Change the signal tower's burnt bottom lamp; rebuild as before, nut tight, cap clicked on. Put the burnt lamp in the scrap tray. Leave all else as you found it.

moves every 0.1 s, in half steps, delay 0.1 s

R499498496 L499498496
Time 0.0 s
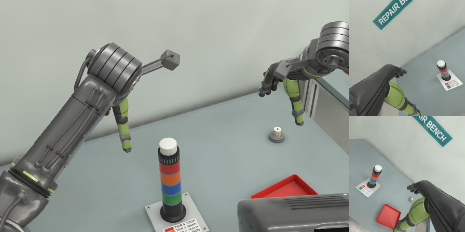C539 R550658450499600500453500588096t515488623i521606624m504606625r487607622l472604602e625649420 L464645422500600500548500412096t515512623i521394624m504394625r487393622l472396602e435630343

hold
Li501500500r500511501l500502501
Li502500500m501500500r500542494l502524507
Li502500500m502500500r502563467l506554496
Lr503549448l507560468
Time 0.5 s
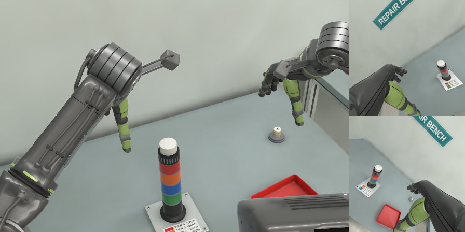C539 R550658450499600500453500588096t515488623i521606624m504606625r487607622l472604602e625649420 L464645422500600500548500412096t515512623i523395624m505394625r487425619l473413608e435630343

R500496497 Ll505537455
Ll501510466
hold
Lr500500498l500498495
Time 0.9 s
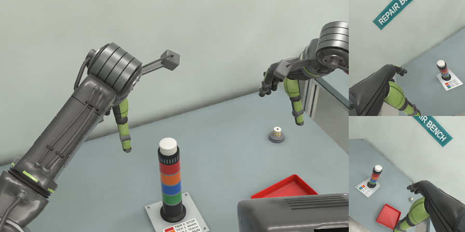C539 R550658450499600500453500588096t515488623i521606624m504606625r487607622l472604602e625649419 L464645422500600500548500412096t515512623i523394624m506394625r490460571l479462564e435630343

Lr500499496l501499497
Ri501500500r500489501l500498501
Ri502500500m501500500r500458494l502476507 Lr500500498l500500499
Ri502500500m502500500r502437467l506446496 Lr500500499
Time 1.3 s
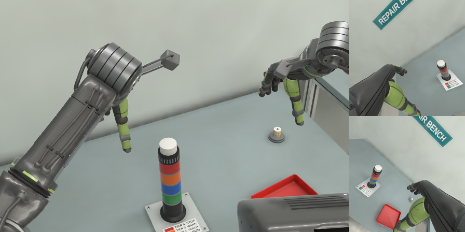C539 R550658450499600500453500588096t515488623i522605624m504606625r487598623l472602604e625649419 L464645422500600500548500412096t515512623i523394624m506394625r490460567l479461560e435630343

Rm502500500r503451448l507440468
Rl505463455
Rl501490466
hold
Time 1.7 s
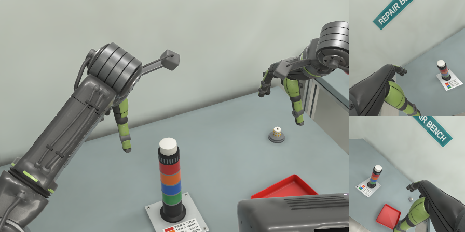C539 R550658450499600500453500588096t515488623i523606624m506606625r490539572l479537569e625649419 L464645422500600500548500412096t515512623i523394624m506394625r490460566l479461560e435630343

Rr500500498l500502495
Rr500501496l501501497 B502496501
Rr500501496 B507485504
Rr500500498l500500499 B514472507
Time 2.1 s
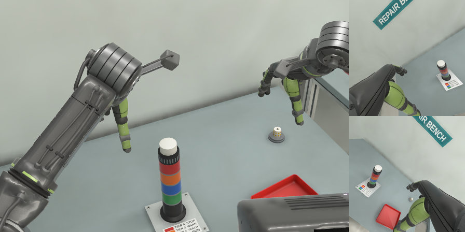C539 R550657450499600500452500588096t515488623i523606624m506606625r490540568l479539560e625649420 L464645422500600500548500412096t515512623i523394624m506394625r490460566l479461560e436630343

Rr500500499 B519460510
B523452512
B524450513
L500498500 B523454512
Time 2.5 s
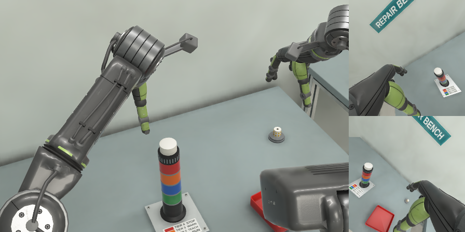C539 R558658468499600500450500586096t515488623i523606624m506606625r490540566l479539560e633650436 L473645436500600500551500414096t515512623i523394624m506394625r490460566l479461560e446630355

B518462510
B513474507
B506488503
hold
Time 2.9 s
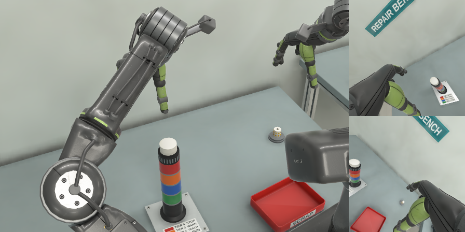C539 R564658482499600499447500585096t515488623i523606624m506606625r490540566l479539560e640649455 L480645449500600500553500415096t515512623i523394624m506394625r490460566l479461560e455630366

hold
hold
hold
hold
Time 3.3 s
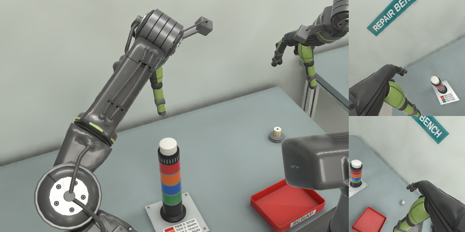C539 R562657480499600500447499585096t515488623i523606624m506606625r490540566l479539560e640649455 L479645446500600501553500415096t515512623i523394624m506394625r490460566l479461560e455630367

hold
hold
hold
hold
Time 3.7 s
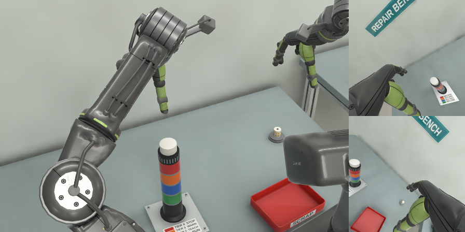C539 R563658481499600500448500585096t515488623i523606624m506606625r490540566l479539560e640650455 L479645448500600500553500415096t515512623i523394624m506394625r490460566l479461560e456630367

hold
R497498500
R484500501
R466500502
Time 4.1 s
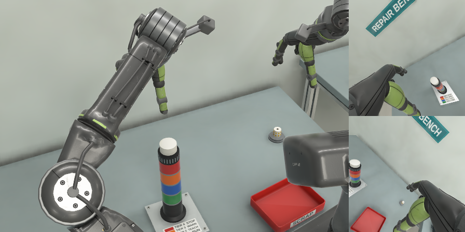C539 R563658481499600500447500585096t515488623i523606624m506606625r490540566l479539560e640649455 L479645448500600500553500415096t515512623i523394624m506394625r490460566l479461560e456630367

R445500504500502497500
R425504503
R407508502501502499500
R393514499501502499500
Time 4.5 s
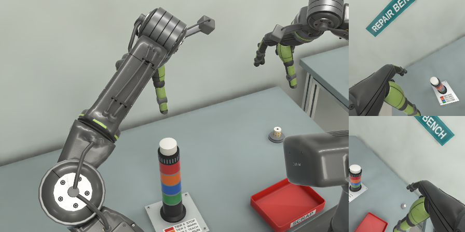C539 R550659483500600499448501586096t515488623i523606624m506606625r490540566l479539560e631646458 L479645448500600500553500415096t515512623i523394624m506394625r490460566l479461560e455630367

R381522493
R374530486
R372536477
R372542469e385506506
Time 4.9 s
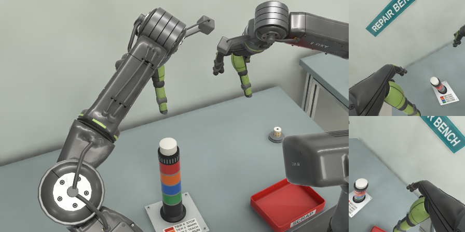C539 R524664482502600500449501586096t515488623i523606624m506606625r490540566l479539560e610641462 L479645448500600500553500415096t515512623i523394624m506394625r490460566l479461560e456630367

R379546462501498501500e388514500
R389546458
R404542456
R421538459500498503500
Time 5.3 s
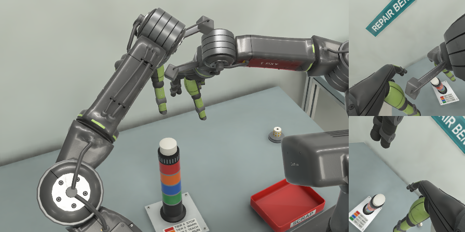C539 R498674475502600500448501586096t515488623i523606624m506606625r490540566l479539560e586643462 L479645448500600500553500415096t515512623i523394624m506394625r490460566l479461560e456630367

R441530465
R462520475500498503500
R482508487
R497502494
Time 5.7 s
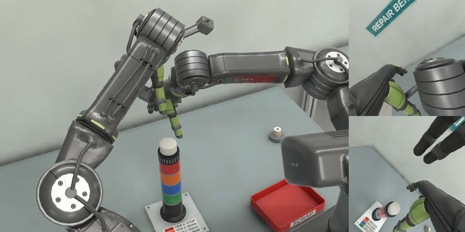C539 R486680469501600500447501585096t515488623i523606624m506606625r490540566l479539560e574645459 L479645447500600500553500415096t515512623i523394624m506394625r490460566l479461560e456630367

hold
hold
hold
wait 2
R504496499
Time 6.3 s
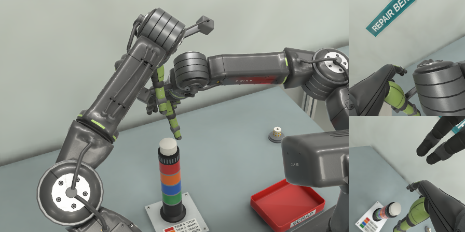C539 R486681468500600500447500585096t515488623i523606624m506606625r490540566l479539560e573645459 L479645448500600500553500415096t515512623i523394624m506394625r490460566l479461560e456630367

hold
hold
hold
R501494499
R500474500
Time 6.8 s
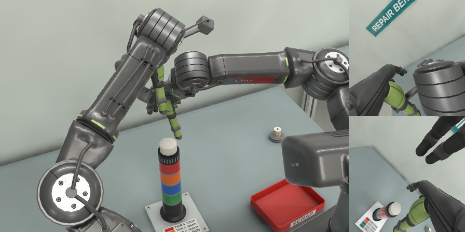C539 R486680468500600500447500585096t515488623i523606624m506606625r490540566l479539560e573645459 L479645448500600500553500415096t515512623i523394624m506394625r490460566l479461560e456630367

R500440500
R501418499
R504430496
R504462496
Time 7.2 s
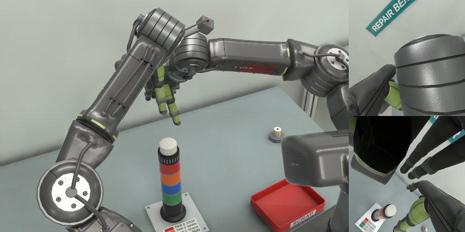C539 R486668469500600500447500585096t515488623i523606624m506606625r490540566l479539560e572641456 L479645448500600500553500415096t515512623i523394624m506394625r490460566l479461560e456630367

hold
hold
hold
R501498499
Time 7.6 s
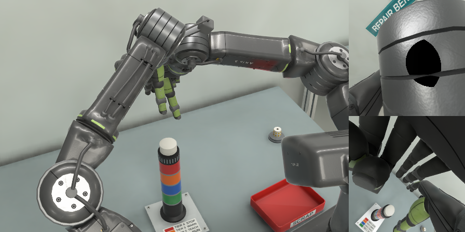C539 R486665468500600500447500585096t515488623i523606624m506606625r490540566l479539560e572639454 L479645448500600500553500415096t515512623i523394624m506394625r490460566l479461560e455630367

R501488499
R500466500
R501440501
R501428499
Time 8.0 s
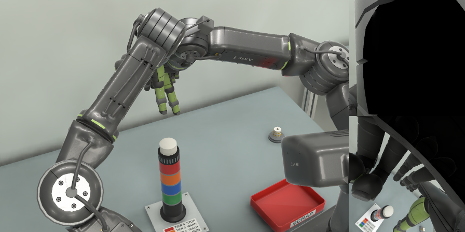C539 R486661469500600500447500585096t515488623i523606624m506606625r490540566l479539560e571638453 L479645448500600500553500415096t515512623i523394624m506394625r490460566l479461560e456630367

R504438496
R504462496
hold
hold
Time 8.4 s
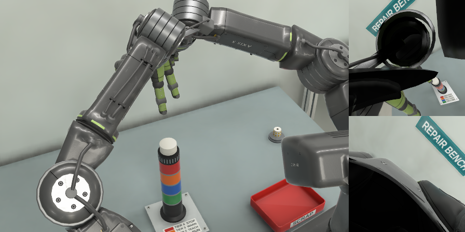C539 R486650468500600500447500585096t515488623i523606624m506606625r490540566l479539560e569633448 L479645447500600500553500415096t515512623i523394624m506394625r490460566l479461560e456630367

hold
hold
Rt500510501i500486501m500489500 L494504497501500496500t500490501i500514501m500511500
Rt500512501i500485501m500488500 L482512493504500490500t500488501i500515501m500512500
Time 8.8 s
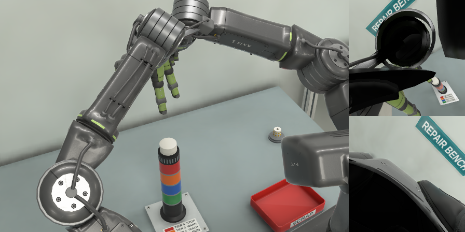C539 R486650468500600500447500585096t515488623i523605625m506606625r490540566l479539560e569633448 L479645448500600500553500415096t515512623i523395625m506394625r490460566l479461560e456630367

Rt500514501i500488500m500488500 L465526487510502482500t500486501i500512500m500512500
Rt500512500i501489500m500488500 L452536485514504475500t500495500m500505500
Rt500512500i501495500m500488500 L444542482516504470500t500496500m500505500
Rt500505500i500495500m500495500 L442546484515502469500t500492500i500504500r500500499l500500499
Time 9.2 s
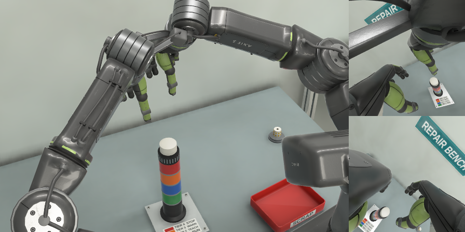C539 R486650468500600500447500585066t515506625i524586626m506588625r490540566l479539560e569633448 L471652446515598508551499414074t515498624i523411625m506408625r490460566l479461560e446638361

Rt500504500i500497500m500495500 L444550485516502468500t500499500i501500500m501500500r499500500l501500500
Rt500504500m500498500 L449552488517504469500t500501500m500501500r499500500
R504506499t501517498i499492499m500491498r500500498l500500498 L453554490517504469500i500498500r500500501e465568442
R504516499t500505500i500497500m500497500r500500499l500500499 L456558492515502469500t500501500m500501500
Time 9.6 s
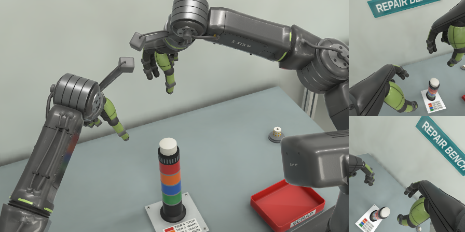C539 R486650468500600500447500585054t515513624i524582625m506582625r490540566l479539560e569633448 L459663444538590519549498413070t515496624i524411625m506410625r490460566l479461560e435654349

R504534501t500496500i500501500m500501500r500500501l501500500 L462562495515502469500
R504550501r500500501 L469566500517504469500
R504560501l500500501 L475570503517504469500r500500499
R504564499 L479572504516502468500
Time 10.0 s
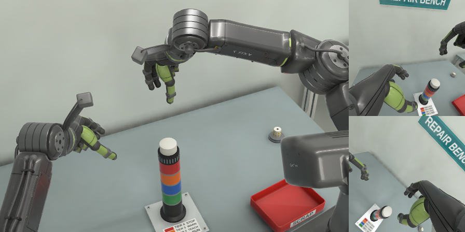C539 R486659468500600500447500585053t515513624i524581625m506581625r490540566l479539559e570636451 L451677443559576527546497411070t515496624i523411625m506411625r490460567l479461560e430668339

R504568499 L483572505516502468500
R503568500501500501500 L487574507516504470500
R503566500 L491574511516504470500e502550487
R504566499 L496574513516502468500
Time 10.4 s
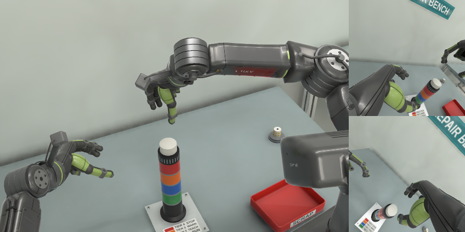C539 R486674468500600500447499585054t515512624i524581625m506581625r490540566l479539560e573642457 L448692445575557533542497409070t515496624i523411625m506411625r490460566l479461560e429680333

R504562499 L497574514516502468500
R503558500 L501574516516504470500
R503542500 L507572518516504470500
R504526499 L511572520517502469500e522592526
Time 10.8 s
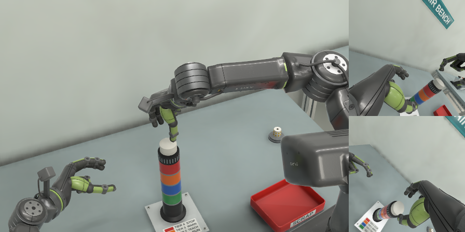C539 R486688468500600500447500585054t515512624i524581625m506581625r490540566l479539560e574648460 L448708449587534537540498408070t515496624i523411625m506411625r490460566l479461560e430693334

R504510499 L518566521516502470500e532600530
L524556522514502472500e539596534
L524538519510502479500e535572530
L520524514507502487500
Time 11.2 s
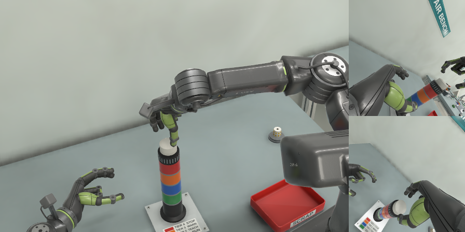C539 R486690468500600500447500585054t515512624i524581625m506581625r490540566l479539560e574650461 L451721454592510538538500407070t515496624i523411625m506411625r490460566l479461560e437713340

L513508507504500493500
hold
hold
hold
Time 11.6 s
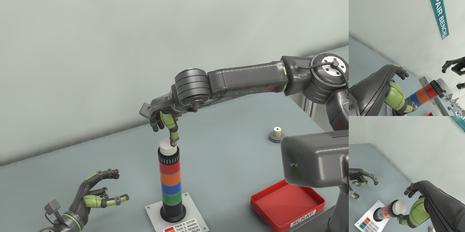C539 R486690468500600500447500585054t515512624i524581625m506581625r490540566l479539560e574650461 L453723455593505538538500407070t515496624i523411625m506411625r490460566l479461560e440719342

hold
hold
L504496499
L506494500
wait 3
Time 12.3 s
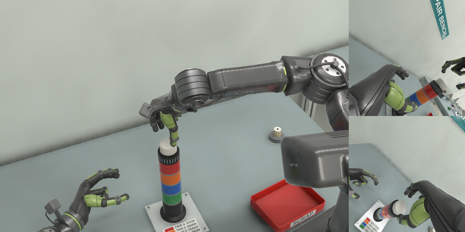C539 R486690468500600500447500585054t515512624i524581625m506581625r490540566l479539560e574650461 L453722455593505538538500407070t515496624i523411625m506411625r490460566l479461560e440719342

R504504501
R506512503
R507522502
R507528502t500506500i500495500m500495500
R507530502
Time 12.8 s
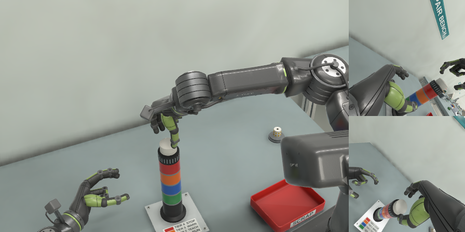C539 R486693469500600500447500585054t515512624i524581625m506581625r490540566l479539560e575651462 L453722455593505538538500407070t515496624i523411625m506411625r490460566l479461560e440719342

R506528503i500495500m500495500
R503522500t500504500i500495500m500496500
R504514499t500504500i500495500m500496500
Ri500495500m500496500
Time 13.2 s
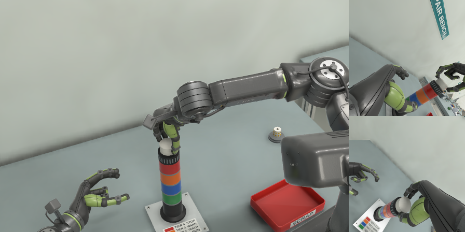C539 R487699469500600500447500585042t515518624i524575625m506575625r490540566l479539560e575654463 L453722455593505538538500407070t515496624i523411625m506411625r490460566l479461560e440719342

Rt500498500i500501500m500496500
Ri500501500m500496500
Rt500508499i499495499m500498499
R501496499t501521496i499489498m500492497r500500497l501500497
R503492497t502525494i499487497m500490496
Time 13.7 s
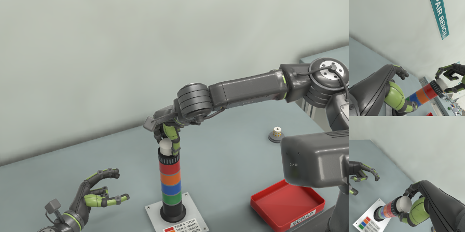C539 R487700469500600500447500585038t515519624i524573625m506571625r490540566l479539560e575654463 L453722455593505538538500407070t515496624i523411625m506411625r490460566l479461560e440719342

R501484499t503527492i499486497m500488496r500500497
R501476499t503528491i498485496m500487495r500500497l501500497
R504472499t502526492m499488496r500500497
R504470499r500500497l500500498
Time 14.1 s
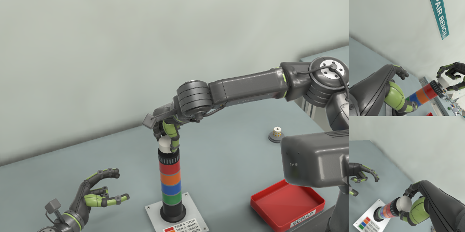C539 R487697469500600500447500585035t515522624i524572625m506571624r490540562l479539556e575653463 L453722455593505538538500407070t515496624i523411625m506411625r490460566l479461560e440719342

R503472500r500500497l500500498
R503480500
R503488500t503526493r500501498l500501498
hold
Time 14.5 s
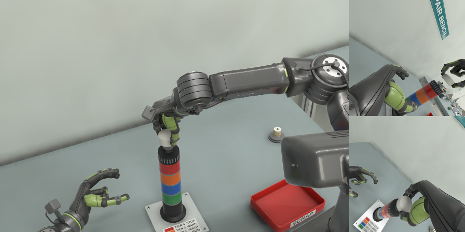C539 R487692469500600500447500585035t515522624i523572625m505571625r491540559l479539553e575651462 L453722455593505538538500407070t515496624i523411625m506411625r490460566l479461560e440719342

hold
Rr499501499l500501499
Rt503524494i499487497m500490497
R510494507t502521495i499488498m500491498r499501499l500501499
R517492520t502519496i499489498m501492498r500501499
R532494541500496500500t502517496i499490498m500493498r500502499
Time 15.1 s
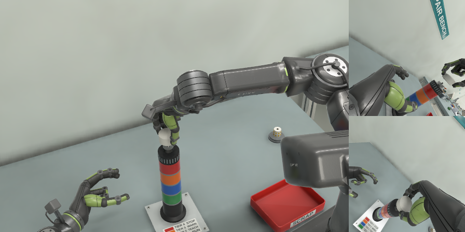C539 R487692470500600500447500585035t515521624i524572625m505571625r490541557l478541551e576651462 L453722455593505538538500407070t515496624i523411625m506411625r490460566l479461560e440719342

R545502560500494500500t502516497i499491498
R551520573500488500500t502515497m500494498
R553540574500484500500i499492498
R549558570500482500500t501514497m500495498
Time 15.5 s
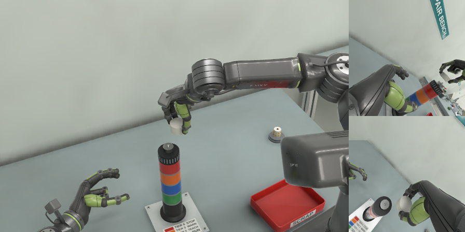C539 R495693482500600500443500582036t515521624i524572625m506571625r490543556l478542551e585654466 L453722455593505538538500407070t515496624i523411625m506411625r490460566l479461560e440719342

R543570561500480500500t501516496i499491498m500494498
R538580550500480500500t501515497i499492498
R533588543500480500500t502517496i499491498
R526594536501480501500t502518496i499490498m500492498
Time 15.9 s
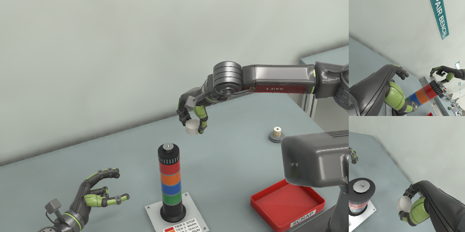C539 R504708495500600500432500573036t515521624i524572625m506571625r490543556l478542551e597664470 L453722455593505538538500407070t515496624i523411625m506411625r490460566l479461560e440719342

R522596531500480503500t502516496i499491498m500493498
R520598523499480501500t502518496i499490498
R515600519500482500500t502516497i499491498
R511602511500486500500t502518496i499490498
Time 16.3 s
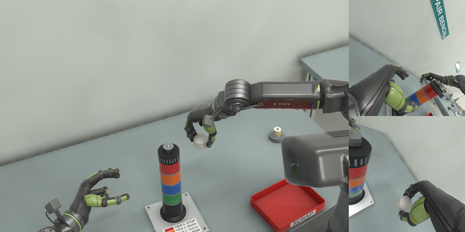C539 R509729502500600500422500562035t515521624i524572625m506571625r490543556l478542551e603676472 L453722455593505538538500407070t515496624i523411625m506411625r490460566l479461560e440719342

R510600510501490501500t502519496m500492498
R507594507501494501500
R504586501t501513498i499493499m500495499
R503568500500498500500
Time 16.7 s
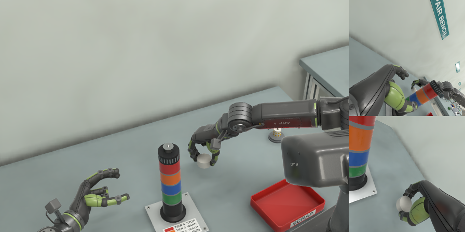C539 R511751505500600500417500555035t515521624i524572625m507571625r490543556l478542551e603687472 L453722455593505538538500407070t515496624i523411625m506411625r490460566l479461560e440719342

R501550499e486520497
R501528499
R501512499
hold
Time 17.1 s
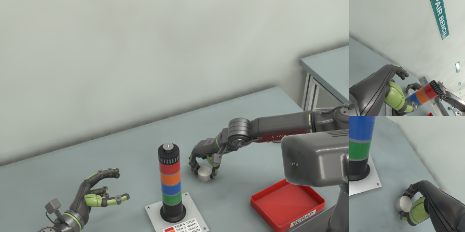C539 R511763505500600500416500554036t515521624i524572625m507571625r490543556l478542551e601692471 L453722455593505538538500407070t515496624i523411625m506411625r490460566l479461560e440719342

Rt502515497i498491498m499494498
Rt502517496i498490498m499493498
Rt502519495m500492497
Rt502515497i499492498m500494498
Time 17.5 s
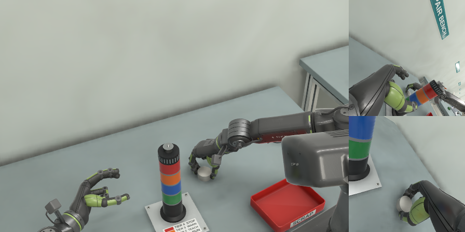C539 R511763505500600501416500554036t515521624i524572625m506571625r490543556l478542551e601692471 L453722455593505538538500407070t515496624i523411625m506411625r490460566l479461560e440719342

Rt500505500i500497500m500498500
Rt500498500i500501500m500501500
R501494499t500497500i500504500m500504500
R501482499t500495500i500506500m500506500
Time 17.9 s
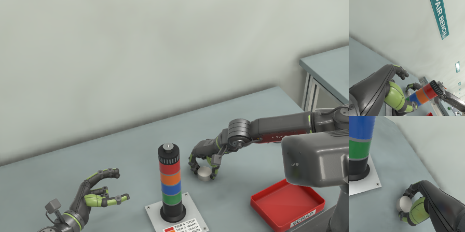C539 R511763505500600501416500554039t515519624i524573626m506571625r490543556l478542551e601692471 L453722455593505538538500407070t515496624i523411625m506411625r490460566l479461560e440719342

R501458499500502500500t500493500i500508500m500509500r500499502l501498503
R501434499t500496500i500505500m500506500r500498506l500498505
R501414496500508500500r500499504l500499504
R500406494500516500500r500497504l500500502
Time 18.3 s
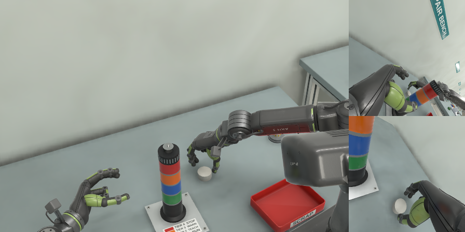C539 R511754505500600501417500556052t515513624i524581625m506580625r490541560l478540555e602689472 L453722455593505538538500407070t515496624i523411625m506411625r490460566l479461560e440719342

R499408496500524500500r500498504l500500502
R497412494500530500500
R497416491500534500500
R496418490500536500500r500501501l501500502
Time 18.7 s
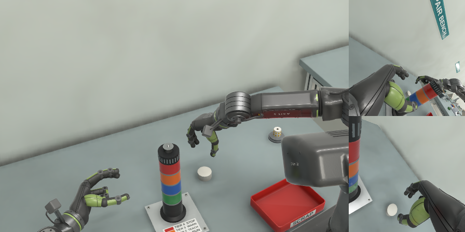C539 R510734504500600500429499571053t515513624i524581625m506580625r490539564l478540557e603679472 L453722455593505538538500407070t515496624i523411625m506411625r490460566l479461560e440719342

R494420489500536500500r500501501
R492420486500536500500r500501501
R492422483501536499500l500500501
R489422480501536499500t500505500i500495500m500496500r500500501
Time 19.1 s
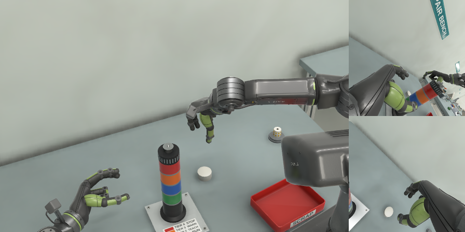C539 R509717501499600500451499587053t515513624i524581625m506580625r490540566l479540559e598671471 L453722455593505538538500407070t515496624i523411625m506411625r490460566l479461560e440719342

R486424477500538500500
R483426472500538500500t500505500i500495500m500496500
R481432466500536500500t500504500i500495500m500496500
R475438460500536500500t500504500m500496500
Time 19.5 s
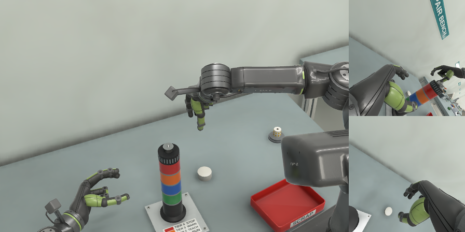C539 R505702496500600501477499597043t515518624i524575625m506576625r490540566l478540559e589661469 L453722455593505538538500407070t515496624i523411625m506411625r490460566l479461560e440719342

R471446453500536500500t500502500i500499500m500499500
R465456444500536500500t500508498i500496499m500496499r500500498l501500499
R461472437501532499500t500503500i500498500m500499500r500500499l501500500
R457488430500526500500t500509498i500495499m500496499r500500498l500500499e427478457
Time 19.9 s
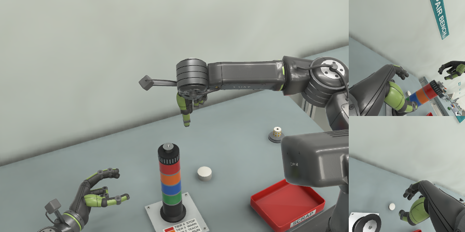C539 R498691486499600501504500600032t515524624i524571625m506572624r490540565l479540559e575654463 L453722455593505538538500407070t515496624i523411625m506411625r490460566l479461560e440719342

R457504430500516500500t500497501i500502500m500500501r500500501l500500501e437476455
R460510436500508500500m500501501e447484460
R472512452
R485510470
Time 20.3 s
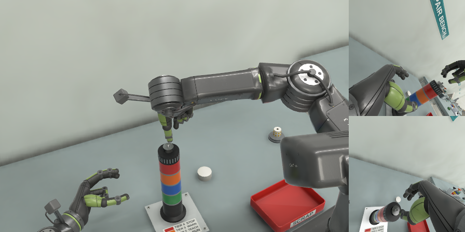C539 R488692471500600501515499599034t515523624i524571625m506572625r490540566l479539559e561649454 L453722455593505538538500407070t515496624i523411625m506411625r490460566l479461560e440719342

R495506486
hold
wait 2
R503500500
R503506500
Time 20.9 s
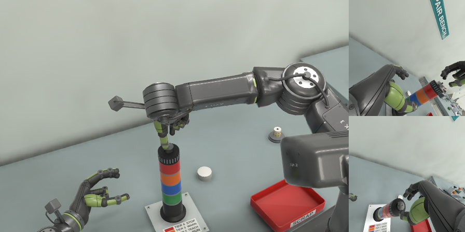C539 R486694469500600500515500599035t515522624i524572625m506572625r490540566l479539560e559650452 L453722455593505538538500407070t515496624i523411625m506411625r490460566l479461560e440719342

R506514500
R506520500t500506500i500496500m500495500
R504522499
R504522499t500506500i500496500m500495500
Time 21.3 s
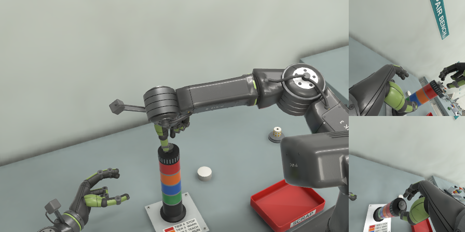C539 R486697469500600500514500599033t515523625i524571625m506571625r490540566l479539560e559651453 L453722455593505538538500407070t515496624i523411625m506411625r490460566l479461560e440719342

R506516500t500505500i500496500m500495500
R504508501t500504500i500496500m500495500
R504502501t500499500i500496501m500495500
Rt500502499i500501500m500499499
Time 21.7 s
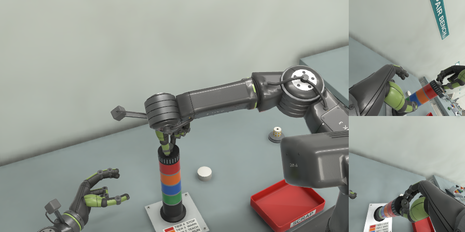C539 R487701469500600500514500599022t515528625i524566625m506564626r490540566l479539560e559653454 L453722455593505538538500407070t515496624i523411625m506411625r490460566l479461560e440719342

Rt501515495i499496498m500495497r500500498l500500499
Rt502527490i498490496m500490495r500500497l500500497
Rt504533486i498486495m500486494r500500497
R503498500t504532487r500500497l501500497
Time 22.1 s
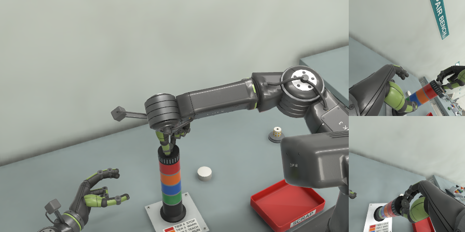C539 R487701469500600500514500599019t515530624i523565625m506563625r490540564l479540558e559653454 L453722455593505538538500407070t515496624i523411625m506411625r490460566l479461560e440719342

Rm499486494r500500497
R501498501500498500500r500500497l501501498
R501498501500488500500i498486495r500500497l500500498
R501498501500474500500
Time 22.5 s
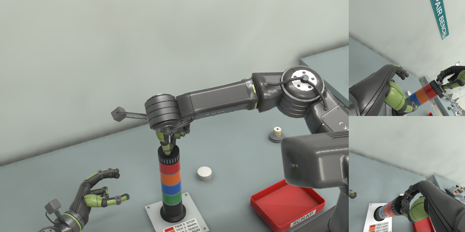C539 R487701469500600500514500599018t515531624i523565625m506563625r490540561l479540555e559653454 L453722455593505538538500407070t515496624i523411625m506411625r490460566l479461560e440719342

R503498503499452501500r500501497l500500498
R501498501499434501500
R500498503500422500500
R499498501500416500500t497531487i498485495m500490495r499501499l500501499
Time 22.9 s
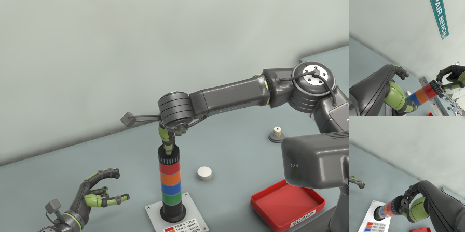C539 R487701469500600500482500598017t520531624i523565625m505560624r490541558l479540553e567653459 L453722455593505538538500407070t515496624i523411625m506411625r490460566l479461560e440719342

R497498500499414501500
R497498500499414501500t494531486r500501499l500501499
R499498501499418501500
R499500501500424503500
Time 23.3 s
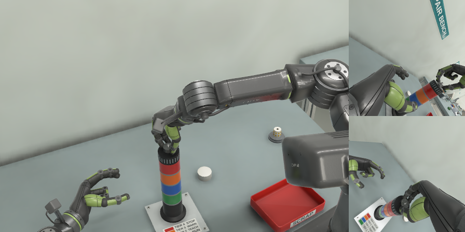C539 R487701469501600500429501570017t517531624i523565625m505561624r490541557l478541552e579657465 L453722455593505538538500407070t515496624i523411625m506411625r490460566l479461560e440719342

R500500503500442503500t502531487m501487494r499502499
R500498503500462503500i499487496
R500498503500480500500
L501498499
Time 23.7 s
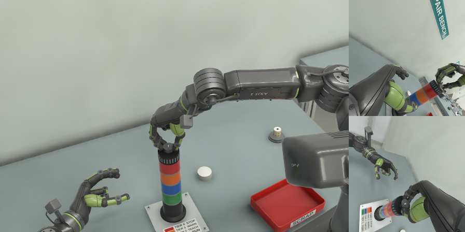C539 R487701469500600501406500534017t513530624i524563624m506562624r490543556l478541551e584662468 L453722455593505538538500407070t515496624i523411625m506411625r490460566l479461560e440719342

R500498500
hold
Rt504524491i498491497m499490496
R493500501t501508498i499497499m500497499
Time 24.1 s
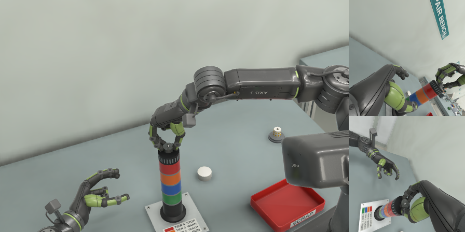C539 R487701469500600501405500531017t513530624i525563624m507562625r490543556l478541551e584663468 L453722455593505538538500407070t515496624i523411625m506411625r490460566l479461560e440719342

R484500504t500499500i500501500m500501500
R481500518500504500500t500498499i500504500m500504500
R481500529500508500500t500499499i501507500m500507500
R477500531501510501500t501498499i500509501m500510501r500498504l500499502
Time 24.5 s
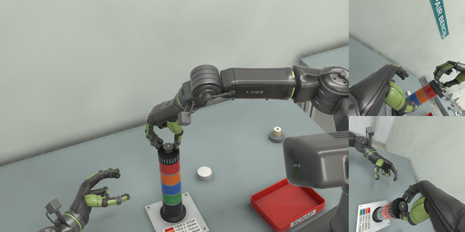C539 R484701472501600500406501533030t512520625i524565624m506564624r490543556l478541551e582663468 L454722455593505538538500407070t515496624i523411625m506411625r490460566l479461560e440719342

R470498518500510503500t503500500r500499503l501498505
R467496498500510503500t505501500i499504501r500498507l500499504
R471496481501510501500m500502500r500499504
R483496466500510500500t507503500r500500504l500500502
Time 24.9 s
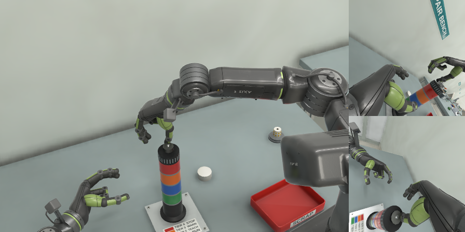C539 R478701476500600500408500540038t511520624i524573625m507572625r490541561l478540556e577663466 L453722455593505538538500407070t515496624i523411625m506411625r490460566l479461560e440719342

R502498456500510500500t508500500r500500502
R522498465500510500500t507496501r500500502l501500502
R537498481500510500500t503494501r500500502
R540496503500510500500t498497501l501500502
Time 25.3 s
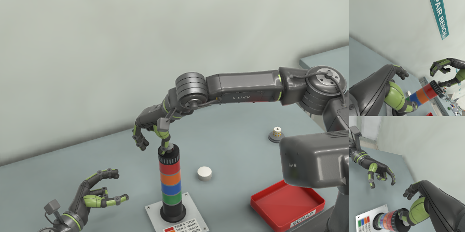C539 R478701469500600500411500546036t519522624i524573625m507573625r490541564l478540558e575661465 L453722455593505538538500407070t515496624i523411625m506411625r490460566l479461560e440719342

R534498517500510500500t496499500r500499501
R519498529500510500500t495500500
R509498535500510500500t494502500l500499501
R494498537500510500500t494505499
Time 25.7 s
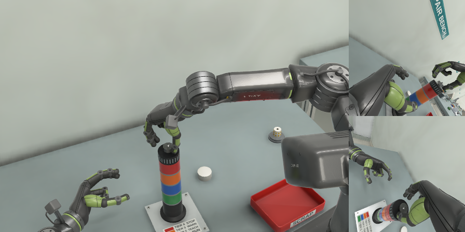C539 R484701472500600500415500553043t518515625i524573625m507573625r490540566l479540559e580660467 L453722455593505538538500407070t515496624i523411625m506411625r490460566l479461560e440719342

R477498531501510501500t496508499
R465498509501508501500t499508499
R463498488500508500500t502507500
R478498469500510500500
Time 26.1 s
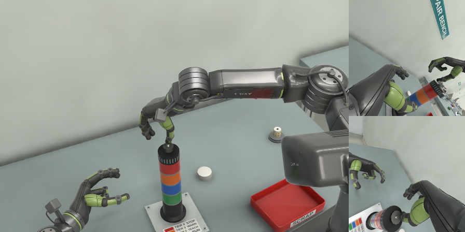C539 R479701477500600500419500559036t510522624i524573625m507573625r490540566l478539560e576660465 L453722455593505537538500407070t515496624i523411625m506411625r490460566l479461560e440719342

R495496460501510501500t505501500
R515498463501510501500t505498500
R531498475500510500500t504494501
R541498493500510500500t502492501
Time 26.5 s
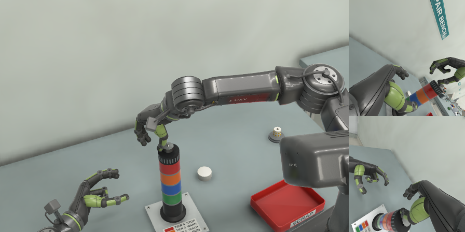C539 R478701470500600501424499564030t516528623i524573625m507573625r490540566l478539560e573658464 L453722455593505538538500407070t515496624i523411625m506411625r490460566l479461560e440719342

R539498512500510500500t499491501
R531500526500510500500t496493501
R518500536500510500500t494496500
R501498538500510500500t493501500
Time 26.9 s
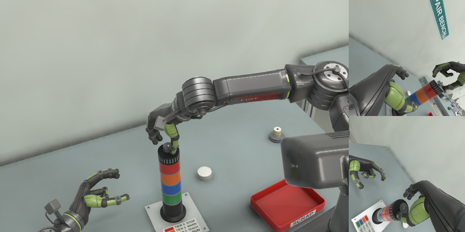C539 R485701472500600501429499570043t519515625i524573625m507573625r490540566l478539560e578657465 L453722455593505538538500407070t515496624i523411625m506411625r490460566l479461560e440719342

R484498535500508500500t495505500
R469498517500508500500t498508500
R463498497500510500500t501508500
R472496477501510501500t504507500
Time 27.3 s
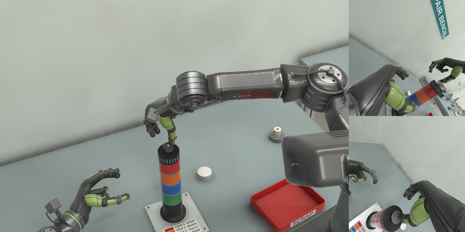C539 R481701479500600500434500575041t508518624i524573625m507573625r490540566l478539560e575658464 L453722455593505537538500407070t515496624i523411625m506411625r490460566l479461560e440719342

R485498462501510501500t507503500
R506498458500510500500t507499500
R526498466500510500500t506494501
R538498485500510500500t503492501
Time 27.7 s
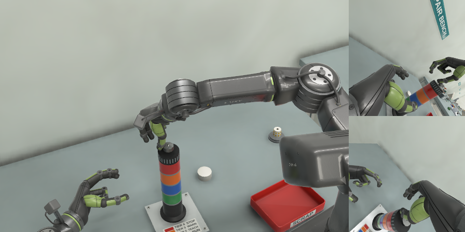C539 R479701472500600500439500579030t517528623i524573625m507573625r490540566l478539560e570657462 L453722455593505538538500407070t515496624i523411625m506411625r490460566l479461560e440719342

R540498503500510500500t500492501
R534498520500510500500t497493500
R525498531500510500500t494496500
R508498537500510500500t493501500
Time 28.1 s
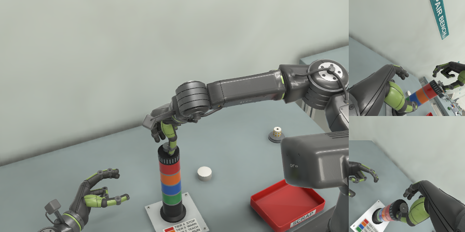C539 R486701473500600501445499584043t520515625i524573625m507573625r490540566l478539560e575655463 L453722455593505538538500407070t515496624i523411625m506411625r490460566l479461560e440719342

R491498537500510500500t495505500
R476498524500508500500t498509499
R465498507500508500500t502510499
R466498485501510501500t505509500
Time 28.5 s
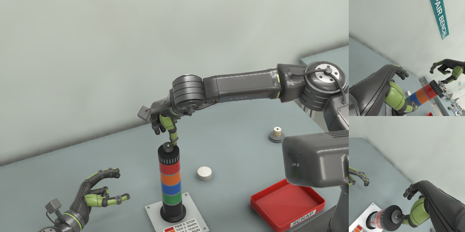C539 R484701479500600500451500587041t508517624i524573625m507573625r490540566l478539560e573656463 L454722455593505537538500407070t515496624i523411625m506411625r490460566l479461560e440719342

R475498466501510501500t507504500
R496500459500510500500t507499501
R517500461500510500500t505495501
R533500476500510500500t502492502
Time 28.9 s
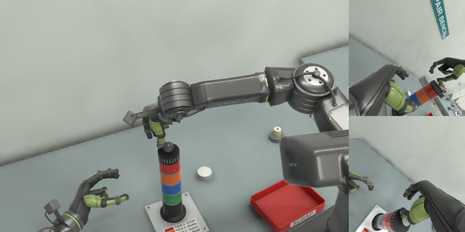C539 R480701474500600501458500591030t517528623i524573625m507573625r490540566l478539560e567655460 L453722455593505538538500407070t515496624i523411625m506411625r490460566l479461560e440719342

R538498493500508500500t499492502
R527498499500506500500t497493501
R513498502t495496500
Rt494499500
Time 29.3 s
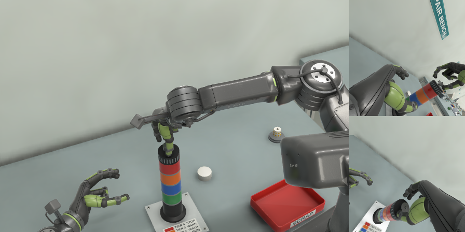C539 R485701471500600501463499593040t519518625i524573625m507573625r490540566l478539560e570654461 L453722455593505538538500407070t515496624i523411625m506411625r490460566l479461560e440719342

hold
R504498501t496503499
R511496511
R520496523t498504499
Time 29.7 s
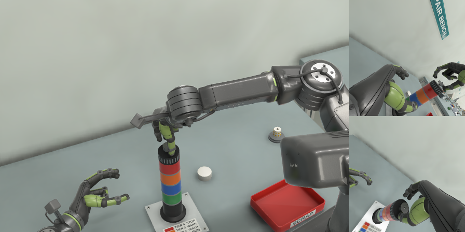C539 R486701472500600501463499593042t514516625i524573625m507573625r490540566l478539560e570654461 L453722455593505538538500407070t515496624i523411625m506411625r490460566l479461560e440719342

R512496533t499506499
R497498537t500508499
R477498528t502508499
R465498509t504507500
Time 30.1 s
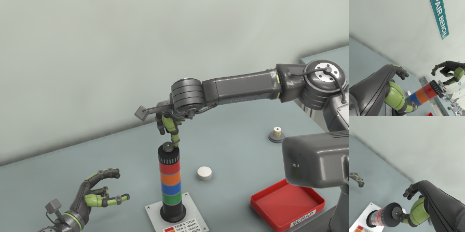C539 R487700479500600501463500593039t511519624i524573625m507573625r490540566l478539560e573655462 L454722455593505538538500407070t515496624i523411625m506411625r490460566l479461560e440719342

R463498485
R472498466t505501501
R493498459t505498501
R515498461t504495501
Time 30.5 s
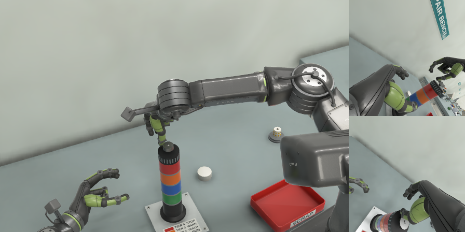C539 R480700476500600501463500593031t515527624i524573625m507573625r490540566l478539560e566655459 L453722455593505538538500407070t515496624i523411625m506411625r490460566l479461560e440719342

R531498475t501493501
R538498491t499493501
R527498499t496494500
Rt494496500
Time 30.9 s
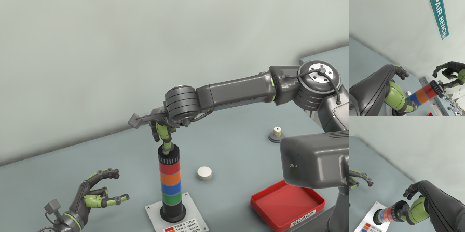C539 R485700471500600501463499593038t520520625i524573625m507573625r490540566l478539560e569654461 L453722455593505538538500407070t515496624i523411625m506411625r490460566l479461560e440719342

hold
Rt497501500
R503498500t498502499
Rt499503499
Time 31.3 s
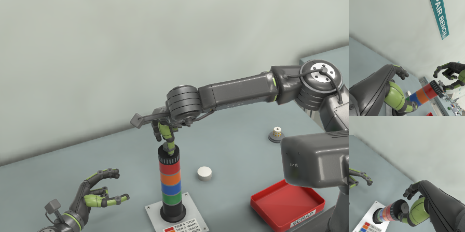C539 R485700472500600501463499593042t514517625i524573625m507573625r490540566l478539560e570654461 L453722455593505538538500407070t515496624i523411625m506411625r490460566l479461560e440719342

Rt499504499
R504498501t500504500
Rt500505500
hold
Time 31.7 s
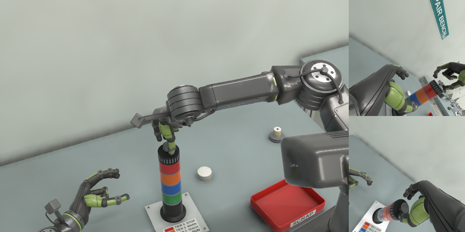C539 R485700472500600501463499593041t514517624i524573625m507573625r490540566l478539560e570654461 L453722455593505538538500407070t515496624i523411625m506411625r490460566l479461560e440719342

Rt500506500
Rt501506500
R506496497t501507499
R510494490t501507499
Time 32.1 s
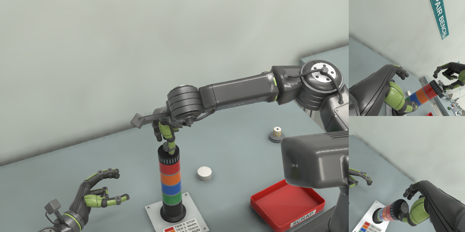C539 R485700471500600501463500593040t514518625i524573625m507573625r490540566l478539560e570654461 L453722455593505538538500407070t515496624i523411625m506411625r490460566l479461560e440719342

R511494489t501502500i500495500m500495500
R510496490t500499500
Ri500495500m500495500
Ri500495500m500495500
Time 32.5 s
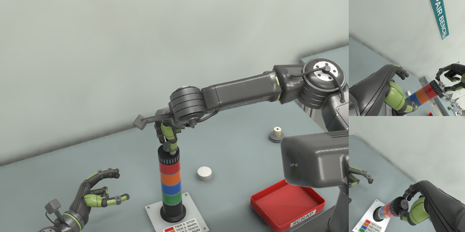C539 R487700470500600501463499593033t515521624i524568625m507569625r490540566l478539560e571653461 L453722455593505538538500407070t515496624i523411625m506411625r490460566l479461560e440719342

Ri500495500m500495500
Ri500495500m500495500
Ri500494500m500495500
Ri500499500m500495500
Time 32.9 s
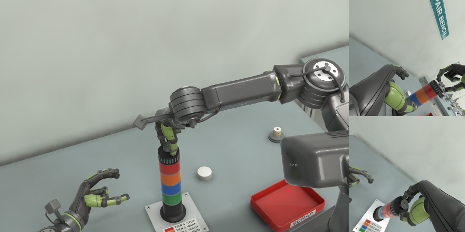C539 R487700470500600501463499593028t515520624i524563626m507563625r490540566l478539560e571653461 L453722455593505538538500407070t515496624i523411625m506411625r490460566l479461560e440719342

R503498497500496500500m500495500
R503498497500488500500t500503500i499497499m500499499
R504496499500476500500t501511498i499493498m499496497r500500499l501500498
R503496497499462501500t501518496i498489497m499493496r500500497l501500497
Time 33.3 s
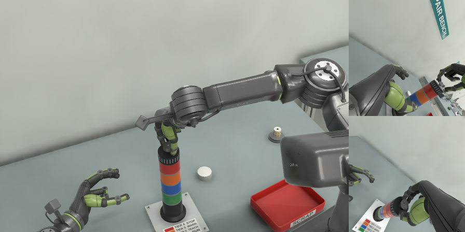C539 R487700470500600501458499591025t515522624i524562626m507560625r490540566l478539560e572653462 L453722455593505538538500407070t515496624i523411625m506411625r490460566l479461560e440719342

R503496497499452501500t502521494i498487496m499490496
R504496499500448500500t502518495i498487495r500500497l501500497
R504496499500448500500t502518495i498485495m500490496r500500497
R503496497500450500500l501501498
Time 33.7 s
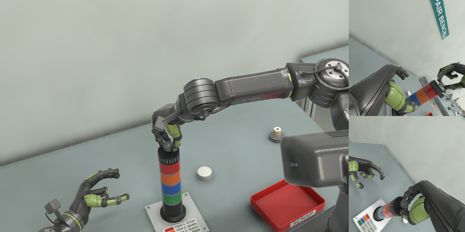C539 R487699470500600501429499571018t515527623i524561626m506558625r490540562l479539556e579656465 L453722455593505538538500407070t515496624i523411625m506411625r490460566l479461560e440719342

R503496497500458500500r500500497l500500498
R503496497499468501500t503519495l500500498
R504494499499482501500r500501497l500500498
R504490499500492500500
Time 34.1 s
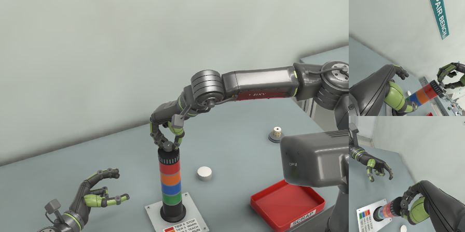C539 R486699470500600501413499549017t514527624i525560626m506559625r490540559l479539554e583659467 L453722455593505538538500407070t515496624i523411625m506411625r490460566l479461560e440719342

R503484497
R503474497r500501499l500501499
R504470499
R504474499t503516496i497488496m499492497r500501499l500501499
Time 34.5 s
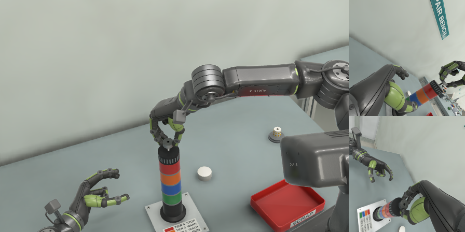C539 R486696470500600501412499547018t515527624i525560626m506558625r490541557l478540552e583659467 L453722455593505538538500407070t515496624i523411625m506411625r490460566l479461560e440719342

R504484499t503513497i497490497m500494498r500501499l500501499
Rl500501499
Rt502514496r499501499
Rr499501499
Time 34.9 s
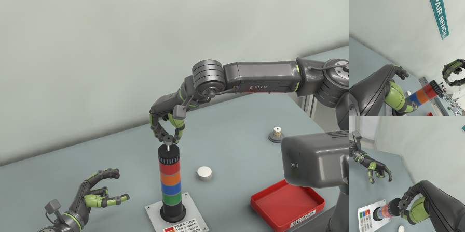C539 R487693470500600501412500547018t516526624i524560626m507557625r490542556l478541551e583657467 L453722455593505538538500407070t515496624i523411625m506411625r490460566l479461560e440719342

hold
R508494503
R520490509
R541494516500502500500
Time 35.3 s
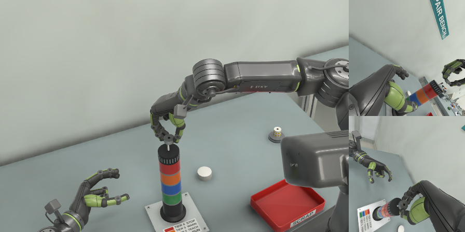C539 R488693470500600501412500547018t516526624i524560626m507557625r490543556l478542551e584657467 L453722455593505538538500407070t515496624i523411625m506411625r490460566l479461560e440719342

R566504528e559504512
R582522535500504500500e578512514 L506500500
R583546536499508501500 L511506503
R575568531497508500500 L518514504e514522509
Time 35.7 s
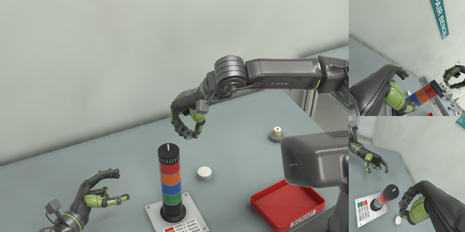C539 R501696476500600501413499549018t516526624i524560626m507557625r490543556l478542551e596658469 L454723455593505538538500407070t515496624i523411625m506411625r490460566l479461560e440719342

R563582528499508499500 L525524509e522532512
R552592522501508499500 L531530512e525536514
R542598517500510500500 L532534513e525532514
R535602513500510500500 L534534512e522528514
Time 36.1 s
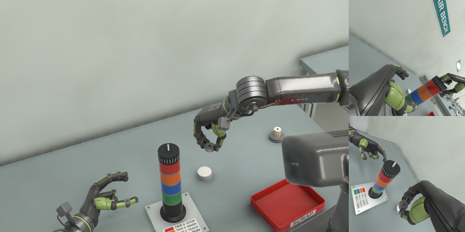C539 R514715482500600501416500555018t516526624i524560626m507557625r490543556l478542551e610667471 L459729457593505538538500407070t515496624i523411625m506411625r490460566l479461560e444725344

R530604510500508500500t500514496 L534534512
R523606506500508500500 L534536512
R517606506500508500500 L534536512
R511604503 L532534513
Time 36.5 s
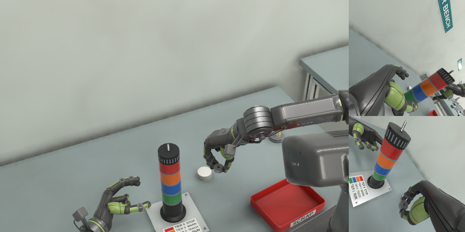C539 R520738484500600500420500560018t515525624i524560626m507557625r490543556l478542551e615678471 L466737460593505538538500407070t515496624i523411625m506411625r490460566l479461560e449730346

R507600502501502501500 L531532512
R504586501 L527526510
R503568500t502516496 L520518506
R501544499t502518496i498489496m499494497 L511508503
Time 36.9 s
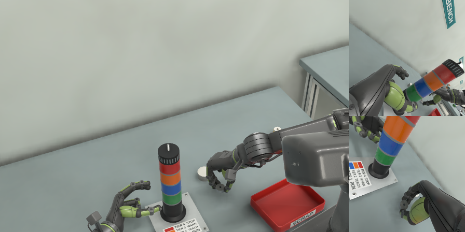C539 R521759485500600500421500562018t515525624i524560626m507557625r490543556l478542551e614689470 L472743463593505538538500407070t515496624i523411625m506411625r490460566l479461560e453735349

R501522499t502514497i499490497m499495498 L504502499
R501508499
hold
hold
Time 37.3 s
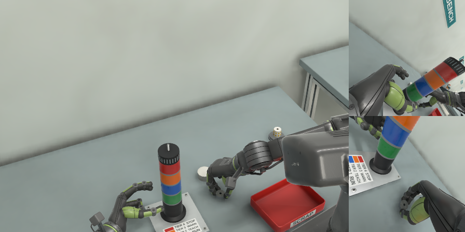C539 R521764485500600501421500562018t515526624i525559626m506557625r490543556l478542551e613692470 L473744463593505538538500407070t515496624i523411625m506411625r490460566l479461560e454735349

hold
hold
R497498497 L499498499
L497498497
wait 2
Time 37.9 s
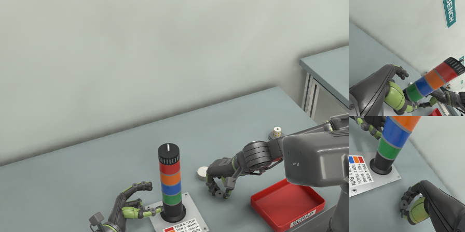C539 R521764485500600501421500562018t515525624i525559626m506557625r490543556l478542551e613693470 L473744463593505538538500407070t515496624i523411625m506411625r490460566l479461560e454735349

hold
Rt501507499i499495499m500498499 L510498502
Rt500499500i500499500m500499500 L520500506
R501492499t500498500i500502500m500502500 L532502510
R501486499t500496500i500504500m500504500 L541502516t500495500i500505500m500505500
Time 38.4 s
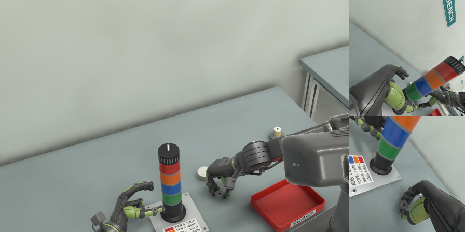C539 R521764485500600501421500562020t515524624i525560626m506558625r490543556l478542551e613693470 L474745464593505538538500407070t515496624i523411625m506411625r490460566l479461560e454736350

R501474499t500492500i501514499m500514500r500499502l500499501 L542500517
R500468497t500494500i499512499r500498506l501497503 L535500513i500505500m500505500e504502513
R500472497t501500500i499507499r500499504l501498505 L524500507t500496500i500505500m500505500
R501480499t500504500r500500503 L513498502t500496500i500505500m500505500
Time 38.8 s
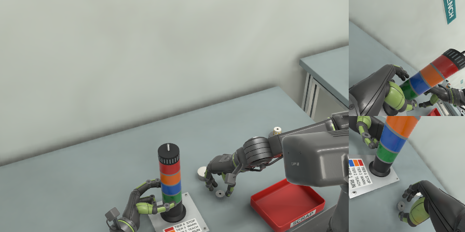C539 R521759485500600501421499562038t515517624i525571626m506569625r490541558l478540552e614690470 L483745467593505537537500407061t515492624i523416625m506416625r490460566l479461560e457737352

R501488499t500504500r500499505 L506498500t500496500i500505500m500505500
Rl500500502 Lt500496500i500505500m500505500
Ri499499500 L501498499t500496500i500499500m500500499
Rr500500502l500500502 Lt500495500i500502500m500502500l500500499
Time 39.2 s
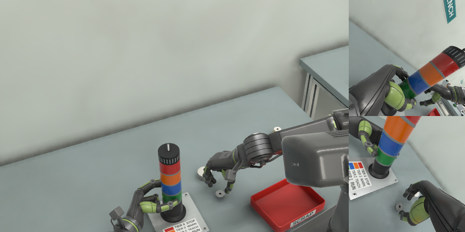C539 R521757485500600501421500562036t515521624i524573625m506572625r490540564l478539556e614689470 L484746468593505538538500407053t515488625i524421625m506420626r490460566l479461560e457737352

Rl501500502 Lt500489499i500505500m500505499r500500497l500500498
Lt501484498i499509499m500509498l500500497
Rl501500501 Lt501485498r500500497
Rl500500501 Lt501484498i499509499m500510498r500500497l501499497
Lr500500497
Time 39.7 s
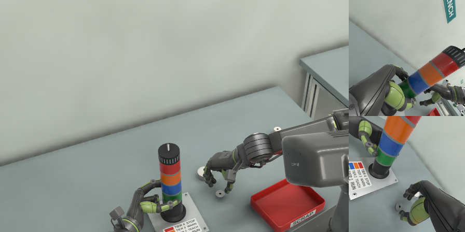C539 R521757485500600501421500562036t515521624i523572625m506572625r490540566l479539559e614689470 L484746468593505538538500407050t515486624i523421625m507421625r490460563l479461557e457737352

Lr500500497l501499498
Lt501480497i499510499m499510498r500500497l500500498
L500496497t502470493i499515497m499515496l500500498
L500494497t502469493i499516497r500499498l500500498
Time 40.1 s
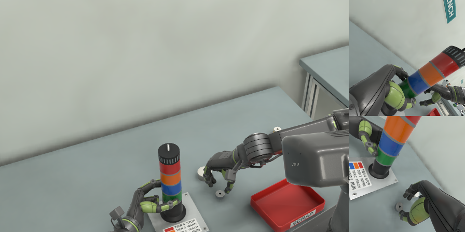C539 R521757485500600501421500562036t515521624i523572625m506572625r490540566l478539560e614689470 L484746468593505538538500407050t515486625i523422625m507421625r490460559l479460554e457737352

L501486499t503469493m500516496l500499498
L501474499i499516497r500499499
L501462499
L500456497m499516496r499499499l500499499
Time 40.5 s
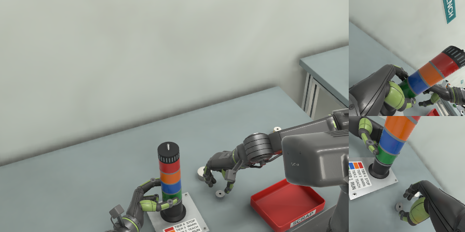C539 R521757485500600501421500562036t515521624i523572625m506572625r490540566l478539560e614689470 L484743468592505538538500407049t515486625i524422625m507422625r490459557l479459552e456736352

L500462497
L500472497
Lt503468492r500498499
L501494499
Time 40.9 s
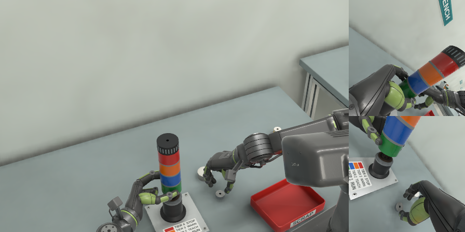C539 R521757485500600501421500562036t515521624i523572625m506572625r490540566l478539560e614689470 L484736468593505538538500407049t515486625i524422625m506422625r490458556l478458551e452733351

hold
hold
L500488497
L500476497
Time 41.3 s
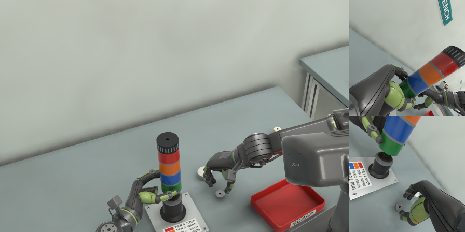C539 R521757485500600501421500562036t515521624i523572625m506572625r490540566l478539560e614689470 L484736468593505538538500407049t515486624i524422625m506422625r490457556l478458551e452733351

R500490500497502503500 L500458497
R500480500494506506500 L501446499
R499468499491510511500e511484500 L500436500
R494458497487514515500e514486500 L501434499e469456505
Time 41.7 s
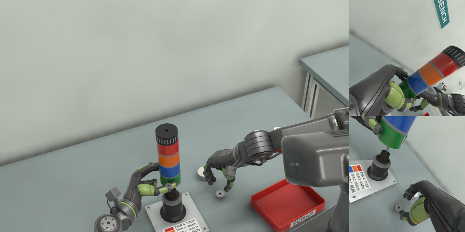C539 R521754485497600498423499564036t515521624i523572625m506572625r490540566l478539560e615689470 L484727468593505538538500407049t515486624i524422625m506422625r490457556l478458551e449729351

R490452496483516517500 L500432497
R483454494481516518500 L500432497
R475460491483516520500 L500436497
R470464490484516518500 L499434499
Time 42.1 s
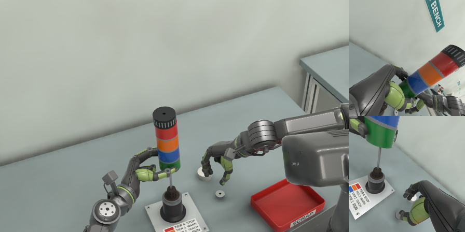C539 R517745484483598487431498573036t515521624i523572625m506572625r490540566l478539560e618686470 L484713468593505538538500407049t515486624i524422625m506422625r490457556l478458551e442720352

R465472487484516518500 L501436499
R461480485483516520500 L500440497
R459488484483516520500 L500446497
R461490485486514517500 L500454497
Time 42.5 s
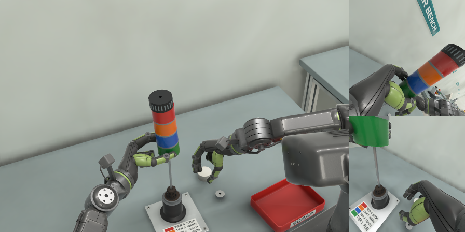C539 R508740481467592478441498581036t515521624i523572625m506572625r490540566l478539560e615688470 L484700468593505538538500407049t515486624i524422625m506422625r490457556l478458551e438711353

R469494488489512511500 L503462497
R482496493491508508500 L501468499
R493498496 L501478499
R499498499 L501486499
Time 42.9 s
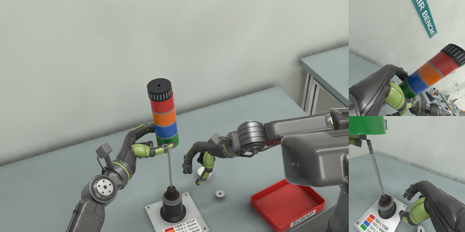C539 R502739479458587474447500585036t515521624i523572625m506572625r490540566l478539560e612691470 L484693468593505538538500407049t515486624i524422625m506422625r490457556l478458551e436706353

R501496499501500501500
R501498499
hold
hold
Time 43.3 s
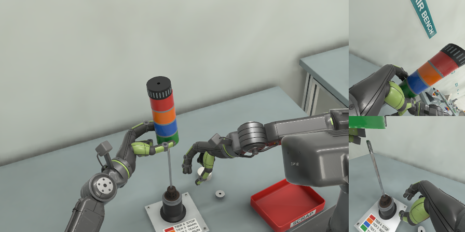C539 R502739479457587474447500585036t515521624i523572625m506572625r490540566l478539560e612692470 L484692468593505538538500407049t515486624i524422625m506422625r490457556l478458551e435705353

L499496499
L496496499
L492498497t504469492
L486498497e499496499
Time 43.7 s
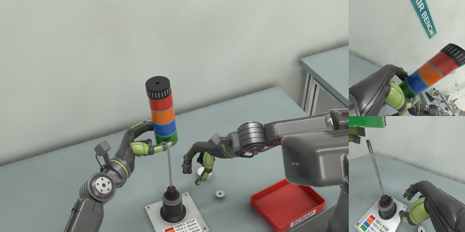C539 R502739479457587474447500585036t515521624i523572625m506572625r490540566l478539560e612692470 L483692468593505538538500407049t515486624i524422625m506422625r490457556l478458551e435705353

L479496498499500501500e499496499
L475496497e500502500
L472498497e501506501
R500498497 L467496498e501504501
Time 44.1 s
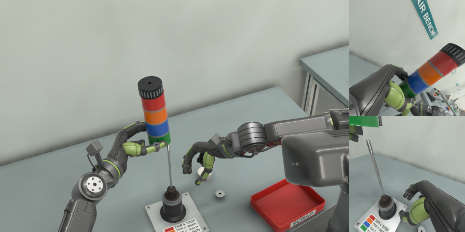C539 R502739479457587474447500585036t515521624i523572625m506572625r490540566l478539560e612692470 L478692468593506537537500407049t515486624i524422625m506422625r490457556l478458551e435705353

R493498493 L466496500500500503500
R483502486 L465498498
R469508477 L463498497
R457512470t500505500i500496500m500495500 L463496497
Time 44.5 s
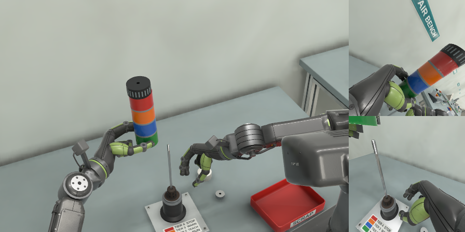C539 R499740478457587474447499585036t515521624i523572625m506572625r490540566l478539560e610692471 L470692468593507537537500407049t515486624i524422625m506422625r490457556l478458551e435705352

R454512467 L465496498
R455510468i500496500m500495500e448510498 L467496498499500501500
R466506477t500504500i500496500m500495500e459504498 L472496500
R480500486t500504500i500496500m500495500 L473494498
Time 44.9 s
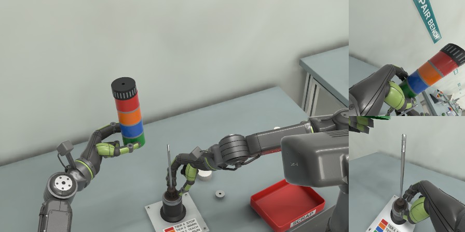C539 R489743471458587474447500585026t515526624i523567625m506567625r490540566l478539560e600695470 L462692468593507537537499407049t515486624i524422625m506422625r490457556l478458551e436706353

R494498491t500504500i500495500m500495500 L480496497
Rt500504500i500495500m500495500 L486498500
Rt500499500i500495500m501500500 L492498500
Rt501504499i500499499m500498499 L496496499
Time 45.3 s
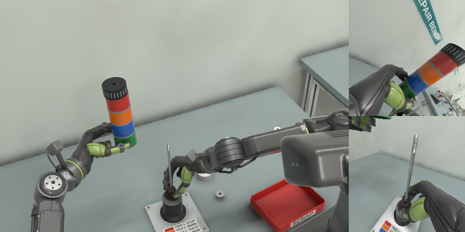C539 R487743470457587474447499585018t515529625i524563626m506562626r490540566l478539560e597696470 L458692468592508537537499407049t515486624i524422625m506422625r490457556l478458551e436705354

Rt501510497i499497498m500495497r500501498l501501498 L499496499
Rt502514496i499495498m500493497r500500497
Rr500500497l501500497
Ri499494499r500500497l500500498
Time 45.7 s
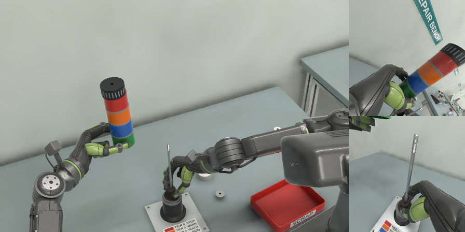C539 R487743470458587474447500585016t515531624i523562625m506561625r490540564l479540558e597696470 L457692468593507537537499407049t515486624i524422625m506422625r490457556l478458551e436705354

Rt501513496i499493498r500500497l500500498
Rr500500497l500500498
Rr500500497l501501498 L504496499
Rm499493497l501501498
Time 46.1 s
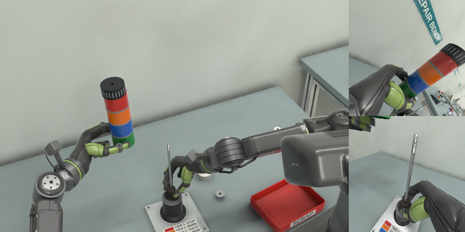C539 R487743470458587474447500585016t515531624i523562625m507561625r490540561l479540555e597696470 L457692468592507537537499407049t515486624i524422625m506422625r490457556l478458551e436705354

Rt502514496r500501497l500501498
Rl500500498
R503498500
Rr500501499l500501499
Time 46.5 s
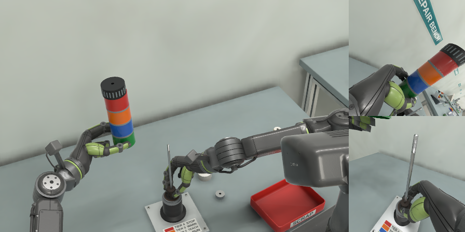C539 R487743470457587474447500585016t515531624i523562625m506561625r490541558l479541552e597696470 L457692468592507537537499407049t515486624i524422625m506422625r490457556l478458551e436705354

R503494500
R503490500
R501474499r499501499l500500499
R501456499
R503436497
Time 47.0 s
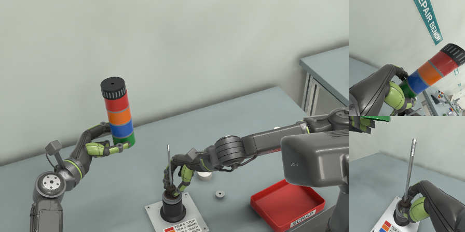C539 R487741470457587474447500585016t515531624i523562625m506561625r490542557l478542551e597694471 L457692468592507537537499407049t515486624i524422625m506422625r490457556l478458551e436705354

R503422497 L503496497500500503500
R501416499
R501414499 L504496499
R501414499
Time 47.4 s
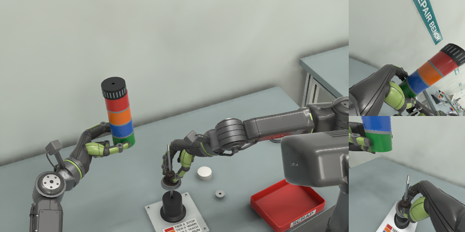C539 R487725470457587474447499585016t515531624i523562625m506561625r489542556l478542551e597686472 L457692468592508537537500407049t515486624i524422625m506422625r490457556l478458551e436705354

R501416499
R501416499 L501496499501500501500
R503414500
R504414499
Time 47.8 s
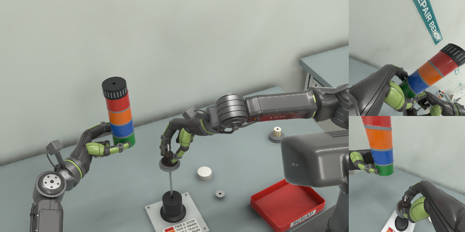C539 R487707470457587474447499585016t515531624i523562625m506561625r489542556l478542551e596677472 L457692468592509537537500407049t515486624i524422625m506422625r490457556l478458551e436705354

R506416500
R518426499
R544438499
R572460499
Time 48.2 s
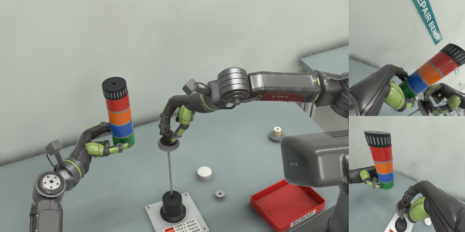C539 R489690470457587474447499585016t515531624i523562625m506561625r489542556l478542551e596669471 L457692468592509537537500407049t515486624i524422625m506422625r490457556l478458551e436705354

R595484500500498500500
R607508501500494500500e602512493
R609522500500492500500
R606534500499490499500
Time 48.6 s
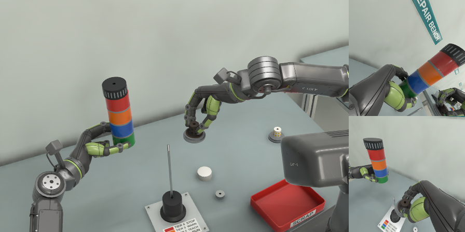C539 R507686470457587474446499584016t515531624i523562625m506561625r489542556l478542551e614668470 L457692468592509537537500407049t515486624i524422625m506422625r490457556l478458551e436705354

R602542501499488499500
R598550500500488500500
R593556498500490500500
R589564500499490499500
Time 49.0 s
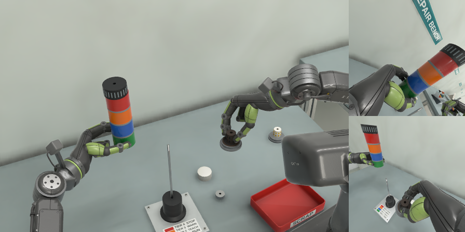C539 R529695470460587470439499580016t515531624i523562625m506561625r489542556l478542551e637675463 L457692468592509537537500407049t515486624i524422625m506422625r490457556l478458551e436705354

R583570500499488499500
R576578498500488500500
R569582499500490500500
R565586501500490500500
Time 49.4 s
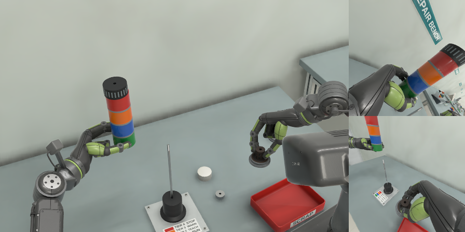C539 R547711469462587467433499574016t515531624i523562625m506561625r489542556l478542551e655680451 L458692468592509537537500407049t515486624i524422625m506422625r490457556l478458551e436705354

R559590501500490500500
R552592499500492500500 Lt502469493i498517497
R544592496500494500500
R534576498501496499500
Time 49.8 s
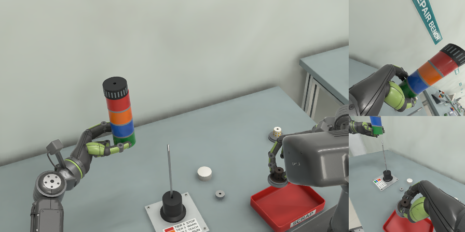C539 R560731469465587464428499570016t515531624i523562625m506561625r489542556l478542551e664681441 L458692468592509537537500407049t515486624i523422625m506422625r490457556l478458551e436705354

R523552497
R513528499i499492497m500494498r500501500
hold
R500500497
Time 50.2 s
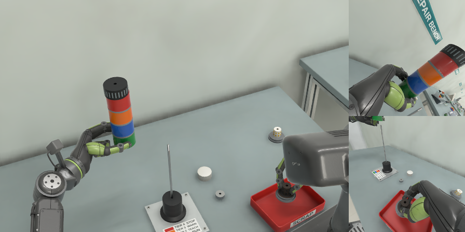C539 R566743469466587464427500569016t515531624i524562625m506561625r490542556l478542551e666682439 L458692468592509537537500407049t515486624i523422625m506422625r490457556l478458551e436705354

hold
hold
hold
hold
R497496497 L499498496
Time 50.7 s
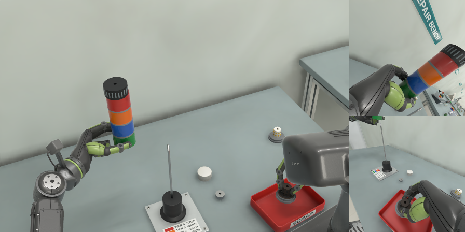C539 R566744469466587464427500569016t515531624i524562625m506561625r490543556l478542551e665682440 L458692468592509537537500407049t515486624i523422625m506422625r490457556l478458551e436705354

hold
hold
hold
R503506500
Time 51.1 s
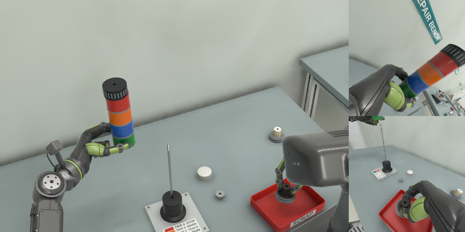C539 R565744469466587464427500569016t515531624i524562625m506561625r490543556l478542551e665682440 L457692468592509537537500407049t515486624i523422625m506422625r490457556l478458551e436705354

R506514503
R511528506501500499500
R514540509
R513546507501500499500
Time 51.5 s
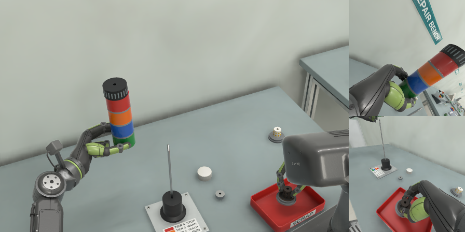C539 R567748471466587465427500569016t515531624i524562625m506561625r490543556l478542551e665682440 L457692468592509537537500407049t515486624i523422625m506422625r490457556l478458551e436705354

R510546504503500497500
R506538503
R503528500503500500500
R501518499
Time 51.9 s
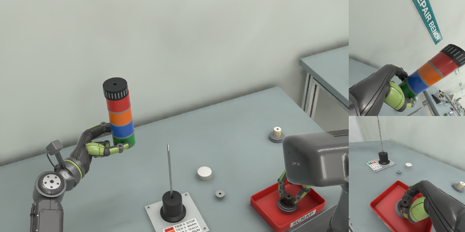C539 R569758472468588466427500568016t515531624i524562625m506561625r490543556l478542551e664684442 L457692468592509537537500407049t515486624i523422625m506422625r490457556l478458551e436705354

R501508499
hold
hold
R501504499t501511497i499494498m500495498
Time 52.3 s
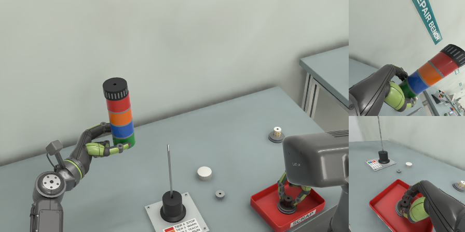C539 R569759472467588467427499568016t516531624i524562625m506561625r490543556l478542551e663685442 L457692467592509537537500407049t515486624i523422625m506422625r490457556l478458551e436705354

Rt500504499i500498499m500498499
Rt500499500i500501500m500501500
Rt500498500i500502500m500502500
R500500497t500499500i500501500
R501488496t500498500i500502500m500504501
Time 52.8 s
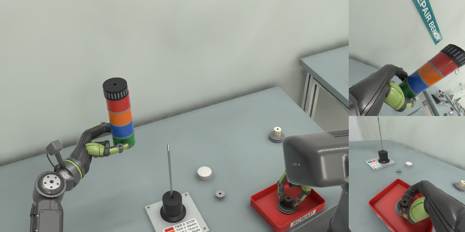C539 R569760472467588466427499568019t516529624i524564625m506561625r490543556l478542551e663685442 L457692468592509537537500407049t515486624i523422625m506422625r490457556l478458551e436705354

R501476499t500494500i500506500m500510501r500499502l500499501
R501458507r500500504l501498505
R501446516500502500500i500505501r500500504l501499504
R502446537500506500500r500499503l501498504
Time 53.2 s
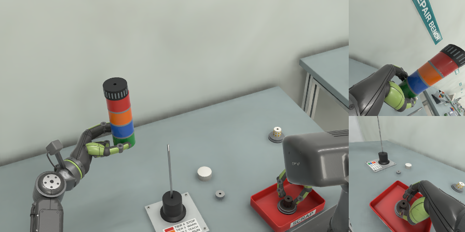C539 R569755473467588467427499569030t516524624i524569625m506570625r490542558l478540552e664684441 L457692468592509537537500407049t515486624i523422625m506422625r490457556l478458551e436705354

R503452561500514500500t499499500r500497504l500499504
R505464582499524501500r500498504
R506474592499530501500r500499503l500501503
R507484596500534500500r500500502l501500502
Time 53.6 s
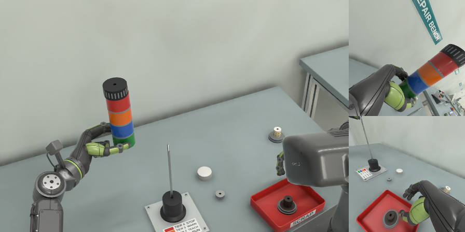C539 R570746485463588470435499576034t515522624i524571626m506571625r490540563l478539558e664683442 L457692468592509537537500407049t515486624i523422625m506422625r490457556l478458551e436705354

R507488596500536500500r500500502e480504525
R506492595501538501500e474504528
R507494596501538501500e471504531
R507502596500536500500e466512531
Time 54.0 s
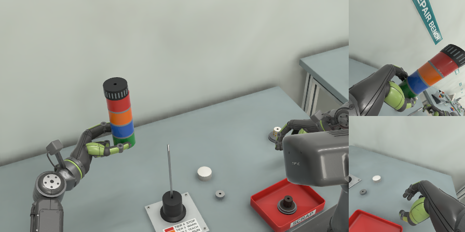C539 R571743507456587480457499590034t515522624i524571626m506572625r490540566l479539560e659684447 L457692468592509537537500407049t515486624i523422625m506422625r490457556l478458551e436705354

R506502595500536500500e461510535
R507510593500536500500e457514533
R506512595501534501500e453516535
R506520584501526501500
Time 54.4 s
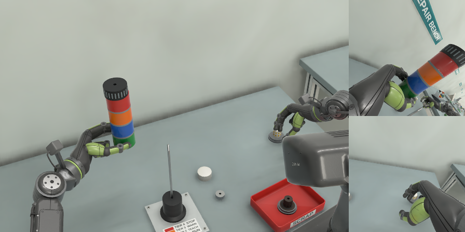C539 R573744529451587491482500598034t515522624i524571626m506572625r490540566l479539560e651687454 L457692468592509537537500407049t514486624i523422625m506422625r490457556l478458551e436705354

R505524571503518500500
R502522548501510499500 Lt504469493
R501518524
R500508508
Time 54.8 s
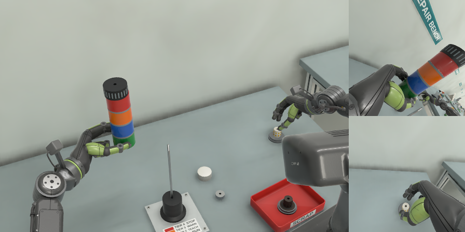C539 R574749544450586498496500600034t515522624i524571626m506572625r490540566l479539560e642690460 L457692468592509537537500407049t515486624i523422625m506422625r490457556l478458551e436705354

R500500500
hold
hold
R501508499
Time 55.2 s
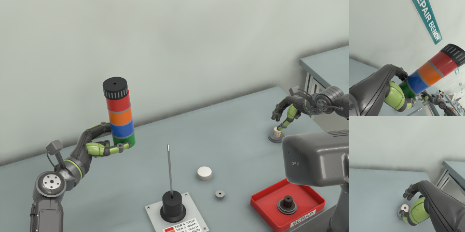C539 R574750546450587499497500600034t515522624i524571626m506572625r490540566l479539560e640691461 L457692468592509537537500407049t515486624i523422625m506422625r490457556l478458551e436705354

R503518497t500504501i500493500m500495500
R503530497
R504538499t500505500i500493500m500494500
R501532499t500506500i500493500m500494500
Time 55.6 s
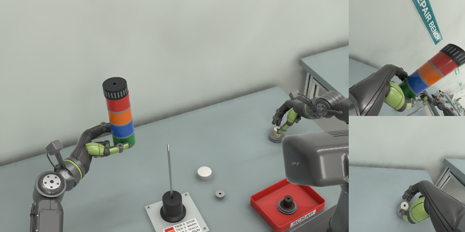C539 R575756546450587499497500600026t515525625i524565626m506567626r490540566l479539560e640693461 L457692468592509537537500407049t515486624i523422625m506422625r490457556l478458551e436705354

R500520497t500506500i500493500m500494500
R500508497t500505500i499493500m500494500
Rt500503499i499497499m500498499
Rt501509497i499495498m500497498r500500498l500501499
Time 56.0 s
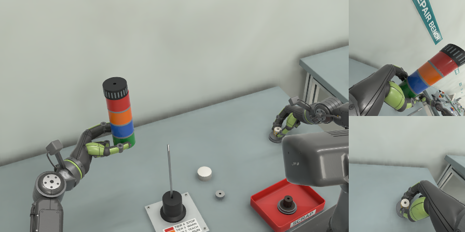C539 R575760546450587499497499600017t515529625i524559627m507562626r490540566l479539560e638695461 L457692468592509537537500407049t515486624i523422625m506422625r490457556l478458551e436705354

Rt501515495i499494497m499495497r500500497l501500497
Rt501516495i498493497m499494497r500500497l501500497
Rr500500497l501500497
Rr500500497l501500497
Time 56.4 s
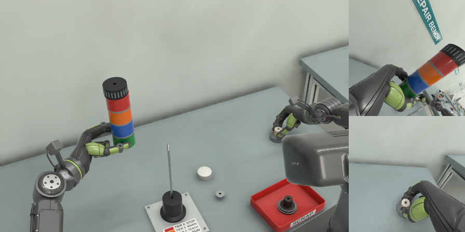C539 R575760546450587499497499600015t515530624i524559625m506562625r490540563l479539557e638695461 L457692468592509537537500407049t515486624i523422625m506422625r490457556l478458551e436705354

R500492497r500500497
R500482497i499492498r500500497l500500498
R496462496
R490440490r500501497l500501498
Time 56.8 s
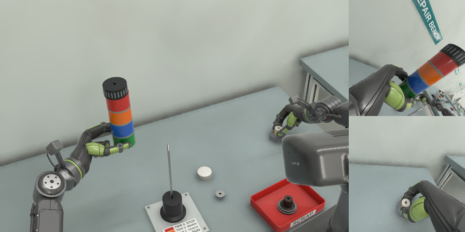C539 R575758546450587499497500600015t515531624i524559626m506562625r490540559l479539554e639694461 L457692468592509537537500407049t515486624i523422625m506422625r490457556l478458551e436705354

R482422479500498500500
R473410470500494500500
R462408461500490500500r500501499l500501499
R455412454500486500500
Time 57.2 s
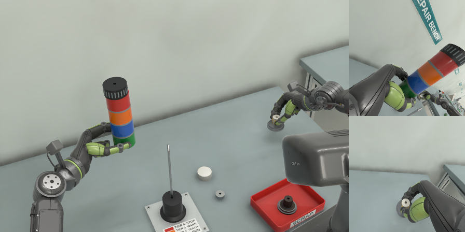C539 R570741541450587498494499600015t515531624i524559626m506562625r490541557l479540552e643689460 L457692468592509537537500407049t515486624i523422625m506422625r490457556l478458551e436705354

R448418447500484500500
R446422444500484500500t501514496r499501499l500501499
R440428441500482500500e494474506
R437432438499482501500 Lt502469493
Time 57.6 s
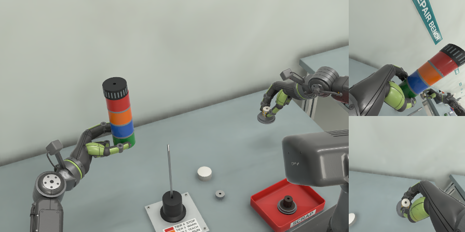C539 R559725530451587492483499599015t515531624i524559626m506562625r490542556l478541551e644684459 L457692468592509537537500407049t515486624i523422625m506422625r490457556l478458551e436705354

R436436437500484500500
R434440436500484500500
R433442434500484500500
R433444434500484500500
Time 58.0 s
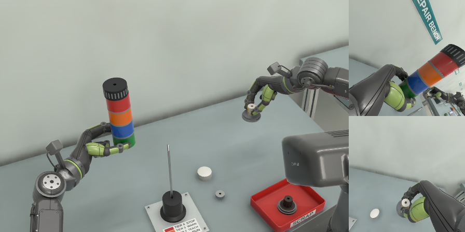C539 R545712517452587486471499596015t515530624i524559626m506562625r490542556l478542551e641679461 L457692468592509537537500407049t514486624i523422625m506422625r490457556l478458551e436705354

R432446433500484500500
R432450433499484501500
R429454433499482501500
R427456431500482500500
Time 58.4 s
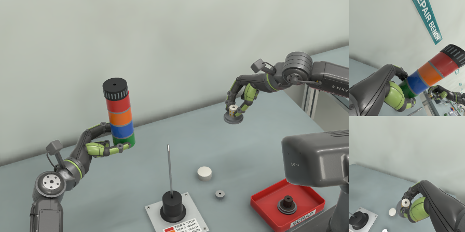C539 R530701503454587480460499592015t515530624i524559626m506562625r490542556l478542551e634676465 L457692468592509537537500407049t514486624i523422625m506422625r490457556l478458551e436705354

R426460430500484500500e442472518
R424460431500486500500
R424466431500490500500
R424470431500492500500
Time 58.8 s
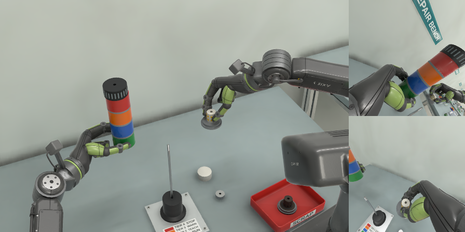C539 R513693488457587475449500586015t515530624i524559626m506562625r490542556l478542551e622671469 L457692468592509537537500407049t514486624i523422625m506422625r490457556l478458551e436705354

R429478438
R437484447
R454492461
R473496476
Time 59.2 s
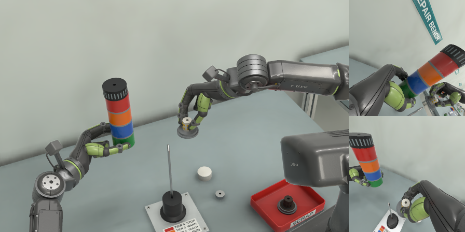C539 R498689476458587474447500585015t515530624i524559626m506562625r490542556l478542551e607667471 L457692468592509537537500407049t514486624i523422625m506422625r490457556l478458551e436705354

R490498490
hold
hold
hold
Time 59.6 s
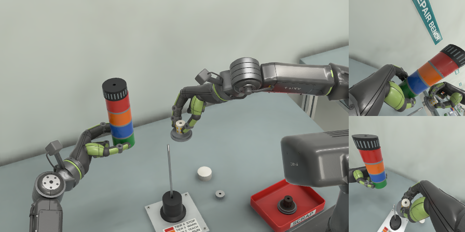C539 R495689475458587474447500585015t515530624i524559626m506562625r490542556l478542551e603666471 L457692468592509537537500407049t514486624i523422625m506422625r490457556l478458551e436705354

hold
Lt504468493
R504498499
R506498500
Rt500514496i499492497m500494499r500501500
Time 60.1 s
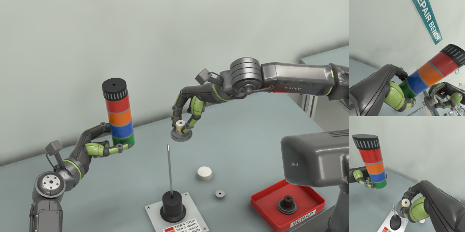C539 R496689475458587474447500585015t515530624i524559626m506562625r490542556l478542551e603666471 L457692468592509537537500407049t515486624i523422625m506422625r490457556l478458551e436705354

hold
hold
R492498491
R482498484
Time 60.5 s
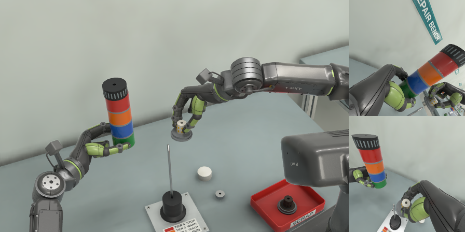C539 R496689475458587474447500585015t513531624i524558626m506562626r490543556l478542551e604666471 L457692468592509537537500407049t515486624i523422625m506422625r490457556l478458551e436705354

R472500480501500501500
R471500478
R476502481t503514496m500493496
R482502487
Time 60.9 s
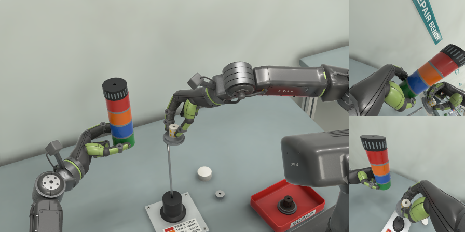C539 R490690471457587474447499585015t513531624i524558625m506562626r490543556l478542551e598666471 L457692468592509537537500407049t515486624i523422625m506422625r490457556l478458551e436705354

R489502491
R497502494
R501504496
R503506497
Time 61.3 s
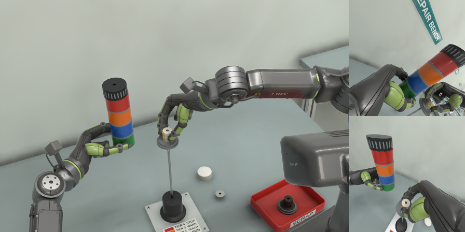C539 R487690469457587474447499585015t514531624i525558626m506562625r490543556l478542551e595666471 L457692468592509537537500407049t515486624i523422625m506422625r490457556l478458551e436705354

R503508500
R503508500
R501506499
R503504497
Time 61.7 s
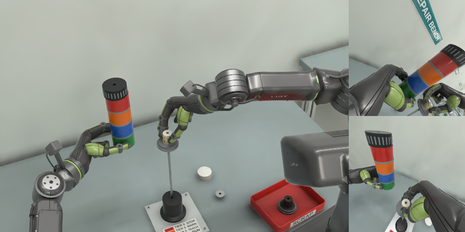C539 R487693470457587474447499585015t514531624i525558626m506562625r490543556l478542551e595667471 L457692467592509537537500407049t515486624i523422625m506422625r490457556l478458551e436705354

R503502497
hold
R503498500
hold
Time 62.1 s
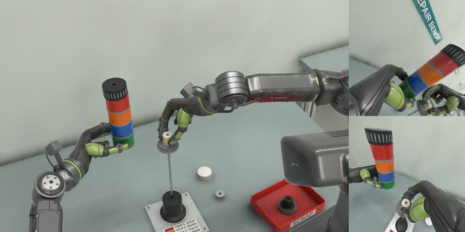C539 R487694469457587474447499585015t514531624i525558626m506562625r490543556l478542551e595667471 L457692467592509537537500407049t515486624i523422625m506422625r490457556l478458551e436705354

hold
R503504500
R504514499t503514496i498492497m500493498
R503528497
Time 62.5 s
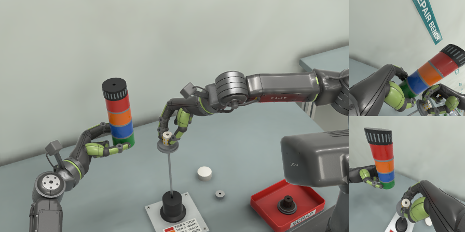C539 R487694470457587474447499585015t514531624i525558626m506562625r490543556l478542551e595667471 L457692467592509537537500407049t515486624i523422625m506422625r490457556l478458551e436705354

R501538499
R503548500e503522503
R503558497e506524503
R503566497
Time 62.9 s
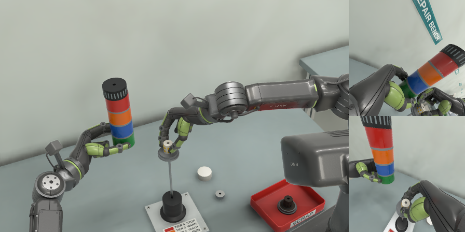C539 R487702470457587474447499585015t515530624i524558625m507562625r490543556l478542551e596671471 L457692468592509537537500407049t515486624i523422625m506422625r490457556l478458551e436705354

R503572500
R503574500
R503576497
R503576497
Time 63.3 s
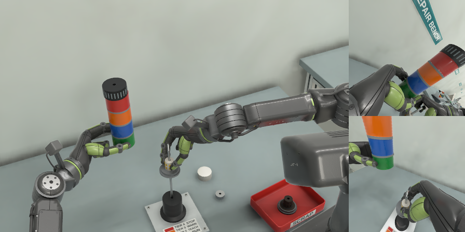C539 R487718470457587474447499585015t515530624i524558625m507562625r490543556l478542551e596679472 L457692468592509537537500407049t515486624i523422625m506422625r490457556l478458551e436705354

R501574499
R503570500499500501500
R503562500
R503548500
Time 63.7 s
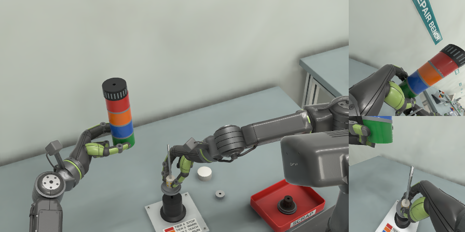C539 R487735470457587474447499585015t515530624i524558625m507562625r490543556l478542551e596688471 L457692468592509537537500407049t515486624i523422625m506422625r490457556l478458551e436705354

R501532499
R501518499
R501508499
R501502499
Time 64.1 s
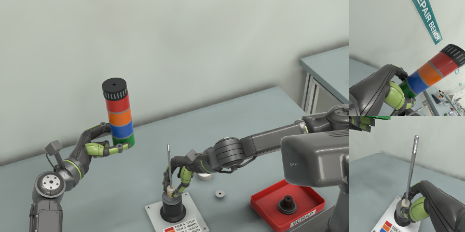C539 R487743470457587474447499585015t515530624i524558625m507562625r490543556l478542551e596693471 L457692468592509537537500407049t515486624i523422625m506422625r490457556l478458551e436705354

hold
hold
Rt502507499i499496499m500497499
Rt499500500i500499500m500499500
R504500499t500498500i500502500m500502500
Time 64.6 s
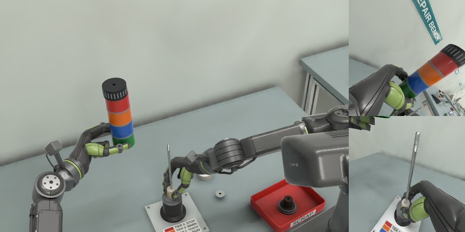C539 R487743470457587474447499585015t515530624i524559626m507562625r490543556l478542551e596693471 L457692467592509537537500407049t515486624i523422625m506422625r490457556l478458551e436705354

hold
hold
hold
R507496502t500489500i500514500m500512500r500498502l500499501 L504496499
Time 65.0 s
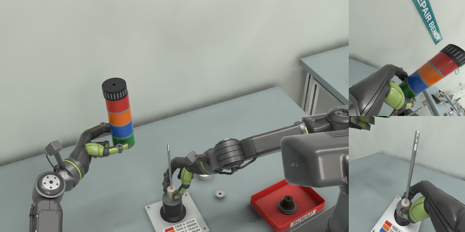C539 R487744470457587474447499585019t515528624i525561626m507563625r490543556l478542551e596694471 L457692467592509537537500407049t515486624i523422625m506422625r490457556l478458551e436705354

R515494507m499514500r500498506l501498505 L507496499
R531486515t500494500i499510500m499514500r500500505l500499504 L510496499
R551478518500498503500m500503500r500500503l501498504 L516498499
R565470518497494506500m500498500r500500502l501498503 L524498499
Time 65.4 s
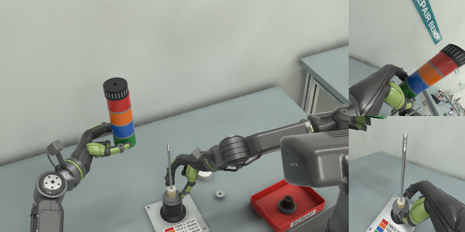C539 R492742472457587474447499585042t515519624i524574626m506578625r490541561l478540555e599693471 L458692468592509537537500407049t515486624i523422625m506422625r490457556l478458551e436705354

R571464515493488507500m500496500r500500502l501499503 L530496499
R572458511491482508500r500500502 L531496500
R571454504490480510500r500500502e581462488 L533498499
R566452499489478511500r500500502l500500501 L535498499m500515497
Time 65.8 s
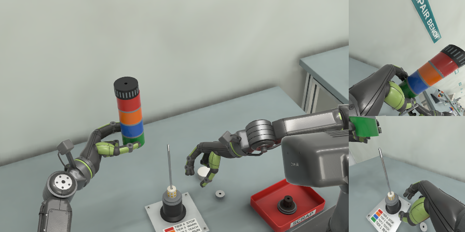C539 R506734474455583466439500579040t515519624i524574626m506574625r490541564l479539558e617688470 L464692468592509537537500407049t515486624i523422625m506422625r490457556l478458551e436706353

R562452495487478513500l500500501 L538496499
R552458494490482513500r500499501 L541496499e497490500
R537470492494488508500r500499501 L540496498
R518482493496492504500 L537496498
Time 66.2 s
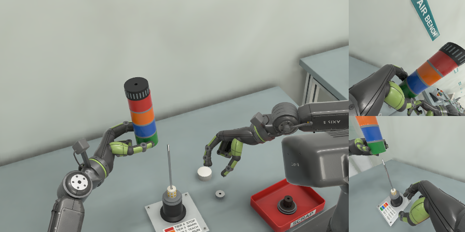C539 R519725473453576454429499570040t515519624i524574626m506574625r490540566l479539559e632682466 L472692468592509537537500407049t515486624i523422625m506422626r490457556l478458551e435705353

R507492496 L535498499
L534500500
L533504499
L528508498
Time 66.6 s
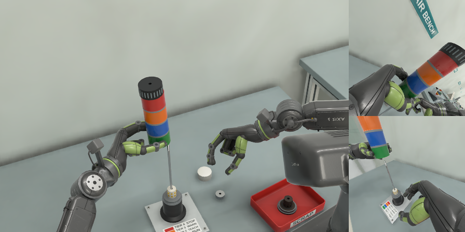C539 R520723473454574452427499569040t515519624i524574626m506574625r490540566l479539559e634683465 L480692468592509537538500407049t515486624i523422625m506422626r490457556l478458551e435704353

L523514497
L516522499
L511528497
L506526497
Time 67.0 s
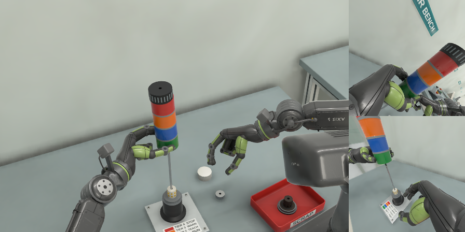C539 R520723473454574452427500569040t515519624i524574626m506574625r490540566l479539559e634683465 L484697468592509537537501407049t515486624i523422625m506422626r490457556l478458551e436705354

L503524497
R500498497 L500518497
L500512497
L501504499
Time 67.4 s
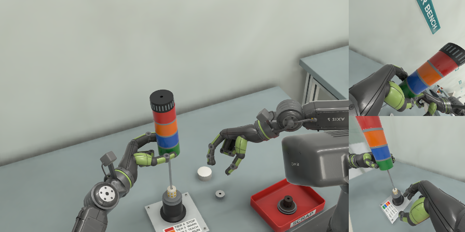C539 R520723473454574452427500569040t515519624i524574626m506574625r490540566l479539559e634683465 L484702468592509537537501407049t515486624i523422625m506422626r490457556l478458551e437709353

hold
L500498497
hold
hold
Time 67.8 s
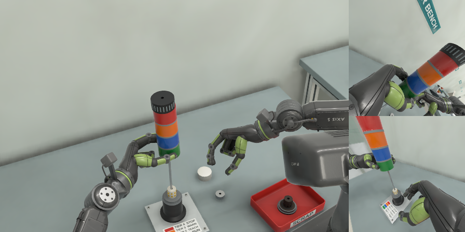C539 R520723473454574452427500569040t515519624i524574626m506574625r490540566l479539559e634683465 L485703468592509537537500407049t515486624i523422625m506422626r490457556l478458551e437710353

hold
hold
R500498497
hold
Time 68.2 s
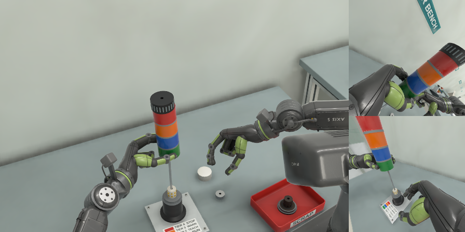C539 R520723473454574452427500569040t515519624i524574626m506574625r490540566l479539559e634683465 L484703468592509537537500407049t515486624i523422625m506422626r490457556l478458551e437710353

hold
R500482497t500512500i500487500m500488500
R500460497501500499500 L500500497
R500428497507502493500t500510500i500492499m500493500 L500502497
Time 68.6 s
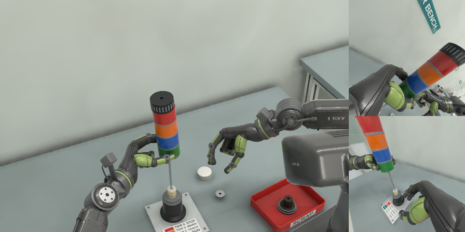C539 R520721472454574452427500569027t515525625i524567626m506568626r490540566l479539559e634682465 L484703468592509537537500407049t515486624i523422625m506422626r490457556l478458551e437710353

R500408497510504487500i500497499m500496500 L500502497
R499412496510506487500t500502499i500497499m500498499 L500500497
R497428494510506487500t500500499i500501500m500499500e482454504 L500502497
R499438496510506487500t500501500i500500501m500499500 L501502499
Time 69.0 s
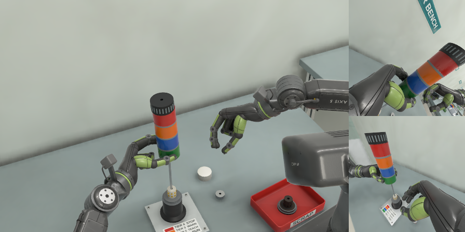C539 R520704472459581458430501571014t515532624i524561625m506562625r490540566l479539559e633675465 L484704468592509537537500407049t515486624i523422625m506422626r490457556l478458551e438711353

R497438497513506487500t500500501 L501500499
R497438497513506487500i500499500
R496438496510504487500 L500500497
R497438494510504487500
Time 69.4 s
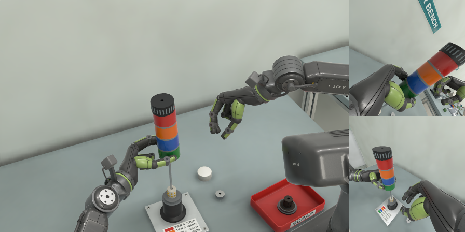C539 R520692472465588467433501574014t515532625i524561626m506561625r490540566l479539559e628666466 L484704468592509537537501407049t515486624i523422625m506422626r490457556l478458551e438711353

R497440494511506486500
R494440494511506486500
R493440496510506487500e468450493
R492440494511506489500
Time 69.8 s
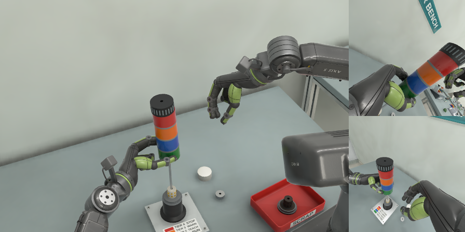C539 R519679472473593475436502577014t515532625i524561625m506561625r490540566l479539559e622657466 L484705468592509537537500407049t515486624i523422625m506422626r490457556l478458551e438712353

R489438494513506487500
R472424491516508482500
R452414488519510476500
R425428481523510475500
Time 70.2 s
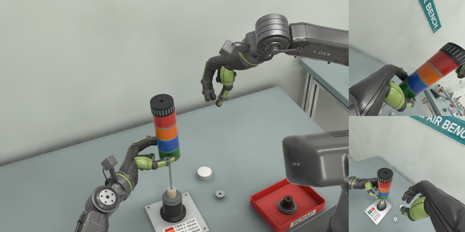C539 R515665471483597485441502581014t515532625i524561625m506561625r490540566l479539559e612645463 L485705468592509537537500407049t515486624i523422625m506422626r490457556l478458551e438712353

R406454478522510476500
R401478479516508482500
R411494481511506489500 Lt505468492i499516497m499516495
R438502488
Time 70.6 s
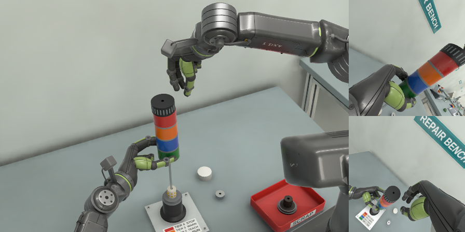C539 R495656468499600498446501584014t515532625i524561625m506561625r490540566l479539559e585632454 L484705468592509537537500407049t515486624i523422625m506422626r490457556l478458551e438712353

R465502492503502500500
R486500497
hold
Lt501468492m500514496
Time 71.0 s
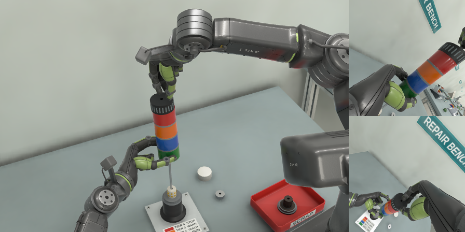C539 R488657467500600500448500585014t515532625i524561625m506561625r490540566l479539559e574631449 L484705468592509537537500407049t517486624i523422625m505423625r490457556l478458551e438711353

hold
hold
hold
R506498500 L503498500
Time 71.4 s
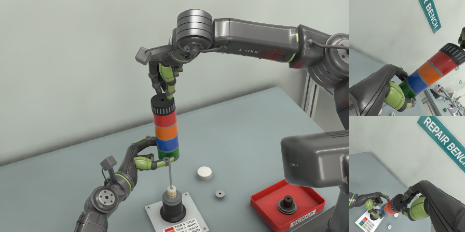C539 R488657467500600500448500585014t515532625i524561625m506561625r490540566l479539559e574631449 L484705468592509537537500407049t515486624i523422625m505422625r490457556l478458551e438712353

R507498502 L506498500
hold
hold
L503496500
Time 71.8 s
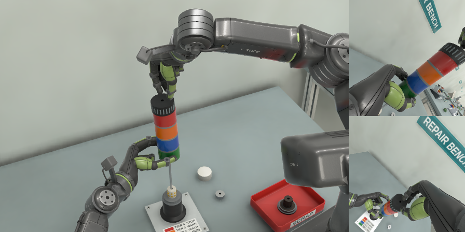C539 R488657467500600500448499585014t515532625i524561625m506561625r490540566l479539559e574631450 L484705468592509537537500407049t515486624i523422625m505422625r490457556l478458551e438712353

hold
R500502497
R493512496
R492518497
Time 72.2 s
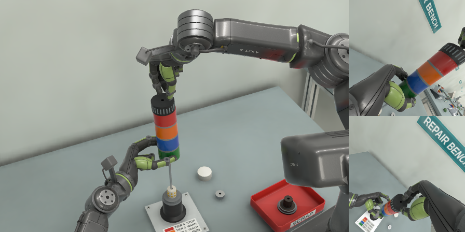C539 R488657467500600500448499585014t515532625i524561625m506561625r490540566l479539559e574631450 L484705468592509537537500407049t515486624i523422625m505422625r490457556l478458551e438712353

R497516497
R503512497
R504510499
R507524502 L504512499t501469493m500515496
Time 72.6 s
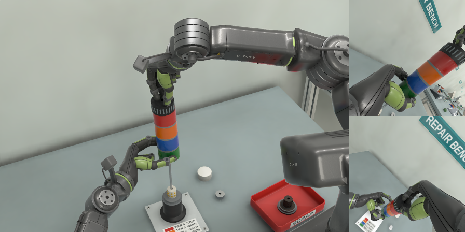C539 R486661467500600501448499585014t515532625i524561625m506561625r490540566l479539559e573633450 L484705468592509537537500407049t515486624i523422625m505422625r490457556l478458551e438712353

R510550502e513514516 L501542499500500503500
R510558502t500500499i500501500e513516519 L501550499
R507542502e507512513 L504532499
R506520500 L504510499501500501500
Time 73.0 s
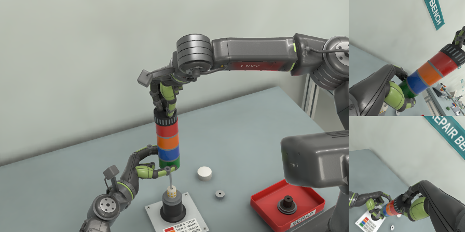C539 R487670467500600501448499585014t515532625i524560625m506561625r490540566l479539559e576635453 L484714468592510537537500407049t514486624i523422625m505422625r490457556l478458551e440717352

Ri500502501 L503500497
hold
Rt500502500i500503501 L503494500
hold
R503518500 L503512500t504468493
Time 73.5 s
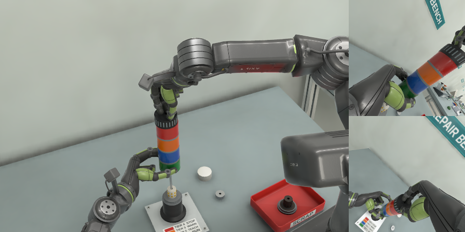C539 R487672467499600501448499585014t515532624i523560625m506561625r490540566l479539559e576635454 L484715468592510537537501407049t513486624i523422625m505422625r490457556l478458551e441718352

R504548499 L501540499
R504560499 L501550499e520532497
R504542501 L503534500
R504522499i501503501 L504512499
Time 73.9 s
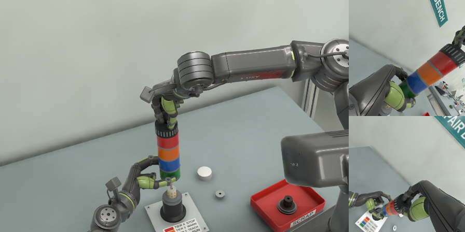C539 R487680467499600501448499585013t515533624i523561625m506561625r490540566l479539559e576638456 L484723468592510537537501407049t513486624i523422625m505422625r490457556l478458551e444723352

hold
Rt500500501
Rt500499500 L501494499
hold
R504520499 L501510499
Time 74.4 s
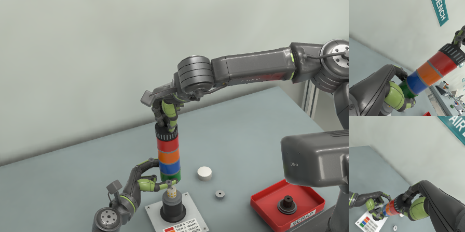C539 R487681467499600501448499585014t515532625i524561625m506561625r490540566l479539559e577639456 L484725468592510537537501407049t513486624i523422625m505422625r490457556l478458551e445724352

R504548499 L501540499
R506560497499498499500 L503550500
R504544499 L504536499t505468493
R504522499i500501500 L501512499
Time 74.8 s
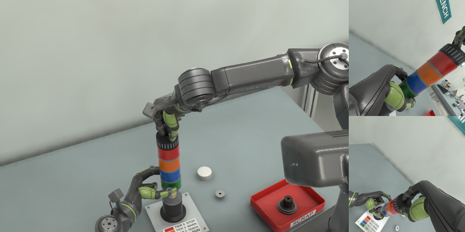C539 R487690467499600501447499585014t515532624i524562626m506561625r490540566l479539559e577642458 L484733468592510537537501407049t513486624i523422625m505422626r490457556l478458551e448729352

L503502497
L501500499
hold
hold
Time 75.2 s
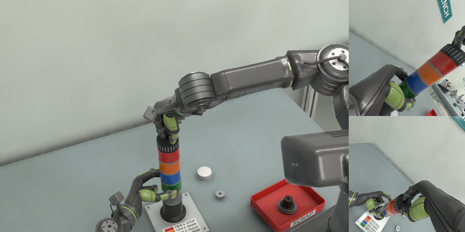C539 R487691467499600501447499585014t515532624i524561625m506561625r490540566l479539559e577643459 L484735468592510537537501407049t514486624i523422625m505422625r490457556l478458551e450730352

hold
Rm500501500
Ri500501501 L501492499
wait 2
Ri500502501
hold
Lt506468493
R504498499
R507492499t500494500i500509500m500506500 L501496499
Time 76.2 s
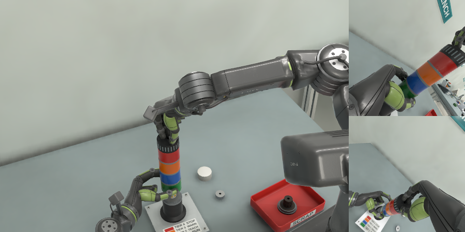C539 R487691467499600501447499585014t515532624i523561626m506562625r490540566l479539559e577643459 L484735468592510537537501407049t514486624i523422625m505422626r490457556l478458551e449730351

R521486507t500490500i500515500m500510500 L501516499
R539484517t500491500i500516499 L503540500
R560496530500496500500i500506499 L504544499
R579516538500490500500i500498500 L504532499
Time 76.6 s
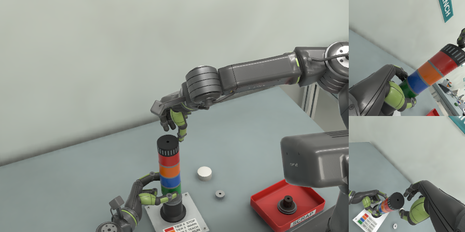C539 R493689469500600500447500585036t515523624i523576625m506571625r490540566l479539559e581642460 L484740468592510537537501407049t516486625i523422625m506422625r490457556l478458551e452732352

R583542539500486500500 L500520500
R579560538500484500500i500497500 L503514500
R569576533500482500500 L501510499
R559586526500482500500 L500508497
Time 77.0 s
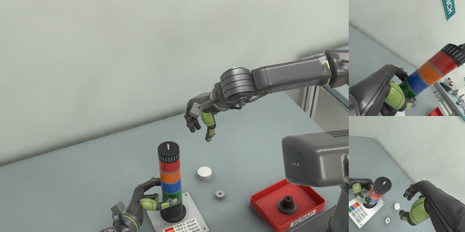C539 R510699478500600501438499579035t515522624i523572625m506572625r490540566l479539559e599648466 L484744468592510537537501407049t516486625i523422625m506422625r490457556l478458551e455735352

R548594520500482500500e555550513 L500506497
R539598517499482499500 L501500499
R532602513499482499500 L501498499t502468492
R527604510500484500500
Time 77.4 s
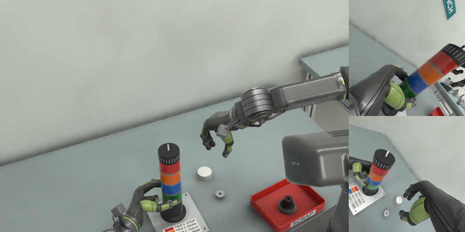C539 R520720483500600500428500569035t515522624i523572625m506572625r490540566l479539559e612660469 L484745468592510537537501407049t516486625i523422625m506422625r490457556l478458551e456736352

R518606507501486501500
R514604506501490501500
R508598503500494500500
R506588500e493542504
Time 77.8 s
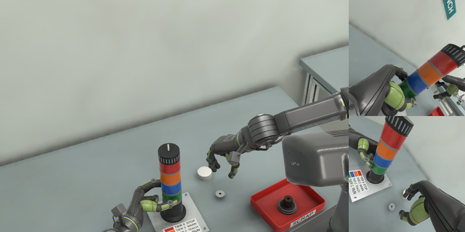C539 R523744484500600501422500562035t515522624i523572625m506572625r490540566l479539559e616672470 L484745468592510537537501407049t515486624i523422625m506422625r490457556l478458551e455736352

R504564499e491530503
R501538499e491520503
R500516500
hold
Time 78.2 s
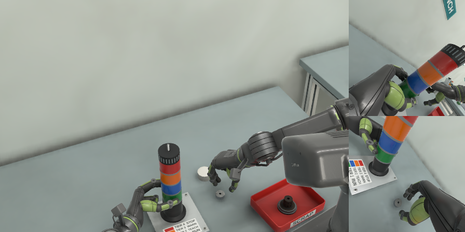C539 R524756485500600500422500562035t515522624i523572625m506572625r490540566l479539559e614679471 L484745468592511537537501407049t515486624i523422625m506422625r490457556l478458551e455736352

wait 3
R500498497
R497496497
hold
hold
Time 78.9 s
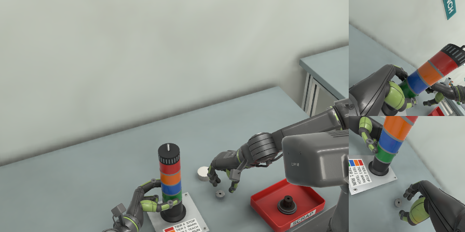C539 R524756485500600501422500562035t515522624i523572625m506572625r490540566l479539559e613680471 L484745468592510537537501407049t515486624i523422625m506422625r490457556l478458551e455736352

hold
R497504497 Lt501484498i500508499m500508498
R492512494t500505500i500496500m500495500 L499498499t501500500i500501500m500501500
R489524494 L492498494t500502500i500498500m500498500
R489530494i500496500m500495500 L482494490t500503500i500496500m500496500
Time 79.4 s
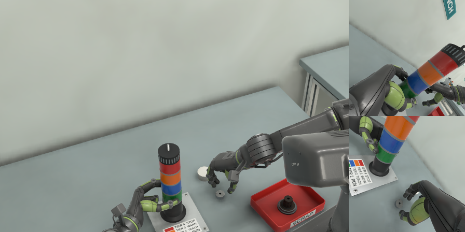C539 R523758484500600501422500562033t515523624i523571625m506571625r490540566l479539559e612681471 L484745468592510537537501407051t516487625i523422625m506422626r490457556l478458551e455736352

R493528496t500504500i500496500m500495500 L465490484t500509500i500490500m500490500r500501502l500501501e485488490
R497516497t500504500i500496500m500495500 L451484478501500499500t500509500i500490500m500490500r500504504l501502505e480484486
R501506499t500504500i500496500m500495500 L444476474501500496500t500505500i500494500m500494500r500501505l500501504
R501500499t500501500i500501500m500499500 L441468474r500501503l501502504
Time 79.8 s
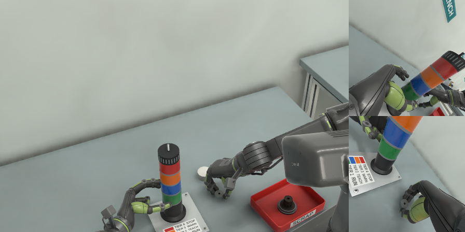C539 R521763484500600501422500562022t515528624i523566625m506564625r490540566l479539559e610684471 L477744465592510537537501407068t515495625i523412626m506412626r490458558l478459552e453734350

Rt501508498i500497499m500498499r500500499 L442462475500500497500r500499504l500501504
Rt501515495i499494498m500494497r500500497l501501498 L447458477l501501504
Rt502520493i499491497m500491496 L449454477500500497500r500500503l500500502
Rt502518494i499491497r500500497l501500497 L454450478t500499500r500500502l500500502
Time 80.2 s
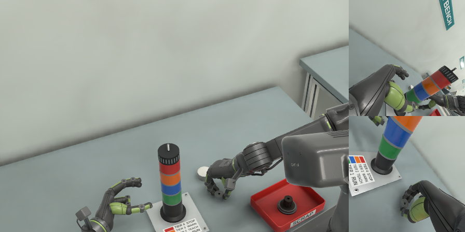C539 R521764484500600501422500562019t515530624i524565625m506563625r490540565l479539559e610684471 L465736460592508538538500407071t515497625i523411625m506411626r490459563l479461558e448730346

Ri499490497m499491496r500500497l500500498 L458448480503500497500
Rr500500497l500500498 L463452483r500501501
Rr500500497l500500498 L473464487r500501501
R501498499 L483474491e487482498
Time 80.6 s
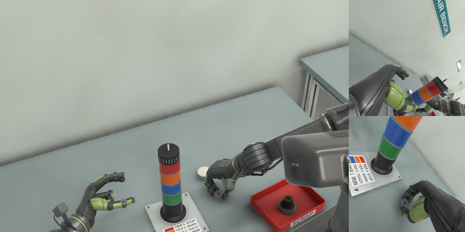C539 R521764484500600501422500562018t515531624i524565625m506562625r490540561l479539555e610684471 L455726456592506538538501407070t515496625i523411625m506411626r490459565l478461560e444725343

Rr500501497l500501498 L493486496
L497494497499500499500
hold
Ri498490497m500492497r500501498l500501498
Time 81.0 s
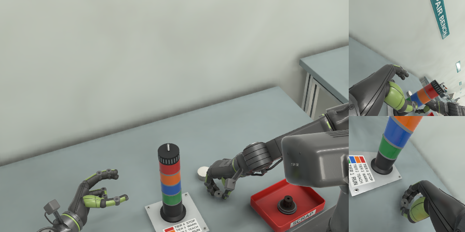C539 R521764484500600501422500562018t515531624i524565625m506562624r490541558l478540553e610684471 L452723455592505538538500407070t515496625i523411625m506411626r490460566l478461560e442723343

hold
hold
Rt501517495r499502499l500501499 L503500500
hold
hold
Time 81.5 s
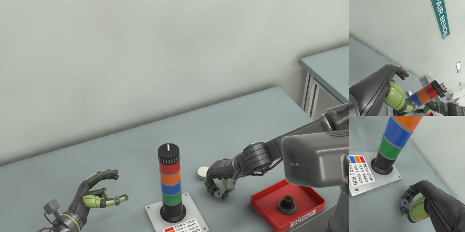C539 R521764484500600501422500562018t515531624i524565625m506562625r490543556l478542551e610684471 L452723455593505538538500407070t515496625i523411625m506411626r490460566l478461560e442723343

hold
R501490499
R501476499
R501452499
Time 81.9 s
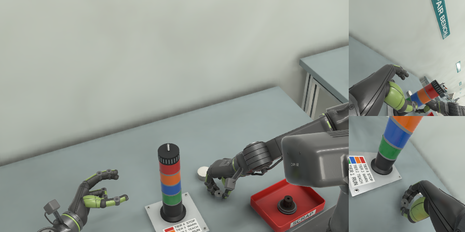C539 R521763484500600501422500562018t515531624i524565625m506562625r490543555l478542550e610684471 L452723455593505538538500407070t515496625i523411625m506411626r490460566l478461560e442723343

R501428499500498500500
R499408499
R499396499500496500500
R496390496500494500500
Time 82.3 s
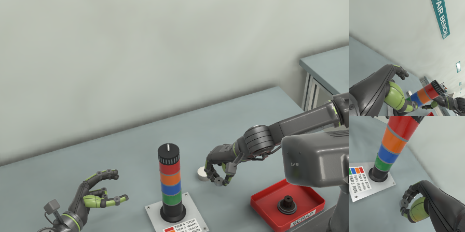C539 R521747484500600501421499561018t515531624i524565625m506562625r490543555l478542550e612676471 L452723455593505538538500407070t515496625i523411625m506411626r490460566l478461560e442723343

R493388496500492500500e506440492
R490388496500492500500e502440490
R486388494499492499500
R482390490499492499500
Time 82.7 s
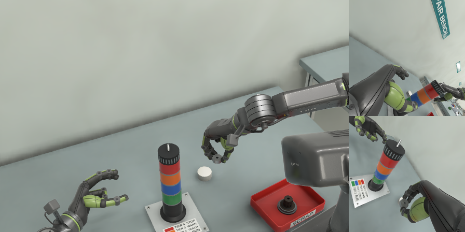C539 R519723483500600501417499556018t515531624i524565625m506562625r490543555l478542550e614664469 L452723455593505538538500407070t515496625i523411625m506411626r490460566l478461560e442723343

R476392487500492500500
R466396485500492500500
R456402481500492500500
R441422474500492500500
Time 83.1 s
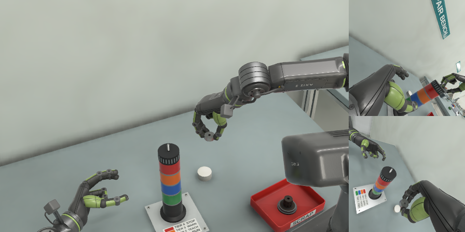C539 R512700480500600500414500551018t515531624i524565625m506562625r490543555l478542550e611654467 L453723455593505538538500407070t515496625i523411625m506411626r490460566l478461560e442723343

R427444468500494500500e425466486
R420476466500496500500e420476486
R425498469
R447510477
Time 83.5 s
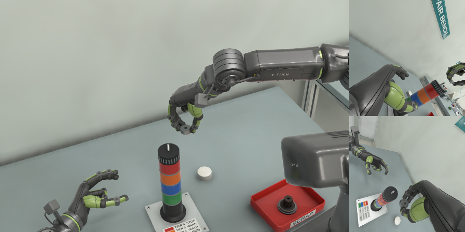C539 R496691474501600500412500547018t515531624i524565625m506562625r490543555l478542550e596647465 L452723455593505538538500407070t515496625i523411625m506411626r490460566l478461560e442723343

R472510486
R492504494
hold
R503498500
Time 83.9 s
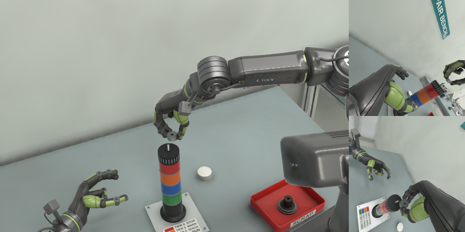C539 R490693472500600500412500548018t515531624i524565625m506562625r490543555l478542550e588648464 L452723455593505538538500407070t515496625i523411625m506411626r490460566l478461560e442723343

hold
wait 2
R506498500
hold
hold
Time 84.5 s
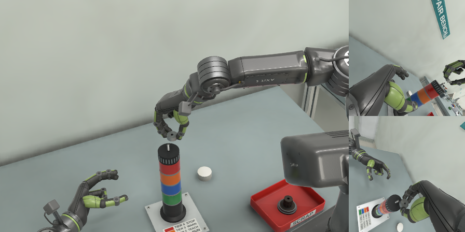C539 R490693472500600500412500548018t515531624i524565625m506562625r490543555l478542550e588648464 L452723455593505538538500407070t515496625i523411625m506411626r490460566l478461560e442723343

hold
R499498496
R493500490
R489500489
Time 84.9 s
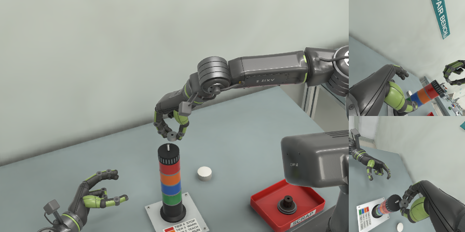C539 R490693471500600500412500548018t515531624i524565625m506562625r490543555l478542550e587648464 L452723455593505538538500407070t515496625i523411625m506411626r490460566l478461560e442723343

R490500490
R494502491
R499502496
R501504499
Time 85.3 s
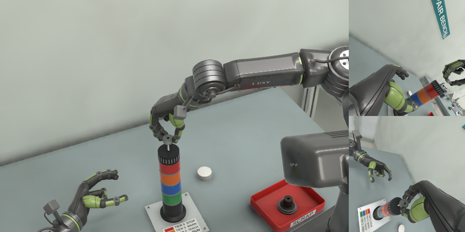C539 R487694469500600500412500548018t515531624i524565625m506562625r490543555l478542550e585648463 L452723455593505538538500407070t515496625i523411625m506411626r490460566l478461560e442723343

R503506500
R504508499
R504508499
R503506500
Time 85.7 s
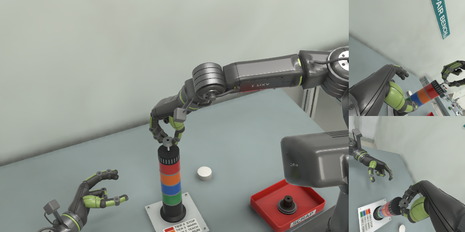C539 R487696469500600500412500548018t515531624i524565625m506562625r490543555l478542550e585648464 L452723455593505538538500407070t515496625i523411625m506411626r490460566l478461560e442723343

R503506500
hold
hold
hold
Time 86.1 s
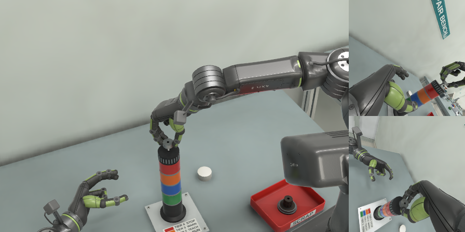C539 R487697469500600500412500548018t515531624i524565625m506562625r490543555l478542550e585649464 L452723455593505538538500407070t515496625i523411625m506411626r490460566l478461560e442723343

R501502499
R501506499
R504510499500510500500
R504510499501526501500
R503506497501546501500
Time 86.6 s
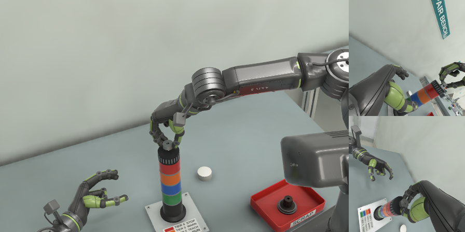C539 R487699469500600500413500550018t515531624i524565625m506562625r490543555l478542550e584649464 L452723455593505538538500407070t515496625i523411625m506411626r490460566l478461560e442723343

R504502496500564500500
R503500497500574500500
R503500497501578501500e440470461
R504498496501576501500
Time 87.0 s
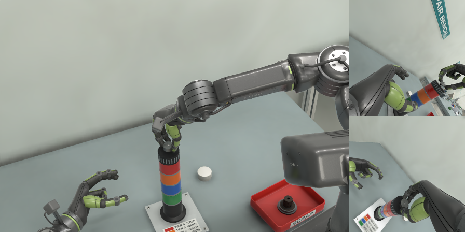C539 R487700469500600500442500582018t514531624i524565625m506562625r490543555l478542550e577644459 L452723455593505538538500407070t515496625i523411625m506411626r490460566l478461560e442723343

R503498497500572500500
R503498497500554500500
R504500499500536500500t501514496i499492498m500494498
R501500507500518500500t500505499i500497499m500498499
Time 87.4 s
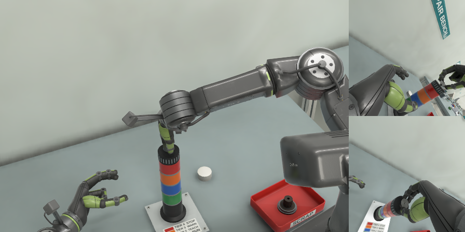C539 R487700469500600501489499599018t514531624i524565625m506562625r490543555l478542550e566641452 L452723455593505538538500407070t515496625i523411625m506411626r490460566l478461560e442723343

R496502518t500499500i500501500m500501500
R483504525500496500500t501498500i500504500m500504500
R473504529500490500500t502499499i500507500m500506500
R476504535501488499500t503499499i500507500m500510500r500498504l501498503
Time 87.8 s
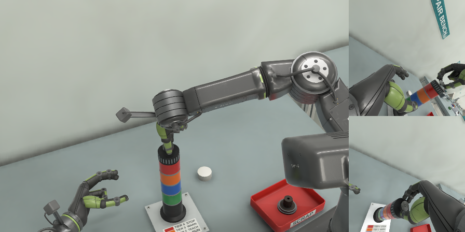C539 R485700471500600500496500600028t512522625i524565625m506563625r490543555l478542550e562642451 L453723455593505538538500407070t515496625i523411625m506411626r490460566l478461560e442723343

R488502539503488500500t502501499i500505501r500499503l500499503
R511498537501488501500m500505501r500498506l501498506
R528496529500488503500l500499503
R539496512500488500500t496502499l501498503
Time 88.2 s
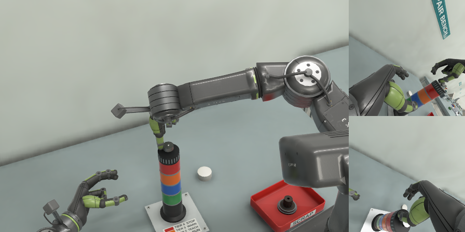C539 R482701478500600500488500599039t519519624i524573625m506573625r490541560l478540554e562645452 L452723455593505538538500407070t515496625i523411625m506411626r490460566l478461560e442723343

R543498492500488500500t493500500r500500502l501499503
R530500471500488500500t492495501r500500502
R510500459500486500500t495492502r500500502
R491500462500486500500t498492501r500500502l500500501
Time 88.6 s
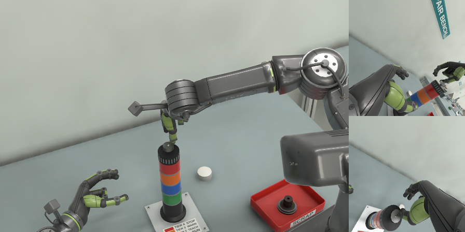C539 R489700478500600501481499598032t514526623i524573626m506573626r490540564l479539558e570643456 L453723455593505537538500407070t515496625i523411625m506411626r490460566l478461560e442723343

R476500470500488500500t501493501r500500502
R466500485500488500500
R465498501500488500500t505499501
R473498518500490500500t506502500
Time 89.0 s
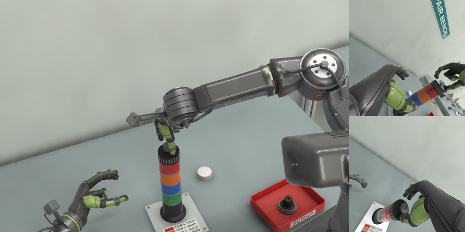C539 R485701472500600501472499596043t510515624i524573626m506573626r490540566l478539559e567643454 L452723455593505538538500407070t515496625i523411625m506411626r490460566l478461560e442723343

R483498531500490500500t505505500
R501498535500488500500t503507500
R521498533501488501500t500508499
R537498520501490501500t497507499
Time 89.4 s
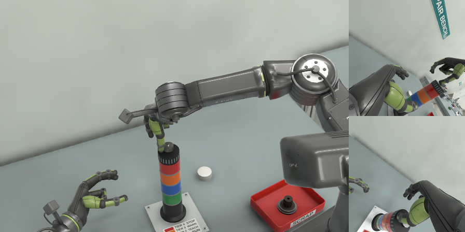C539 R480701477501600500464500593043t519515625i524573626m506573626r490540566l478539559e565646455 L452723455593505538538500407070t515496625i523411625m506411626r490460566l478461560e442723343

R544498502500490500500t493504499
R538500479500488500500t491498500
R523500464500488500500t493493501
R502500459500488500500t496491501
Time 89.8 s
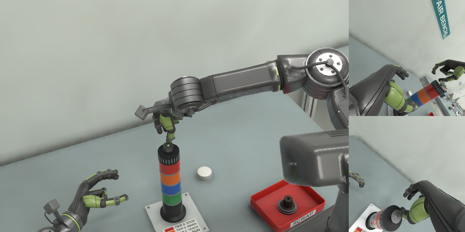C539 R486701478500600501458499591029t516529623i524573626m506573626r490540566l478539559e574645459 L453723455593505537538500407070t515496625i523411625m506411626r490460566l478461560e442723343

R483500463500488500500t499491501
R471500473500488500500t503493501
R465498487500488500500t507497501
R466498508500490500500t508502501
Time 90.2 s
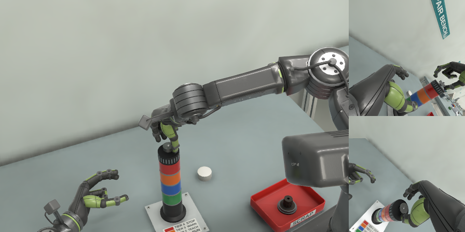C539 R484701472500600501450499587042t508516624i524573626m506573626r490540566l478539559e572645458 L453723455593505538538500407070t515496625i523411625m506411626r490460566l478461560e442723343

R474498525499490501500t506505501 L503498500
R494498534499490501500t504508500
R514498537500490500500t501508500
R531498526500490500500t497506499
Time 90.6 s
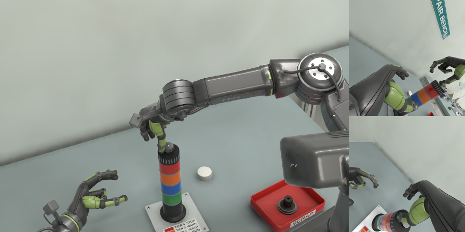C539 R478701475500600500443500582042t520516625i524573626m506573626r490540566l478539559e569648458 L452723455593505538538500407070t515496625i523411625m506411626r490460566l478461560e442723343

R542498509500488500500t494503499
R540498486500488500500t493498500e538490510
R530500468500488500500t494493501
R510500459500488500500t497490501
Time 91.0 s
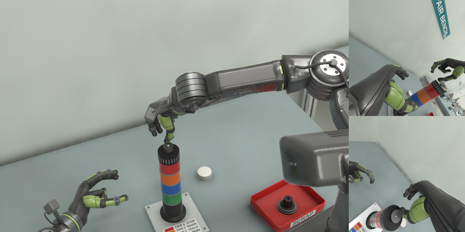C539 R484701478500600500437500578029t516529623i524573626m506573626r490540566l478539559e577647461 L452723455593505537538500407070t515496625i523411625m506411626r490460566l478461560e442723343

R493500459500488500500t500490501
R478498466500488500500t504492501
R468498478500488500500t507497501
R465498498500490500500t507502500
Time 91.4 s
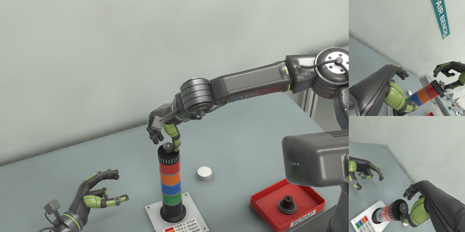C539 R484701471500600501431500572043t509515624i524573626m506573626r490540566l478539559e577646461 L453723455593505538538500407070t515496625i523411625m506411626r490460566l478461560e442723343

R469500514500490500500t506506500
R486500528500490500500t503508500
R504498535500490503500t500508500
R525498531500490503500t497506499
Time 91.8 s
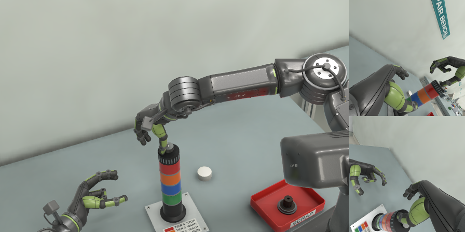C539 R477701473501600500425500566042t520516625i524573626m506573626r490540566l478539559e572649460 L452723455592505538538500407070t515496625i523411625m506411626r490460566l478461560e442723343

R539498517500488500500t494503499
R541498496500488500500t493498500
R536500476500488500500t494493501
R520500461500488500500t497491501
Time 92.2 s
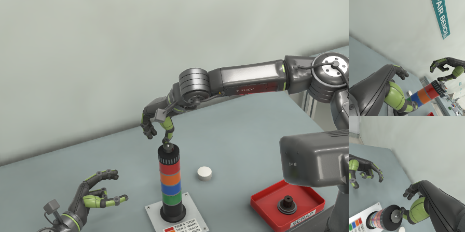C539 R482701477500600501420499561029t516529623i524573626m506573626r490540566l478539559e579651463 L452723455593505538538500407070t515496625i523411625m506411626r490460566l478461560e442723343

R506498458500490500500t499491501
R499498470500494500500t503493501
Rt506497501
Rt506500501
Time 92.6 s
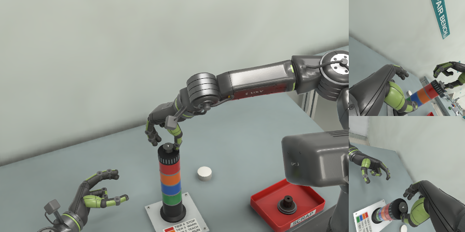C539 R484701471500600501417499555041t510518624i524573626m506573626r490540566l478539559e581650463 L453723455593505538538500407070t515496625i523411625m506411626r490460566l478461560e442723343

hold
R499498496t504503500
R482498481t503505500
R473498470
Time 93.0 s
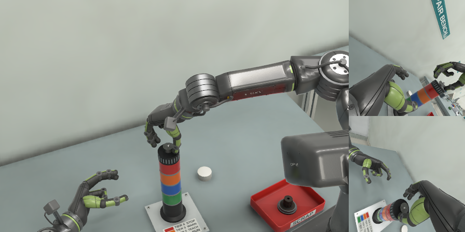C539 R484701470500600501416499555043t515515625i524573626m506573626r490540566l478539559e581650463 L452723455593505538538500407070t515496625i523411625m506411626r490460566l478461560e442723343

R513498482t501506500
R555498508t499502500
R545498546
R506498564t498500500e503512506
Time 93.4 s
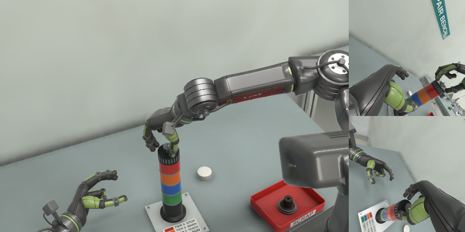C539 R485701468500600501417499555037t517521625i524573626m506573626r490540566l478539559e582649464 L452723455593505538538500407070t515496625i523411625m506411626r490460566l478461560e442723343

R483498522
R478498469
R470498446
R468498450t505501500
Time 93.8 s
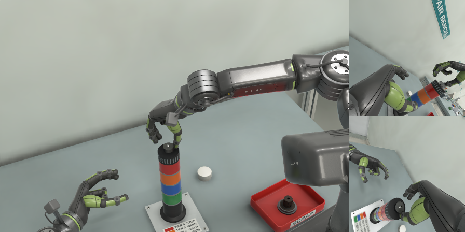C539 R485701473500600501417500555039t510519625i524573626m506573626r490540566l478539559e581650463 L452723455593505538538499407070t515496625i523411625m506411626r490460566l478461560e442723343

R509498475t507506499
R552500508500500500500t503504499
R545498546t501501500
R508496562t499500500
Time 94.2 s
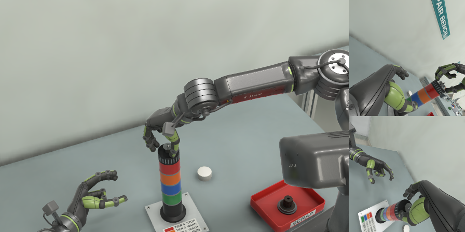C539 R485701468500600501416500555037t516521624i524573626m506574626r490540566l478539559e582649463 L452723455592505538538500407070t515496625i523411625m506411626r490460566l478461560e442723343

R484498521
R478500469
R470498446
R468498450t505501501
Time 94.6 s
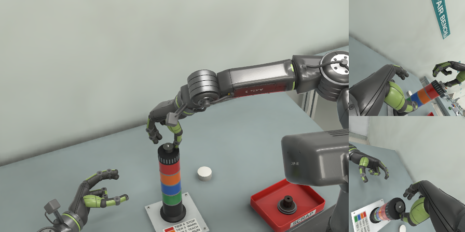C539 R485701473500600500416500555039t511519624i524573626m506574626r490540566l478539559e581650464 L452723455593505538538500407070t515496625i523411625m506411626r490460566l478461560e442723343

R507498476t507506501e504488496
R552498508t503504500
R545498546
R508498562t499500500
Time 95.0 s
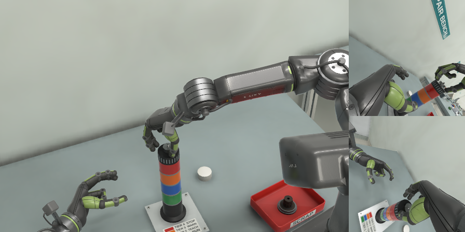C539 R485701468500600501416500555038t516521625i524573626m506574626r490540566l478539559e582648463 L452723455593505538538500407070t515496625i523411625m506411626r490460566l478461560e442723343

R483498522t499499500
R478498469
R470498446
R468498450
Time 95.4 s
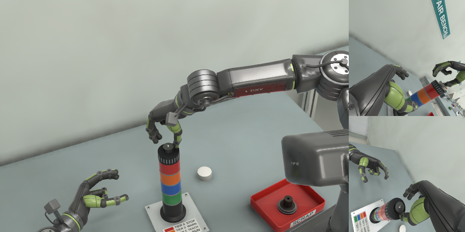C539 R485701473500600500416500555040t511519625i524573626m506574626r490540566l478539559e581650463 L452723455593505538538500407070t515496625i523411625m506411626r490460566l478461560e442723343

R507498473t507506500
R552498508
R545496546t501501500
R508496562t499500500
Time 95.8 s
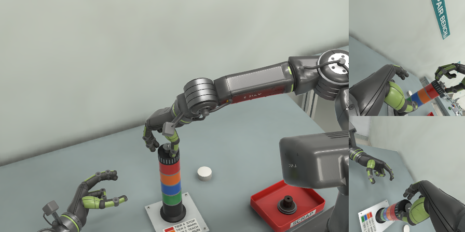C539 R485701468500600501416500555038t516520625i524573626m506574626r490540566l478539559e582649463 L452723455592505538538500407070t515496625i523411625m506411626r490460566l478461560e442723343

R483498522
R481500471
R489498463
Rt504501500
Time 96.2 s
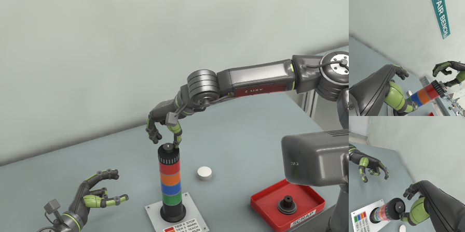C539 R485701473500600500416500555039t511519624i524573626m506574626r490540566l478539559e581650464 L452723455593505538538500407070t515496625i523411625m506411626r490460566l478461560e442723343

Rt507503500
Rt508504500
R500498494t508505500
R509498492
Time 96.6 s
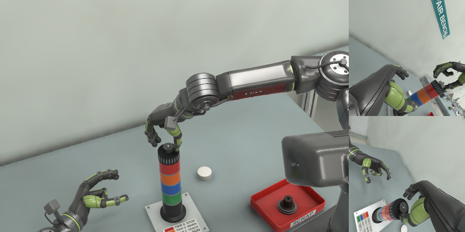C539 R484701471500600501416500555041t512517625i524573626m506574626r490540566l478539559e581650463 L453723455593505538538500407070t515496625i523411625m506411626r490460566l478461560e442723343

R516498490t503503500i500494500m500494500
R516498493t499500500
R511498497i500494500m500494500
R507498499t498499500i500494500m500499499
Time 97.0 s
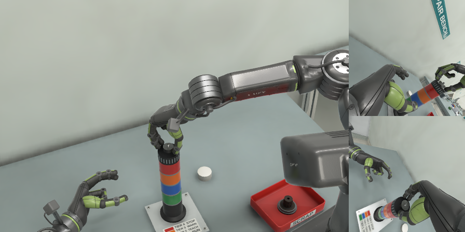C539 R486701470500600501416499555034t517520625i524568626m506570626r490540566l478539559e583649464 L452723455593505538538500407070t515496625i523411625m506411626r490460566l478461560e442723343

Ri500494500
Ri500494500
Rt500505499i499497499m500498499
Rt501515497i498493497m500494498r500500498l501501499
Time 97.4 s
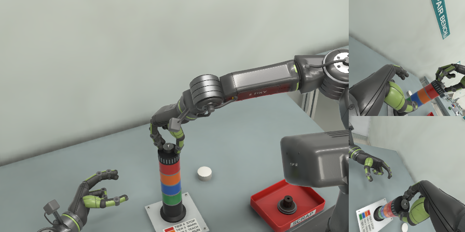C539 R486701470500600501416500555032t515519625i524563626m506570625r490540566l478539559e583649464 L452723455593505538538500407070t515496625i523411625m506411626r490460566l478461560e442723343

Rt502525493i498488495m500489496r500500497l501500497
Rt502529490i498484494m500486495r500500497l501500497
Rt502523492i498485495m500492497r500500497l501500497
Rt501517495i497486496m500495499r500500497
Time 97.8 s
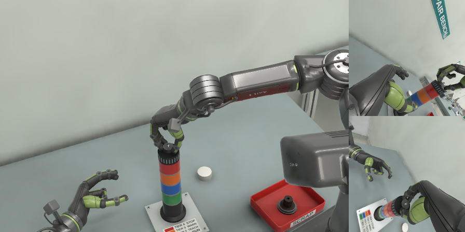C539 R487701469500600501416500555018t516529623i524562625m506562623r490540563l479539557e583649464 L452723455593505538538500407070t515496625i523411625m506411626r490460566l478461560e442723343

Rr500500497l500501498
R503496500500508500500r500500497l500500498e494490494
R504498501500518500500t502521493i498485494m500493497l500500498e490484490
R506498500500532500500t502519494i498485495r500501497l500501498
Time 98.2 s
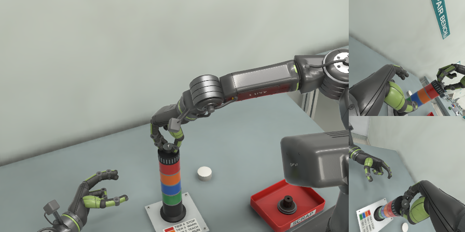C539 R486701469500600501418500557019t515529623i524562626m506562624r490540560l479540554e583649463 L452723455593505538538500407070t515496625i523411625m506411626r490460566l478461560e442723343

R506498500500544500500t502518495i497487496m500494498
R504498499501552501500t504521493i496485494m499493497l500501499
R506498500501556501500t505524491i496483493m499491496r500501499l500501499
R506496500500554500500t505522492i497484494m500492497
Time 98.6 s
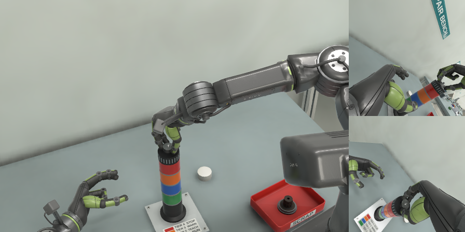C539 R486701469499600500438499578018t514529623i524562626m506562624r490541557l478541552e578644460 L452723455593505538538500407070t515496625i523411625m506411626r490460566l478461560e442723343

R506496500500550500500t506524492i497483494m500492497r500501499l500501499
R506496500500538500500t507526490i496482493m500490496r500501499
R506496500501526499500
R506498500501514499500t508526490
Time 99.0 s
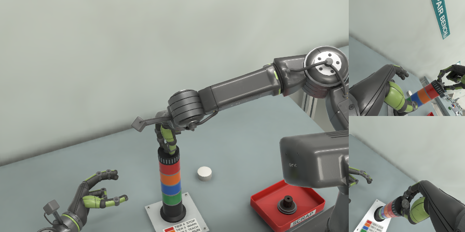C539 R486701469499600500469499595017t513529623i525561626m506562624r490542556l478542551e570642455 L452723455593505538538500407070t515496625i523411625m506411626r490460566l478461560e442723343

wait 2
Rt507520493i497486495m499492497
Rt502507498i499495498m500497499
Rt500499500i500501500m500501500
Rt500499500i499501500m500502500
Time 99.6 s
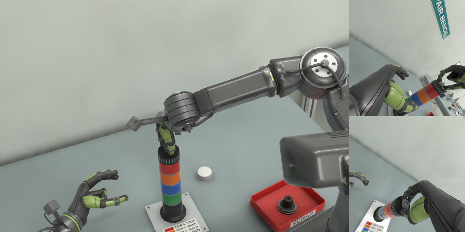C539 R487701469500600501475499597018t513529623i525562626m506562624r490542556l478542551e569642454 L452723455593505538538500407070t515496625i523411625m506411626r490460566l478461560e442723343

Ri499500500
R501498499499498501500t500498500i500502500m500503500
R501498499499496501500t500496500i500507499m500504500r500499502l500499501
R501498499500494500500t501496500i499507499m500504501r500497503l501497503
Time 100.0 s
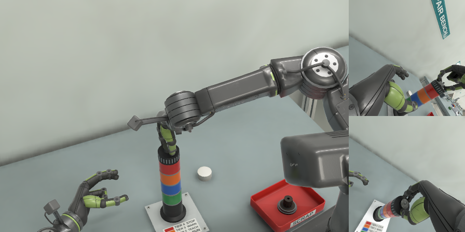C539 R487701469500600501475499597023t513527623i525564626m506564624r490542556l478542551e569642454 L452723455593505538538500407070t515496625i523411625m506411626r490460566l478461560e442723343

R501498499500490500500t501498501i499504500m500503502r500498506l500499504
R503498497500486500500t501500501i499500500m500502501l500499503
R504496499500480500500r500500503l501500505
R503498500500462500500t501501500m500501500r500500502l501499504
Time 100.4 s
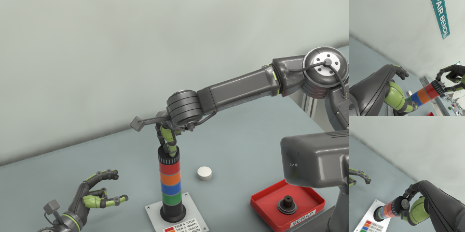C539 R487701469500600501468499595031t514523624i524570625m506569625r490540561l478540555e570642455 L452723455593505538538500407070t515496625i523411625m506411626r490460566l478461560e442723343

R501498501500446500500r500500502l501500504
R503498500499434499500r500500502l500500502
R503498500497432500500r500500502
R503498500499446501500
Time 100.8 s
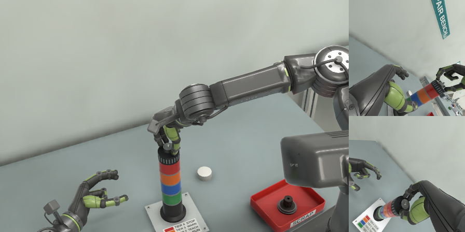C539 R487701469501600501436500577030t515524624i524570625m506569625r490540564l479539559e578645460 L452723455593505538538500407070t515496625i523411625m506411626r490460566l478461560e442723343

R503498500501464501500r500500501
R501498499500482500500
hold
hold
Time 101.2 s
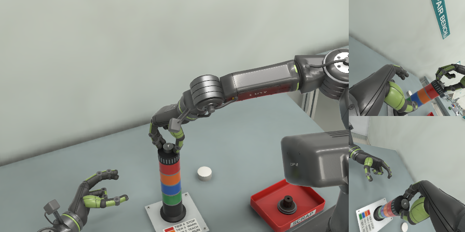C539 R487701470500600501416500555030t515524624i524570625m506569625r490540566l479539560e583649464 L452723455593505538538500407070t515496625i523411625m506411626r490460566l478461560e442723343

hold
hold
Rt500505500i500496500m500495500
hold
Ri500496500m500495500
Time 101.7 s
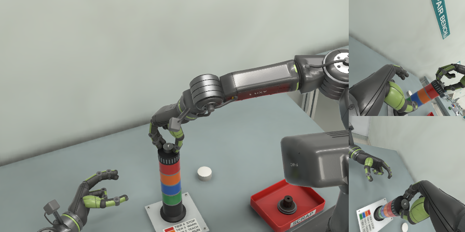C539 R487701470500600500416500555026t515526624i524568625m506567625r490540566l479539560e583649464 L452723455593505538538500407070t515496625i523411625m506411626r490460566l478461560e442723343

Rt500499500i500496500m500495500
Ri500496500m500495500
Ri500495500m500495500
Rt501506499i500498499m500498499
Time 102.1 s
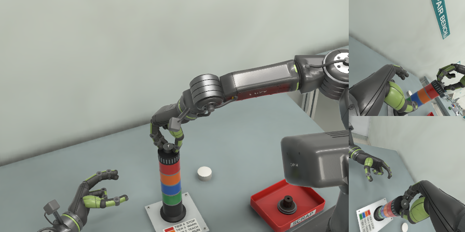C539 R486701470500600500416500555022t515526624i524563625m506561626r490540566l479539560e583649464 L452723455593505538538500407070t515496625i523411625m506411626r490460566l478461560e442723343

Rt502518496i499494498m500494497r500501498l500500498
Rt503528491i498489496m499489494r500500497
Rt503530488i498486495m499487493l501500497
Rt504530488i497484494m499485493r500500497
Rt504530488i497483494r500500497l501501498
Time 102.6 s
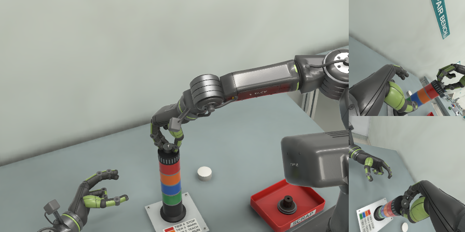C539 R487701470500600500416500555017t514529624i524563625m506560625r490540563l479539557e583649464 L452723455593505538538500407070t515496625i523411625m506411626r490460566l478461560e442723343

Rt504531488m500485493r500500497l501500498
R503498500500508500500r500500497l500500498
R504498499500520500500e490484490
R503498497501538501500r499501497l500500498
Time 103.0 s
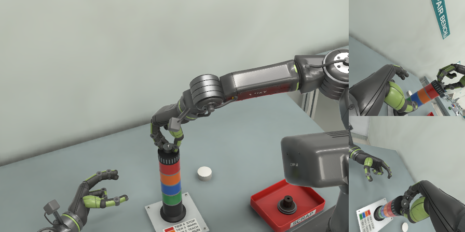C539 R487701470500600500418500557017t514529624i524562625m507560625r491540560l479540555e583649464 L452723455593505538538500407070t515496625i523411625m506411626r490460566l478461560e442723343

R503498497501552501500
R504496499500560500500
R504498499500564500500t510531488m498483492r500501499l500501499
R504498499500566500500
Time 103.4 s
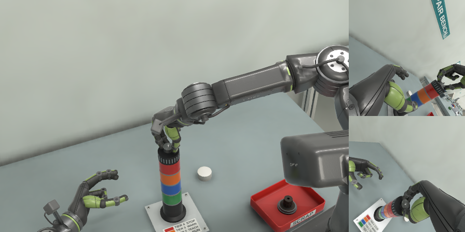C539 R486701469500600500442500581016t509530624i524561625m507561625r490541557l479540553e577644459 L452723455593505538538500407070t515496625i523411625m506411626r490460566l478461560e442723343

R504496499501564501500t512531487r500502499l500501499
R504496499503562500500
R506496497500558500500
R504496499500546500500t514531487m499482491l500501499
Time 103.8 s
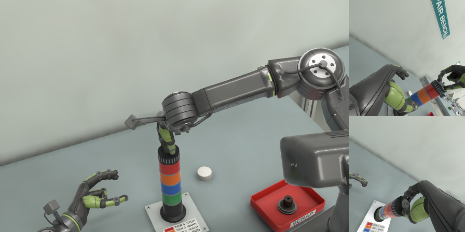C539 R486701469500600501485499599016t509530624i524561625m506562625r490542556l478541552e566642453 L452723455593505538538500407070t515496625i523411625m506411626r490460566l478461560e442723343

R504496499500530500500
R506496497500516500500t516531487
hold
hold
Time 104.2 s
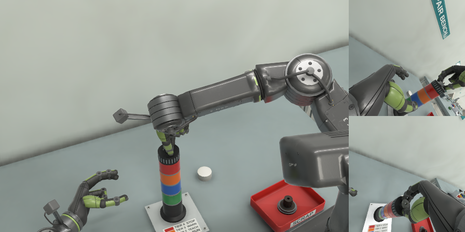C539 R487701469500600501509499600016t509530624i524561625m506562626r490543556l478542551e561642450 L452723455593505538538500407070t515496625i523411625m506411626r490460566l478461560e442723343

hold
Rt512524492i497488496m499486494
Rt504508499i499495499m500496499
Rt499499500i500500499m501503501
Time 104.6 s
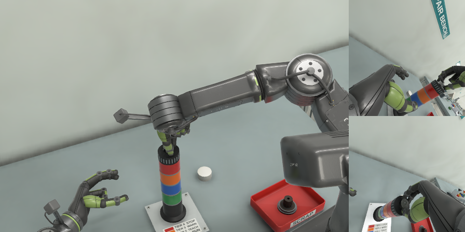C539 R487701469500600501509499600015t511530624i525562625m505559625r490543556l478542551e561642450 L452723455593505538538500407070t515496625i523411625m506411626r490460566l478461560e442723343

R500498500500500500500t499497500i500502500m501505501
R501498499500496500500t500495500i499504500m500506500
R501498499500494500500t503494500i499507500m500509499r500500503l501498504
R503498500500492500500t504496500r500499504l500499503
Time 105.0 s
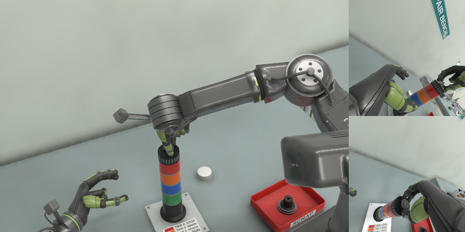C539 R487701469500600501508499600023t509527624i525565625m506565626r490543556l478542551e561642450 L452723455593505538538500407070t515496625i523411625m506411626r490460566l478461560e442723343

R504498501500486500500t504499500i499503500m501503500r500498507l501498506
R506498500500476500500r500499504l500499503
R503498500499460501500m500499500r500501503l500500503
R503498500499442501500r500500502l500500502e545498526
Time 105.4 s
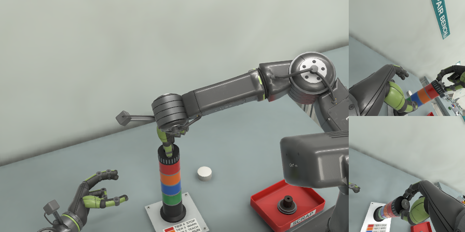C539 R487701469500600501496499600032t514523624i524570625m507571625r490541562l478539556e563642451 L452723455593505538538500407070t515496625i523411625m506411626r490460566l478461560e442723343

R503498500500428500500t501500500l501499502
R503498500500420500500l501500501
R503498500499420499500r500499501l501500501
R504498501499426499500r500499501l500500501
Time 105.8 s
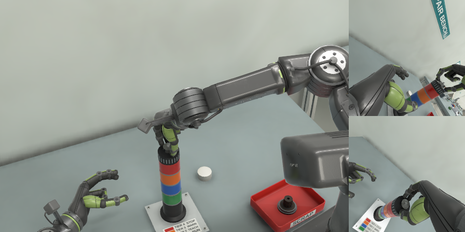C539 R487701469500600501449499586032t515524624i524570625m506570625r490541564l479539559e575643458 L452723455593505538538500407070t515496625i523411625m506411626r490460566l478461560e442723343

R503498500499444501500r500500501
R501498499499464501500r500500501
R501498499500482500500
hold
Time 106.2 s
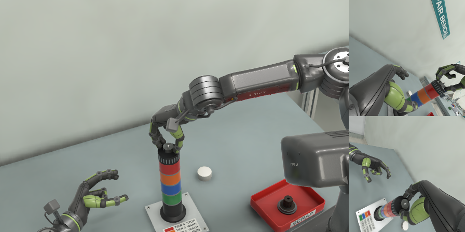C539 R487701470500600500418500557032t515524624i524570625m506570625r490540566l479539560e583648463 L452723455593505538538500407070t515496625i523411625m506411626r490460566l478461560e442723343

hold
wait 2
Rt500504500i500495500m500495500
hold
Rt500504500i500495500m500495500
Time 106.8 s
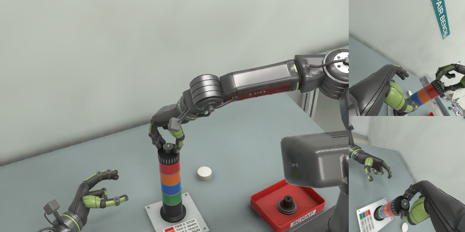C539 R487701470500600500416500555030t515524624i524569625m506569625r490540566l479539560e583649464 L452723455593505538538500407070t515496625i523411625m506411626r490460566l478461560e442723343

Rt500501500i500495500m500495500
Rt500498500i500495500m500495500
Ri500499500m500495500
Rt500501500i500498499m500499500
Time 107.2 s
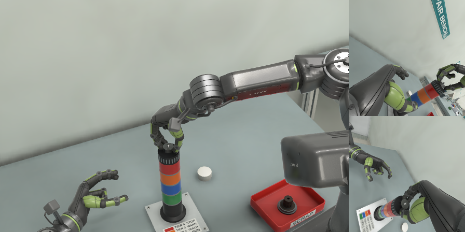C539 R487701470500600501416500555022t515525624i524563626m506562625r490540566l479539560e583649464 L452723455593505538538500407070t515496625i523411625m506411626r490460566l478461560e442723343

Rt501514497i499493497m500495497r500500499l500500499
Rt502523493i498488496m500491495r500500497l501500497
Rt502523493i498488496m499490495
Ri498487496r500500497l501501497
Rr500500497l501500497
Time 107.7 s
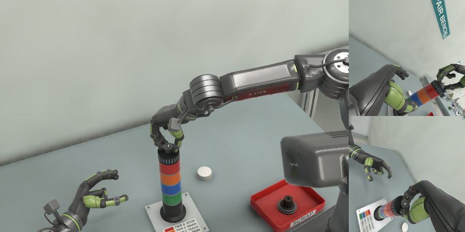C539 R487701470500600500416500555018t514529624i524562625m506561625r490540563l479539557e583649464 L452723455593505538538500407070t515496625i523411625m506411626r490460566l478461560e442723343

Rr500500497l500500498
R503496500500508500500t503521493r500500497l500500498
R504496499501518501500
R504496499501532501500r500501497l500501498
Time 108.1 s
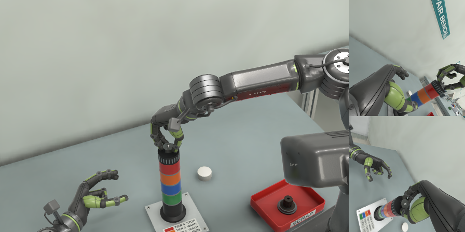C539 R487701470500600500418500557018t514529624i524562625m505560624r491540560l479539554e583649463 L452723455593505538538500407070t515496625i523411625m506411626r490460566l478461560e442723343

R504498499500544500500
R504496499500552500500t506524492i497486495m500488495l500501498
R506496500501556501500t509527491i497485495m500486494r499501499e459476473
R504496499501556501500t511529489i497484494m500484493l500501499
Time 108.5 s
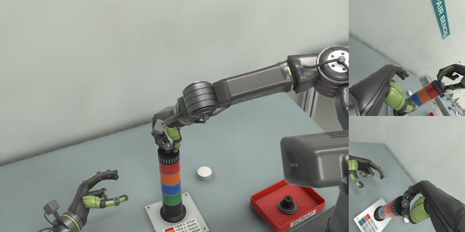C539 R487701469500600500438500578017t509529623i524561625m505562625r491541557l479540552e578645460 L452723455593505538538500407070t515496625i523411625m506411626r490460566l478461560e442723343

R504496499500550500500t513529488r499501499
R504496499500538500500t515528489i495483493r500502499
R504496499500526500500t517528488
R506496500500514500500
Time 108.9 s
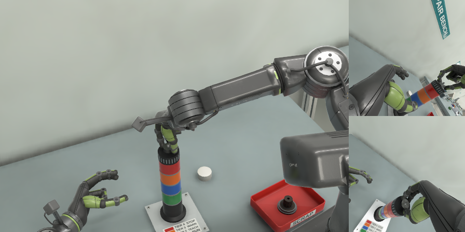C539 R487701469499600501468499595015t506531623i526560625m506561625r490542556l478541551e570642455 L452723455593505538538500407070t515496625i523411625m506411626r490460566l478461560e442723343

Rt517529488m499483491
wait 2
Rt508515496i497491497m500491496
Rt499500500i500499500m500500501
R507492502t499498500i500502500m500502500
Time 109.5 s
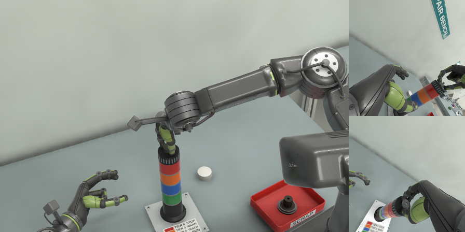C539 R486701469499600501473499596017t510530623i525561625m506563625r490543556l478541551e569642454 L452723455593505538538500407070t515496625i523411625m506411626r490460566l478461560e442723343

R507486502t500496500i500504500m500504500
R508474506t502490500i499511499m500511499r500498502l500499501
R515464516t504482500i500521499m500517500r500497504l500499503
R528470534500496500500t504487501i499516500r500498507l501497504
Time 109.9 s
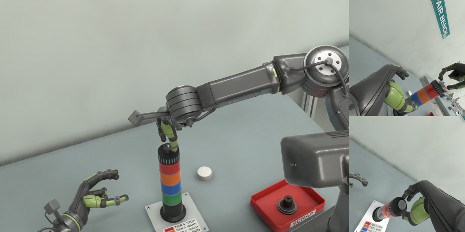C539 R488697470500600501474499597034t511522624i525570625m506571625r490542557l478541552e570641454 L453723455593505537538500407070t515496625i523411625m506411626r490460566l478461560e442723343

R545486557499488499500i499507500l501499505
R557508573499478499500t502499500r500500504
R563528579500470500500i499499500l500500503
R560548573500464500500t501501500r500500502
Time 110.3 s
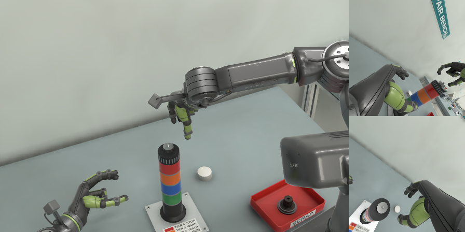C539 R497696483500600500463500593055t514512624i524581625m506581626r490540564l479539557e581641459 L452723455593505538538500407070t515496625i523411625m506411626r490460566l478461560e442723343

R552562564500462500500r500500502l500500502
R545574554500462500500e559552529
R539584546500462500500e551554523
R533590540500464500500e542558520
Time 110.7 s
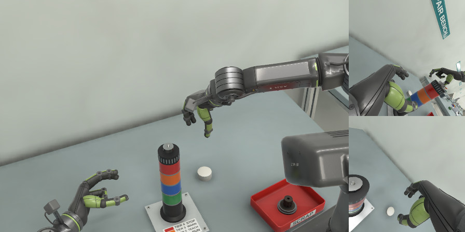C539 R508711496501600500439500579054t515513624i524581625m506581626r490540566l478539559e597652467 L452723455593505538538500407070t515496625i523411625m506411626r490460566l478461560e442723343

R528598534500464500500e531562517
R521600524500466503500
R517604517500472503500
R511600511500480500500
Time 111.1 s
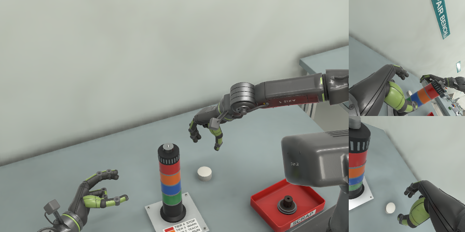C539 R513733503500600500421500561054t515513624i524581625m506581626r490540566l478539559e604665471 L452723455593505538538500407070t515496625i523411625m506411626r490460566l478461560e442723343

R508594509500490500500
R504578504501496501500
R503552500
R501526499
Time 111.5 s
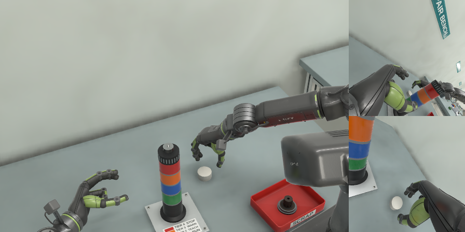C539 R514752505500600501416500555054t515513624i524581625m506581626r490540566l478539559e603676472 L452723455593505538538500407070t515496625i523411625m506411626r490460566l478461560e442723343

R501508499500500500500
R501500499
hold
hold
hold
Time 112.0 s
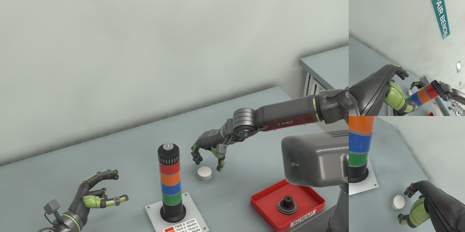C539 R514754505500600501416500555054t515513624i524581625m506581626r490540566l478539559e602678472 L452723455593505538538500407070t515496625i523411625m506411626r490460566l478461560e442723343

hold
R500496497
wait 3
R496506499
R489514497t500505500i500495500m500495500
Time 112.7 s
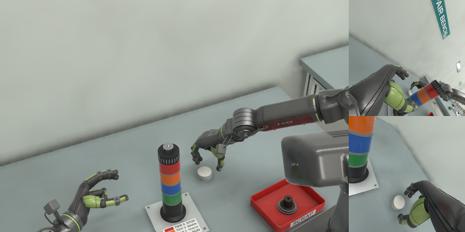C539 R514754505500600501416500555054t515513624i524581625m506581626r490540566l478539559e602678472 L452723455593505538538500407070t515496625i523411625m506411626r490460566l478461560e442723343

R486528497
R487538496t500505500i500495500m500495500
R493534496t500504500i500495500m500495500
R499520499t500504500i500495500m500495500
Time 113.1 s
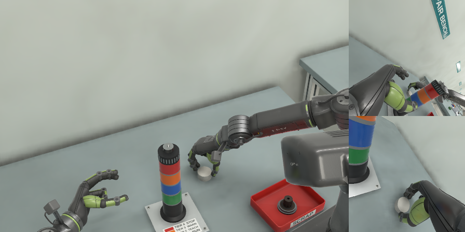C539 R511761505500600500416500555043t515518624i524576625m506576626r490540566l478539559e598682472 L452723455593505538538500407070t515496625i523411625m506411626r490460566l478461560e442723343

Rt500504500i500495500m500495500
R501502499t500499500i500501500m500494500
Rt500504499i500499500m500498499
Rt501513498i499495499m500496498r500500498l501500498
Rt501517497i499493499m500495498r500500497
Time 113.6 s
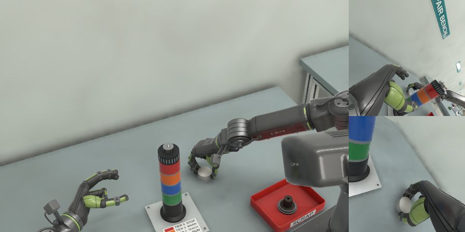C539 R511763505500600501416500555039t515518624i524573625m506571626r490540566l478539559e597683472 L452723455593505538538500407070t515496625i523411625m506411626r490460566l478461560e442723343

Rt501512498i499495499m500495498r500500497l501500497
R503498497t501513498i499493499m500494498r500500497
R503490497r500500497l500500498
R501478499t501514497r500500497l500500498e503484500
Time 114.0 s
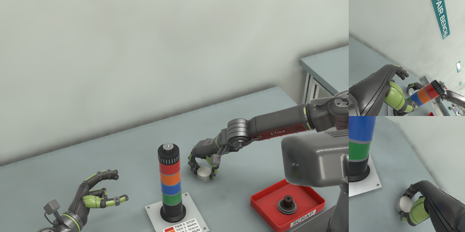C539 R511763505500600501416500555036t515520624i523572625m506572625r490540562l479539556e597683472 L452723455593505538538500407070t515496625i523411625m506411626r490460566l478461560e442723343

R500454500m500493498r500500497l500501498e504472501
R501432499500502500500t501515497l500501498e508460500
R500410497500504500500i499492498r500501497l500501498
R500402494500508500500l500501498
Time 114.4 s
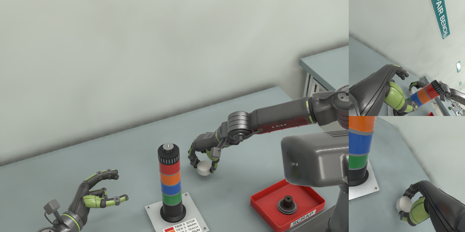C539 R511754505500600501417500555036t515521624i523572626m506571625r490540559l479540554e599678472 L452723455593505538538500407070t515496625i523411625m506411626r490460566l478461560e442723343

R499396493500512500500t501516497
R496392490500516500500r499501499l500501499
R493392487500518500500m500492498l500501499
R490394484500518500500t501517496r500501499
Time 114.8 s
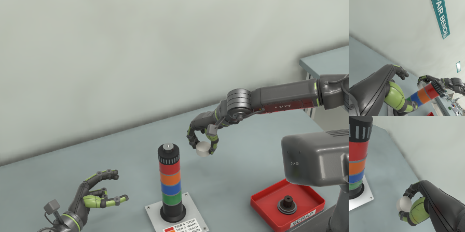C539 R510733503500600501422499562036t515521624i523572625m506571625r490541557l478541552e601666471 L452723455593505538538500407070t515496625i523411625m506411626r490460566l478461560e442723343

R489394480500518500500t501518496i499491498r500502499
R486396474500518500500m499491497e479440481
R479400467500520500500
R474408459501520499500
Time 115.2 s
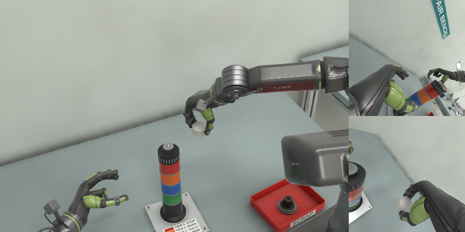C539 R507710499499600501431499572036t515521624i523572625m506571625r490543556l478542551e600655468 L452723455593505538538500407070t515496625i523411625m506411626r490460566l478461560e442723343

R467418446500518500500
R461432437500518500500
R453454426500516500500
R450478420500512500500
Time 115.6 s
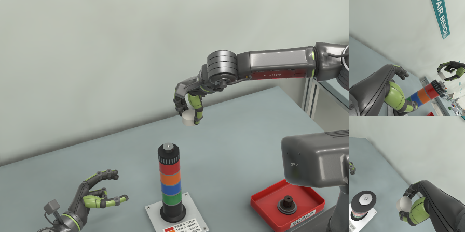C539 R500693488499600501442499581036t515521624i523572625m505571625r490543556l478542551e591644463 L452723455593505538538500407070t515496625i523411625m506411626r490460566l478461560e442723343

R451498422500508500500
R457510433
R471512453
R486510472
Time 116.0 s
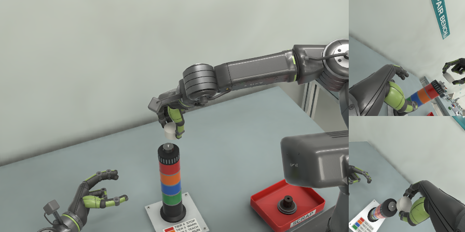C539 R489691472500600501447499585036t515521624i523572625m505571625r490543556l478542551e579639457 L452723455593505538538500407070t515496625i523411625m506411626r490460566l478461560e442723343

R496504487
hold
hold
hold
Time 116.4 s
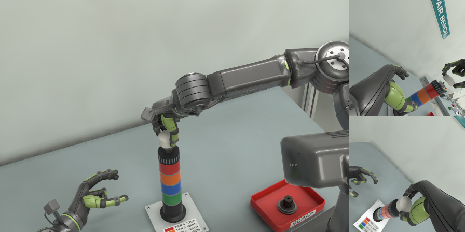C539 R486693469500600501447499585036t515521624i523572625m505571625r490543556l478542551e576640456 L452723455593505538538500407070t515496625i523411625m506411626r490460566l478461560e442723343

hold
hold
hold
R506498500
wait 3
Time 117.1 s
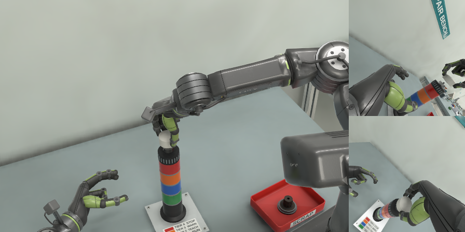C539 R486693469500600501447499585036t515521624i523572625m505571625r490543556l478542551e576640456 L452723455593505538538500407070t515496625i523411625m506411626r490460566l478461560e442723343

R501502499t502529491i499485496m500487496e496496496
R501510499t503536487i498481495m500483494
R504518499t503537487
R504524499t504538486i498479494m500481493
R503524500
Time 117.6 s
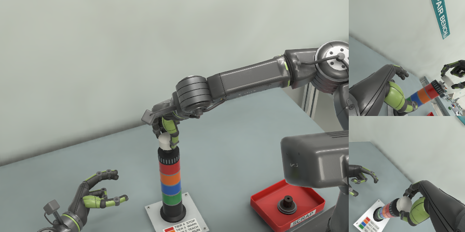C539 R486695469500600501447499585034t514522624i524572625m506571625r490543556l478542551e576640456 L452723455593505538538500407070t515496625i523411625m506411626r490460566l478461560e442723343

R504524499
R504524499
R504524499
R503530500
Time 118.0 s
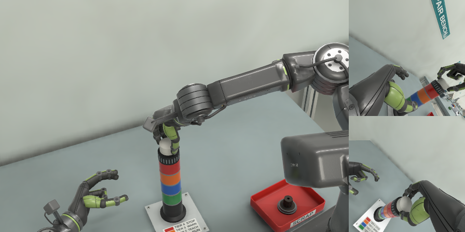C539 R486699469499600501447499585034t513522624i525570625m506571625r490543556l478542551e575641457 L452723455593505538538500407070t515496625i523411625m506411626r490460566l478461560e442723343

R501532499
R503528500
R503522500
R503510500
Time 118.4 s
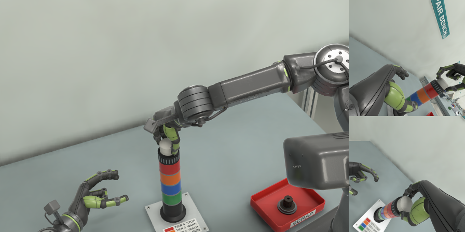C539 R486700469498600502447498585034t513522624i525570625m506571625r490543556l478542551e575642457 L453723455593505538538500407070t515496625i523411625m506411626r490460566l478461560e442723343

R504500499
R503494497
R503490497
R503490497500500500500
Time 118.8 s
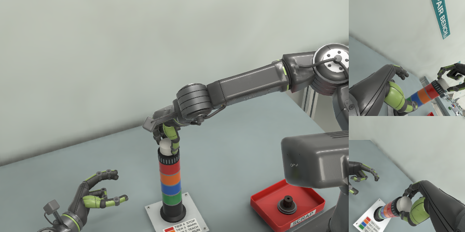C539 R486700469500600501447499585034t513522624i525570625m506571625r490543556l478542551e575641457 L452723455593505538538500407070t515496625i523411625m506411626r490460566l478461560e442723343

hold
hold
Rt503520495i498490498m500490497
Rt500499500i500499500m500499500
Rt500498500i500502500m500502500
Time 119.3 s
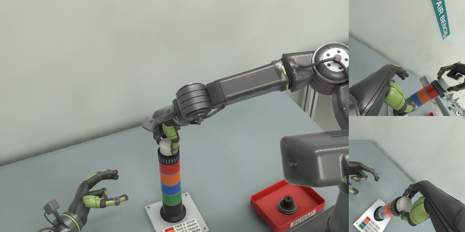C539 R486699469500600501447500585035t513521624i526571625m506572625r490543556l478542551e575641457 L452723455593505538538500407070t515496625i523411625m506411626r490460566l478461560e442723343

hold
R504492499
R503488500t500498500i500503500m500502500
R506474500t501488500i499514500m500513500r500498503l500498504
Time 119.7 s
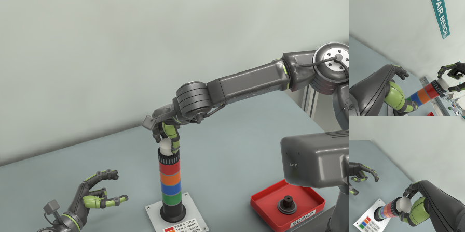C539 R486698469500600501447499585040t513519624i526573625m506575626r490543556l478542551e575641457 L452723455593505538538500407070t515496625i523411625m506411626r490460566l478461560e442723343

R511458500i499512500m500513499r500496505l500499503
R525446500t501493500i499506500m500506500r500499505l501498505
R542440498i499500500r500500503l500500503
R561444497m500498500r500500502l500500503
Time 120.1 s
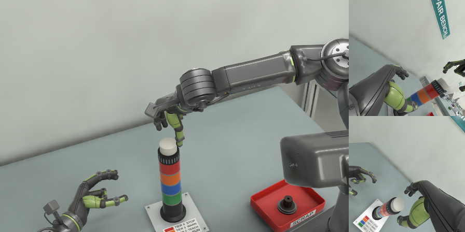C539 R489689469500600501447499585062t514509624i525585625m506586625r490541561l478540555e578638456 L452723455593505538538500407070t515496625i523411625m506411626r490460566l478461560e442723343

R575450500t501501500r500500502l500500502
R581458500r500500502
R581466500r500500502l501500501e572484499
R567474497r500500502l501500501
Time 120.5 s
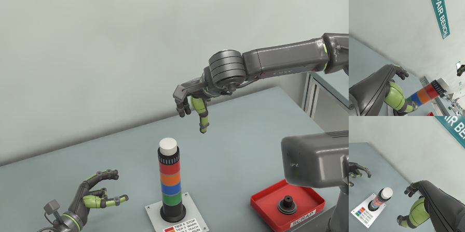C539 R505679468499600501447499585060t515509624i524584626m506584625r490541563l478540558e593633457 L452723455593505538538500407070t515496625i523411625m506411626r490460566l478461560e442723343

R547482496r500500502
R527492499l500499501
hold
hold
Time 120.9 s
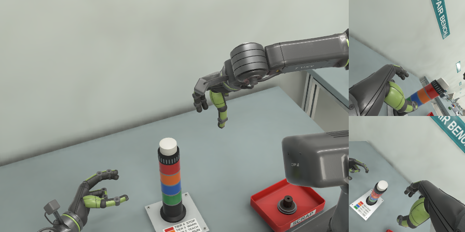C539 R514676468500600501447499585060t515509624i524584626m506584625r490541566l479539559e603632456 L452723455593505538538500407070t515496625i523411625m506411626r490460566l478461560e442723343

hold
hold
hold
hold
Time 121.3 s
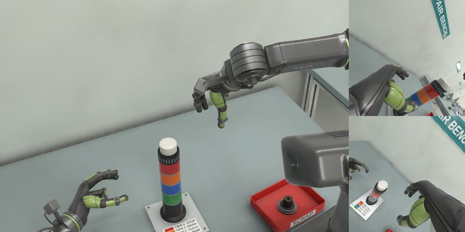C539 R513676468500600501447499585060t515509624i524584626m506584625r490541566l478539559e603632456 L452723455593505538538500407070t515496625i523411625m506411626r490460566l478461560e442723343

hold
hold
hold
hold
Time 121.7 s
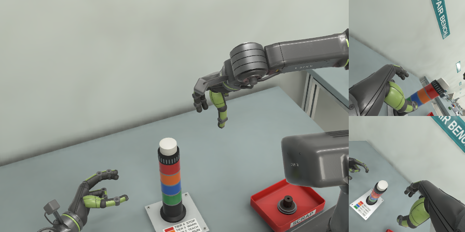C539 R513676468500600501447499585060t515509624i524584626m506584625r490541566l478539559e603632456 L452723455593505538538500407070t515496625i523411625m506411626r490460566l478461560e442723343

done
